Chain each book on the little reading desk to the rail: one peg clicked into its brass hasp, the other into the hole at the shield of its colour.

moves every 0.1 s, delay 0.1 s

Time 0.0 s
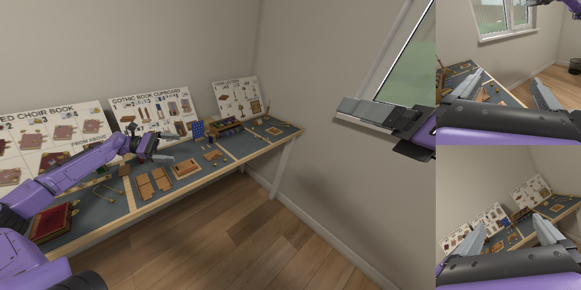C535 R568530318464507593588535531094e623554196 L458585361600507497495531405094e377582283 E522535

hold
E509500
E533501
E567503
E602504
E629505
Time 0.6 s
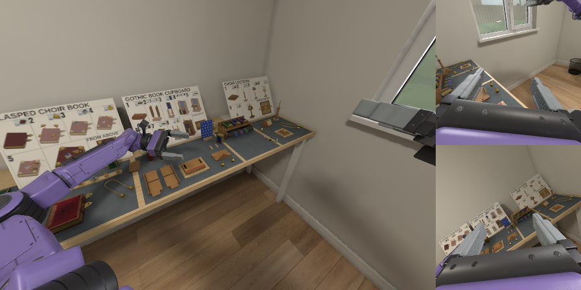C535 R577530310473507596591535523094e620554184 L472585364599507488486531406094e383582294 E528535

E643506
E641506
E624505
E593504
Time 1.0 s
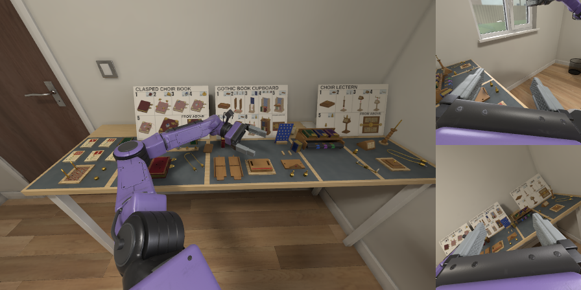C537 R611529257527507596590535473094e583554126 L548584356578507438440531427094e436581343 E559536

hold
hold
hold
hold
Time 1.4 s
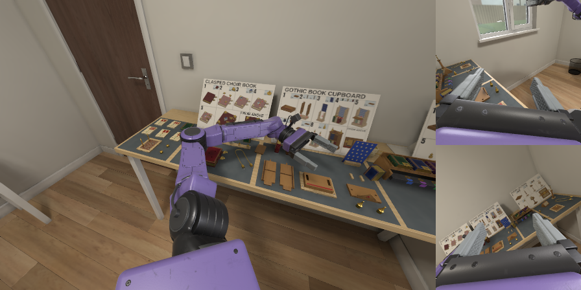C537 R616529220555507583577535446094e549553104 L587584334555507417420531449094e477581356 E577537

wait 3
R500499500 L500499500
R500494500e500494500 L500494500e500494500
R500486500e500486500 L500486500e500486500
R500475500e500477500 L500475500e500477500
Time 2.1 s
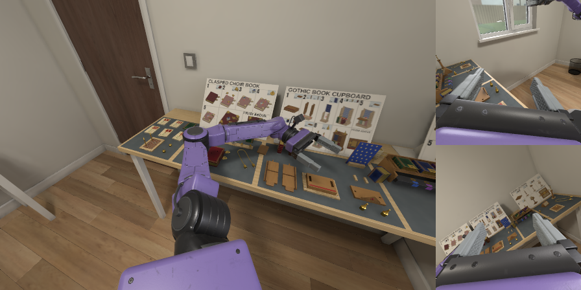C538 R616529219556507583576535445094e548553104 L589584333555507417419531450094e478581356 E577537

R500467500e500471501 L500467500e500472500
R500467499e500470501 L500467500e500471500
R500468499e500471501 L500469500e500472500
R500472500e500473500 L500473500e500473500
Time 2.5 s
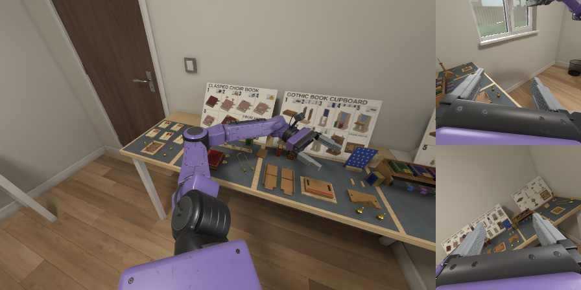C538 R616527219556507583576535446094e548553104 L589582333555507417419531450094e478580356 E577537

R500473500e500473500 L500473500e500473500
R500474500e500473500 L500473499e500473500
R500477500e500474499 L500477499e500473500
Re500481498 L500484499e500479500
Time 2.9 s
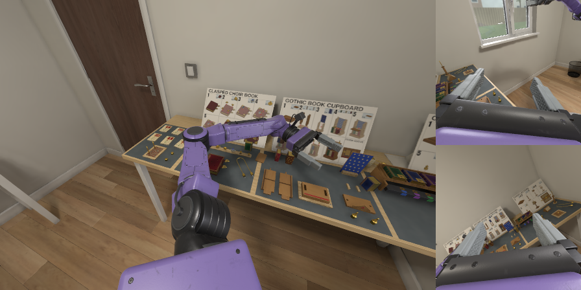C538 R616527219556507583576535445094e548552104 L589582333555507417419531450094e478580356 E577537

hold
hold
R500499500
hold
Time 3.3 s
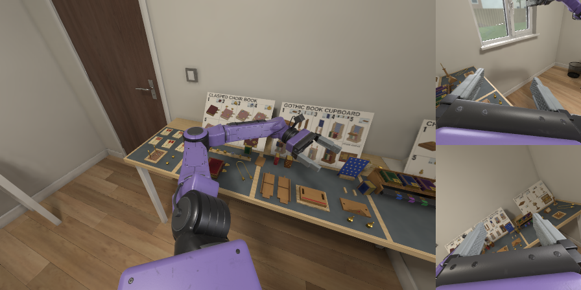C537 R616529219556507583576535445094e548553104 L589584333555507417419531450094e478581356 E577537

hold
B500500502
B502500507
B505500516
L500500501 B508500526
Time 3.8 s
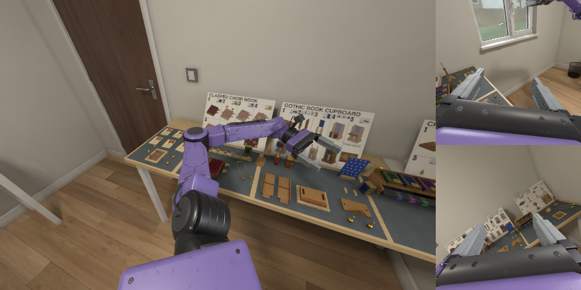C537 R616529219556507583576535445094e548553104 L589584333555507417419531450094e478581356 E577537

L500501502 B510500535
R500500502 B512500543
B515501552
L499500501 B517501560
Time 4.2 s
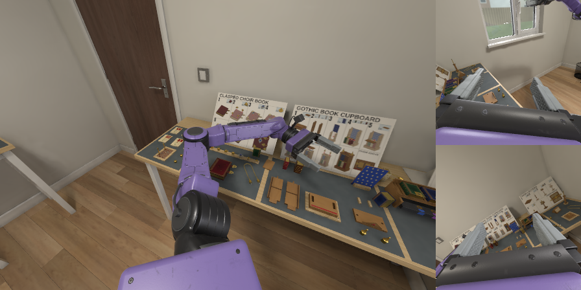C537 R616529219556507583576535445094e548553104 L588584333555507417419531450094e478581356 E577537

R501500502 B519501566
B521501571
L499499501 B522502577
B523502582
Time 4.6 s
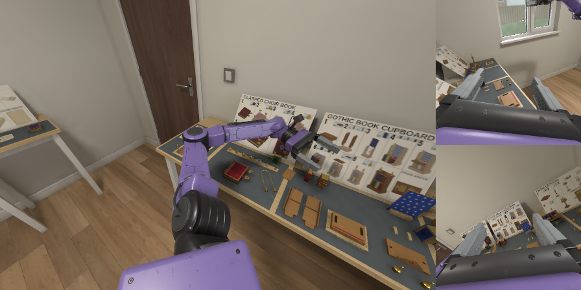C537 R616529219556507583576535446094e548553104 L588584333555507417419531450094e478581356 E577537

B524502585
L499500501 B526502586
B526502589
B526502589
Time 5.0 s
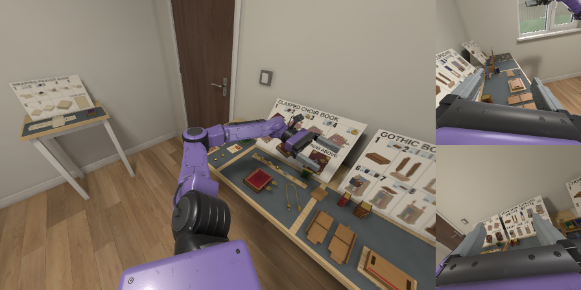C537 R616529219556507583576535446094e548553104 L588584334555507417419531450094e478581356 E577537

B526502589
B525502586
B524502584
B523502580
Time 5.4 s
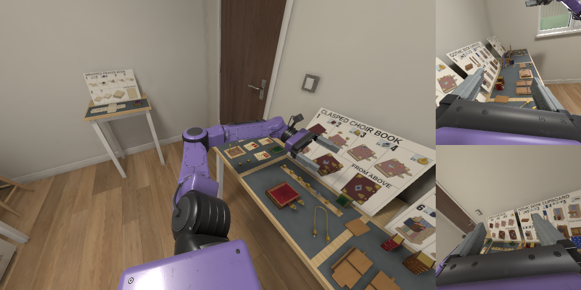C538 R616529219556507583576535446094e548553104 L588584334555507417419531450094e477581356 E577537

B522502576
B521502570
B519502564
L500499499 B517501557
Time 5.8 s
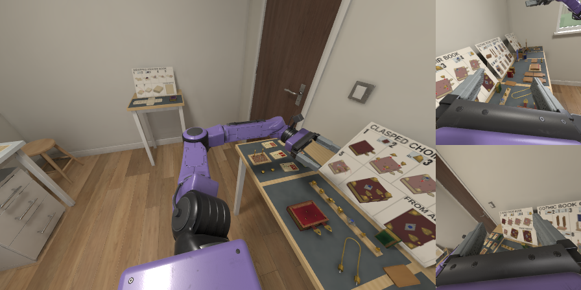C538 R616529219556507583576535445094e548553104 L588584334555507417419531450094e477581356 E577537

B514501549
L500499498 B512501541
R499500498 B509501533
B507501524
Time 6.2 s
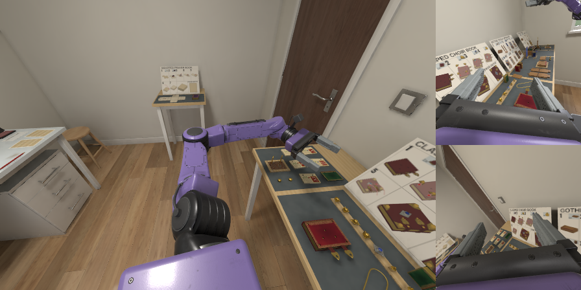C538 R616529219556507583576535445094e548553104 L588584334555507417419531450094e477581356 E577537

L500500499 B504501514
R499499498 L501499498
hold
hold
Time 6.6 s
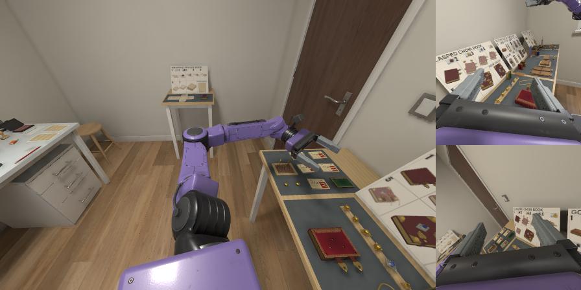C538 R616529219556507583576535445094e548553104 L588584333555507417419531450094e477581355 E577537

L500500500
hold
hold
hold
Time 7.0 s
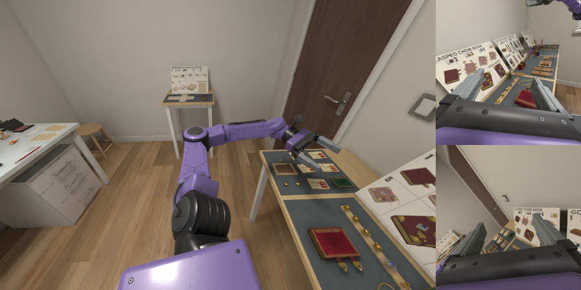C538 R616529219556507583576535445094e548553104 L589584333555507417419531450094e478581356 E577537

hold
B500500500 E498500
E484501
E459503
E426506
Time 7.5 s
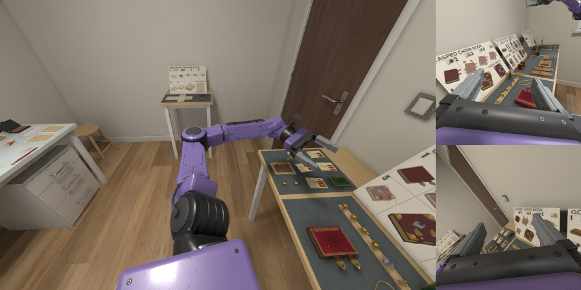C538 R616529222554507584578535447094e551553105 L586584336557507418421531448094e474581355 E576537

E394509
E367511
E346512
E333513
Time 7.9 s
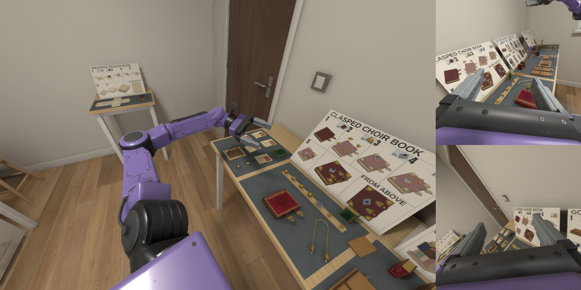C540 R605528271515507599592535484094e594552138 L532583362585507448449531420094e422580335 E552539

E329514
E334514
E347513
E369511
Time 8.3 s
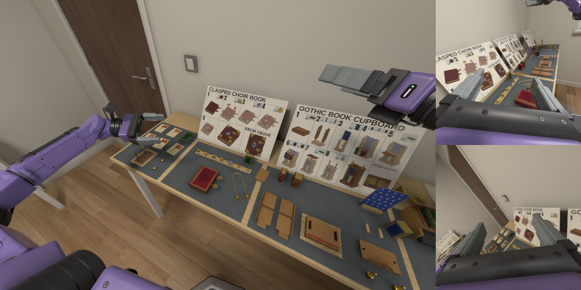C543 R550526330448507585581535546094e626551220 L435581353599507515512531406094e368578262 E512543

E397508
E431505
hold
hold
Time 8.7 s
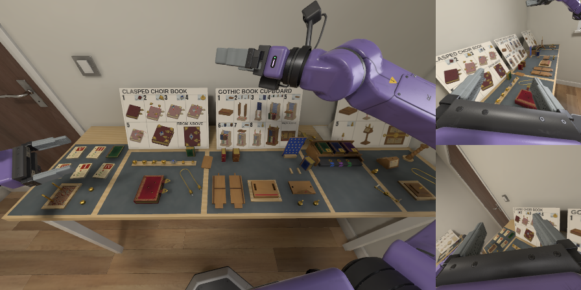C545 R502525343418507557555535576094e616550274 L387580317584507554549531419094e363577206 E488544

hold
hold
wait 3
R499506499501500496500
R496515497501499490494
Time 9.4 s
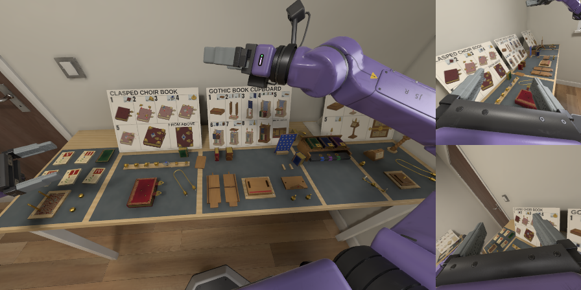C545 R497525343416507554553535578094e614550278 L384580313582507557552531421094e364577202 E486545

R492531495499498482500
R488547492495497474493
R483564489490498468500
R480576487486498463494
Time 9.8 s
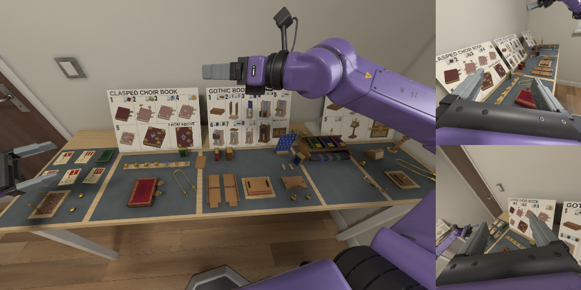C545 R495535341418523552557526578081e613548279 L384580313582507557552531421094e364577202 E486545

R478583486483499461500
R478585485482500460493
R479586485481502460500
R479587485480503460493
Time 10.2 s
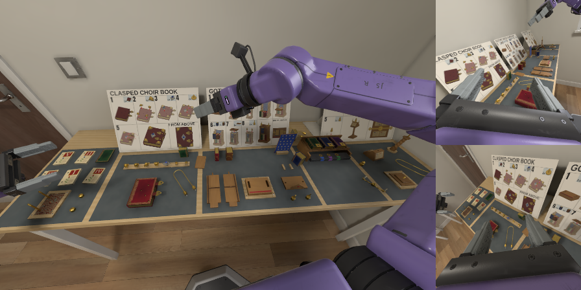C545 R488559337434562544564515575068e604538283 L384580313582507557552531421094e364577202 E486545

R479586486479505461500
R479585486479506462492
R480584486476506465500
R481582486473507467493
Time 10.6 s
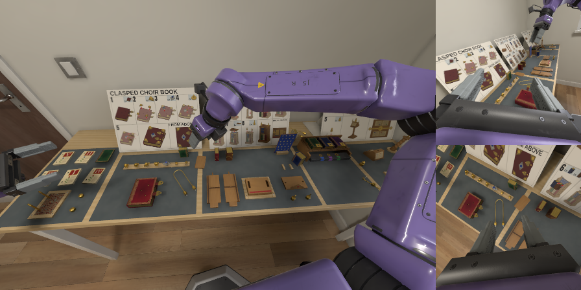C545 R482586333468590529572503570053e582527291 L384580313582507557552531421094e364577202 E486545

R481581486470507470500
R480580486469507472500
R480576486471507476500
R481569486474506480500
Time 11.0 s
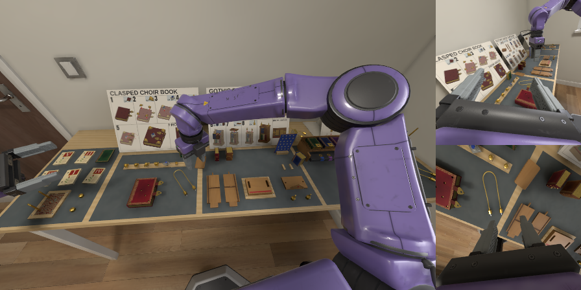C545 R476610329501600500577500564046e555531301 L384580313582507557552531421094e364577202 E486545

R484554488481505485500
R489538491487503490497
R493522495493502495497
R497511498497501498497
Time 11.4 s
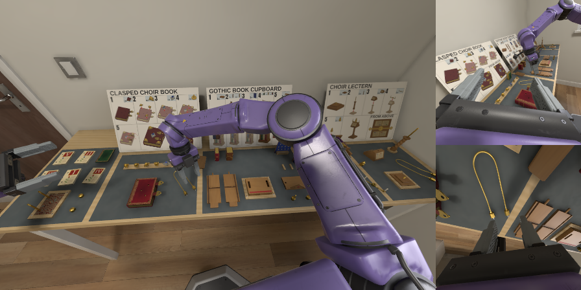C545 R471627326516596478580500560043e536544306 L384580313582507557552531421094e364577201 E486545

hold
hold
hold
hold
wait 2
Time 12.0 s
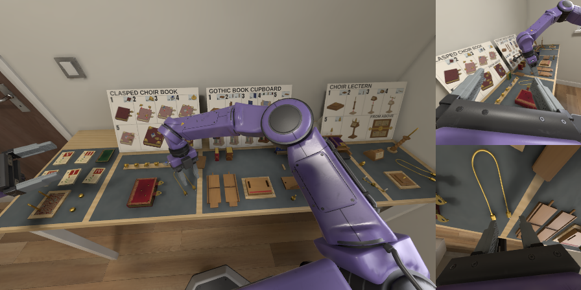C545 R471629326517596477580500559043e533547307 L384580313582507557552531421094e364577202 E486545

R496501496500500500496
R490503491500500500486e490500496
R483508485
R478514482
R481520484500501500500
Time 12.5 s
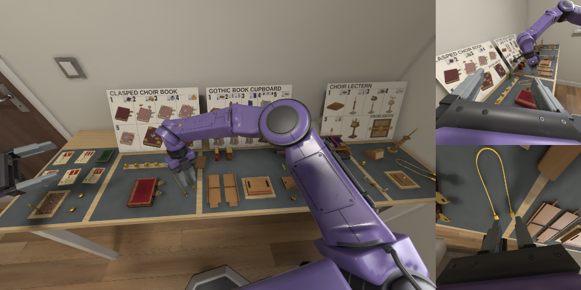C545 R468629324517596477580500559029e531547306 L384580313582507557552531421094e364577202 E486545

R486525489
R493526494
R497524498
R500518499
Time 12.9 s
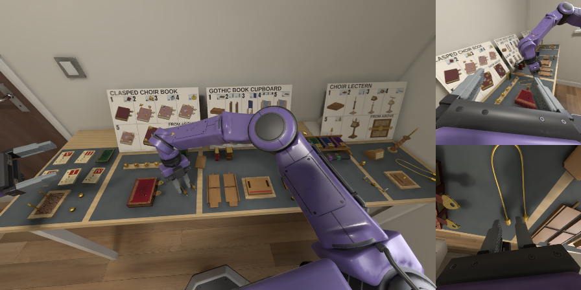C545 R463636320517596476581500559029e527551306 L384580313582507557552531421094e364577202 E486545

R500511500
R500506500
hold
hold
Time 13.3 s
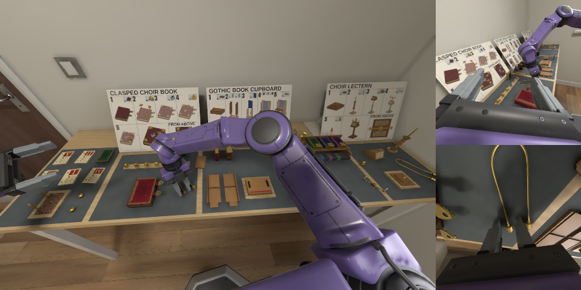C545 R463640320517596476581500559029e526554307 L384580313582507557552531421094e364577202 E486545

hold
R500501501500496500500
R500499501500493500500
R499499501500493500500
R499499500500495500471
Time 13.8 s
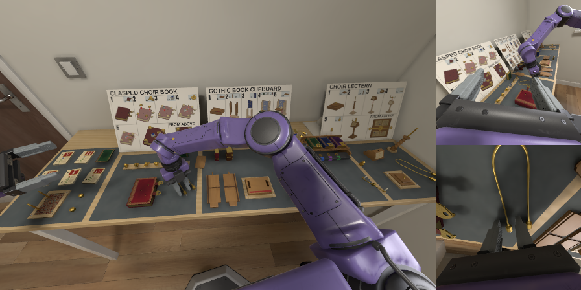C545 R463640320518596477579500561029e526554307 L384580313582507557552531421094e364577202 E486545

R500499500
hold
hold
R500499500
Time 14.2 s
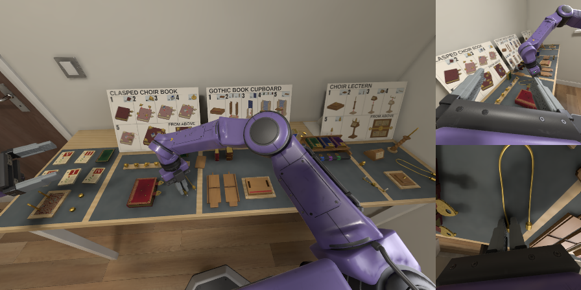C545 R463640320519596478577500564011e525554306 L384580313582507557552531421094e364577202 E486545

R500492500
R501482500500501500500
R505462501503503503500
R511443502507505506500
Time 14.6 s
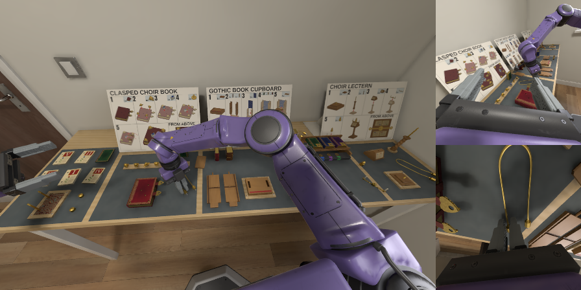C545 R463637320518596478577500564011e526553306 L384580313582507557552531421094e364577202 E486545

R519423503514509510500e552439488
R525409504520513514500
R527400503526517517500
R524397502530518518500
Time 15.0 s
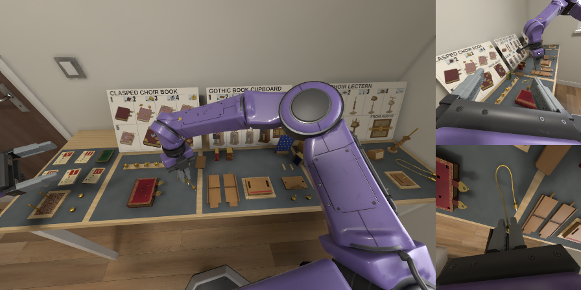C545 R468615321506599491583500556011e538538303 L384580313582507557552531421094e364577201 E486545

R517396501533519518500
R510397499534520516500
R506403497533519514500
R505413494531517511500e522469451
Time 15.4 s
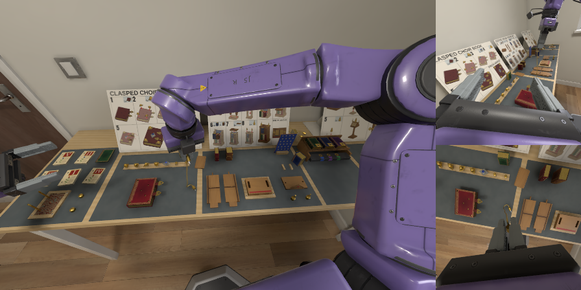C545 R473584322490596526592500538011e558519290 L384580313582507557552531421094e364577202 E486545

R508432489524513508500e519481465
R510452487518509505500e517491479
R509472489510506503500e512497490
hold
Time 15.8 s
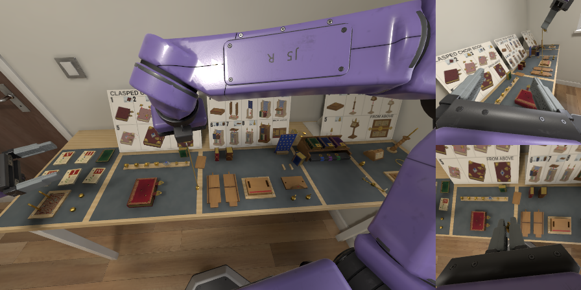C545 R476563319487585551597500525011e565512278 L384580313582507557552531421094e364577202 E486545

hold
hold
hold
hold
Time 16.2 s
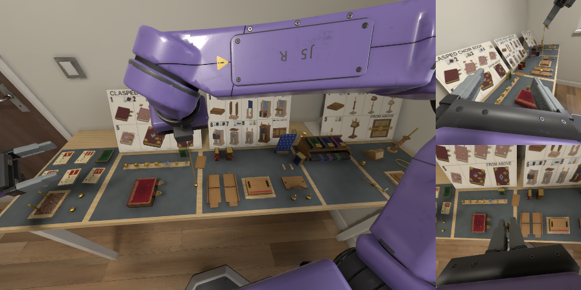C545 R477561317487584553597500523011e567511276 L384580313582507557552531421094e364577202 E486545

hold
hold
hold
hold
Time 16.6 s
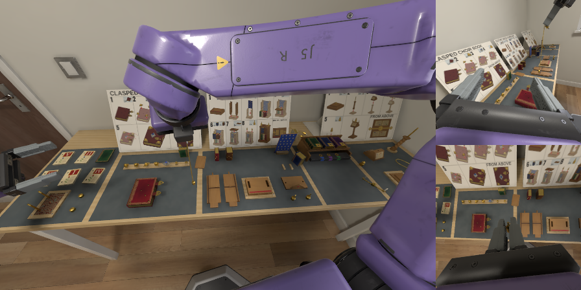C545 R477561317487584553597500523011e567511277 L384580313582507557552531421094e364577202 E486545

hold
R503499500
R507499500500501500500e506503504
R514499501500502500500e512506508
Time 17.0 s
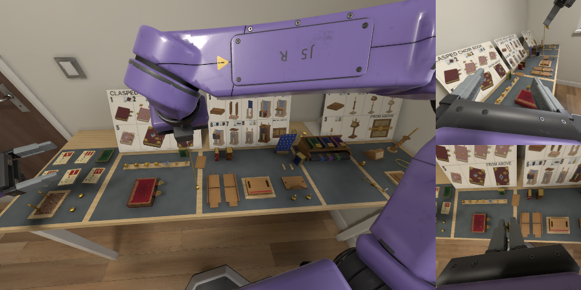C545 R477561317487584553597500523011e567511277 L384580313582507557552531421094e364577202 E486545

R521500501500504500500e518510512
R531500502499505500500e526513511
R540500502499507500500e533516510
R550500502498507500500e541519506
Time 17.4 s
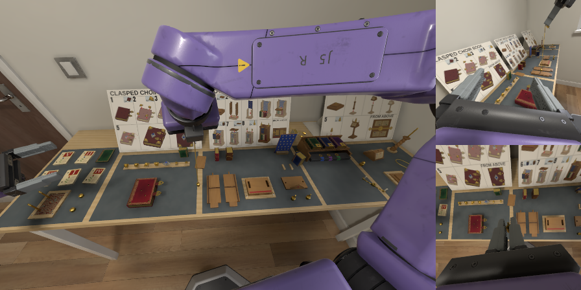C545 R483561318489584553598500520011e572514279 L384580313582507557552531421094e364577202 E486545

R559500502498507499500e548524505
R569500503498507499500e556530500
R578500504498508499500e562538497
R587500504498508499500e568549493
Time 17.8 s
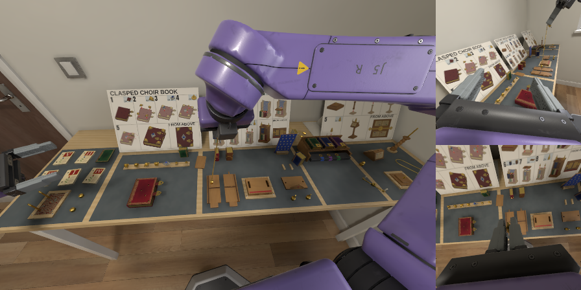C545 R501561319493585552599501513011e586521281 L384580313582507557552531421094e364577202 E486545

R595500504498508499500e569559489
R600501504498508499500e567568484
R602501504498508499500e560573478
R603501504498508499500e551574473
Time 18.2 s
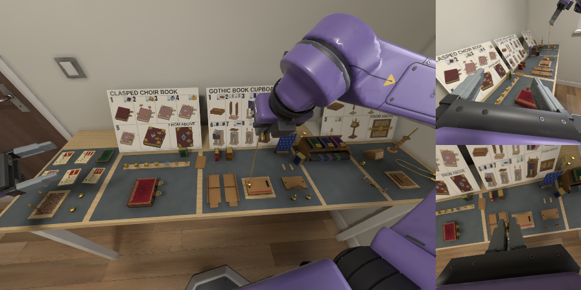C545 R529561320496586552600501505011e607537278 L384580313582507557552531421094e364577202 E486545

R603501504499508498500e542574470
R603501504499508498500e533572469
R603501504500508499500e523569468
R603501504500508499500e517561467 Le500501500
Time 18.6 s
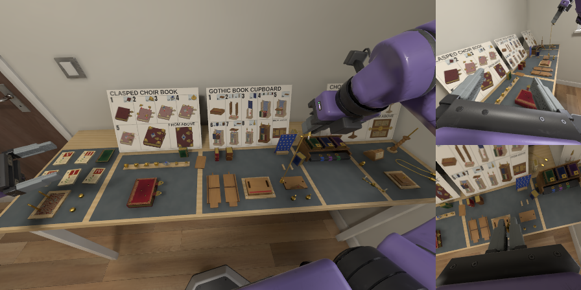C545 R560561321501586551600501498011e622560269 L384580313582507557552531421094e364577202 E486545

R603501504501508499500e513550463
R604501504501508499500e510536457
R605501503502508498500e507525455
R606500503502508498500e505517458
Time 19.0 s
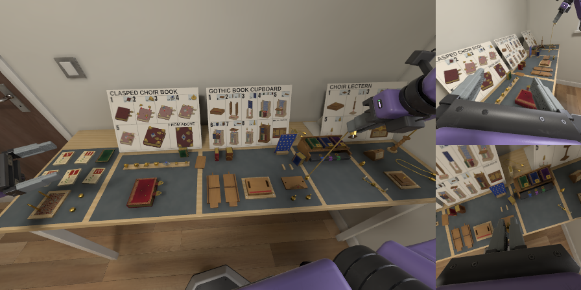C545 R591561323504586552600502490011e626578259 L384580313582507557552531421094e364577202 E486545

R606499503503508498500
R606499504503508498500
R605500504504508498500
R602500504504508498500
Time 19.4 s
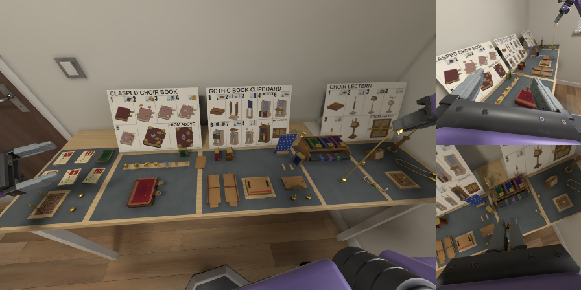C545 R623561324509584553598501482011e628583248 L384580313582507557552531421094e364577202 E486545

R598500504504508498500
R591501503504508498500
R583503503503508498500
R574511503503507498500
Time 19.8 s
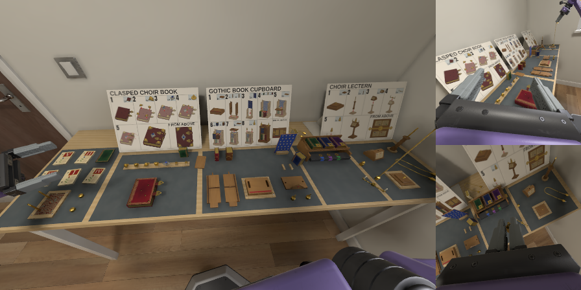C545 R652561325514582555597501475011e628583246 L384580313582507557552531421094e364577202 E486545

R565519503503506498500
R554530503
R544535504502503498500
R530531508
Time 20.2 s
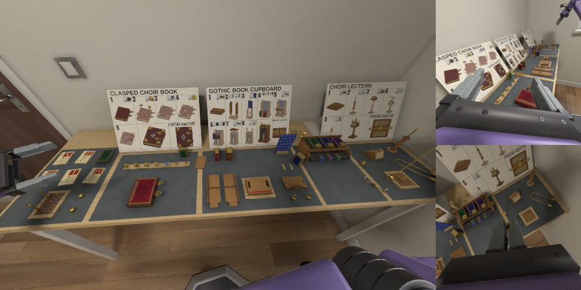C545 R671567325518581556595500469011e628583248 L384580313582507557552531421094e364577202 E486545

R515523514502501499500
R497514524
R481508533
R469506542
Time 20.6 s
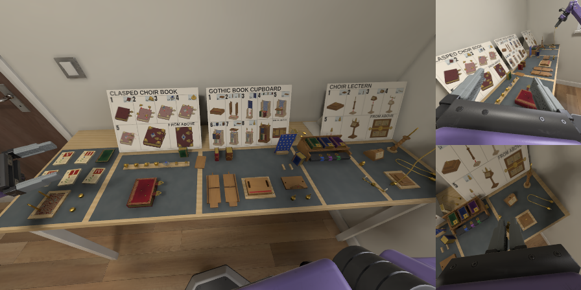C545 R676574330519580557595500468011e627586248 L384580313582507557552531421094e364577202 E486545

R462510547501500499500
R459522549502500499500
R458537550504500499500
R459557548505500499500
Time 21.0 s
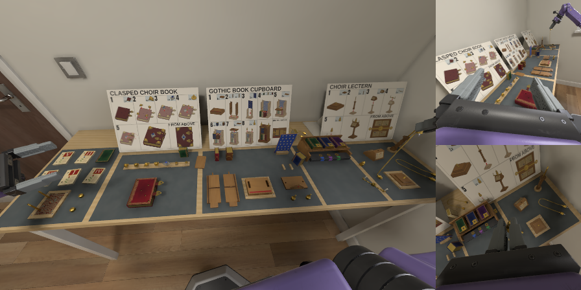C545 R665578344520579558595499468011e627586251 L384580313582507557552531421094e364577202 E486545

R460573546505499499500
R465579540505499499500
R471576532505499500500
R481560520
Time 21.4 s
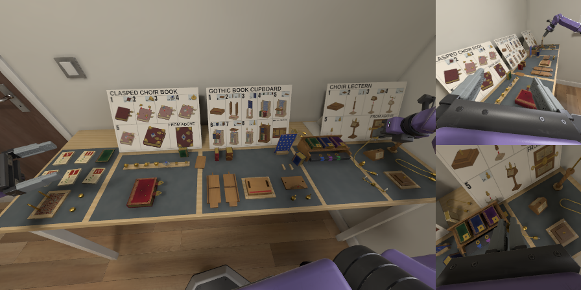C545 R654599358522576561595499468011e626592250 L384580313582507557552531421094e364577202 E486545

R488543511
R495525504
hold
hold
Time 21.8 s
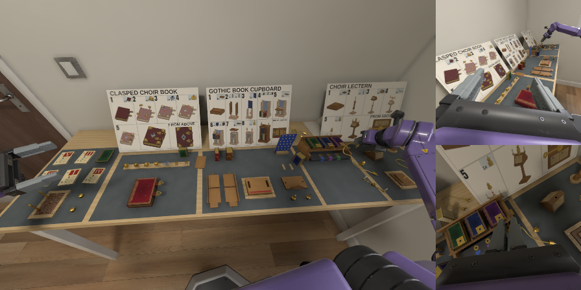C545 R650612362521575563595500468011e625597249 L384580313582507557552531421094e364577202 E486545

hold
hold
hold
hold
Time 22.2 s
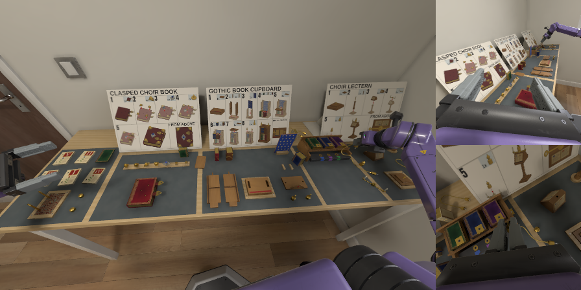C545 R650613362521575563595500468011e624598248 L384580313582507557552531421094e364577202 E486545

hold
R500500500
hold
R499501503504500498500
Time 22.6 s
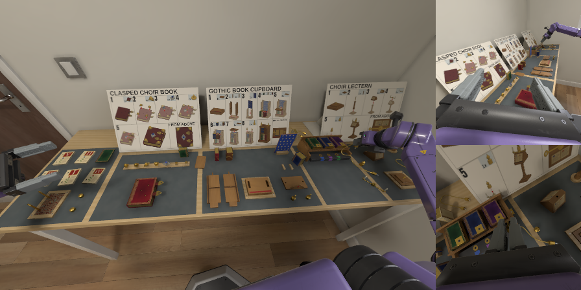C545 R650613362521575563595500468011e624598248 L384580313582507557552531421094e364577202 E486545

R498502506509500497500
R496504512518500494500
R495506517526500491500
R493506521531500489500
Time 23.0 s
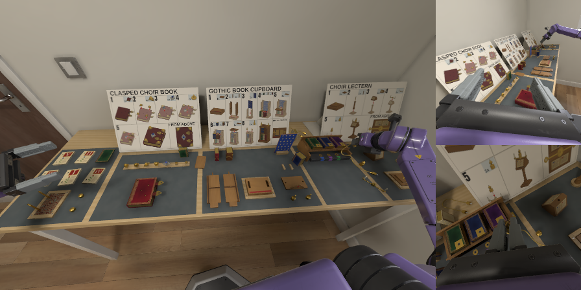C545 R650614364524567570595500468011e624601247 L384580313582507557552531421094e364577202 E486545

R491506523533500489500e477544485
R491505520529499491500e480535488
R492504515523499493500e485524492
R494503509515499495500e491513494
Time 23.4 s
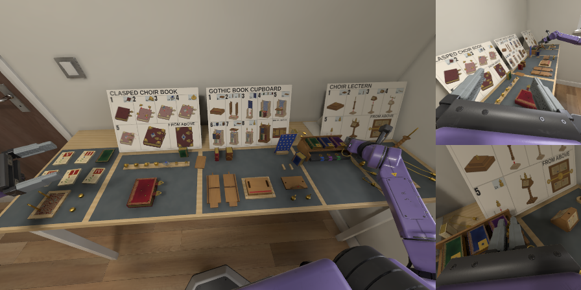C545 R648616370530539587595499468011e617613242 L384580313582507557552531421094e364577202 E486545

R497504504e497504496
R499506502e500500497
R500508500
R500507500
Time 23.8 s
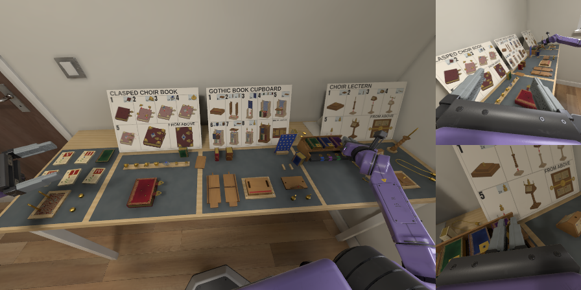C545 R647617372531529591595499468011e616616241 L384580313582507557552531421094e364577202 E486545

R500506500
hold
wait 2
R500506500
R501508500e502496498
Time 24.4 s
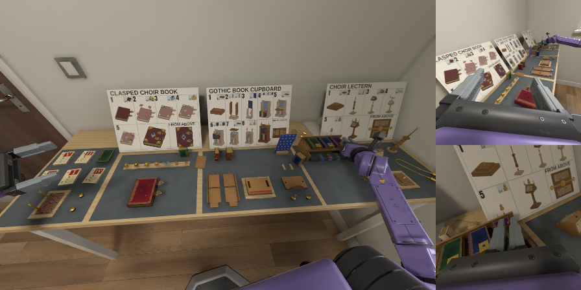C545 R647617372531528591595499468011e615617241 L384580313582507557552531421094e364577202 E486545

R501511500e503495498
R501512500e504493497
Re504495498
R501511501
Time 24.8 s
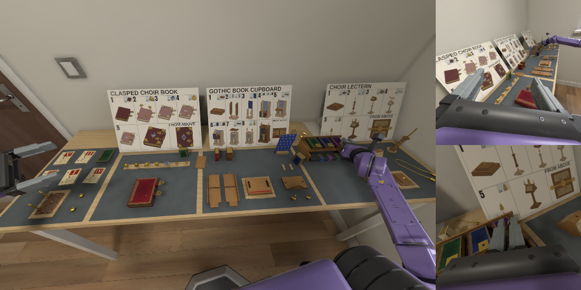C545 R647618372531527591595499468011e616616241 L384580313582507557552532421094e365577202 E486545

hold
hold
hold
hold
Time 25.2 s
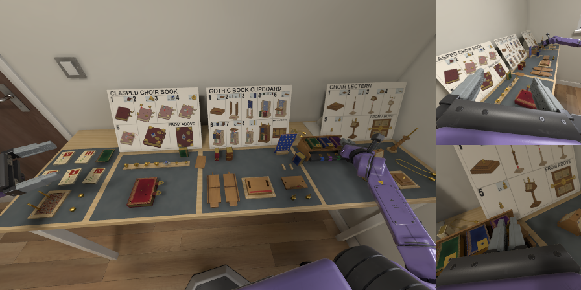C545 R647619372531528591595499468011e617615240 L384580313582507557552531421094e364577202 E486545

R501504501
R501501501499500501510
hold
hold
hold
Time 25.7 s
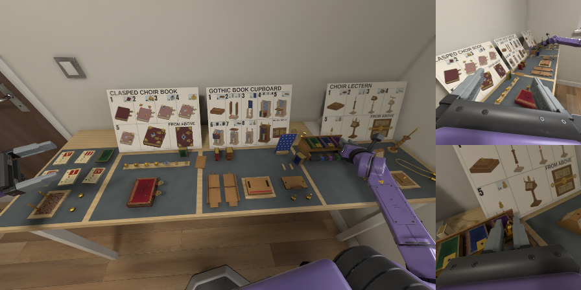C545 R646619372531529591595500468021e616615240 L384580313582507557552531421094e364577201 E486545

hold
R499498497
R498497494
R496492488498500501500
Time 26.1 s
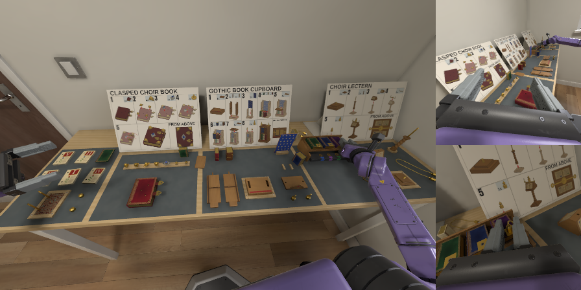C545 R646619372531529591595500468021e617614240 L384580313582507557552531421094e364577202 E486545

R494485482496500501506
R494477476492499502500
R495472472488498504511
R499473472482495505500
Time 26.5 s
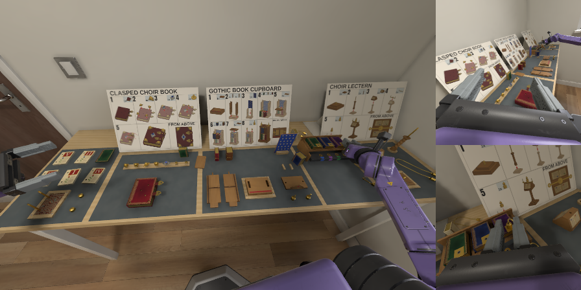C545 R645615366530533589595500468021e618612236 L384580313582507557552531421094e364577202 E486545

R503477473476491506504
R510486476471485507500
R515494479468481507504
R519499481466478506500
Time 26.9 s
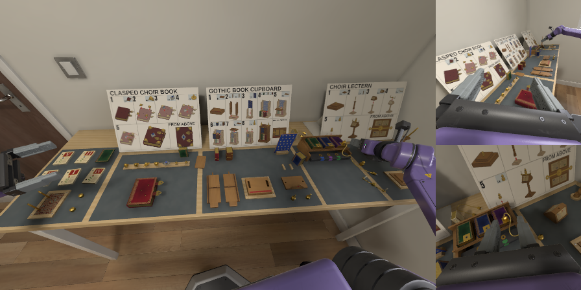C545 R647609358520556581597499477039e623601233 L384580313582507557552531421094e364577202 E486545

R521501482465476504503
R522502482465476502500
R522504482465476500500
R522508483465476498500
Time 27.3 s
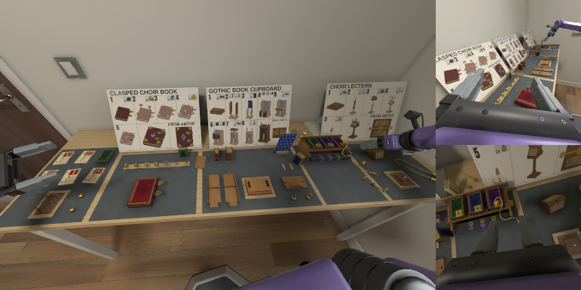C545 R654609352500582558600499502042e627587242 L384580313582507557552531421094e364577202 E486545

R522513483465476495500
R523520482465477493500
R523526482466477490500
R524530481466477488500
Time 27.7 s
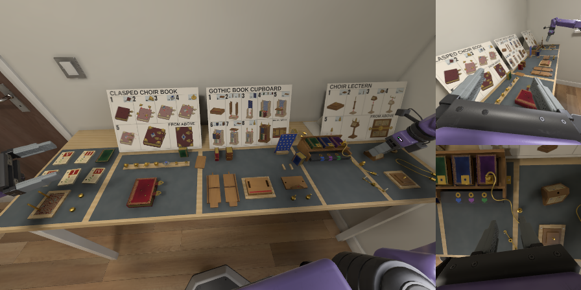C545 R661613347494597524596499527042e627577258 L384580313582507557552531421094e364577202 E486545

R525532481467477486500
R524531482470479485500
R522527483474481485500
R518521487480485487500
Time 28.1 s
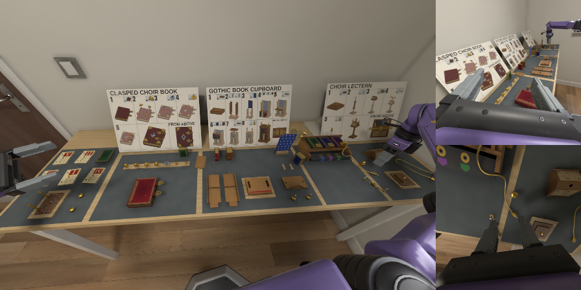C545 R667623341505600491587500549042e622573273 L384580313582507557552531421094e364577201 E486545

R513514490486489490500
R508508494
R504504497496497496500
hold
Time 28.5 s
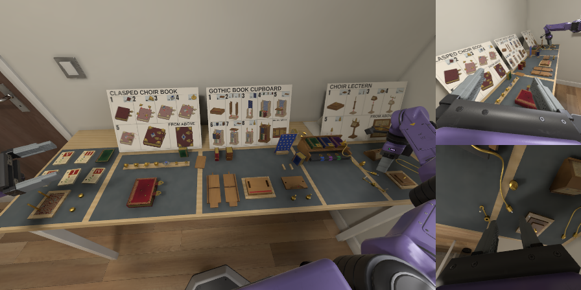C545 R671627338516596478581500559042e619574279 L384580313582507557552531421094e364577201 E486545

hold
hold
R500502501500496500500
R499506503500491500490
R497513506500483500500
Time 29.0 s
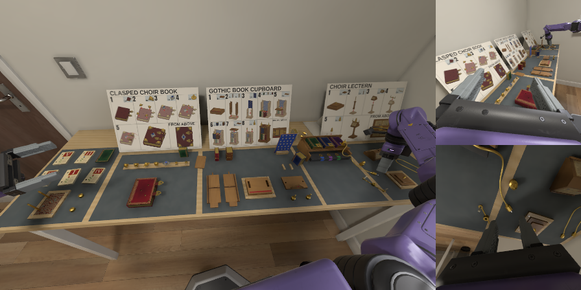C545 R671628338518596477580500560042e619574279 L384580313582507557552531421094e364577202 E486545

R496519508500477500491
R495524508500475500500
R496525507500478500500
R497524505500485500500
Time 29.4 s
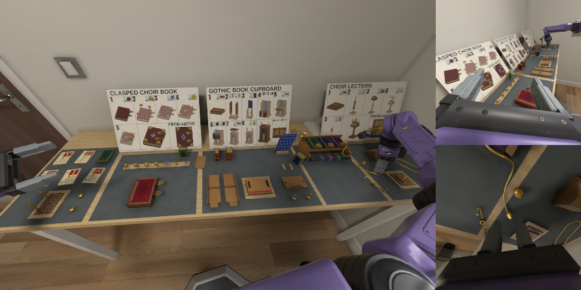C545 R671632340522596481566500575028e620575276 L384580313582507557552531421094e364577202 E486545

R499521503
R500515501
R500509500
R500504500
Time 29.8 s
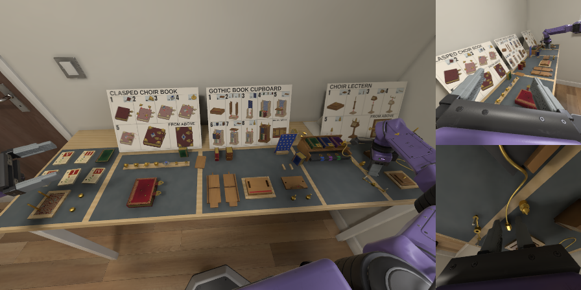C545 R670639342525595483556500583028e621576275 L384580313582507557552531421094e364577202 E486545

hold
hold
hold
R500501500500500500472
hold
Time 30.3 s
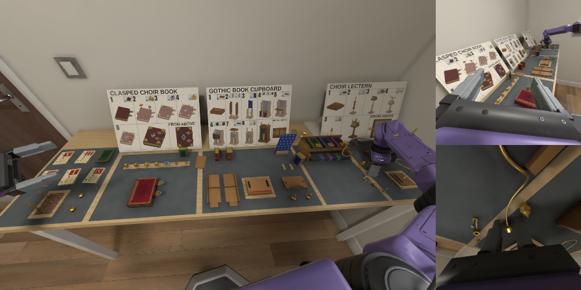C545 R670640342525596484556500583028e621576276 L384580313582507557552531421094e364577202 E486545

hold
hold
R500499500
R500495500
R497486498501502501500
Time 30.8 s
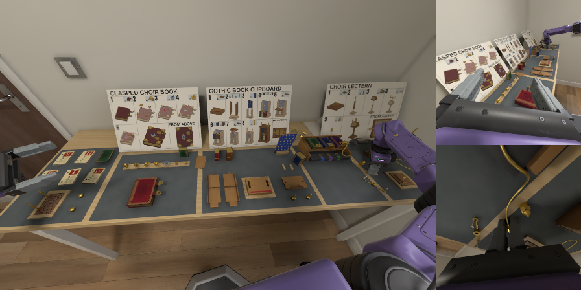C545 R670640342525596484556500583011e621577276 L384580313582507557552531421094e364577202 E486545

R491475496502505503500
R481464492504510506500
R471455488507516509500
R461453485510521511500
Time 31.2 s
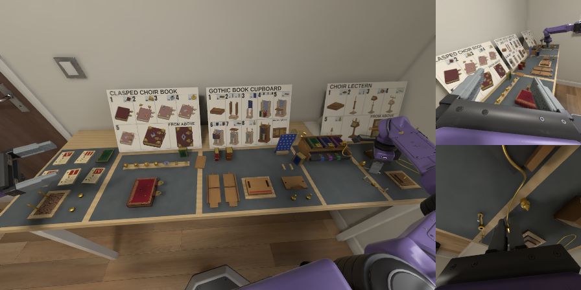C545 R668634341522596485559499581011e622576272 L384580313582507557552531421094e364577202 E486545

R452456486512526513500
R446465490515529514500
R443476497517532514500
R445486503519533514500
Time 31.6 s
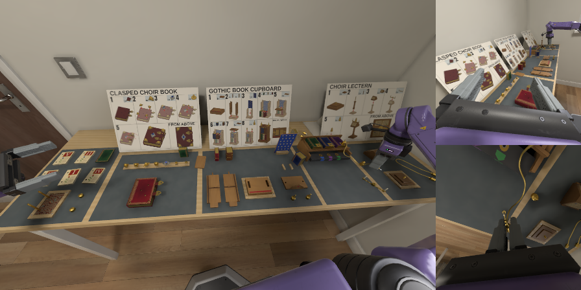C545 R655621337508599493577498564011e626576261 L384580313582507557552531421094e364577202 E486545

R452495509521534512500
R463501513523535511500e502521466
R473505516524535509500
R482507518525535507500
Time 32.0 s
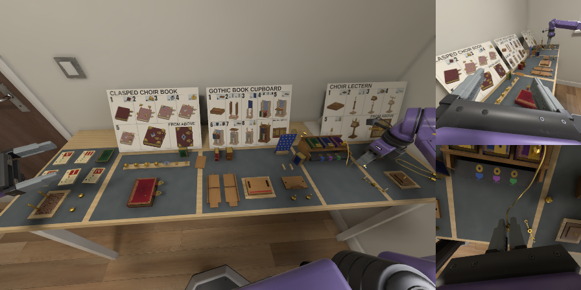C545 R640618339497599514594498533011e628581250 L384580313582507557552531421094e364577202 E486545

R487508518526535504500
R489508519526536501500
R489508520526536499500
R489508520525534497500
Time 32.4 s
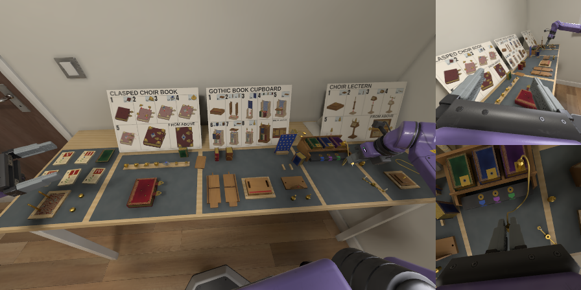C545 R636620344503592539600498496011e627590241 L384580313582507557552531421094e364577202 E486545

R490508519523531495500
R491507517519526494500
R493505513514519495500
R495502509509512497500
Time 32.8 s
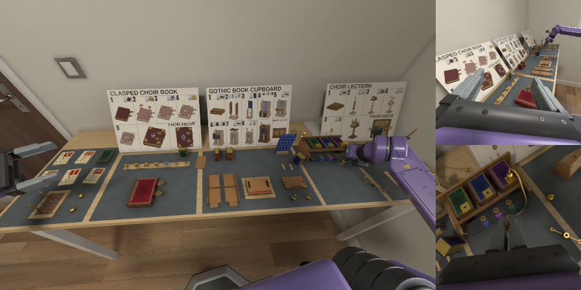C545 R633623350523580556593499462011e625597237 L384580313582507557552531421094e364577202 E486545

hold
hold
hold
hold
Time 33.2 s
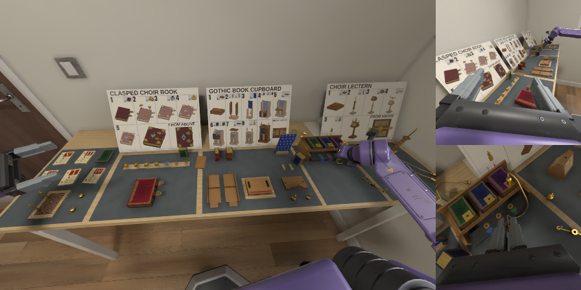C545 R632624352531575559588500453011e624597238 L384580313582507557552531421094e364577202 E486545

hold
hold
R500501504505501497500
R499502509512501494500
R499504516520501489500
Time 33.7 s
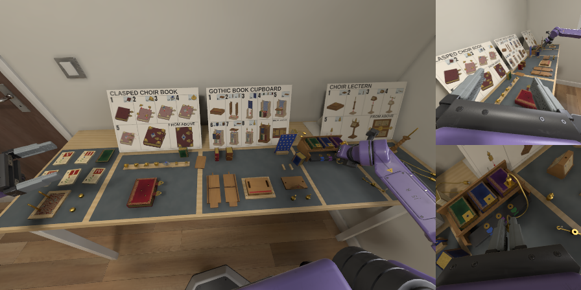C545 R632624352532574559588500453011e624598238 L384580313582507557552531421094e364577202 E486545

R498504521527500486500
R497504524530500484500
R495504523530500484500
R494503519525499487500
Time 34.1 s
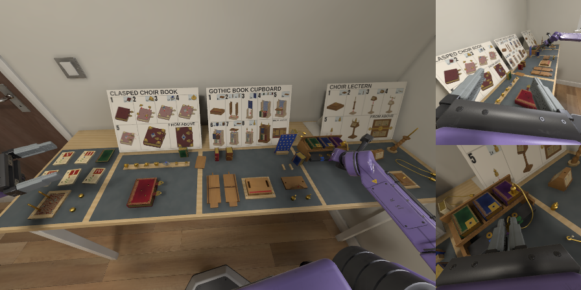C545 R632625358541554573587500451011e622604235 L384580313582507557552531421094e364577202 E486545

R494502513518499490500
R496503508511499494500
R498504504
R499507501
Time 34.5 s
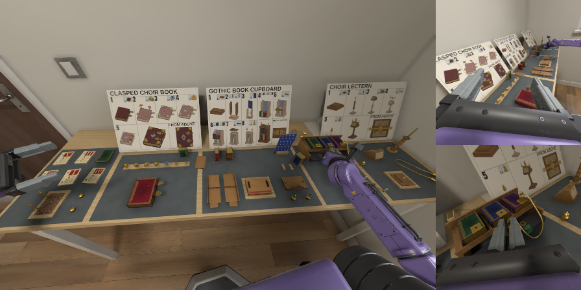C545 R630626363546531583588500452011e617612234 L384580313582507557552531421094e364577202 E486545

R500507500
hold
R500505500
hold
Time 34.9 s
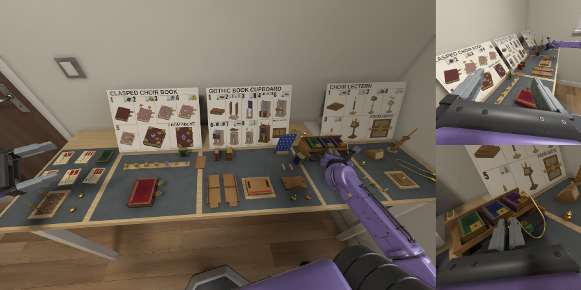C545 R630627363546528584588500452011e616614234 L384580313582507557552531421094e364577202 E486545

R500503500
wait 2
R500505500
R500507500
R500509500
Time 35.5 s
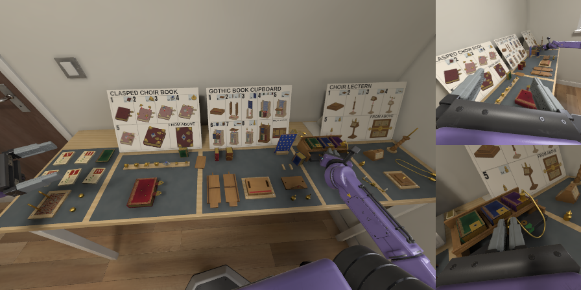C545 R630628363546528584588500452011e616615234 L384580313582507557552531421094e364577202 E486545

R500510500
R500510500
hold
hold
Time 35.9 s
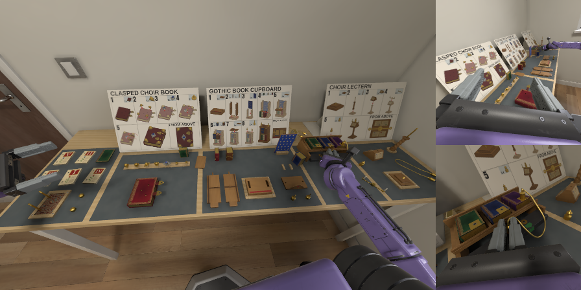C545 R630628363547527584588499452011e616616234 L384580313582507557552532421094e365578202 E486545

hold
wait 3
R500503500
R500502500499500501510
hold
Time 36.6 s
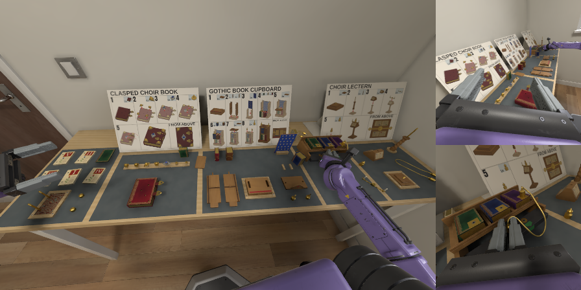C545 R630629363546528584588500452011e615616234 L384580313582507557552531421094e364577202 E486545

hold
hold
R500499500
R499498499
R498496496
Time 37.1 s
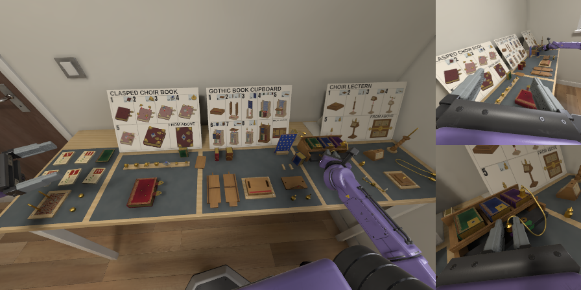C545 R630630363546529584588500452021e615615233 L384580313582507557552531421094e364577202 E486545

R495492490499500501500
R492487484497500501506
R490478479494500503500
R488471476491500505511
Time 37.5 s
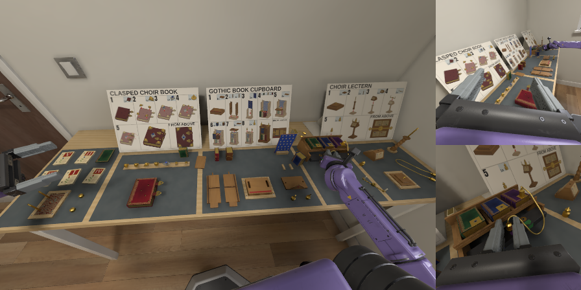C545 R629628361546530584588500452025e616614231 L384580313582507557552531421094e364577202 E486545

R487461475486500508500
R486454475482500510512
R486447476478500512500
R486445478476500512509
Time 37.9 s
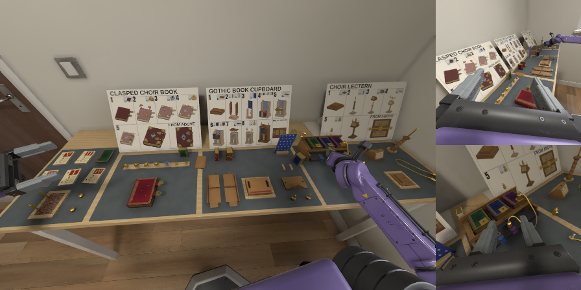C545 R626617353544542579587500452048e619606228 L384580313582507557552531421094e364577202 E486545

R486446480476499512500
R487450483478499512503
R490460486482499510500
R493471490487500507500
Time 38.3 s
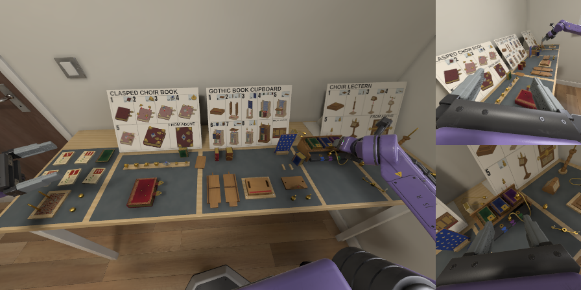C545 R622601347537565567588499452060e625595235 L384580313582507557552531421094e364577202 E486545

R495483494492500504500
hold
hold
hold
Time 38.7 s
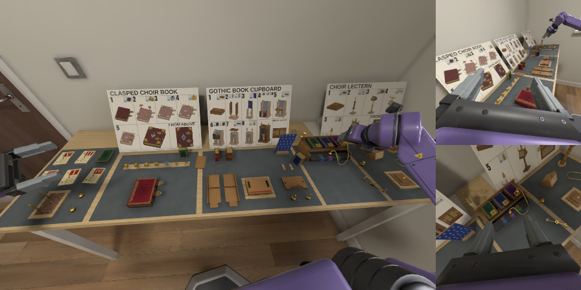C545 R620594344533574559588499452060e627590240 L384580313582507557552531421094e364577202 E486545

hold
R494499499
R486498498499499501497
R469496495498498501500
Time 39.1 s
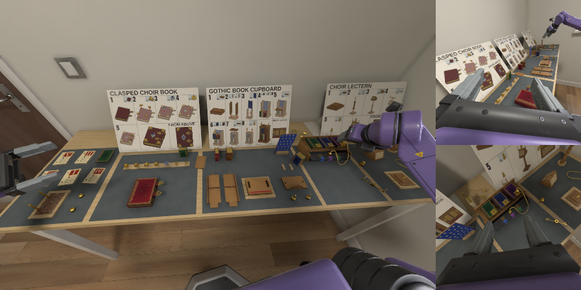C545 R619594344533574559588499452058e627590241 L384580313582507557552531421094e364577202 E486545

R453494492497497502500
R436492490496496502500
R425491488495495503497
R418491486495494503500
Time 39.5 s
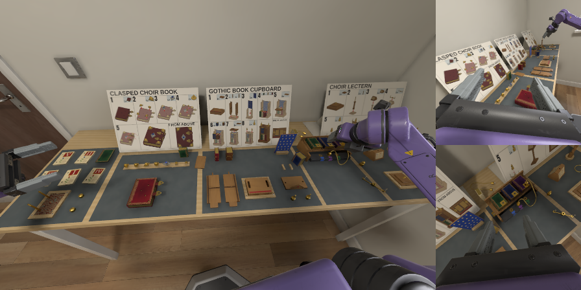C545 R605592342530576558589500455054e627587244 L384580313582507557552531421094e364577202 E486545

R415491485494494503500
R414490485494494503500
R415490485494495503497
R420490486495495503500
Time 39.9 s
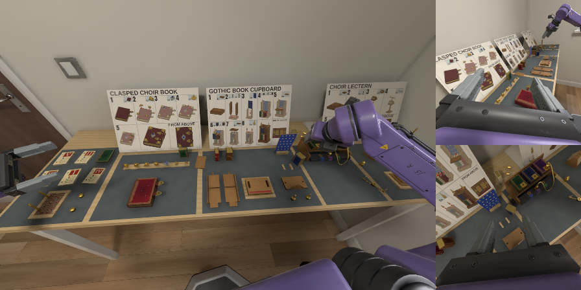C545 R580589338524580555592500460051e627579257 L384580313582507557552531421094e364577202 E486545

R429492487495495502500
R444494490496496502500
R461496493
R477497496
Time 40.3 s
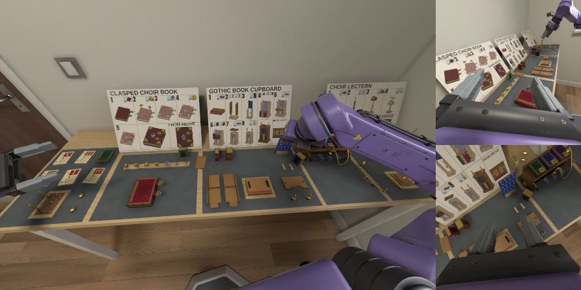C545 R559587334520583552593500464051e622568273 L384580313582507557552531421094e364577202 E486545

R489498498499499501500
hold
hold
hold
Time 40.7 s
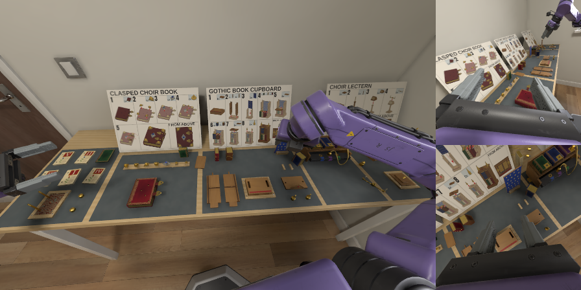C545 R555586334519584551594500465051e619564277 L384580313582507557552531421094e364577202 E486545

hold
L500498501
L500495504502498499500
L500488508504496497500
L500482513506493495500
L499474518508490492500
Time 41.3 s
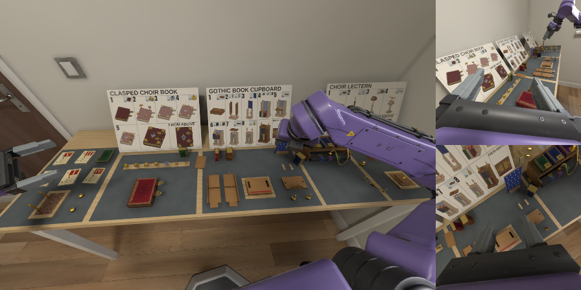C545 R555586334519584551594500465051e619564277 L384579314581505559554532423094e364577202 E486545

L498468522509487491500
L496463526510484489500
L493460529510481488500
L489459531510478487500
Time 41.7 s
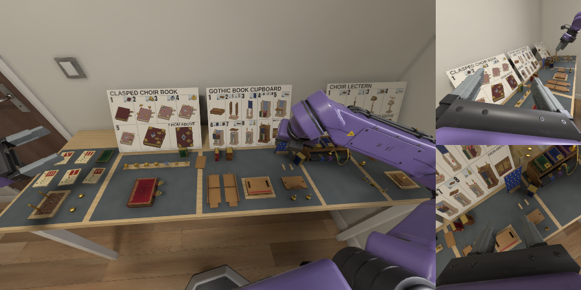C545 R555586334519584551594500465051e619564277 L383569321572491569567533434094e364577202 E486545

L485461532508475487500
L481466532505473487500
L478473531501471487500
L477483529496470487500
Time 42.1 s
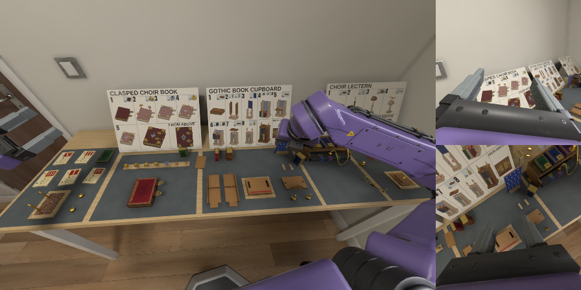C545 R555586334519584551594500465051e619564277 L379557331551477583585527455094e364576202 E486545

L478494526491470488500
L481507522486471489500
L486520517480473491500
L492532512475476493500
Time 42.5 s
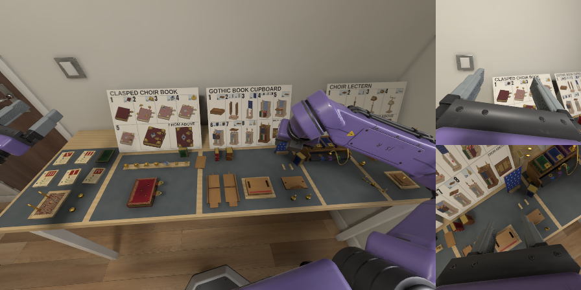C545 R555586334519584551594500465051e619564277 L373555339521480596597513482094e364575203 E486545

L500543505470480495500
L509551498466485496500
L518557489464490497500
L525559482463495498500
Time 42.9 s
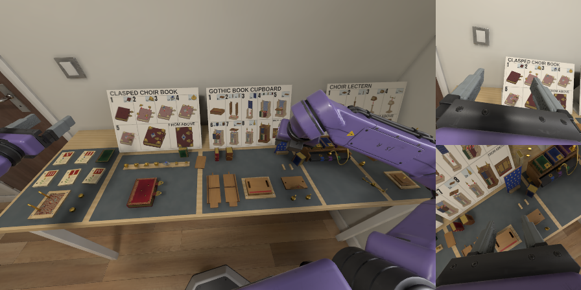C545 R555586334519584551594500465051e619564277 L372568341499509600600505500094e364575203 E486545

L531559474462499499500
L535556469463503499500
L537551464464505499500e499496502
L537545461467507499500e499496503
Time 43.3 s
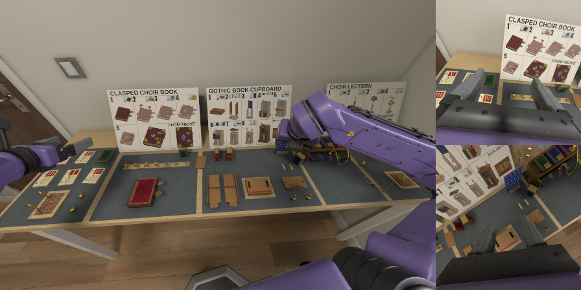C545 R555586334519584551594500465051e619564277 L381585333498545589600504500094e364574204 E486545

R500500500 L535539461470508500500e499497502
L532532463474509499500e499497502
L527525467478509499500e499497502
L522519472482507499500e499498502
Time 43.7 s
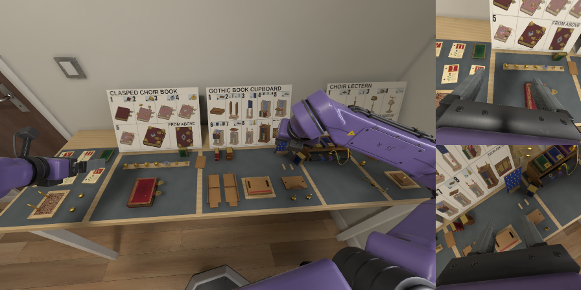C545 R555586334519584551594500465051e619564277 L392597322505570571600503491094e364573204 E486545

L516513479487505499500e499498501
L510508486492503500500e499499501
L505504493496502500500e500499501
L502501497498501500500e499499500
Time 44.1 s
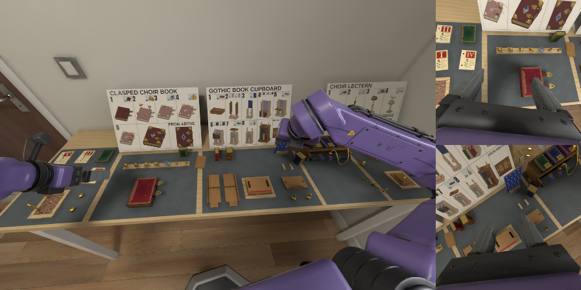C545 R555586334519584551594500465051e619564277 L397601315509579560599500485094e364572204 E486545

Le499500501
L500500500e499500500
Le499500500
Le499500500
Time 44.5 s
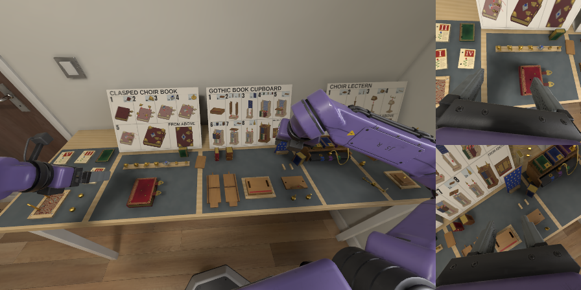C545 R555586334519584551594500465051e619564277 L397601315509580559599500484094e364572204 E486545

hold
hold
R500499500 L500499500
R500493500e500493500 L500492500e500493500
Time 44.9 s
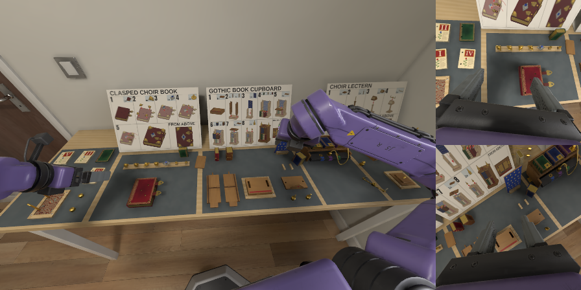C545 R555586334519584551594500465051e619564277 L397601315509580559599500485094e364572205 E486545

R500484500e500484500 L500483500e500484500
R500474500e500475500 L500473500e500475500
R500468500e500470500 L500468500e500470501
R500466500e500469500 L500467500e500469501
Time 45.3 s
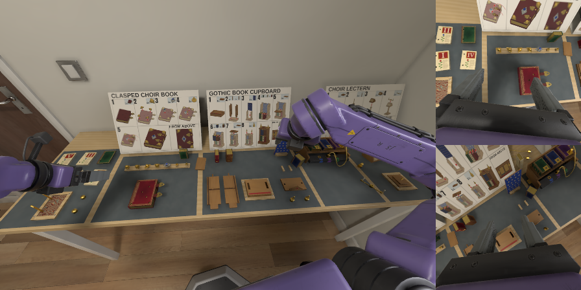C545 R555585334519584551594500465051e619565277 L397600315509580559599500485094e364573205 E486545

R500470500e500471500 L500471500e500471500
R500478500e501476499 L500479500e500475499
hold
hold
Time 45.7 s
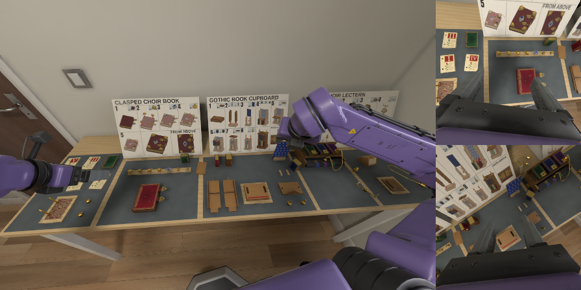C545 R555585334519584551594500465051e619565277 L397600315509580559599500485094e364573205 E486545

hold
hold
hold
B500500498
B500500494
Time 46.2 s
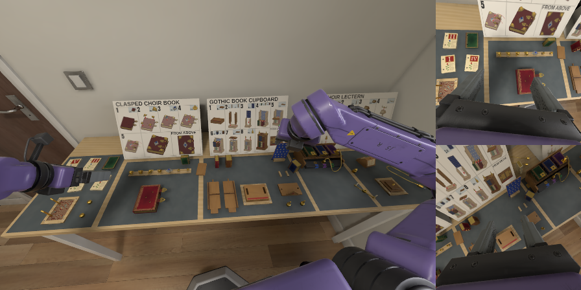C545 R555586334519584551594500465051e619564277 L397601315509580559599500485094e364572204 E486545

B500500487
R500500500 B500500479
R501500500 B500500472
L501499501 B500500465
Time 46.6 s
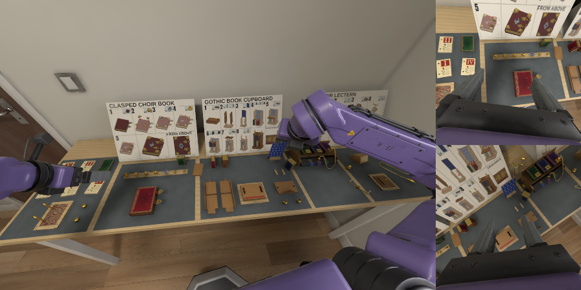C545 R555586334519584551594500465051e619564278 L397601315509580559599500485094e364572203 E486545

B500500458
R501500499 B500500451
L501500500 B500500446
L501500500 B500500440
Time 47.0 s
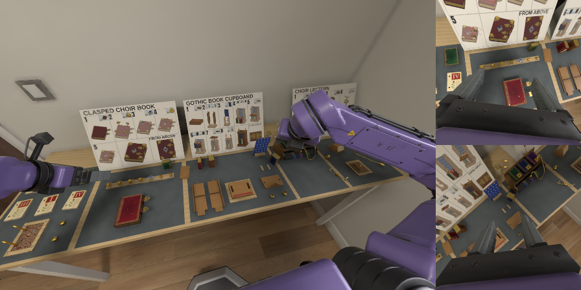C545 R555586334519584551594500465051e618564279 L397601315509580559599500485094e364572202 E486545

L501500500 B500500435
B500500429
R501500500 B500500425
B500500421
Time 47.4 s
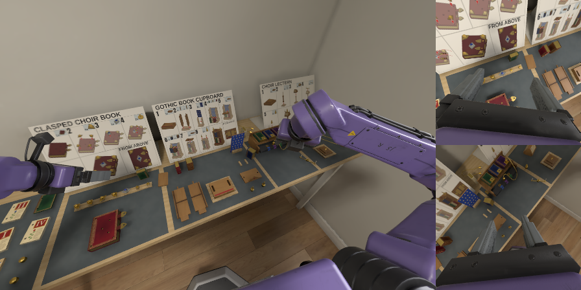C545 R555586333519584551594500465051e618564280 L397601315509580559599500485094e364572201 E486545

L501500500 B500500418
B500500414
B500500412
B500500410
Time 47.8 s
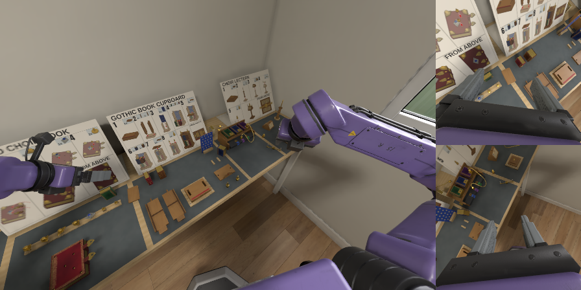C545 R555586333519584551594500465051e617564280 L397601315509580559599500485094e364572201 E486545

B500500409
L500499500 B500500408
B500500408
B500500408
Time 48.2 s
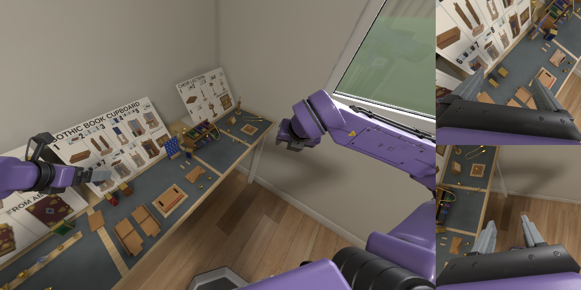C545 R555586333519584551594500465051e617564280 L397601315509580559599500485094e364572201 E486545

B500500409
L500500500 B500500411
B500500414
B500500416
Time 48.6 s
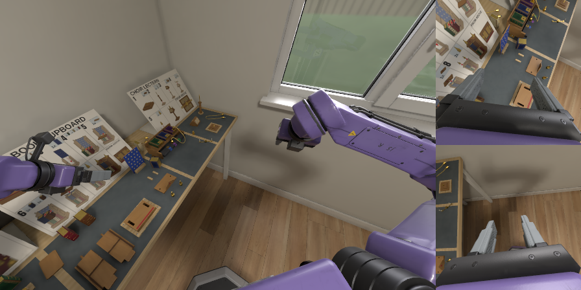C545 R555586333519584551594500465051e617564280 L397601315509580559599500485094e364571201 E486545

B500500420
B500500423
B500500428
B500500433
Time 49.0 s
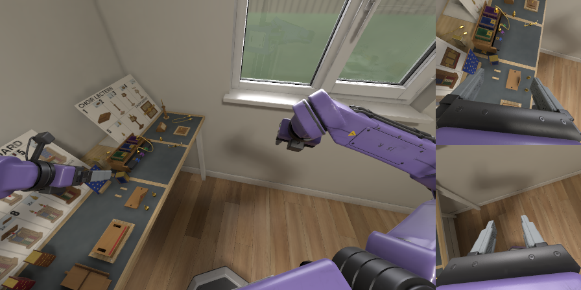C545 R555586333519584551594500465051e618564279 L397601315509580559599500485094e364571201 E486545

B500500439
L499500499 B500500444
B500500450
B500500457
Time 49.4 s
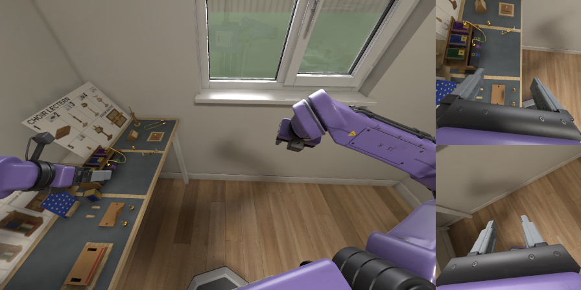C545 R555586333519584551594500465051e618564278 L397601315509580559599500485094e364571203 E486545

R499500500 B500500463
B500500470
B500500477
R499500500 L499500499 B500500485
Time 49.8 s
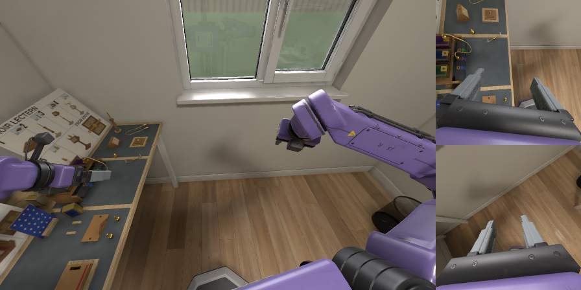C545 R555586334519584551594500465051e619564277 L397601315509580559599500485094e364572204 E486545

B500500492
B503500497
R499499500 B512500499
R499500501 B524500498
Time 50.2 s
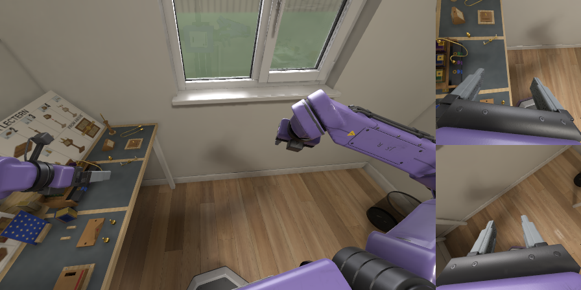C545 R555586334519584551594500465051e619564277 L397601315509580560599500485094e364572205 E486545

B536500497
B546500495
B555500494
B562500493
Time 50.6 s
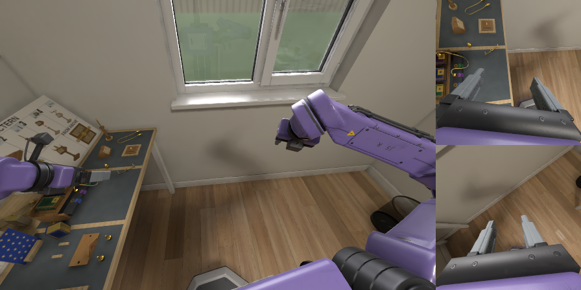C545 R555586334519584551594500465051e620564274 L397601315509580560599500485094e364572202 E486545

L500500500 B568500492
B571500491
B572499491
B571499491
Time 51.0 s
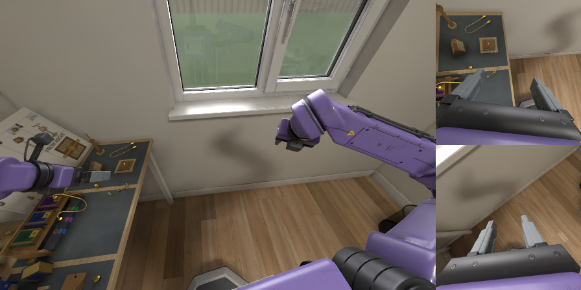C545 R555586334519584551594500465051e620564273 L397601315509580559599500485094e365572201 E486545

B567500493
B561500495
B554500494
B545500494
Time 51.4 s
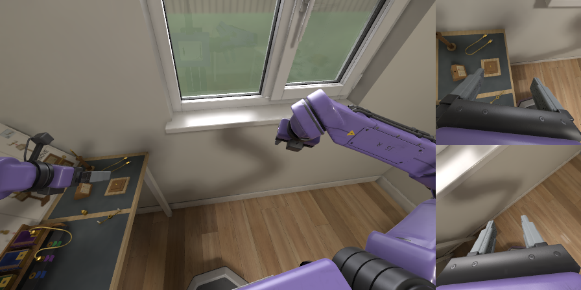C545 R555586333519584551594500465051e620564274 L397601315509580559599500485094e365572201 E486545

B534500497
B521500497
B510500499
B503500506
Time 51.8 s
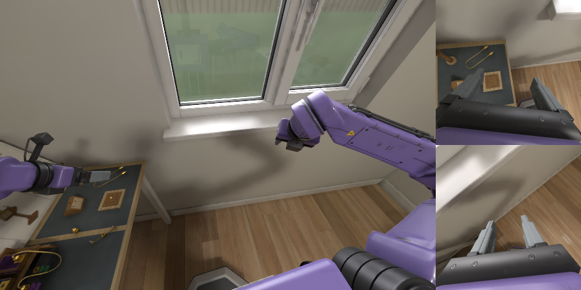C545 R555586333519584551594500465051e619564275 L397601315509580559599500485094e364572203 E486545

B501500518
B502500532
R498500502 L498501501 B505500544
L498501500 B507500555
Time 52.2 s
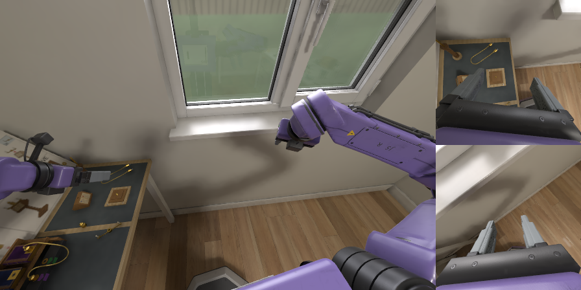C545 R555586334519584551594501465051e620564275 L397601315509580559599500485094e363572207 E486545

R498500501 B508500564
L499500499 B508501572
L499499498 B509501578
B509501582
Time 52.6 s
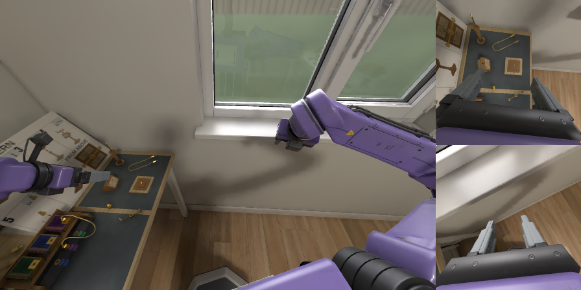C545 R554586334519584551594500465051e621564273 L397601315509580559599500485094e364572208 E486545

R499500500 B509501583
B510501583
B510501581
B509501577
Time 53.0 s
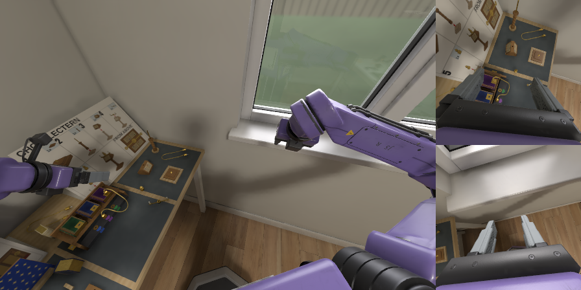C545 R554586334519584551594500465051e621564273 L396601314509580559599500485094e364573207 E486545

B508501570
B507501562
B506501552
R501500500 L501500501 B505500542
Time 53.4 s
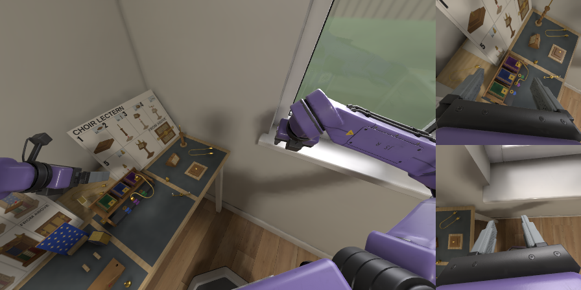C545 R554586334519584551594500465051e620564274 L397601314509580559599500485094e364573206 E486545

B504500529
R502500500 B502500516
L502500501
hold
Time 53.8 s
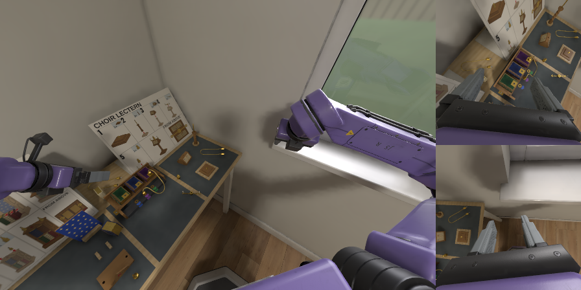C545 R554586334519584551594500465051e619564277 L397601315509580559599500485094e364572204 E486545

hold
hold
R500500500
hold
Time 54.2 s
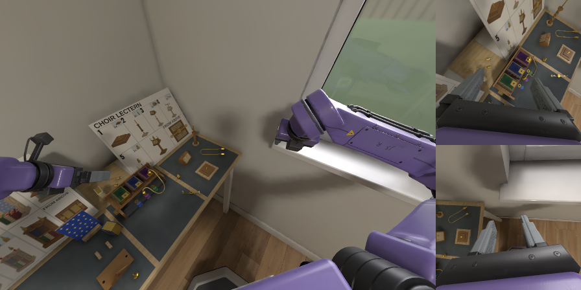C545 R555586334519584551594500465051e619564277 L397601315509580559599500485094e364572205 E486545

hold
L501499500499498500500
R500500500 L501499501498495500493
L501499503496489500500
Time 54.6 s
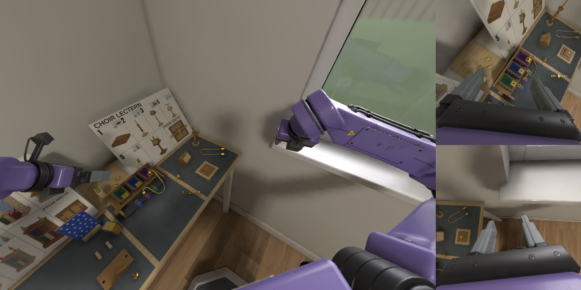C545 R555586334519584551594500465051e619564277 L397601315509580559599500485094e364572205 E486545

L501499505493483501492
L501498507490477500500
L502497508489473500493
L503497508488470499500
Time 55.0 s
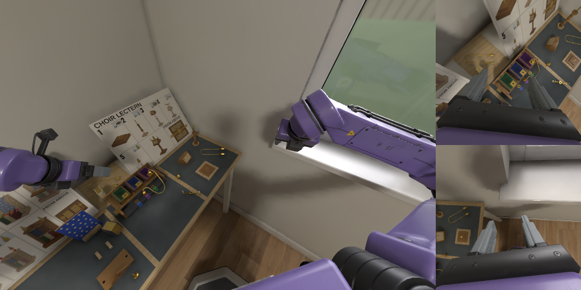C545 R555586334519584551594500465051e619564277 L397601316499584554600500503073e364566210 E486545

L503497508488469498493
L503497508488469497500
L503497508488469496493
L503497508488469495500
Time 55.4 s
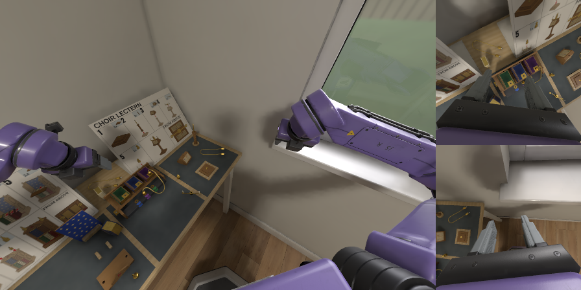C545 R555586334519584551594500465051e619564277 L398600319486591540594500534059e367554221 E486545

L503497508489469494493
L502497508489469493500
L502497508490469492493
L502497508491469491500
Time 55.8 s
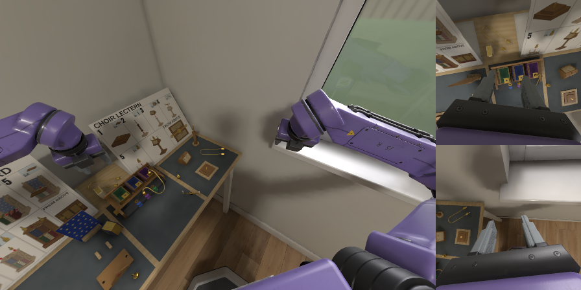C545 R555586334519584551594500465051e619564277 L399599321481596523578500563045e372546232 E486545

L503497509492469490494
L501500509492470489500
L498504510492472488497
L491514512492477485500
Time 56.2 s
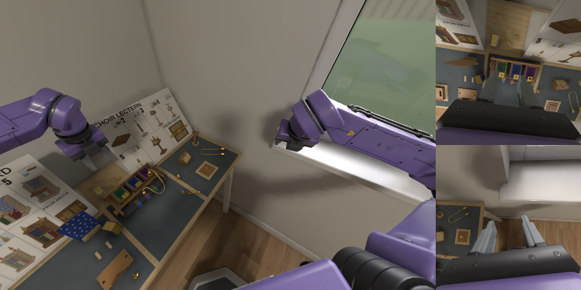C545 R555586334519584551594500465051e619564277 L399598324487599508553500585036e376543240 E486545

L483523515492481483500
L475535517492486480500
L470544518493488479500
L471549517494489479500
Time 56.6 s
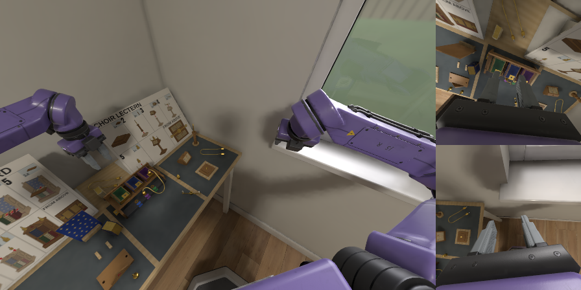C545 R555586334519584551594500465051e619564277 L394605328504600498535501594036e377547246 E486545

L473550515495488481500
L477548513497486485500
L480544512498483488500
L481540512499480491500
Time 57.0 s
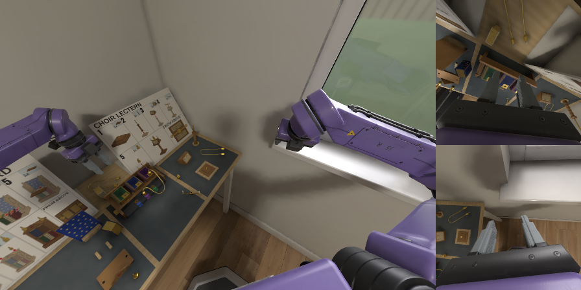C545 R555586334519584551594500465051e619564277 L387620333524597494522501597036e377557252 E486545

L482535512500477494500
L482532513500475496500
L483528514501474499500
L484527514500476501500
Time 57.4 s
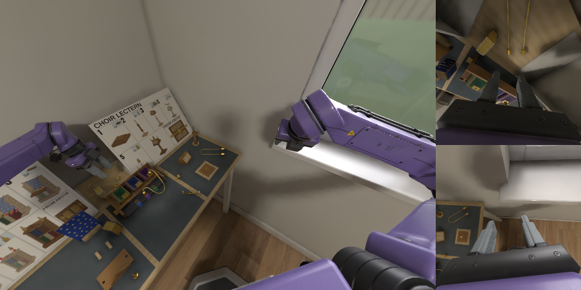C545 R555586334519584551594500465051e619564277 L381631337532595500499501600036e377565255 E486545

L486526513500478502500
L489524511500482503500
L491521510500485504500
L494516507500490504500
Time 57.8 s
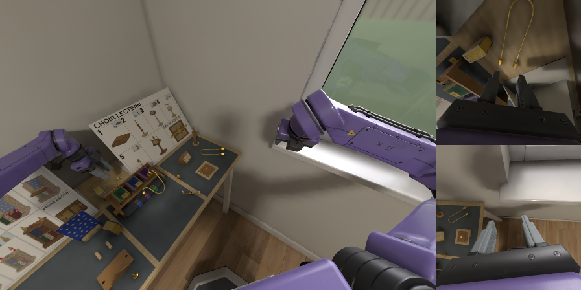C545 R555586334519584551594500465051e619564277 L377639341529595507476501597036e377569257 E486545

L495511505500493503500
L497506503500496502500
hold
hold
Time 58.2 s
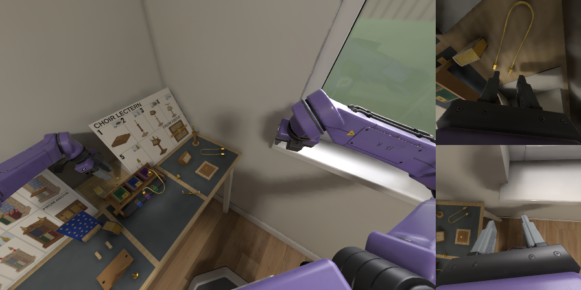C545 R555586334519584551594500465051e619564277 L375643342526596509469500595036e378571258 E486545

hold
hold
L501505500500499499497
L501512501500498499500
L501522502500497498496
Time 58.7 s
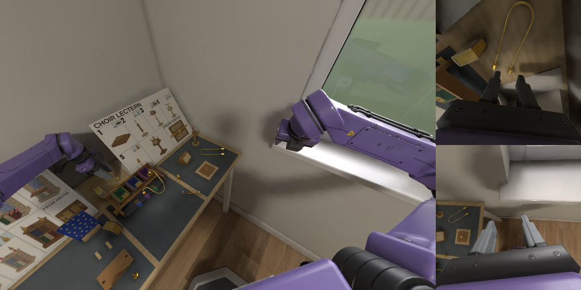C545 R555586334519584551594500465051e619564277 L375643343526596509468500595033e378571258 E486545

L501528504500497498500
L501528503
L501525502
L500517501
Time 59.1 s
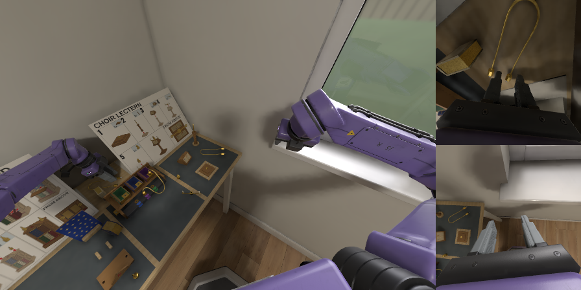C545 R555586334519584551594500465051e619564277 L376651343527596509465501594029e379575260 E486545

L500510500501500500500
L500505500
hold
hold
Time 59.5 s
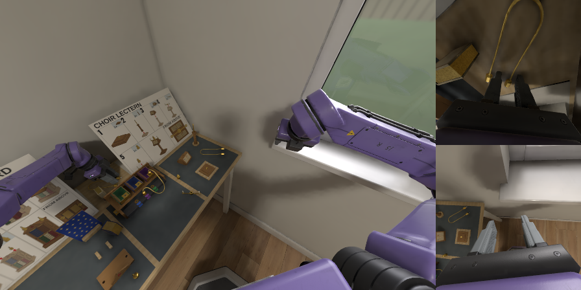C545 R555586334519584551594500465051e619564277 L376654344527596510465500594029e380577260 E486545

hold
L500502500500500500471
hold
hold
hold
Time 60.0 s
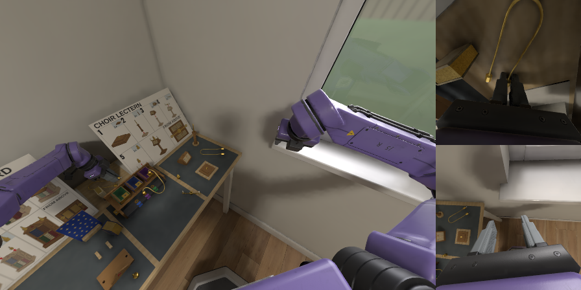C545 R555586334519584551594500465051e619564277 L376654344527596510465500594011e380577260 E486545

L500500499
L500497499
L500490498499501501500
L499482498499502501500
L499473496499503501500
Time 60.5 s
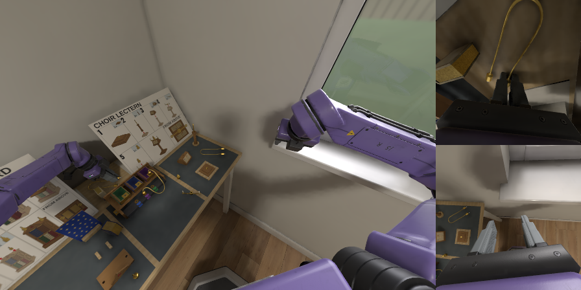C545 R555586334519584551594500465051e619564277 L376653343527596510465500594011e380577260 E486545

L500468495500505500500
L503464493500509499500
L507463490500513498500
L511463487500519497500
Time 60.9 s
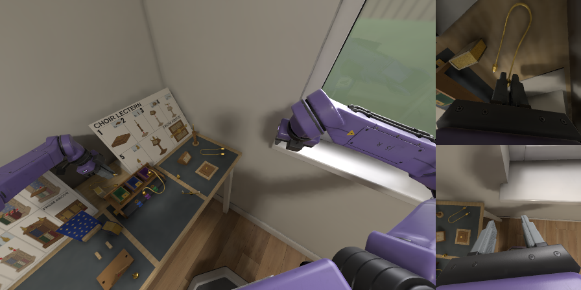C545 R555586334519584551594500465051e619564277 L376644342527596508471500596011e378572258 E486545

L515464485500524497500
L517462484500527497500
L518459484500528499500
L515450486500526502500
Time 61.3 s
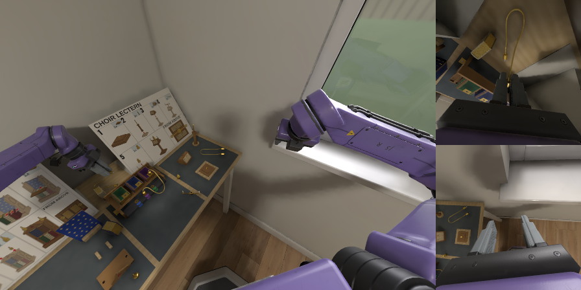C545 R555586334519584551594500465051e619564277 L380632338531595502495500600011e377567255 E486545

L511439489500523507500
L505427493502520515500
L500417497504519523500
L497411500507519530500
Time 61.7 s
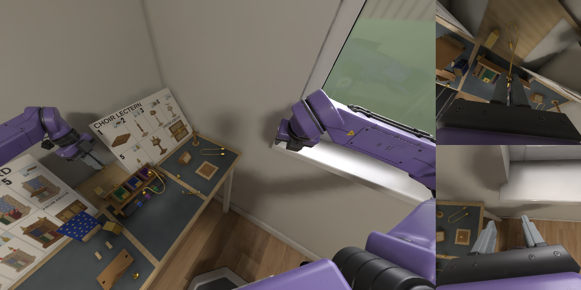C545 R555586334519584551594500465051e619564277 L383614334523597496519499598011e378558253 E486545

L496407501510520535500
L498406501513520538500
L503405501516521539500
L508408501517520537500
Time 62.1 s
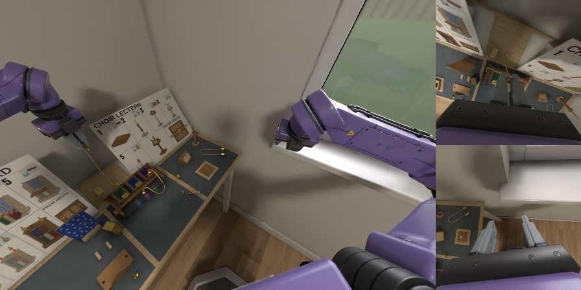C545 R555586334519584551594500465051e619564277 L382587335488599506539499592011e382542249 E486545

L514414501518519533500
L513429501516515527500
L510448501513512520500
L505467500508507513500
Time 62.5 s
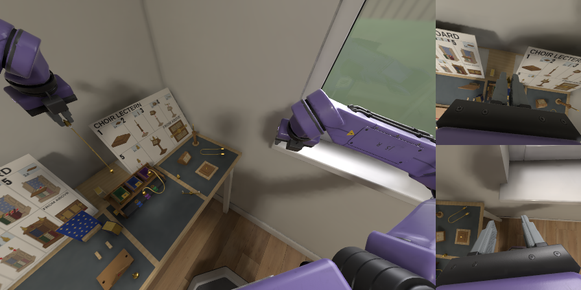C545 R555586334519584551594500465051e619564277 L386562335459587528557500582011e386530241 E486545

L501483500
hold
hold
L500499500
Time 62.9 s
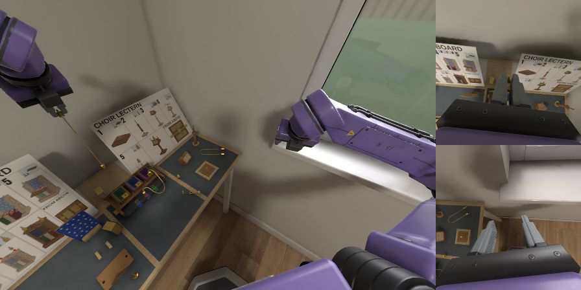C545 R555586334519584551594500465051e619564277 L386556335453581535560500580011e387527238 E486545

hold
hold
hold
hold
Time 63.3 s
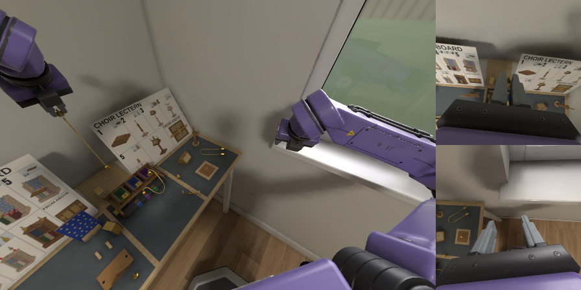C545 R555586334519584551594500465051e619564277 L386555335453581535560500580011e387527237 E486545

hold
hold
L503500499500502500500
L507500498500503500500
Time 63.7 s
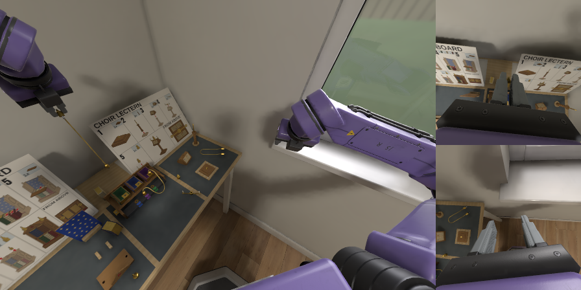C545 R555586334519584551594500465051e619564277 L386555335453581535560500580011e387527237 E486545

L514500495500506500500
L522499492500508500500
L532499489500510499500
L542499486499512499500
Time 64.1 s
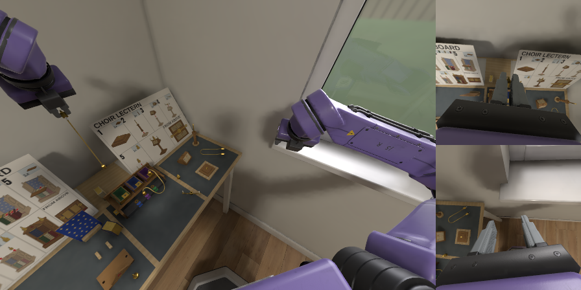C545 R555586334519584551594500465051e619564277 L391555334455581538565500576011e386527236 E486545

L552500483499514498500
L561500480498514498500
L572500477498515498500
L581500474498514498500
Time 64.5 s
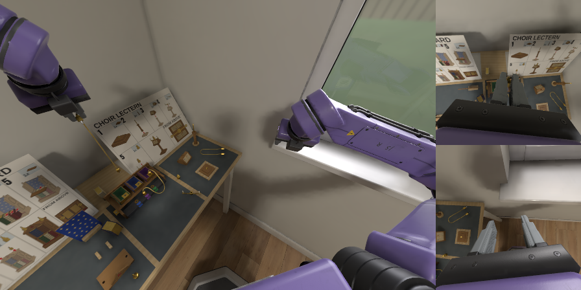C545 R555586334519584551594500465051e619564277 L406555329462582543575500566011e386526234 E486545

L588501471498515499500
L592503470498515499500
L590511471498515499500
L584521473498515499500
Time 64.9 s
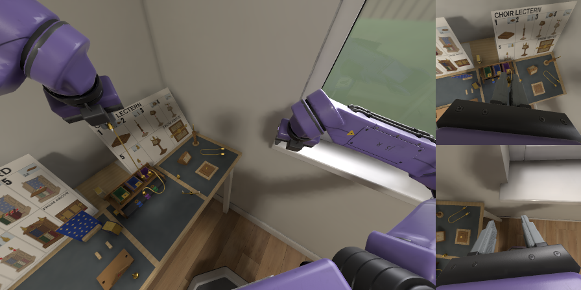C545 R555586334519584551594500465051e619564277 L432555320470583546584501554011e390522234 E486545

L575536476499514499500
L566549478499514499500
L555559481499513498500
L546563484499512498500
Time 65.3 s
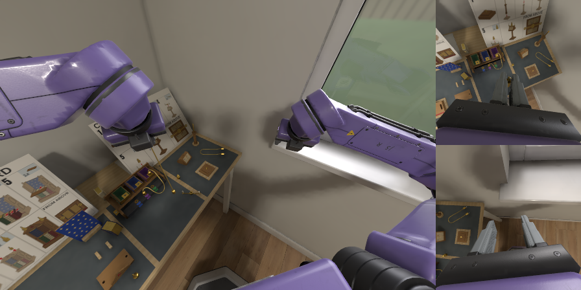C545 R555586334519584551594500465051e619564277 L455566313476584549591501541011e396520240 E486545

L536560488
L525553491499506499500
L510540496
L494527501
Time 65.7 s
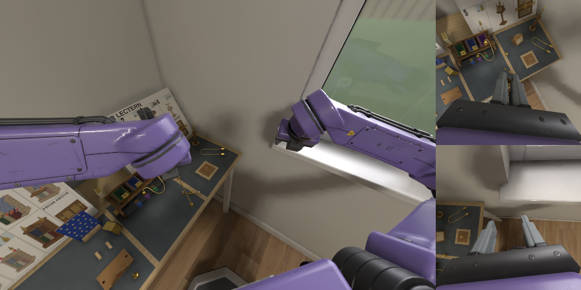C545 R555586334519584551594500465051e619564277 L466584309482584551594500533011e399523249 E486545

L475515506
L460509510501500500500
L448507514502500500500
L442511515503500501500
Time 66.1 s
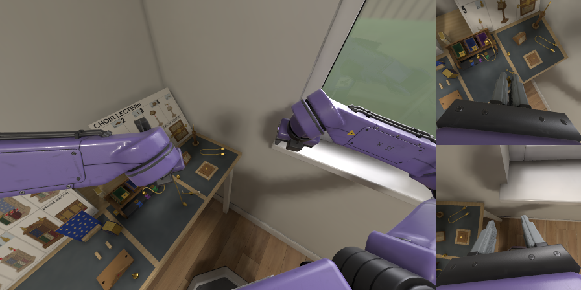C545 R555586334519584551594500465051e619564277 L459589311483584551595500532011e395526249 E486545

L438522516505500502500
L437538516507500503500
L438557516508499503500
L441573515509499503500
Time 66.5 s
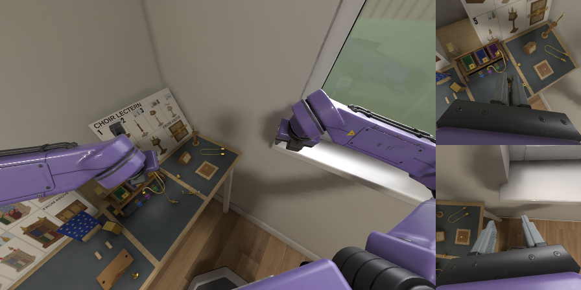C545 R555586334519584551594500465051e619564277 L441596316482581555595500532011e383534242 E486545

L451579513508500503500
L461575509507500503500
L476560505505500502500
L487543502504500502500
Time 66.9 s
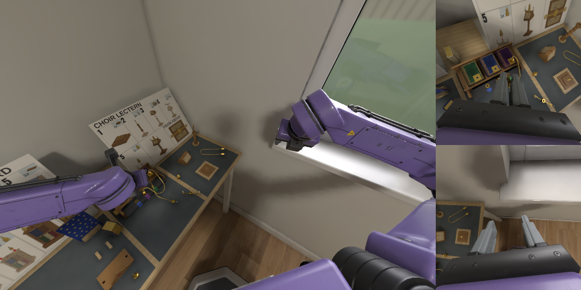C545 R555586334519584551594500465051e619564277 L426619320479576561595500532011e375546240 E486545

L495525501
L498512500
L499505500
hold
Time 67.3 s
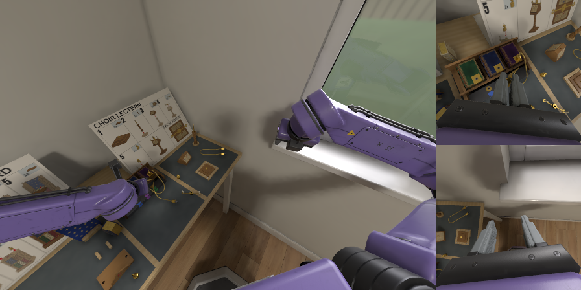C545 R555586334519584551594500465051e619564277 L423627321478574563595500532011e374550242 E486545

hold
hold
hold
hold
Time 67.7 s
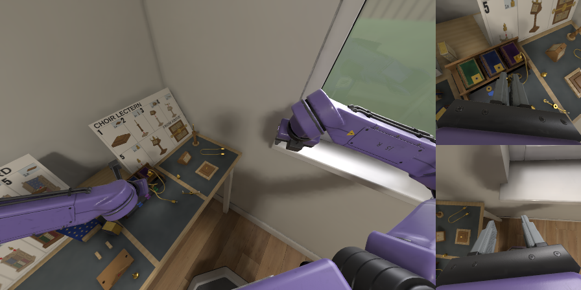C545 R555586334519584551594500465051e619564277 L423627321478574563595500532011e374550242 E486545

hold
L496501502506500502500
L492502506512500504500
L486504510521500507500
L482505513528501510500
L481505514532501511500
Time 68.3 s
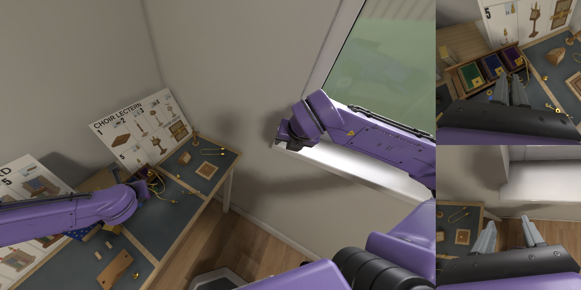C545 R555586334519584551594500465051e619564277 L421628322476567570595500533011e373552242 E486545

L483505514532501511500
L487504511527501508500
L491503508519501506500
L495504504512501503500
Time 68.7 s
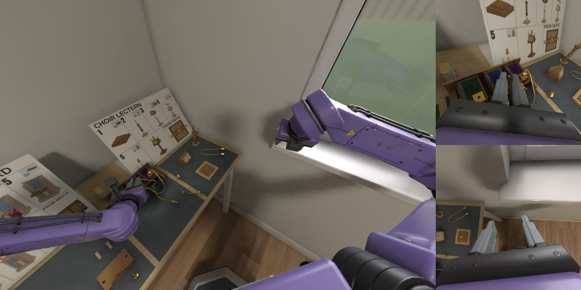C545 R555586334519584551594500465051e619564277 L416629327470539587595501532011e374557247 E486545

L498505501
L499506500
L500507500
hold
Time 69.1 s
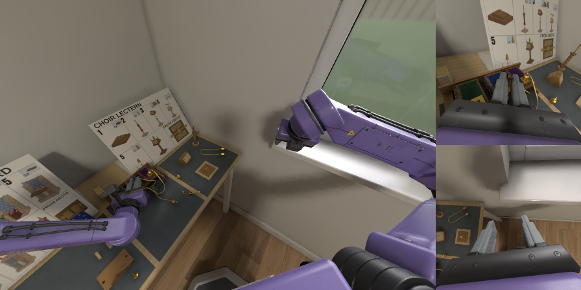C545 R555586334519584551594500465051e619564277 L414631328470529591595500531011e374559249 E486545

L500504500
hold
L500502500499500500500
hold
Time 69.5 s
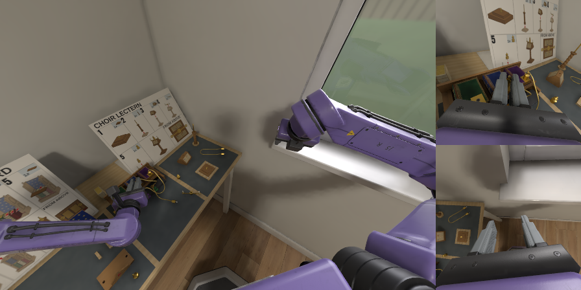C545 R555586334519584551594500465051e619564277 L414632328470529591595500531011e375560250 E486545

hold
L500505500
L500508500
L500510500
L500512500
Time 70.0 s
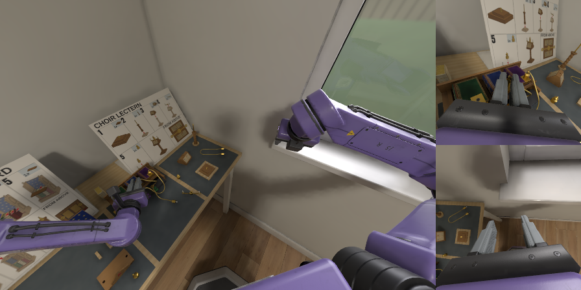C545 R555586334519584551594500465051e619564277 L414632328470528591595500532011e375560251 E486545

hold
hold
L499506500
hold
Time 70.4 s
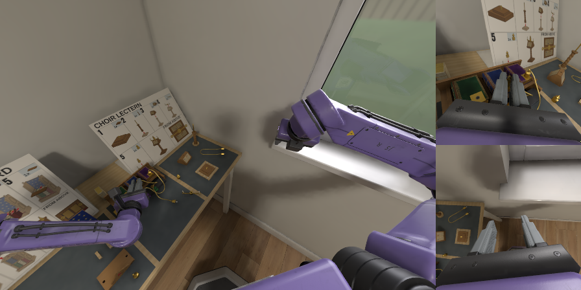C545 R555586334519584551594500465051e619564277 L414634328470528591595500532011e375561252 E486545

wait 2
L499503500
L499501500498500499510
hold
L500500501
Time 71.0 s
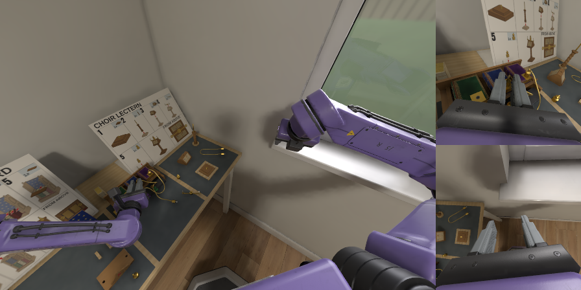C545 R555586334519584551594500465051e619564277 L414634327470529591595500532021e375561252 E486545

L500498500499500500500
L501498499
L501498497
L502497495
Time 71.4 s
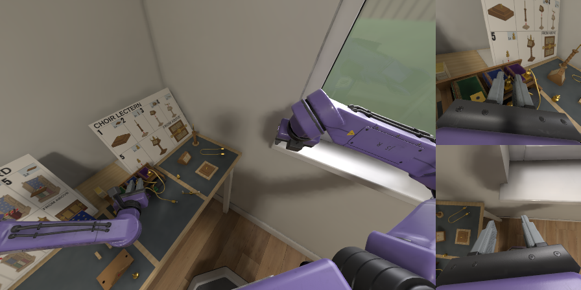C545 R555586334519584551594500465051e619564277 L414634328470529591595500532021e375561251 E486545

L504492489499500500500
L506486483497500499506
L509478477493499497500
L510474476489498496505
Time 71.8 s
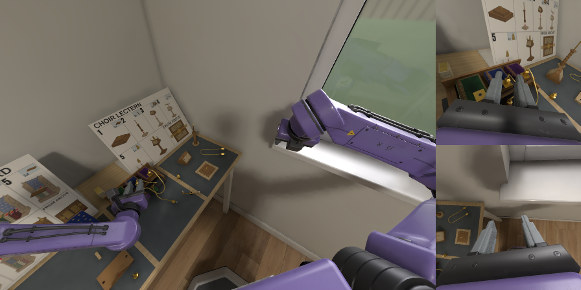C545 R555586334519584551594500465051e619564277 L416631324470531590595500531027e374560249 E486545

L509479481
L506487489494499498500
hold
hold
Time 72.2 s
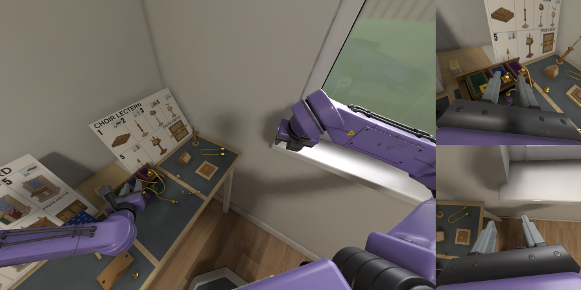C545 R555586334519584551594500465051e619564277 L418625319470540587594500533032e372555243 E486545

hold
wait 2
L501500501 B500500501
R499500501 B500500503
R497500501500499500500 L502500502500501500500 B500500506
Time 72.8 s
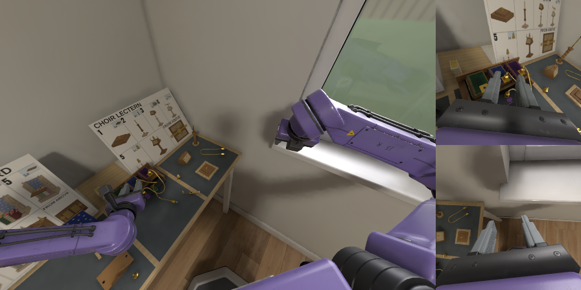C545 R555586334519584551594500465051e619564277 L418625319470540586594500533032e372555242 E486545

R495500502 L503500502 B500500509
R493500502500498500500 L504500503 B500500511
R493500503 L506500504500502500500 B500500513
R493500503 L508500506 B500500515
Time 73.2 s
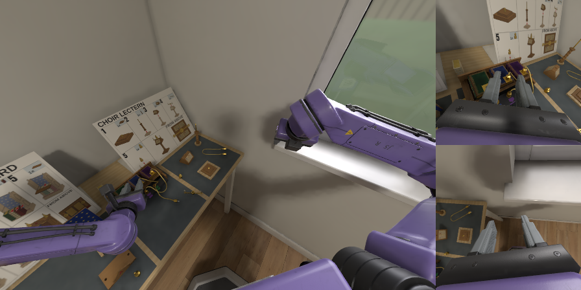C545 R554586334518584551594500466051e619564278 L419625319470540587595500532032e372555243 E486545

R494500503500499500500 L511500508500503500500 B500500518
R494500502500498500500 L513500509500504500500 B500500519
R494500502 L515500510500504500500 B500500521
R495500502 L517500511500505500500 B500500522
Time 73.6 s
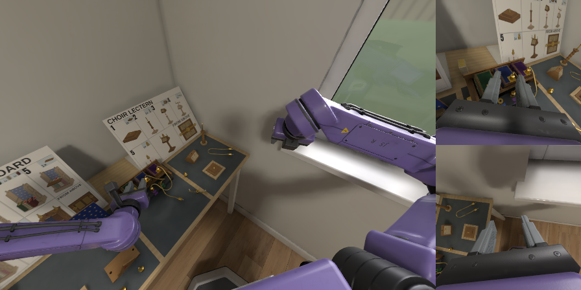C545 R552586335518584551594500467051e618563279 L422625321473540587595500530032e374555246 E486545

R495499502500499500500 L519500513500505500500 B500500523
R496500502 L521500514500506500500 B500500524
R496500501 L523500515500506500500 B500500525
R497500501500499500500 L523500514500506500500 B500500526
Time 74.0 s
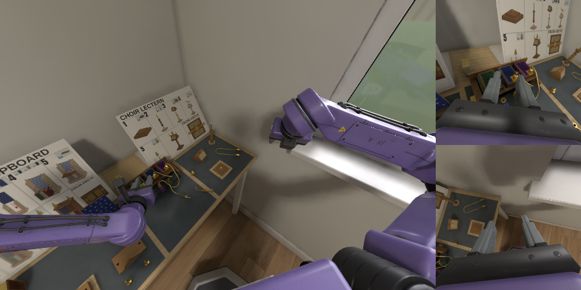C545 R550586336517584552595500469051e617562280 L427625325477540589597500525032e376554250 E486545

L525499514500506500500 B500500526
L526500514500506500500 B500500526
R499500500 L527500514500507500500 B500500525
L528500514500507500500 B500500525
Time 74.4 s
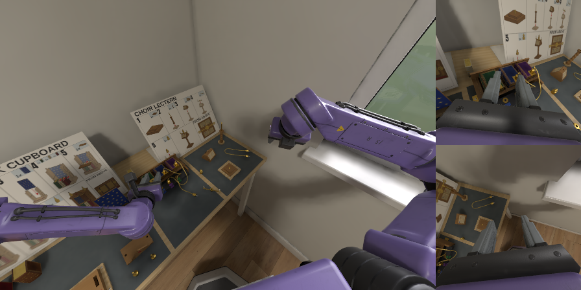C545 R549586336517584552595500469051e617562281 L435625329482540590598500519032e380554256 E486545

R500500500 L528499514500507500500 B500500524
L528500513500507499500 B500500524
R502500499 L527500512500507499500 B500500522
R503500499500501500500 L526500511500506500500 B500500521
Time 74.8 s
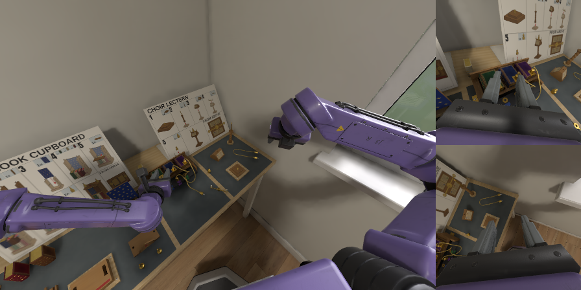C545 R549586336517584552595500469051e617562281 L443625334489540591599500512032e384555261 E486545

R504500498 L526500511500506500500 B500500519
R504500498 L525499510500506500500 B500500518
R504500498500501500500 L523499509500506500500 B500500515
R505499498 L521500507500505500500 B500500513
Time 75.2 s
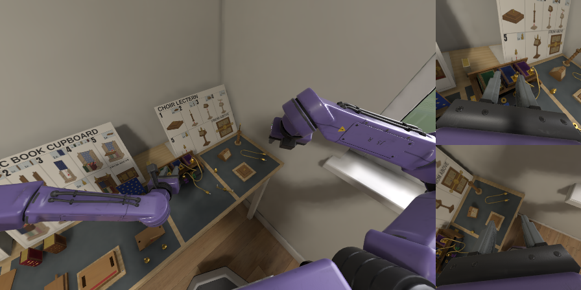C545 R550586336517584552595500469051e617562280 L451625337495540591600500506032e388556265 E486545

R505499498500502500500 L519500506500505500500 B500500511
R506500498 L518500506 B500500509
R506500497 L515500505500503500500 B500500506
R506500497500501500500 L512500504500503500500 B500500504
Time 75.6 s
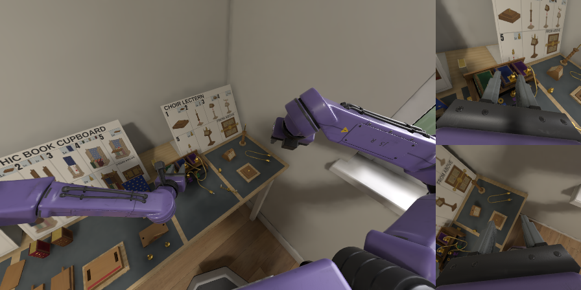C545 R552586335518584551594500467051e618563279 L457625339499540592600500501032e391556268 E486545

R507500497500501500500 L510500503
R506500497500502500500 L508500502
R506500497 L506500502500502500500
L505500501
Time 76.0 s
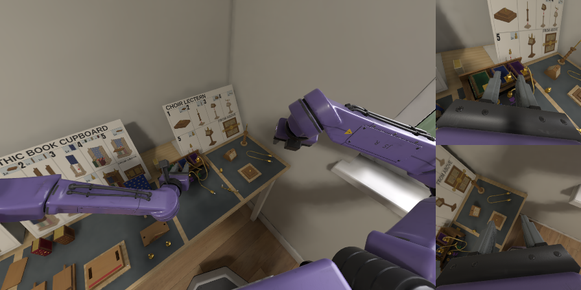C545 R554586334518584551594500466051e619564277 L460625340502540592600500498032e393557269 E486545

hold
hold
R501500500
R500500500
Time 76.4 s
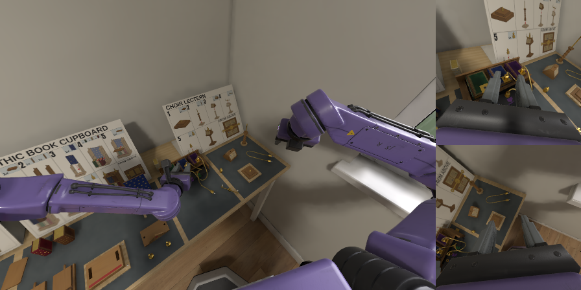C545 R555586334519584551594500465051e619564277 L462625341503540591600500497032e393557270 E486545

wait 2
L502499499497498500512
L504499498494496500500
L508497497488491500500
L512496495481487499500
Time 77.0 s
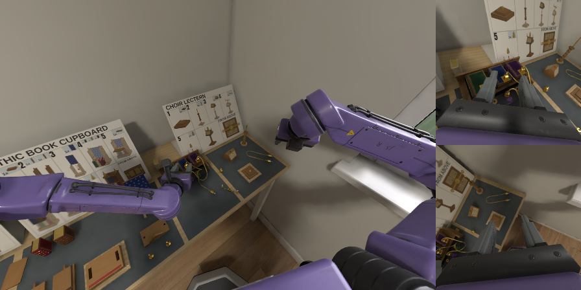C545 R555586334519584551594500465051e619564277 L462625341502542591600500498044e394556270 E486545

L517495493474482498500
L521494490469479496500
L524495488467477494500
L525496487466477491500
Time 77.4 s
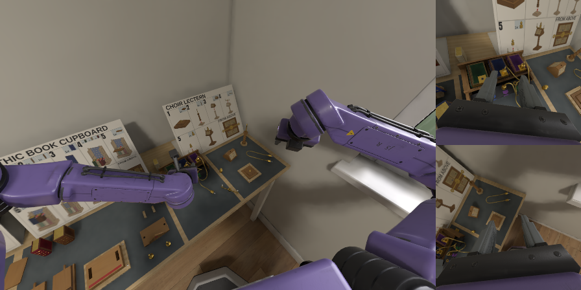C545 R555586334519584551594500465051e619564277 L466624339488561578599500514044e401553273 E486545

L525498486465477489500
L525499487466476486500
R500500500 L524501487467476484500
L524505488468476482500
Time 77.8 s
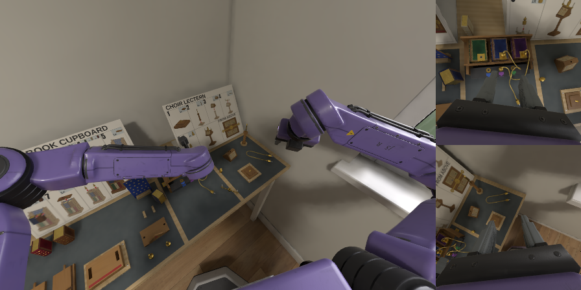C545 R555586334519584551594500465051e619564277 L473623336480585548592500538044e410553278 E486545

L522509489470476480500
L522514490471476479500
L521521490473477477500
L521528491475477477500
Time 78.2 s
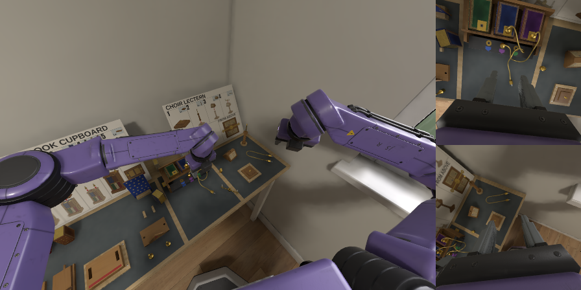C545 R555586334519584551594500465051e619564277 L480625332490599513579500561044e414560282 E486545

L520535491479479478500
L518539492483482480500
L515535493488486484500
L511528494492491489500
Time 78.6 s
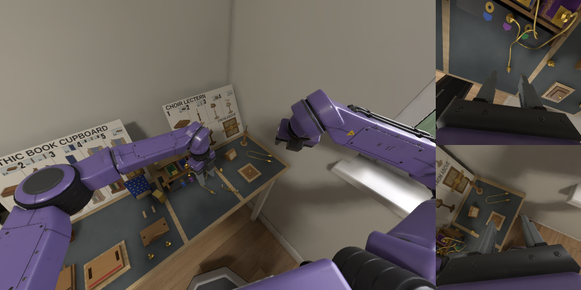C545 R555586334519584551594500465051e619564277 L487634329513599489564500577044e414573283 E486545

L506517496496495493500
L503509498498497497500
hold
hold
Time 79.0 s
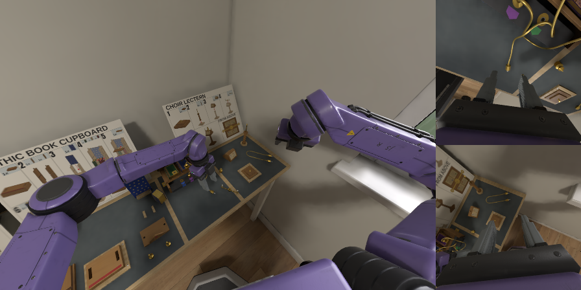C545 R555586334519584551594500465051e619564277 L489641328524596483557500582044e413581283 E486545

L500500500500500500500
hold
L500500500500500500497
L500503499500497500500
L500506499500492500491
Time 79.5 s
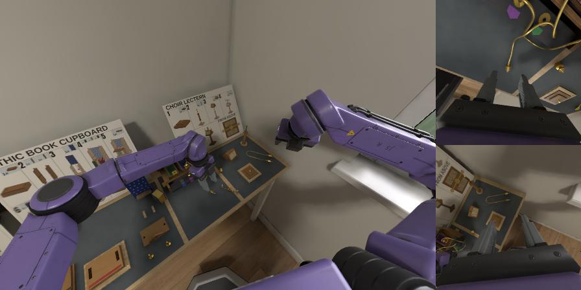C545 R555586334519584551594500465051e619564277 L489642328524596483557500582041e413581283 E486545

L499513498500484500500
L499519497500478499496
L499525496500477499500
L498526497500480500500
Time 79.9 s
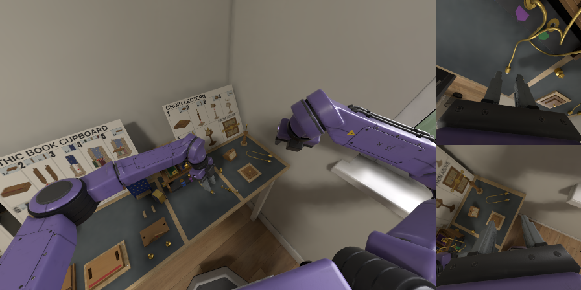C545 R555586334519584551594500465051e619564277 L489645327526596486546500589028e411583282 E486545

L499524498500486500500
L499520499
L500515500
hold
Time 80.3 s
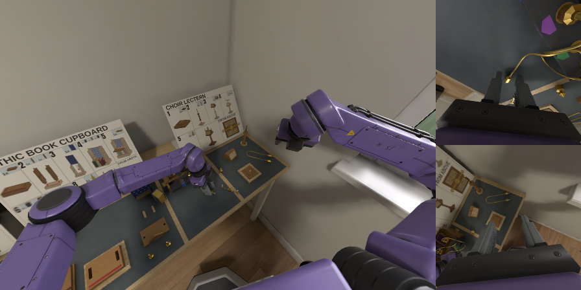C545 R555586334519584551594500465051e619564277 L489652327528596491529500596028e408589280 E486545

L500505500
hold
hold
L500502500500500500472
hold
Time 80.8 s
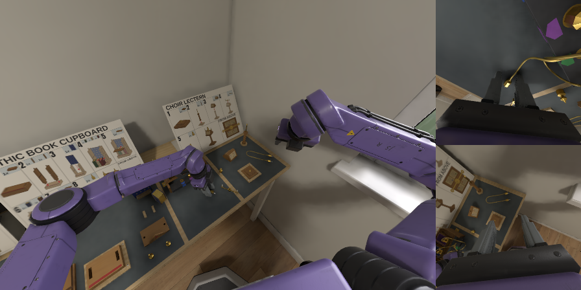C545 R555586334519584551594500465051e619564277 L489654327528596492528500596028e408590280 E486545

hold
hold
hold
hold
L500501500
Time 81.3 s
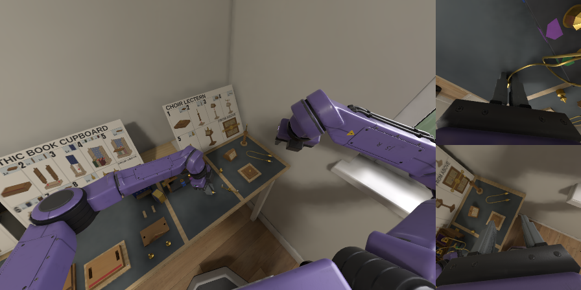C545 R555586334519584551594500465051e619564277 L489654327528596492528500596011e408590280 E486545

L500497500500501500500
L500492499500502501500
L497485498501505503500
L495479496502509506500
L490475493505515512500
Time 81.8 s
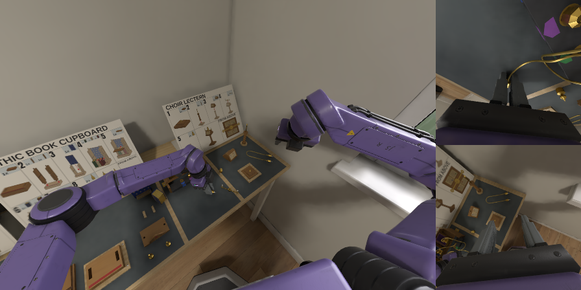C545 R555586334519584551594500465051e619564276 L489653327527596492530500596011e408588280 E486545

L486473490507521516500
L483472488510526520500
L480474487512529522500
L479476489515530522500
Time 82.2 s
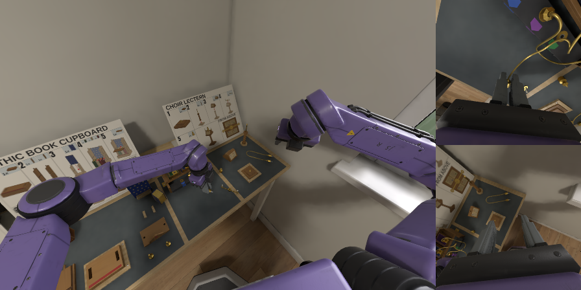C545 R555586334519584551594500465051e619564277 L485645324513599494547499588011e409579281 E486545

L478480493517531521500
L477485499518531520500
L477490504520531518500
L477493508521531517500
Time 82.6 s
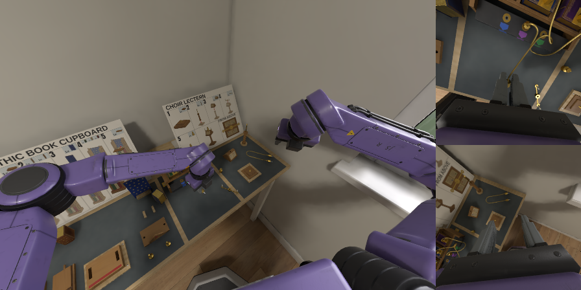C545 R555586334519584551594500465051e619564277 L479638322491599511573499569011e409566281 E486545

L477495509522531515500
L476497511524532513500
L476499511524531510500
L477501511524529508500
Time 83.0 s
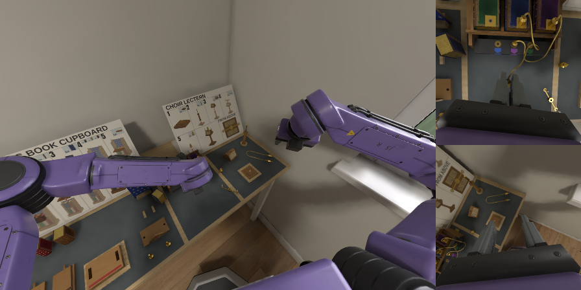C545 R555586334519584551594500465051e619564277 L472637324483591538591500541011e406559278 E486545

L479502510521526505500
L483502508517521503500
L488502505512515502500
hold
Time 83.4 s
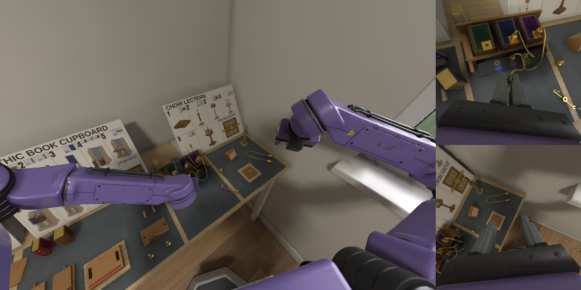C545 R555586334519584551594500465051e619564277 L465637328492579561599500513011e398557273 E486545

L497501501
hold
hold
hold
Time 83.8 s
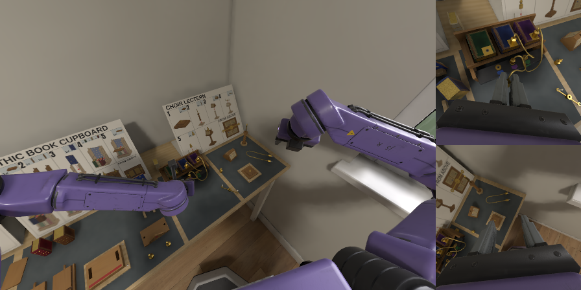C545 R555586334519584551594500465051e619564277 L463637329496575566600500506011e395557271 E486545

hold
L497501503506500500500
L494502507513500501500
L489504513523500502500
L486505517531500502500
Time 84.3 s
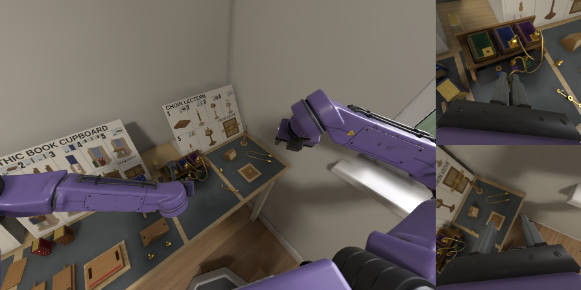C545 R555586334519584551594500465051e619564277 L463638329495572570600500506011e394558271 E486545

L485505519534500502500
L486504518534501501500
L489503514528501501500
L492502509521501501500
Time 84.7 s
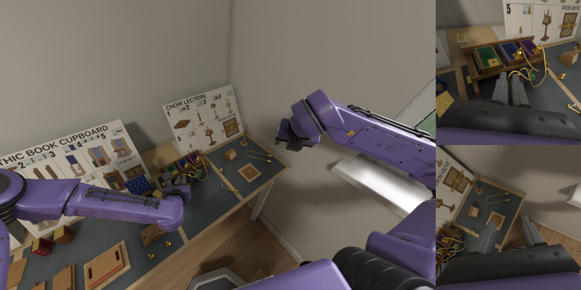C545 R555586334519584551594500465051e619564277 L458639335494546588600501507011e397562274 E486545

L496502505
L498504502
L500506501
L500507500501500500500
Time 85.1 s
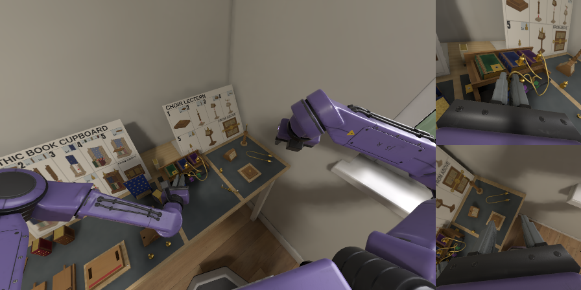C545 R555586334519584551594500465051e619564277 L456640337494530595600500506011e400565276 E486545

L500506500
hold
hold
hold
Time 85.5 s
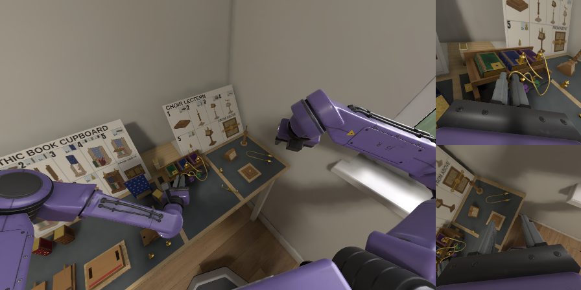C545 R555586334519584551594500465051e619564277 L456641337494528596600500506011e401567277 E486545

hold
L500505500
L500508500
L500510500
L500511501
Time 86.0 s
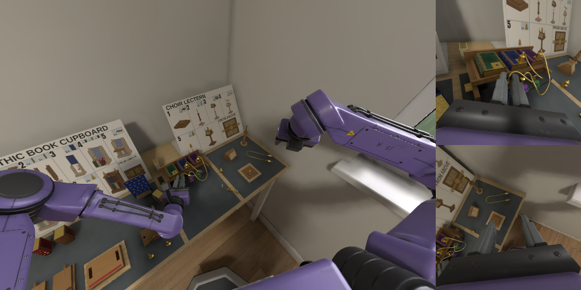C545 R555586334519584551594500465051e619564277 L456642337494528596600500506011e401567277 E486545

hold
hold
L500506500
hold
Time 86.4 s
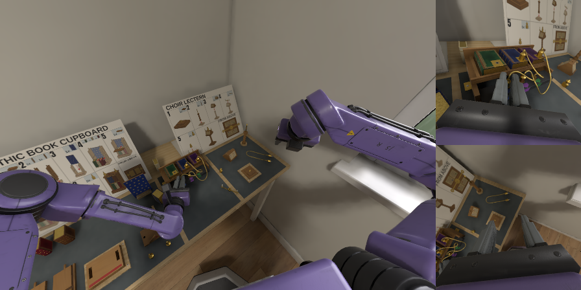C545 R555586334519584551594500465051e619564277 L456643338494527596600500506011e401568278 E486545

hold
L500507500
L500508500
hold
hold
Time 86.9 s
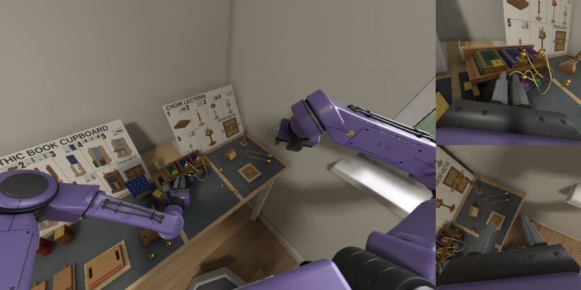C545 R555586334519584551594500465051e619564277 L456643338494527596600500506011e401568278 E486545

hold
L500504500
L500501500497500500510
hold
hold
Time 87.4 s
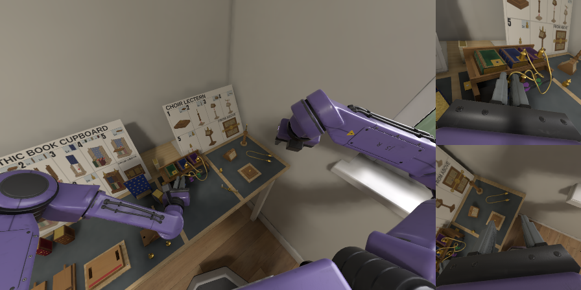C545 R555586334519584551594500465051e619564277 L456644337494528596600500506021e401568278 E486545

hold
hold
L500498498
L500496495
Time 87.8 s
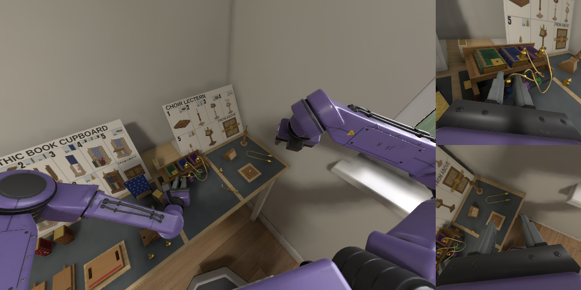C545 R555586334519584551594500465051e619564277 L456644337494529595600500506021e401568277 E486545

L500491488499500500500
L501486482497500500505
L503478476493499499500
L505472475488497499500
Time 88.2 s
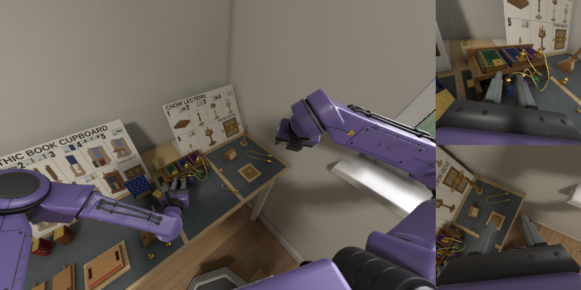C545 R555586334519584551594500465051e619564277 L457641334494531595600500506026e400566276 E486545

L508471481483493498500
L512473491479488497500
L518479504476481496500
L523486515474476494496
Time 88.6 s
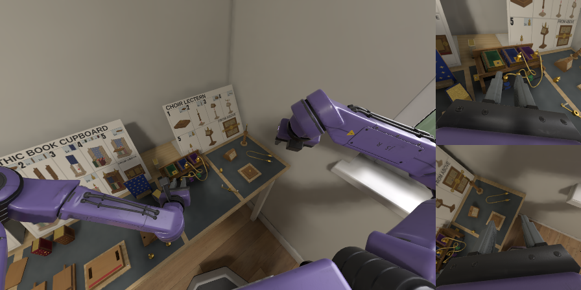C545 R555586334519584551594500465051e619564277 L459632329488546588599500514026e397559273 E486545

L527494522473472492500
L530500525473471489500
L530506526474470487500
L530510525475470485500
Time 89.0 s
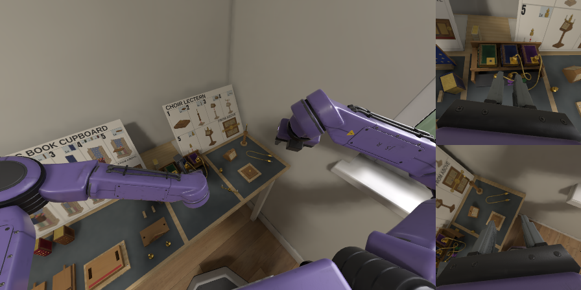C545 R555586334519584551594500465051e619564277 L466630335470569566591500542022e406559278 E486545

L527514524478472485500
L524514522481475485500
L518512517486480488500
L513509512491486491500
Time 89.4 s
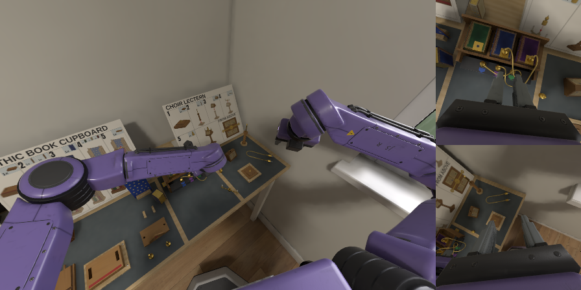C545 R555586334519584551594500465051e619564277 L475634342466586537575500567022e419566284 E486545

L507505506495492494500
hold
hold
L500500501
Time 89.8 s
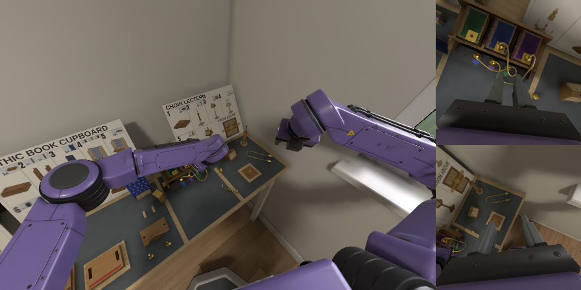C545 R555586334519584551594500465051e619564277 L477636345469591528568500573022e424570285 E486545

hold
hold
L499503501
L497507503498501498500
L495514505496503496500
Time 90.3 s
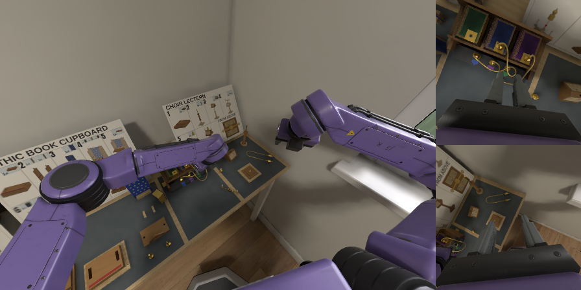C545 R555586334519584551594500465051e619564277 L477636345469591529568500573022e424571285 E486545

L492519507495504494500
L492521507495504495500
L493520506496503496500
L495515504
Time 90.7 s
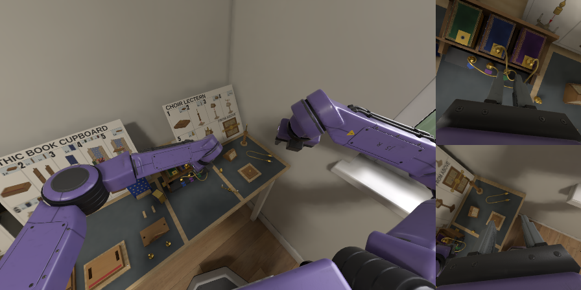C545 R555586334519584551594500465051e619564277 L475642347475594525571500571022e422574285 E486545

L497510503
hold
L499503501
hold
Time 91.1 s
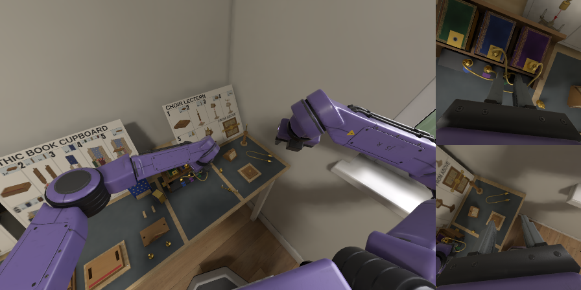C545 R555586334519584551594500465051e619564277 L474645348476594524571500570022e421577285 E486545

L500500500500500500478
hold
hold
hold
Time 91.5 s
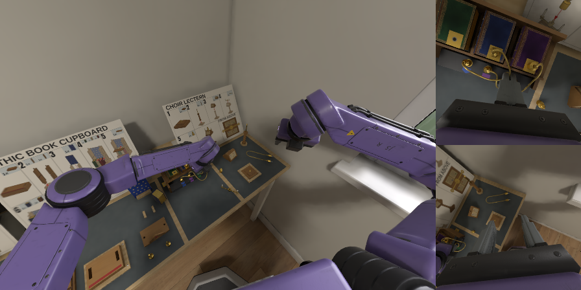C545 R555586334519584551594500465051e619564277 L474645348476594524571500570002e421577285 E486545

L500500500
hold
hold
hold
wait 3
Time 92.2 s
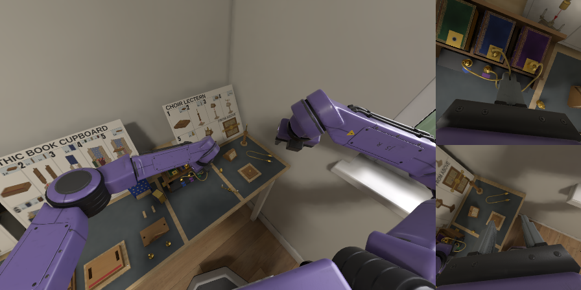C545 R555586334519584551594500465051e619564277 L474645348476594524571500570002e422577285 E486545

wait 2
L500497499500501500500
L500493497501501501500
L500487493502503502500
L499481489503504503500
L497475485504506504500
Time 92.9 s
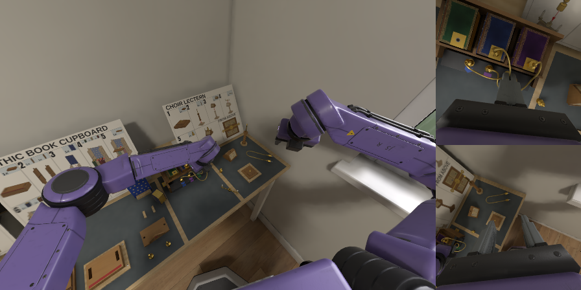C545 R555586334519584551594500465051e619564277 L474643347476594525572500569002e421576285 E486545

L493472482505508505500
L486472480506510505500
L481475480507512505500
L476480481507512505500
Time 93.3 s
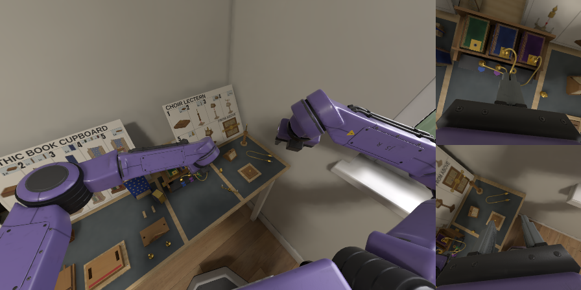C545 R555586334519584551594500465051e619564277 L472635342474591533578500562002e416570283 E486545

L475487482506512505500
L478498484505510504500
L485507487503508503500
L495516490502505502500
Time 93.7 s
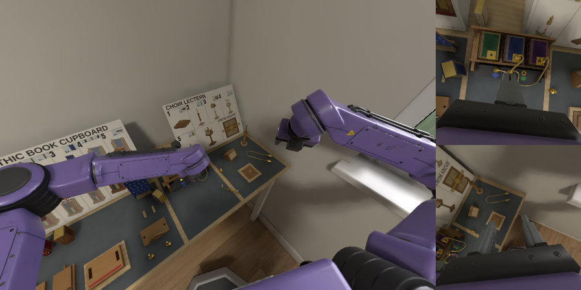C545 R555586334519584551594500465051e619564277 L465631337475587542585499552002e406565279 E486545

L502521493
L506520496
L506516499
L504509500
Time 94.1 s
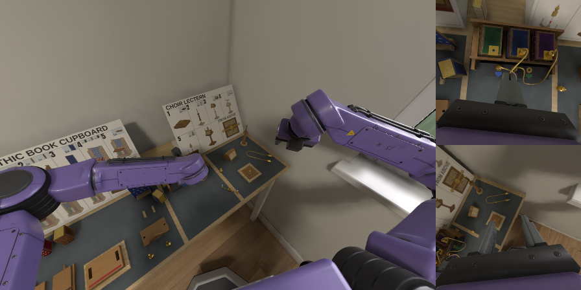C545 R555586334519584551594500465051e619564277 L465637334475586544587500550002e404567279 E486545

hold
hold
hold
hold
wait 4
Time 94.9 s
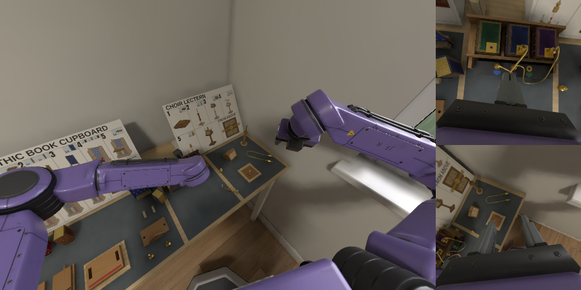C545 R555586334519584551594500465051e619564277 L466638334475586544587500550002e405568279 E486545

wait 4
L500500500
L500501500500500500519
hold
hold
L500500500
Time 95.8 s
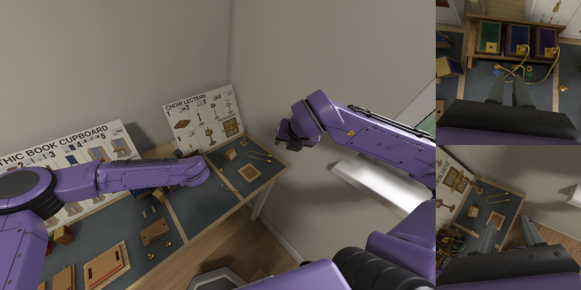C545 R555586334519584551594500465051e619564277 L466638334475586544587500550021e405568279 E486545

hold
L501498498
L503496495
L506490489499500499503
L510484482497500498509
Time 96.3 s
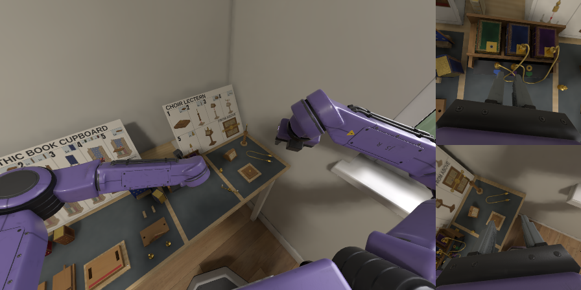C545 R555586334519584551594500465051e619564277 L466638334475586544587500550021e405568279 E486545

L513473476495500497500
L516464472495500497514
L517453470500500500500
L517447470506500504512
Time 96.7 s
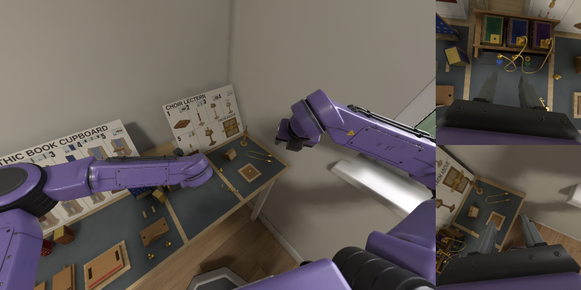C545 R555586334519584551594500465051e619564277 L470630327477589540587500550044e405564279 E486545

L516445472513500508500
L514448475517500510504
L510458481517500510500
L507470487514500508500
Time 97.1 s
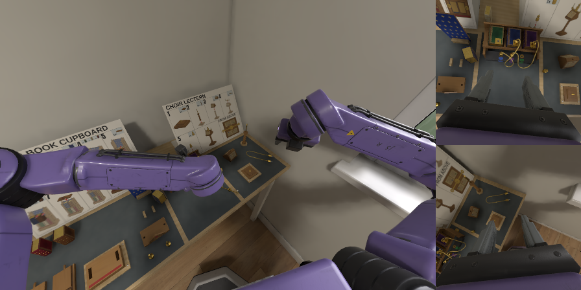C545 R555586334519584551594500465051e619564277 L475614319472581551587499549060e409553277 E486545

L503483493
L501492497504500503500
L500497499
hold
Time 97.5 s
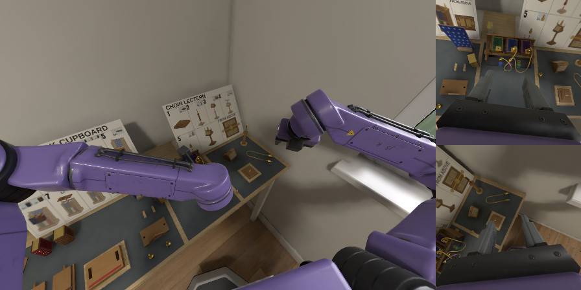C545 R555586334519584551594500465051e619564277 L476608316467574559587499549060e413545276 E486545

hold
B500500499
B500500491
B500500476
L501500500 B500500458
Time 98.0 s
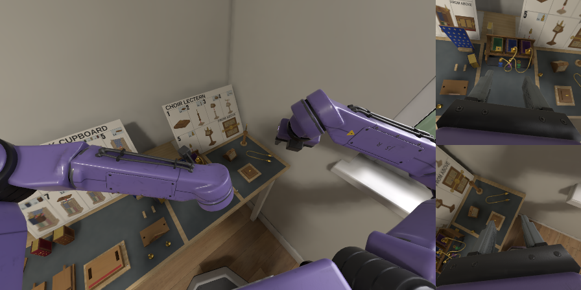C545 R555586334519584551594500465051e619564277 L476608316467574559587500549060e414545276 E486545

R502500499 B500500443
R503500499 B500500432
L502499500 B500500427
B500500427
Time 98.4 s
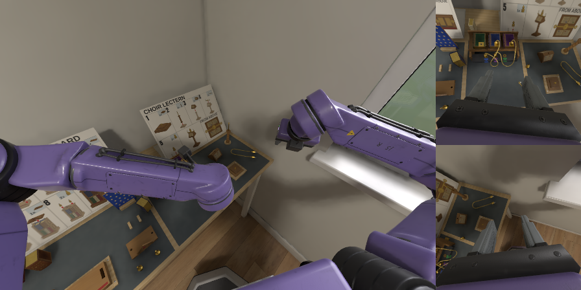C545 R555586334519584551594500465051e619564276 L476608316467574559587500549060e414545276 E486545

B500500434
B500500444
B500500459
B500500476
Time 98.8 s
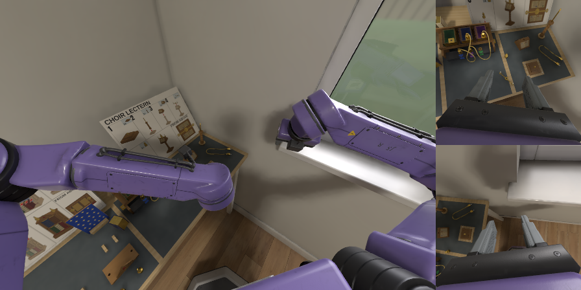C545 R555586334519584551594500465051e619564276 L476608316467574559587500549060e414545276 E486545

R498500500 L498500499 B500500489
R497500501 L497501499 B501500488
B503500476
R500500500 L500500500 B506500460
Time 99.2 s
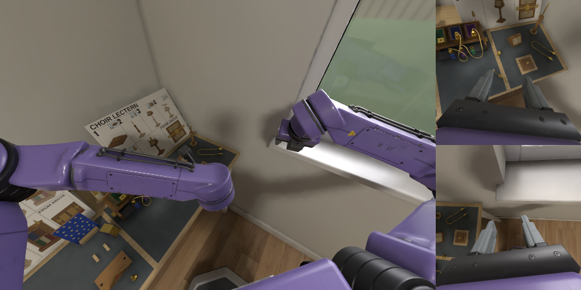C545 R555586334519584551594500465051e619564276 L476608316467574559587500549060e414545276 E486545

R503500500 L502500501 B507500447
B508500436
L502500500 B509499428
B510499422
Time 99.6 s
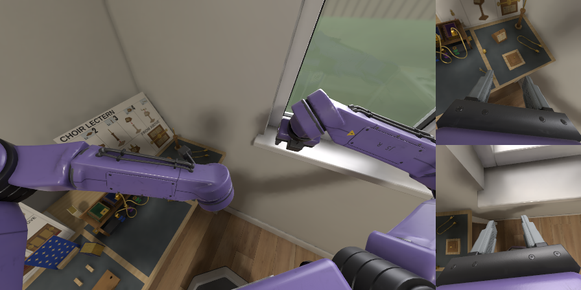C545 R555586334519584551594500465051e619564276 L476608316467574559587500549060e414545276 E486545

B510499419
R501500500 B510499419
B510499421
B509499426
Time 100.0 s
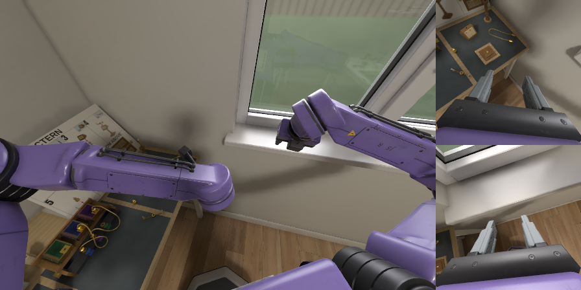C545 R555586334519584551594500465051e619564276 L477608316467574559587500549060e414545276 E486545

B508499434
R499500499 B507500444
B506500456
R498500500 B504500469
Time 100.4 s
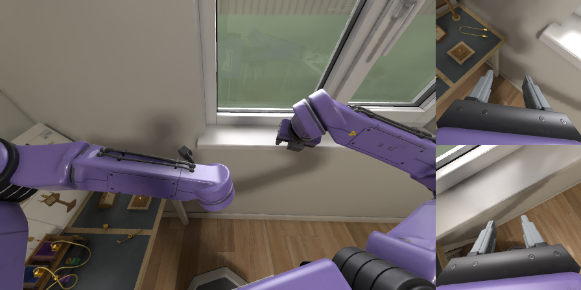C545 R555586334519584551594500465051e619564276 L476608316467574559587500549060e414545276 E486545

L498500500 B502500483
R498499500
R498499500
hold
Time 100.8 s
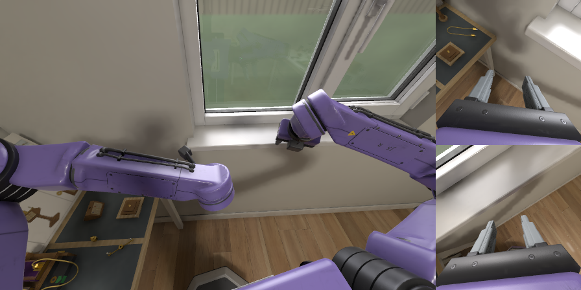C545 R555586334519584551594500465051e619564276 L476608316467574559587500549060e414545276 E486545

hold
L500500500
hold
hold
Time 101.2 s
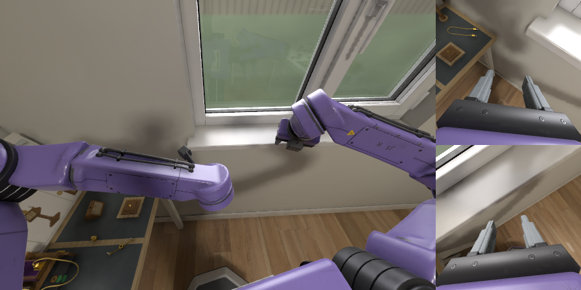C545 R555586334519584551594500465051e619564277 L476608316467574559587500549060e414545276 E486545

L499500500
L497501501498498499500
L492504503496494498500
L484507507492488495500
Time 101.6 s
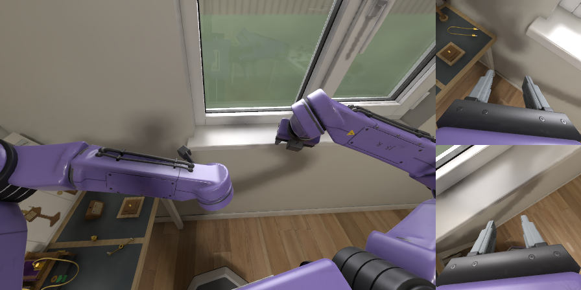C545 R555586334519584551594500465051e619564277 L476608316467574558587500550060e414545276 E486545

L476512511488482491497
L467515515485476487500
L461518518483472484500
L457519520483469482500
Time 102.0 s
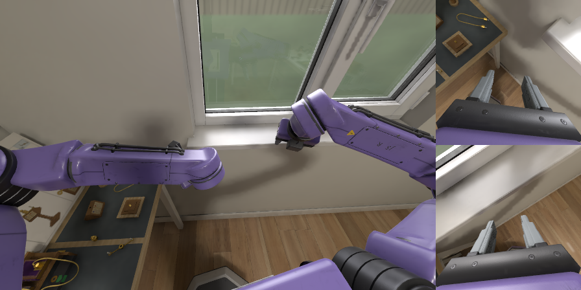C545 R555586334519584551594500465051e619564277 L469611319465584542576499565057e409549276 E486545

L455519520484467481500
L453518521487466480500
L451516521489465481496
L450514522492463481500
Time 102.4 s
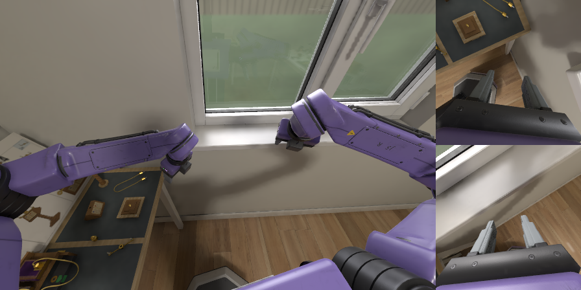C545 R555586334519584551594500465051e619564277 L455617326473595516549500587056e399558274 E486545

L448512523494462483500
L448511523497461483500
L447511524499461484496
L446512524500461484500
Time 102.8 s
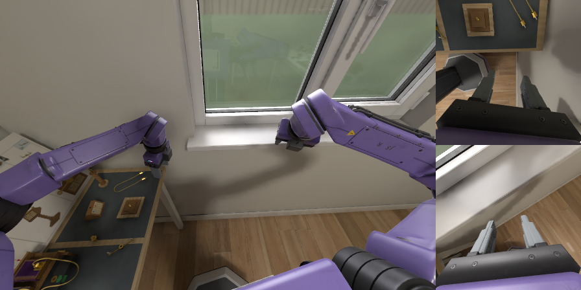C545 R555586334519584551594500465051e619564276 L440621333488599501511500599049e391567270 E486545

L445513524502461484500
L445516524503461485500
L445518524505461486496
L446523524507461487500
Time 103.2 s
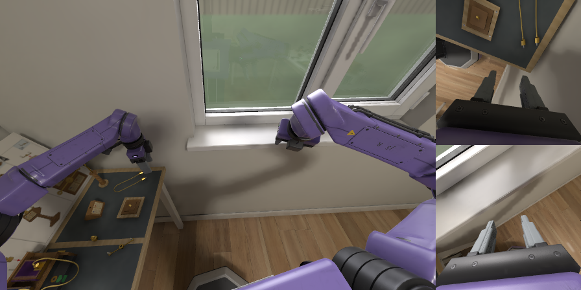C545 R555586334519584551594500465051e619564277 L424625340505600501470500595045e384574265 E486545

L447529523508462487500
L452536521509465488500
L459540518509469489500
L470536513508477492500
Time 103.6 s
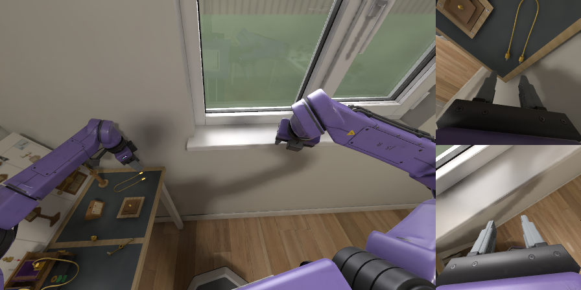C545 R555586334519584551594500465051e619564277 L408634347516598513436500577045e380582260 E486545

L480529509506484495500
L489518505504491497500
hold
hold
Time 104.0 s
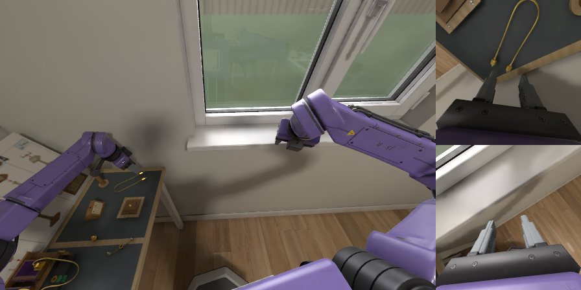C545 R555586334519584551594500465051e619564277 L401642350519596522423501564045e378588256 E486545

hold
L500500500
hold
L500501500500500500493
L500505500500501500500
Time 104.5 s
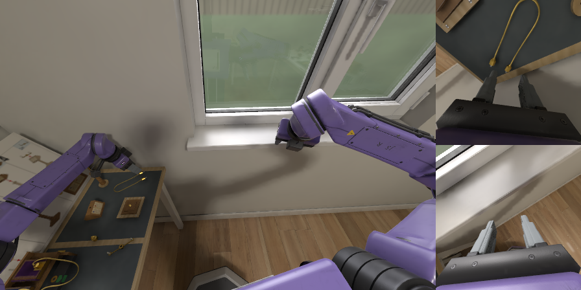C545 R555586334519584551594500465051e619564277 L401643350519596522423500564045e378589255 E486545

L500511499500502500491
L501520499501503501500
L501527499501504501500
L501528499
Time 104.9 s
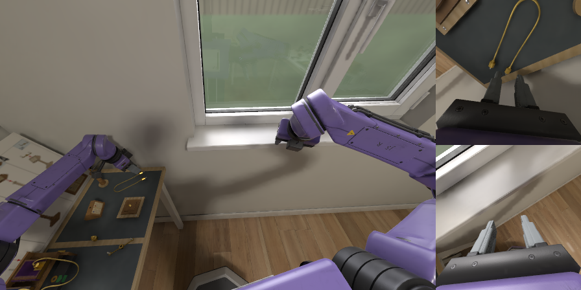C545 R555586334519584551594500465051e619564277 L401645350519596522424500565029e378590255 E486545

L500524499500502500500
L500517499
L499511499
hold
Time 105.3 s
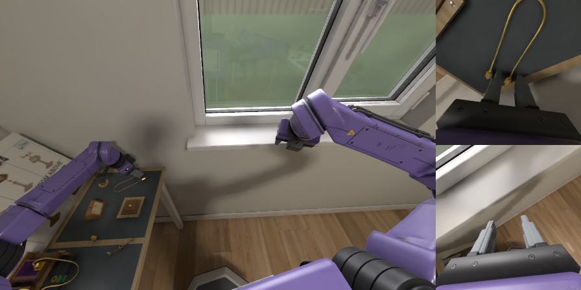C545 R555586334519584551594500465051e619564277 L401653350519596522425500567029e379593255 E486545

hold
hold
hold
L500502500500500500472
hold
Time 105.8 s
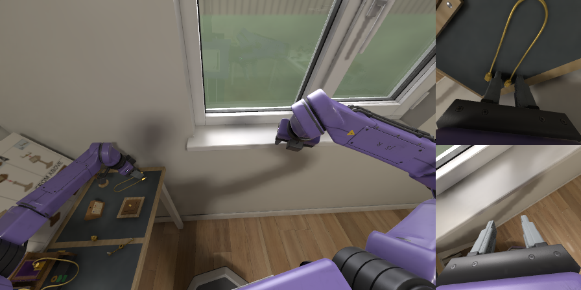C545 R555586334519584551594500465051e619564277 L401654350520596522425500567029e379593255 E486545

hold
hold
L500497500
L500489500
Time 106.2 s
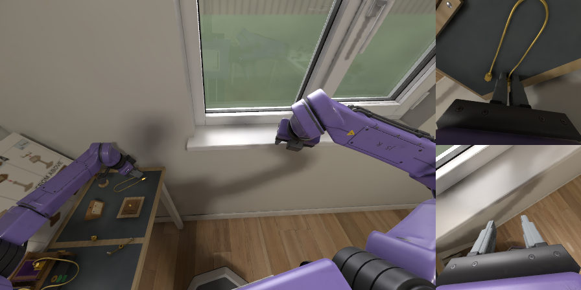C545 R555586334519584551594500465051e619564277 L401654350519596522425500567011e379593255 E486545

L502473499499502501500
L506453497498506502500e497481503
L512434491496512505500e498472507
L519418484493520508500e500460510
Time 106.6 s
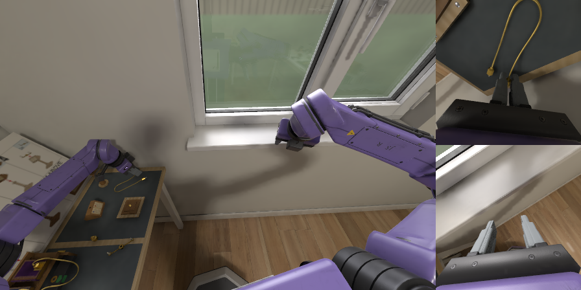C545 R555586334519584551594500465051e619564277 L402648350519596521427500568011e378591255 E486545

L522407479491526511500
L522401477490531514500
L519399479490533516500
L513398484491535517500
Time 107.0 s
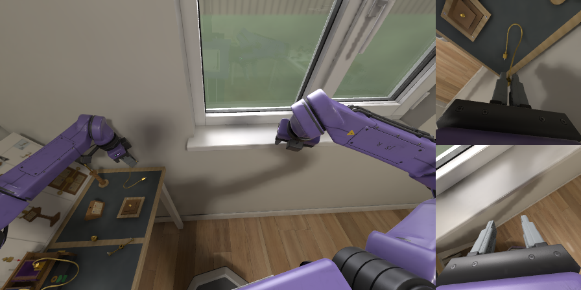C545 R555586334519584551594500465051e619564277 L407623345513599511444498583011e378578258 E486545

L508398490492535518500
L504398494494535519500
L505401497496533519500
L511408499498531517500
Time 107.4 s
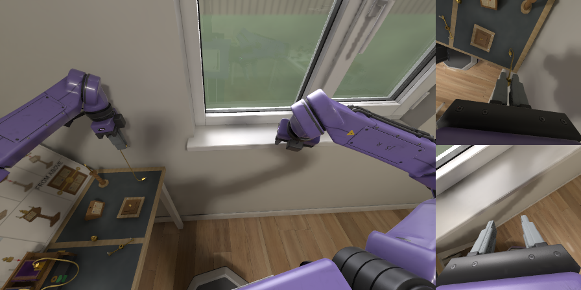C545 R555586334519584551594500465051e619564277 L410593341497600501478499598011e386556263 E486545

L514423500499526515500
L513442500500520511500
L509463500500513508500
L504480500
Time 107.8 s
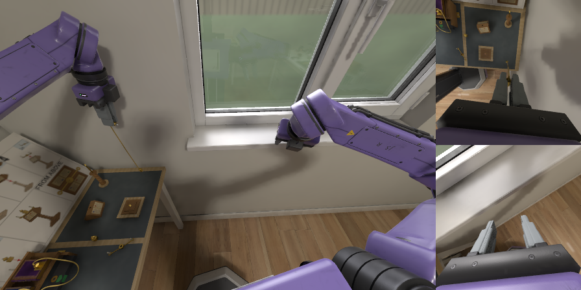C545 R555586334519584551594500465051e619564277 L414568341481598502508499600011e398538264 E486545

hold
hold
hold
hold
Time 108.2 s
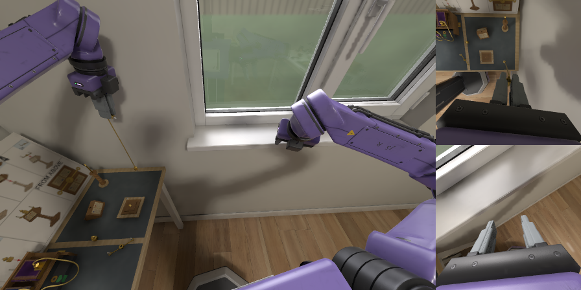C545 R555586334519584551594500465051e619564277 L415563341477597504514500599011e401535263 E486545

hold
hold
hold
hold
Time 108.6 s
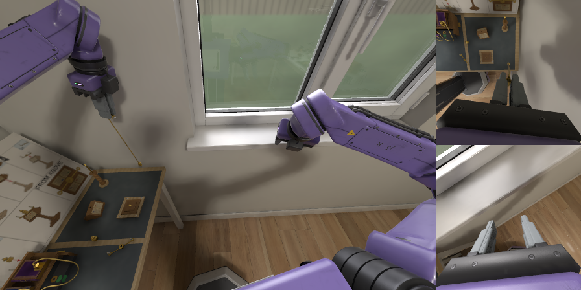C545 R555586334519584551594500465051e619564277 L415563341477597504514500599011e401535263 E486545

hold
hold
hold
hold
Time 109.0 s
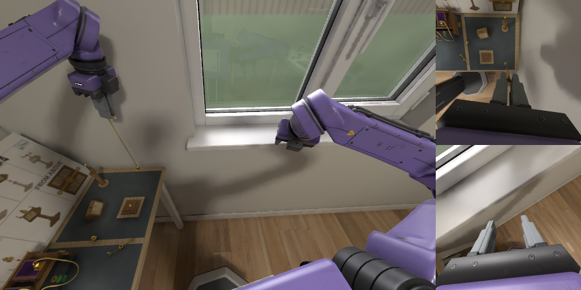C545 R555586334519584551594500465051e619564277 L415563341477597504514499599011e401535263 E486545

hold
hold
hold
B498500502
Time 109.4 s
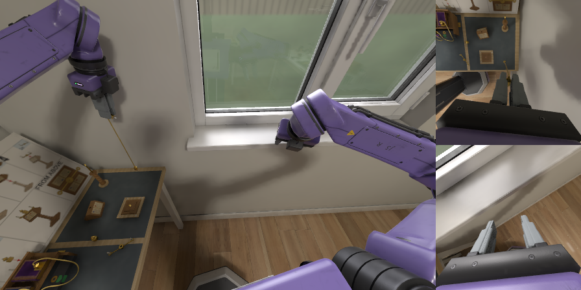C545 R555586334519584551594500465051e619564277 L415563341477597504514500599011e401535263 E486545

B489500509
B475500520
L499498496 B460499532
R499497494 B448498542
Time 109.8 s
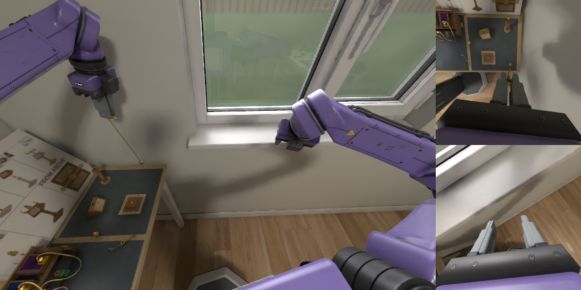C545 R555586333519584550594500465051e619564275 L415563340477597503514500599011e401535261 E486545

B440497549
B436497552
L500500500 B436497551
B440497547
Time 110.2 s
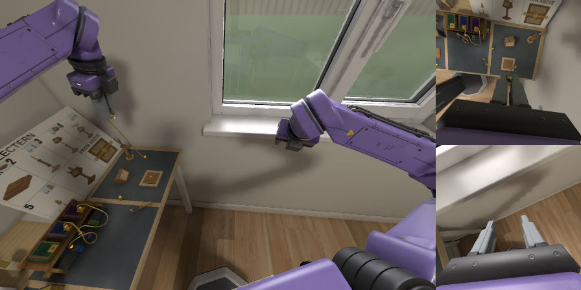C545 R555586334519584551594500465051e619564277 L415563341478597504514499599011e401535264 E486545

B449498540
B461499530
L501501503 B475499518
R501502504
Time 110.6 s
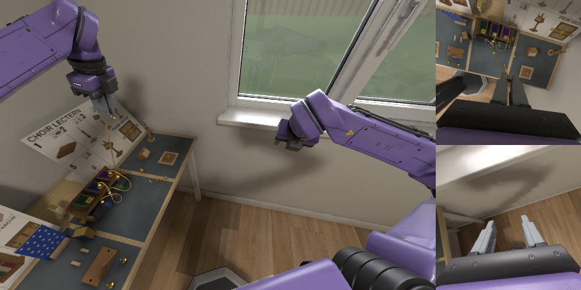C545 R554585334519584551594500465051e619564278 L414562341478597504514499599011e401535265 E486545

L502502505
hold
L500501502
hold
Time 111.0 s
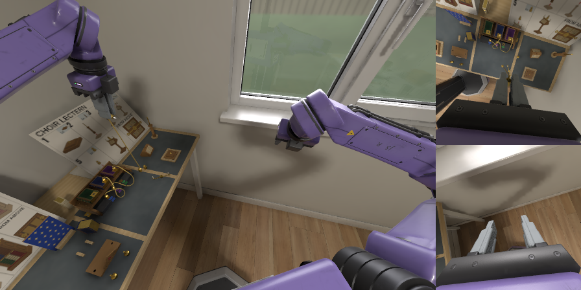C545 R555586334519584551594500465051e619564276 L415563341477597503514500599011e401535263 E486545

hold
hold
hold
hold
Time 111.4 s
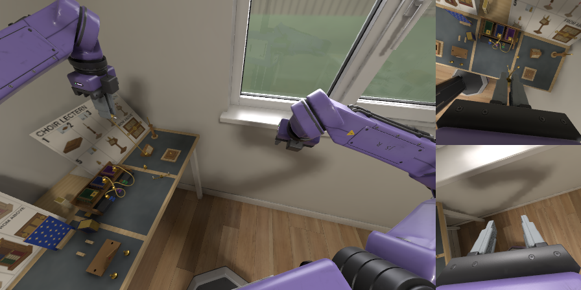C545 R555586334519584551594500465051e619564277 L415563341477597504514499599011e401535264 E486545

hold
hold
hold
hold
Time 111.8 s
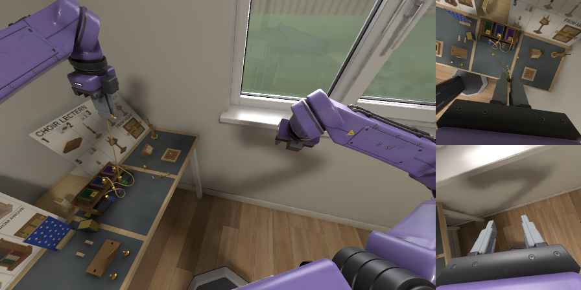C545 R555586334519584551594500465051e619564277 L415563341477597504514499599011e401535264 E486545

hold
hold
hold
hold
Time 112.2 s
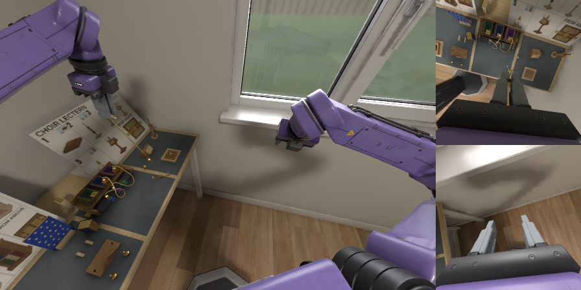C545 R555586334519584551594500465051e619564277 L415563341477597504514500599011e401535263 E486545

hold
hold
hold
hold
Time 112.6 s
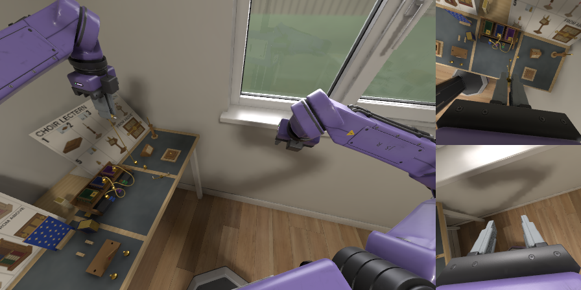C545 R555586334519584551594500465051e619564277 L415563341477597504514499599011e401535263 E486545

hold
hold
hold
hold
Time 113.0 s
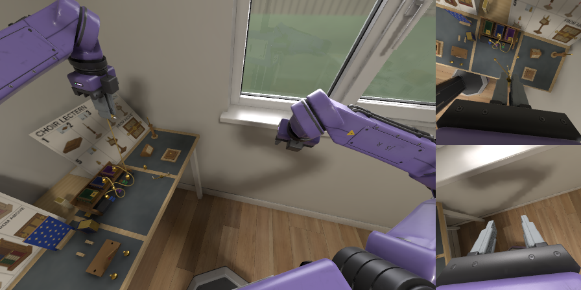C545 R555586334519584551594500465051e619564277 L415563341477597504514499599011e401535263 E486545

hold
hold
hold
hold
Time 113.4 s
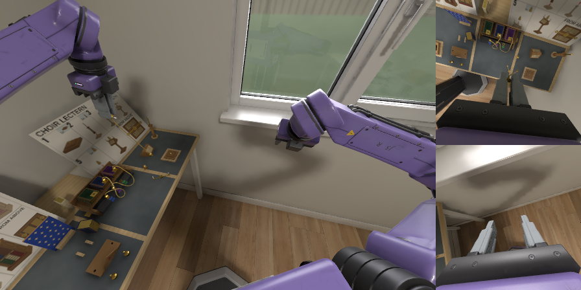C545 R555586334519584551594500465051e619564277 L415563341477597504514499599011e401535263 E486545

hold
hold
hold
hold
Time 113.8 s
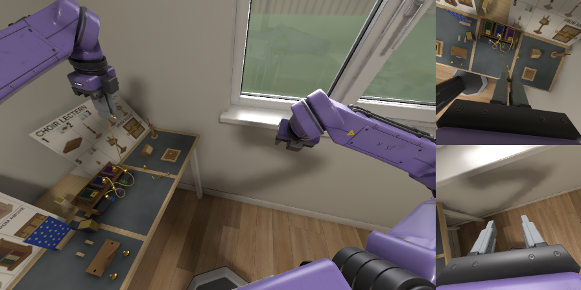C545 R555586334519584551594500465051e619564277 L415563341477597504514499599011e401535263 E486545

hold
hold
E504500
E524499
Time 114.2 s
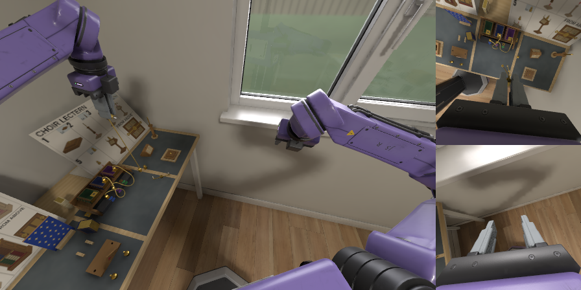C545 R555586334519584551594500465051e619564277 L415563341477597504514499599011e401535263 E486545

E555498
E590496
E613495
E618495
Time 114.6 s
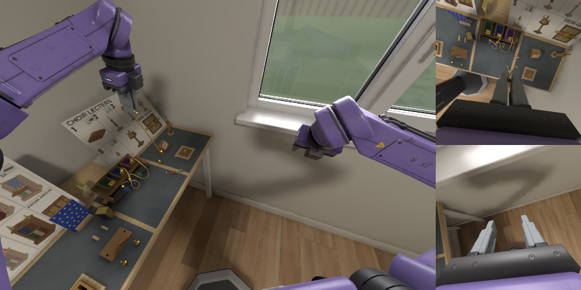C544 R572586323527584547587500450051e626564256 L435563353478597507530499595011e409535278 E495544

E601496
E568497
hold
hold
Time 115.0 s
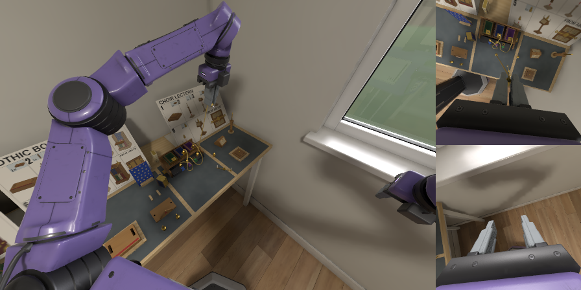C543 R606586282544584531558500418051e628565198 L495563367483597516567499574011e440536310 E520543

hold
hold
hold
hold
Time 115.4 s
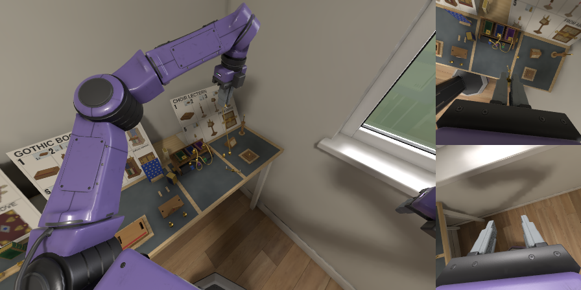C543 R609587276546584529554500416051e626565192 L502563366484597517571499571011e444536313 E523543

hold
hold
hold
hold
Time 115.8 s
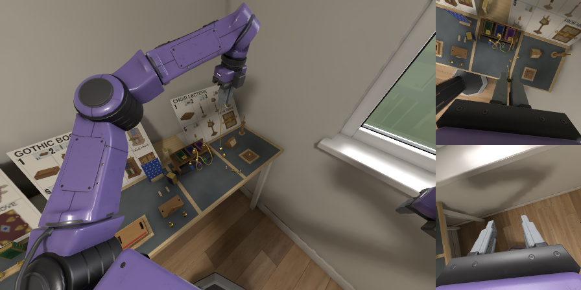C543 R609587276546584529554500416051e626565192 L502563366484597517571499570011e444536313 E523543

L499500498500499500500
L497500494
L495500488499497499500
L492500482498495498500
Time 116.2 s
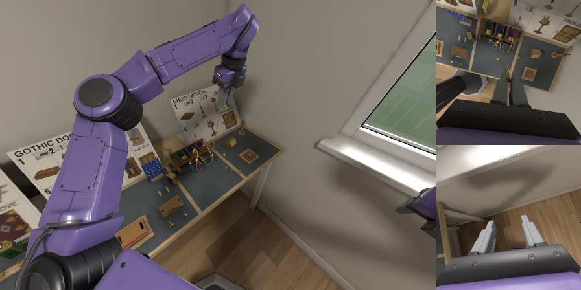C543 R609587276546584529554500416051e626565192 L502564366484597516570499571011e444536313 E523543

L488499474496493496500
L484499467495491495500
L480499459494491493500
L477500452493490493500
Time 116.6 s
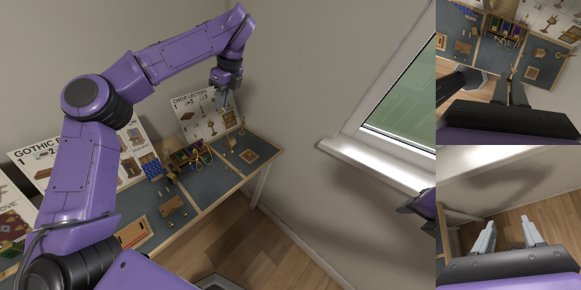C543 R609587276546584529554500416051e626565192 L499563359486598513566499575011e437536313 E523543

L474502445493490493500
L472506441493490493500
L471516438494490493500
L471527439494490494500
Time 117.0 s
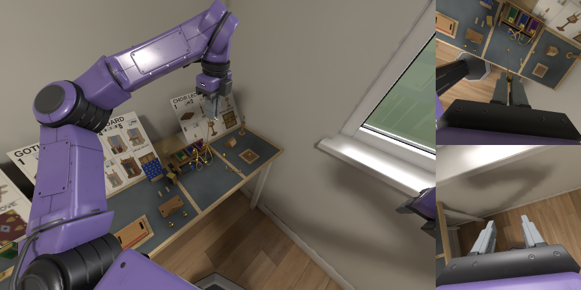C543 R609587276546584529554500416051e626565191 L492564344493600506558499581011e423539312 E523543

L473542443495490494500
L475552448495490494500
L479556455495490494500
L483552462495490494500
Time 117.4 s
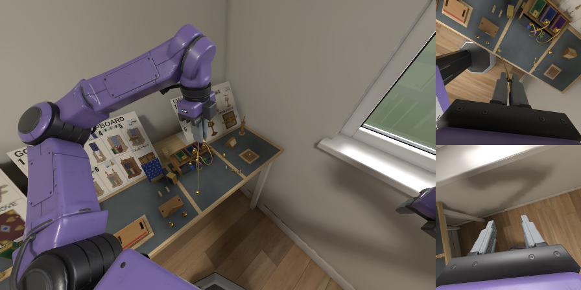C543 R609587276546584529554500416051e626565192 L484574327500600502549499587011e408551311 E523543

L487539470496491494500
L490526478496491494500
L494513486497491494500
L497506493497490494500
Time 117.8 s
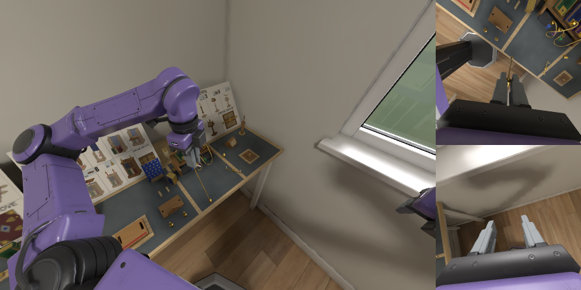C543 R609587276546584529554500416051e626565192 L479588317506600498540500591011e397562308 E523543

L499502497498490494500
L500501499498490494500
L500500500498492495500
L500500500498493496500
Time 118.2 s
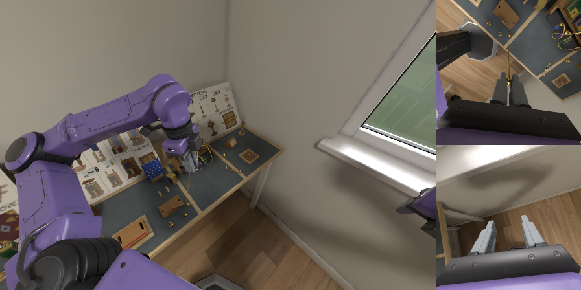C543 R609587276546584529554500416051e626565191 L478589315513599496531500595011e393565305 E523543

L500500500499495497500
L499500502
L497500507500498500500
L494500515501499502500
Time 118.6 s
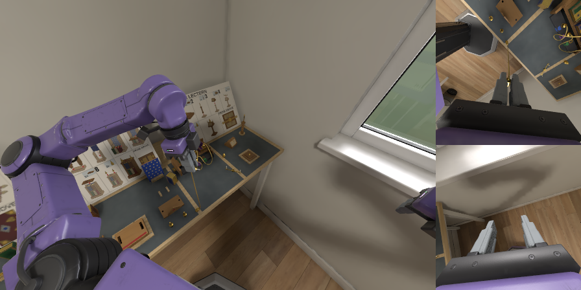C543 R609587276546584529554500416051e626565192 L478589315517598496524500597011e392566304 E523543

L490501528501500505500
L487502541502500508500
L484505551503500514500
L481510558505500521500
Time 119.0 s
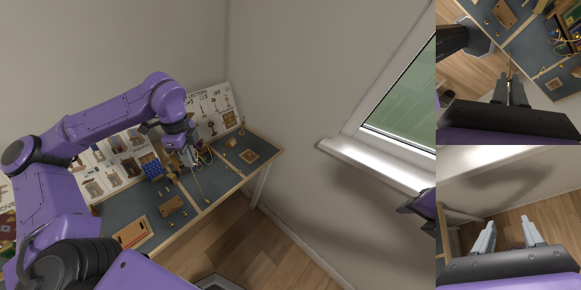C543 R609587276546584529554500416051e626565192 L476590322513599496524500597011e393565305 E523543

L480523561508500530500
L480538562510500538500
L480558562512500544500
L479572561512500546500
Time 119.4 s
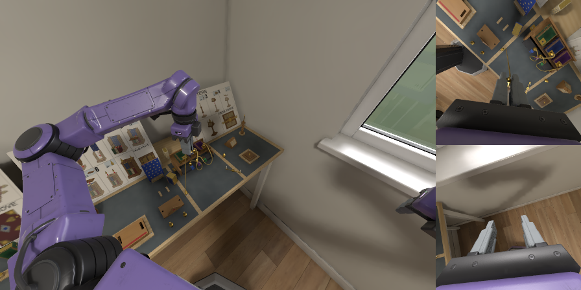C543 R609586276546584529554500416051e626565192 L470595339488599502524501597011e401560310 E523543

L480577556511501542500
L482574548510501535500
L487559535508501525500
L492543523506501516500
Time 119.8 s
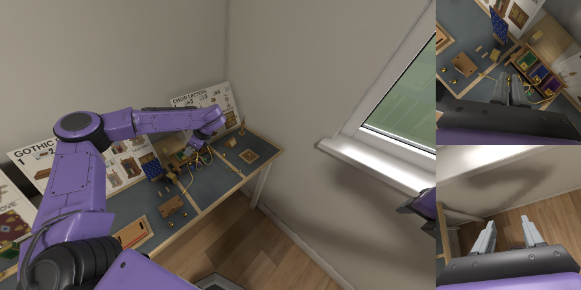C543 R609587276546584529554500416051e626565191 L464617357446584511523502597011e417559318 E523543

L496525512503501509500
hold
hold
hold
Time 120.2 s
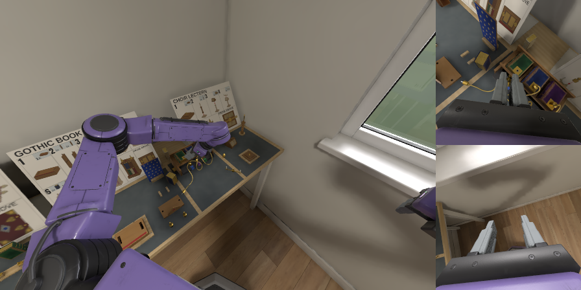C543 R609587276546584529554500416051e626565192 L462628363435574515524500597011e425562322 E523543

hold
hold
hold
hold
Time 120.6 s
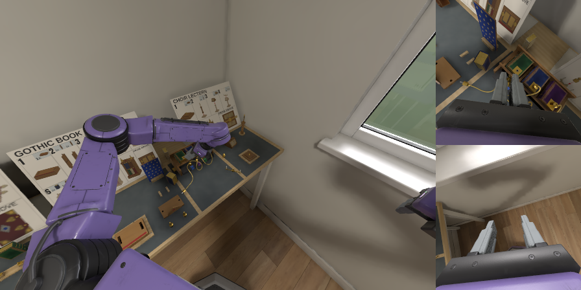C543 R609587276546584529554500416051e626565192 L462628363435574516524500597011e425563322 E523543

hold
hold
L497501503502500506500
L493503507503500512500
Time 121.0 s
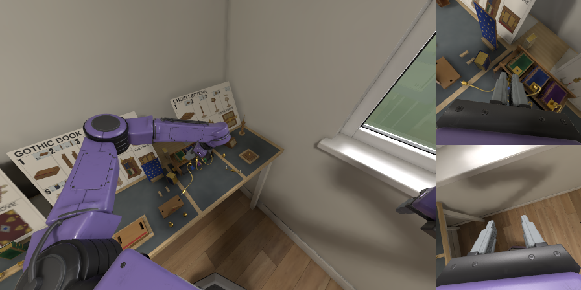C543 R609587276546584529554500416051e626565192 L462628363435574516524500597011e425563322 E523543

L488506512506500522500
L485507516507500529500
L484507518508500533500
L484506518508501532500
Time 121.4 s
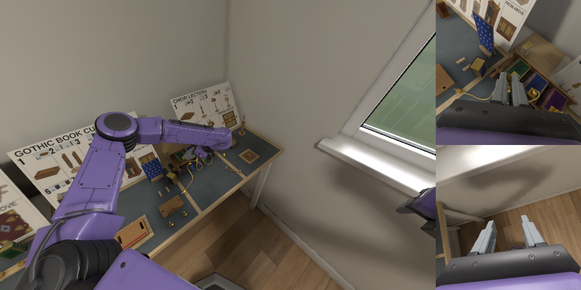C543 R609587276546584529554500416051e626565192 L460630366423561518523500597011e433562323 E523543

L487504515507501526500
L491503510505501519500
L495503506
L497504502502500505500
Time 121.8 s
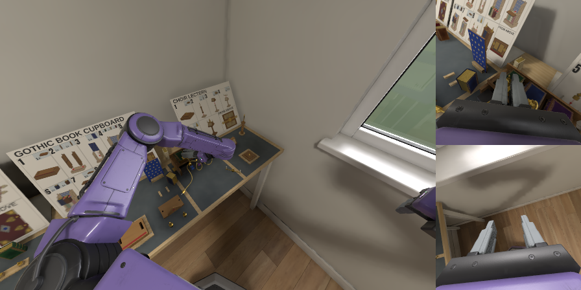C543 R609587276546584529554500416051e626565192 L455631370409534522524500597011e447563324 E523543

L499506501
L500507500
L500506500
hold
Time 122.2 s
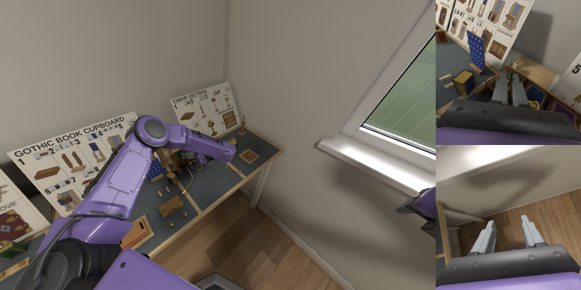C543 R609587276546584529554500416051e626565192 L455633371407529523523500597011e449565324 E523543

hold
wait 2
L500504500
L500507500
L500509500
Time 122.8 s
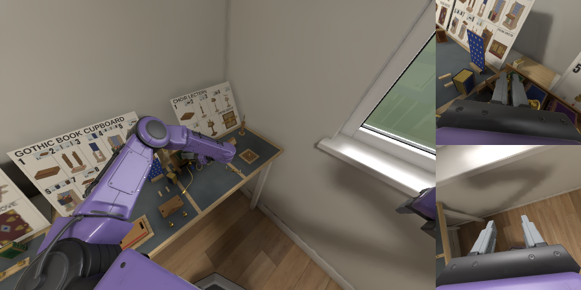C543 R609587276546584529554500416051e626565192 L455633371407529523523499597011e450566324 E523543

L500510500
hold
hold
hold
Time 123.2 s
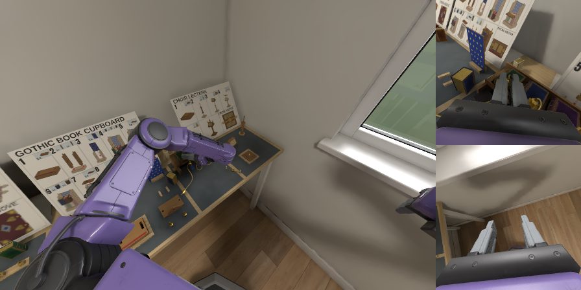C543 R609587276546584529554500416051e626565192 L455635371407528523524499597011e450567325 E523543

L499505501
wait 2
L499503501
L499501501499500499510
hold
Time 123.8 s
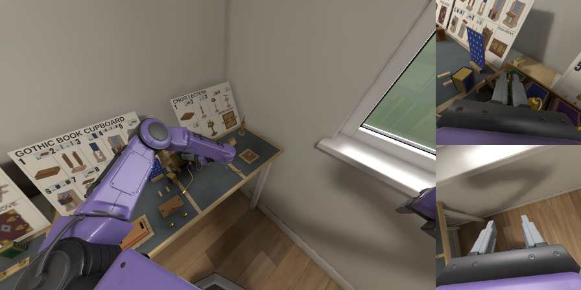C543 R609587276546584529554500416051e626565192 L455635372407528523524499597011e450567325 E523543

hold
hold
L500500499
L503499499
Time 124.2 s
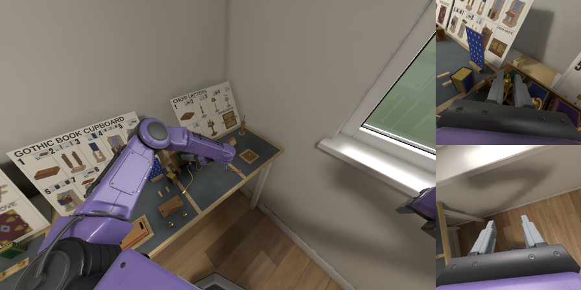C543 R609587276546584529554500416051e626565192 L455635371407529523524500597021e450567324 E523543

L506497498
L512491497499500498500
L518485495499500496506
L524477493498501492500
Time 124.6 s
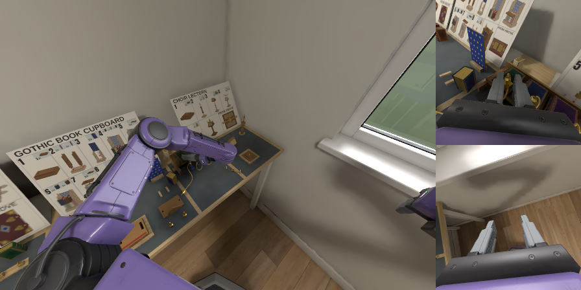C543 R609587276546584529554500416051e626565191 L457634370407530522523500597021e451567324 E523543

L527473490497503488511
L526473486495506482500
L522477481493510477504
L515485476490514472500
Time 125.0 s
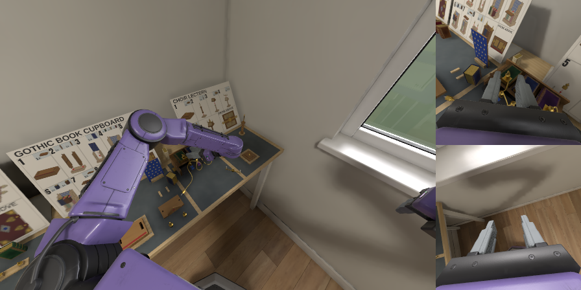C543 R609587276546584529554500416051e626565192 L464626367413543524527500596036e449560323 E523543

L510492471489518470503
L506498468487521469500
L505501467485522469503
L505502466483523469500
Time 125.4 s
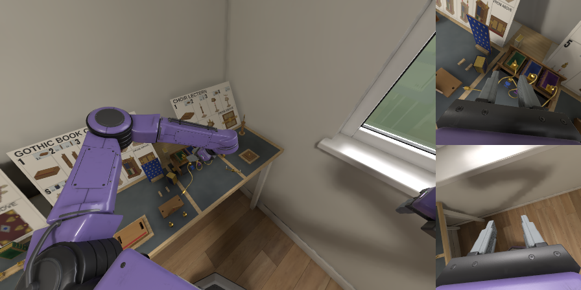C543 R609587276546584529554500416051e626565192 L468624359436570532545500589042e430558322 E523543

L505504466481523470500
L504508466479523472500
L504513466477523473500
L504520466475523475500
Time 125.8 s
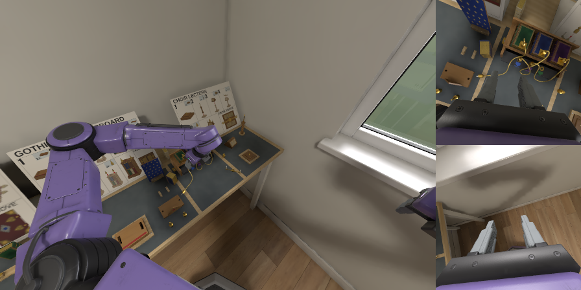C543 R609587276546584529554500416051e626565192 L470625349468591527565500576042e408564316 E523543

L504526466473523476503
L504530466472523478500
L504532467471523479500
L504531469472521482500
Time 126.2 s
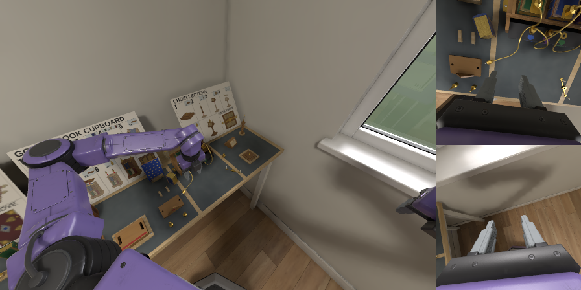C543 R609587276546584529554500416051e626565192 L471633338495600505582501558045e395572308 E523543

L504529472474519484500
L503523478479515489500
L502516484485510492500
L501509490491506495500
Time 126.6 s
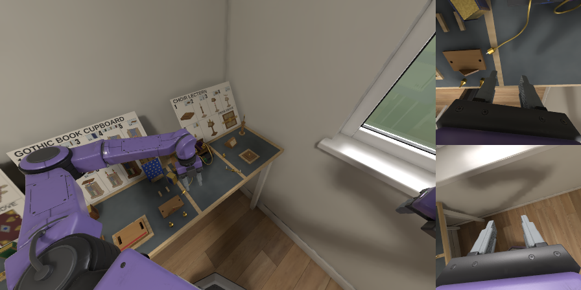C543 R609587276546584529554500416051e626565191 L472641330509597479592500540045e392576305 E523543

hold
hold
hold
hold
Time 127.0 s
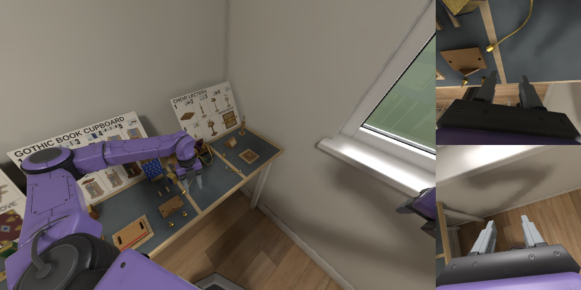C543 R609587276546584529554500416051e626565192 L472642328511596473593499537045e392576305 E523543

L498501501500504501497
L495502502500509501494
L490503505500519501500
L485503507500527500496
L481504509500534500500
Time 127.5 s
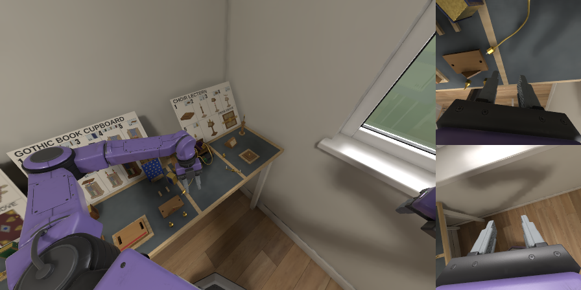C543 R609587276546584529554500416051e626565192 L471643329509596472595500530039e393576306 E523543

L479504510500538500496
L478505509500540501500
L479506510500539501497
L481509508500535501500
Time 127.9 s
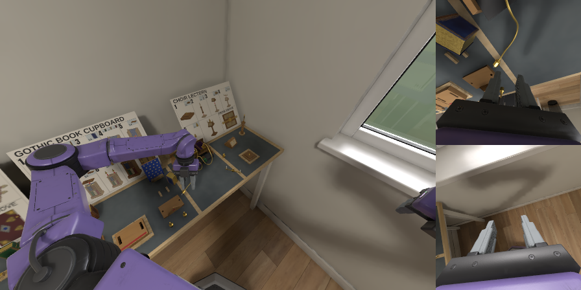C543 R609587276546584529554500416051e626565192 L465644332498596471600500493031e394575307 E523543

L484512507500529500500
L489518505500520500500
L494522503500512500500
L497524501
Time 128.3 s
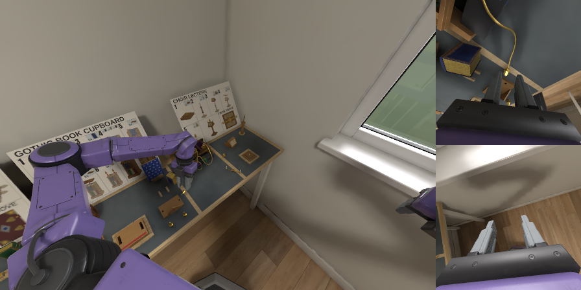C543 R609587276546584529554500416051e626565192 L460647334488596473592500460028e396574308 E523543

L499522500e502509503
L500516500
L500511500
hold
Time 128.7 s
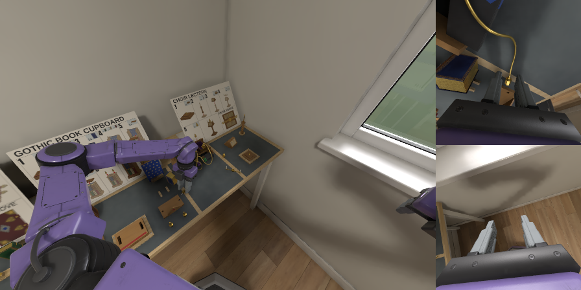C543 R609586276546584529554500416051e626565192 L459654334487595473590500456028e397576309 E523543

hold
hold
hold
L500503500500500500472
hold
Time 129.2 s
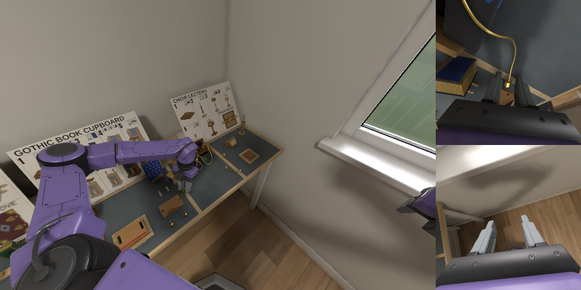C543 R609586276546584529554500416051e626565192 L459654335487596474590500456028e397576310 E523543

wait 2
L499500501
L499496501
L503488502501498500500
L510477504503494499500
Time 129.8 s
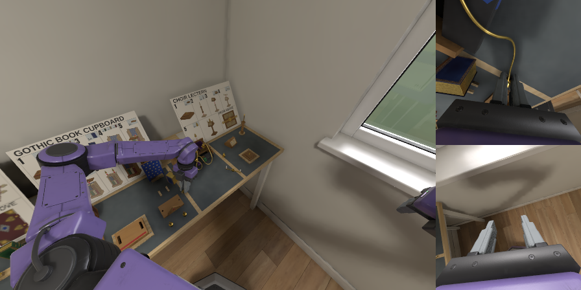C543 R609586276546584529554500416051e626564192 L459654335487596474590500456011e397576309 E523543

L521466508506489498500
L532458512509484497500
L542455518513479497500
L547457523515475496500
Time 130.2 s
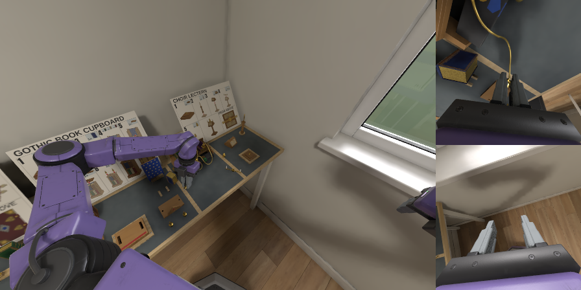C543 R609586276546584529554500416051e626564192 L464646337491597478593501464011e397574310 E523543

L548463532517471497500
L546473541519469497500
L540482547520467499500e530497518
L533492549522465501500e530501517
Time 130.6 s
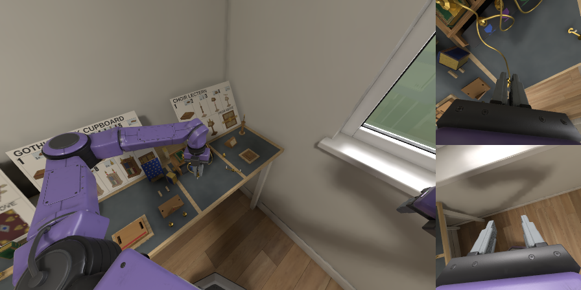C543 R609586276546584529554500416051e626564192 L478634345498600492600502492011e404570314 E523543

L523498544522464503500
L514503536523464505500
L506506527522464507500
L500507520521464509500
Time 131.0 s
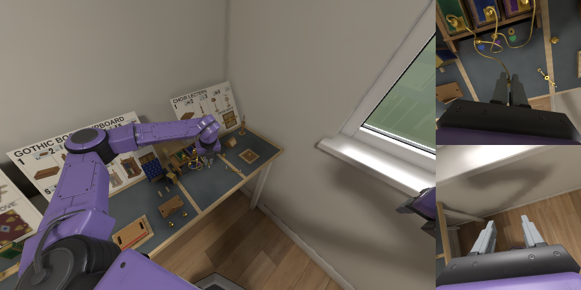C543 R609586276546584529554500416051e626565191 L487633358494599513596502529011e413571319 E523543

L497508516520464512500
L495507513519464514500
L495508513517463516500
L495508513516463517500
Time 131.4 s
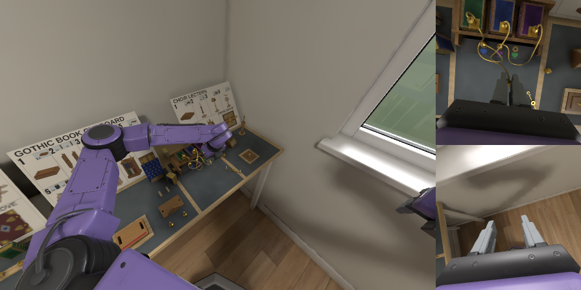C543 R609586276546584529554500416051e626565192 L487635364476593528578501563011e422570322 E523543

L495507513514465517500
L495507512512468517500
L496506511509473515500
L497504508506480511500
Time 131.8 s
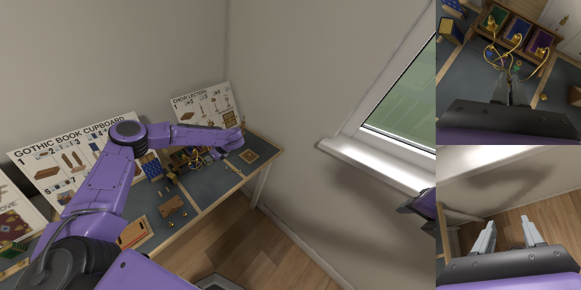C543 R609586276546584529554500416051e626565192 L485637368449582527549501587011e437569325 E523543

L498502505504487507500
L499501502
hold
hold
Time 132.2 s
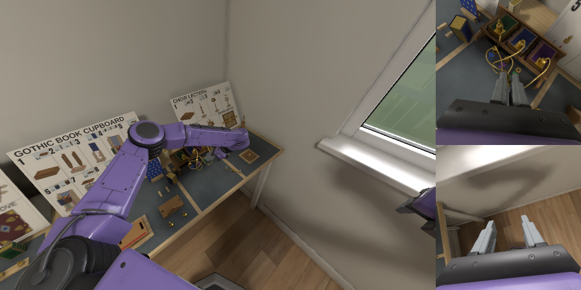C543 R609587276546584529554500416051e626565192 L484639370437575521532500595011e447570325 E523543

hold
hold
L497501504501500506500
L494503508504500513500
L489504514507500522500
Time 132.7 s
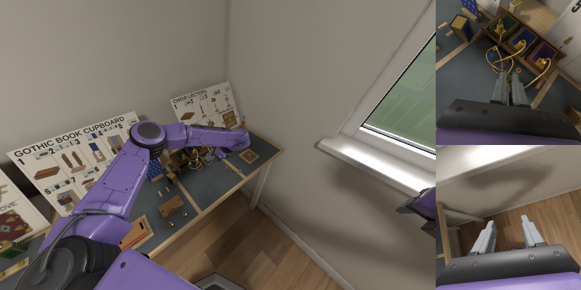C543 R609586276546584529554500416051e626565192 L484639370436574521532500595011e448570325 E523543

L487505518509501529500
L486505520511501532500
L487504520511501532500
L490502516509501526500
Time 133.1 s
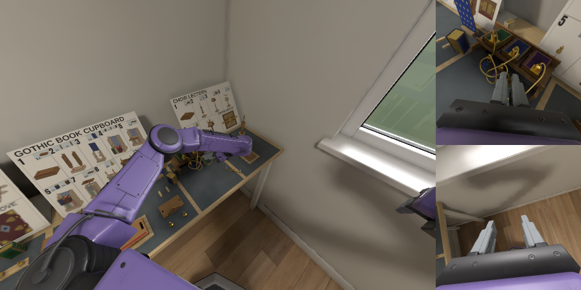C543 R609586276546584529554500416051e626565192 L480641375420554526531501595011e460573323 E523543

L493501511507501519500
L496502506
L498504503
L499506501
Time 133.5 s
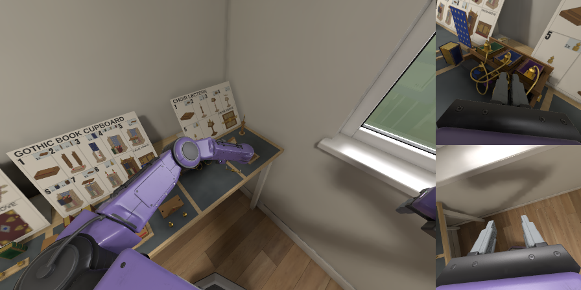C543 R609586276546584529554500416051e626565192 L477641379410531530532501595011e471580319 E523543

L499507501
L499507501
hold
hold
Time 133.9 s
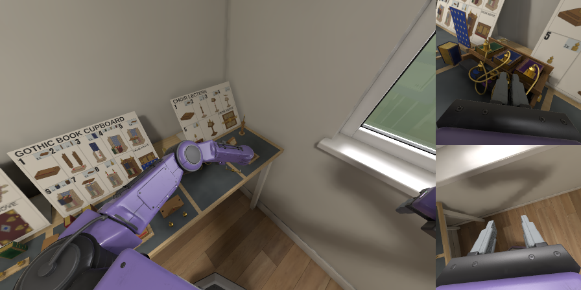C543 R609587276546584529554500416051e626565192 L477642380409529531532500595011e472582319 E523543

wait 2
L499505501
L499507501
L499509501
L499509501
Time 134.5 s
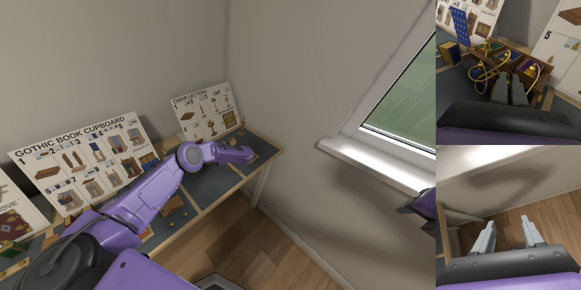C543 R609587276546584529554500416051e626565192 L477643380409528531532500595011e472583319 E523543

L499509501
hold
hold
hold
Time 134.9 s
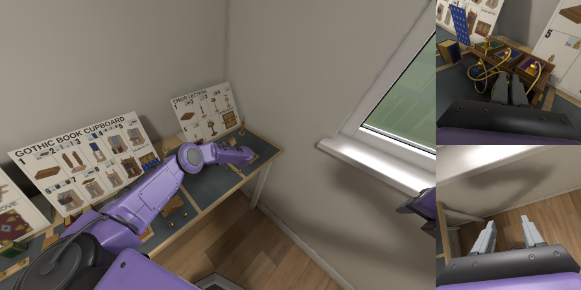C543 R609587276546584529554500416051e626565192 L477644380409528531532500595011e472584319 E523543

L499503501
L499502501499500499510
L499501501
hold
hold
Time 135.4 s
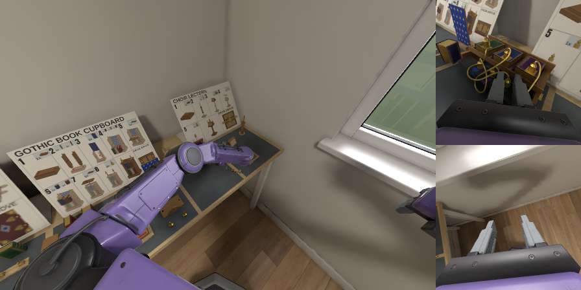C543 R609587276546584529554500416051e626565192 L477644380409529530532500595021e472583318 E523543

L500500500
L502499500
L504497499
L510493497500500499500
L516487494499500498506
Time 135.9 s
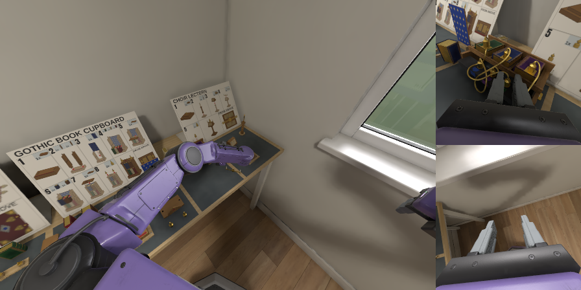C543 R609586276546584529554500416051e626565191 L478644379409529530532500595021e473583318 E523543

L523478492498500494500
L527470491497500490509
L528461490495500485500
L528454490493500480512
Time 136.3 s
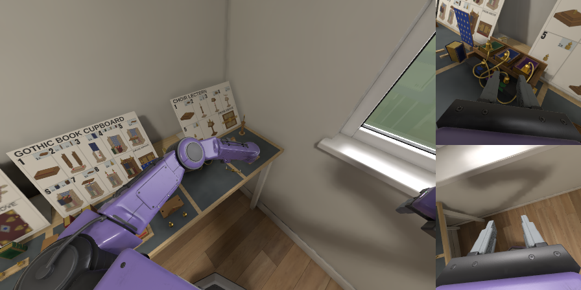C543 R609587276546584529554500416051e626565192 L485637377411536530532500595036e474578318 E523543

L526447491492500477500
L524444492491499475509
L521445493492499475500
L518449494492499477503
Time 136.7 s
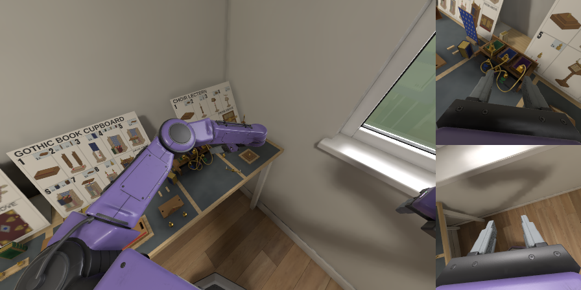C543 R609586276546584529554500416051e626565192 L493622375422557526532501595057e468564319 E523543

L514460495494500482500
L510471497496500487500
L505484498
L503492499499500496500
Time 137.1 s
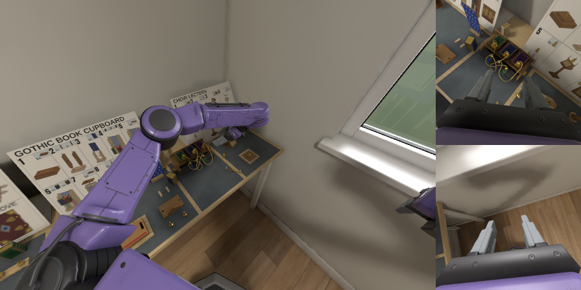C543 R609586276546584529554500416051e626565192 L497610373435573522532500595060e462556319 E523543

hold
hold
hold
hold
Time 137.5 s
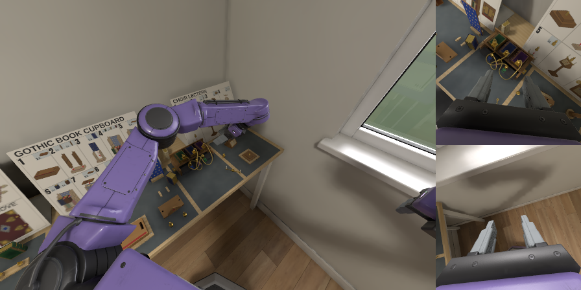C543 R609586276546584529554500416051e626565192 L498608373436574521532500595060e461554319 E523543

hold
hold
hold
hold
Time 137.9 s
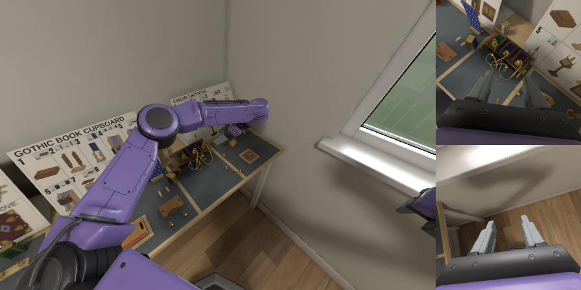C543 R609586276546584529554500416051e626565192 L498608373436574521532500595060e461554319 E523543

hold
hold
hold
hold
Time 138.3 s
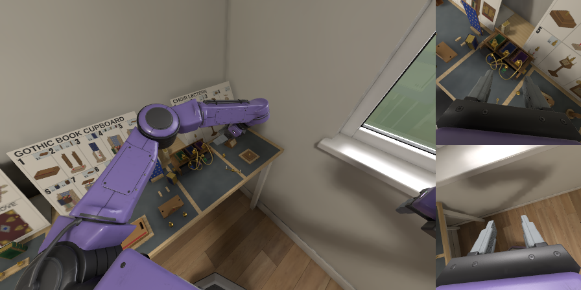C543 R609586276546584529554500416051e626565192 L498608373436574521532500595060e461554319 E523543

done
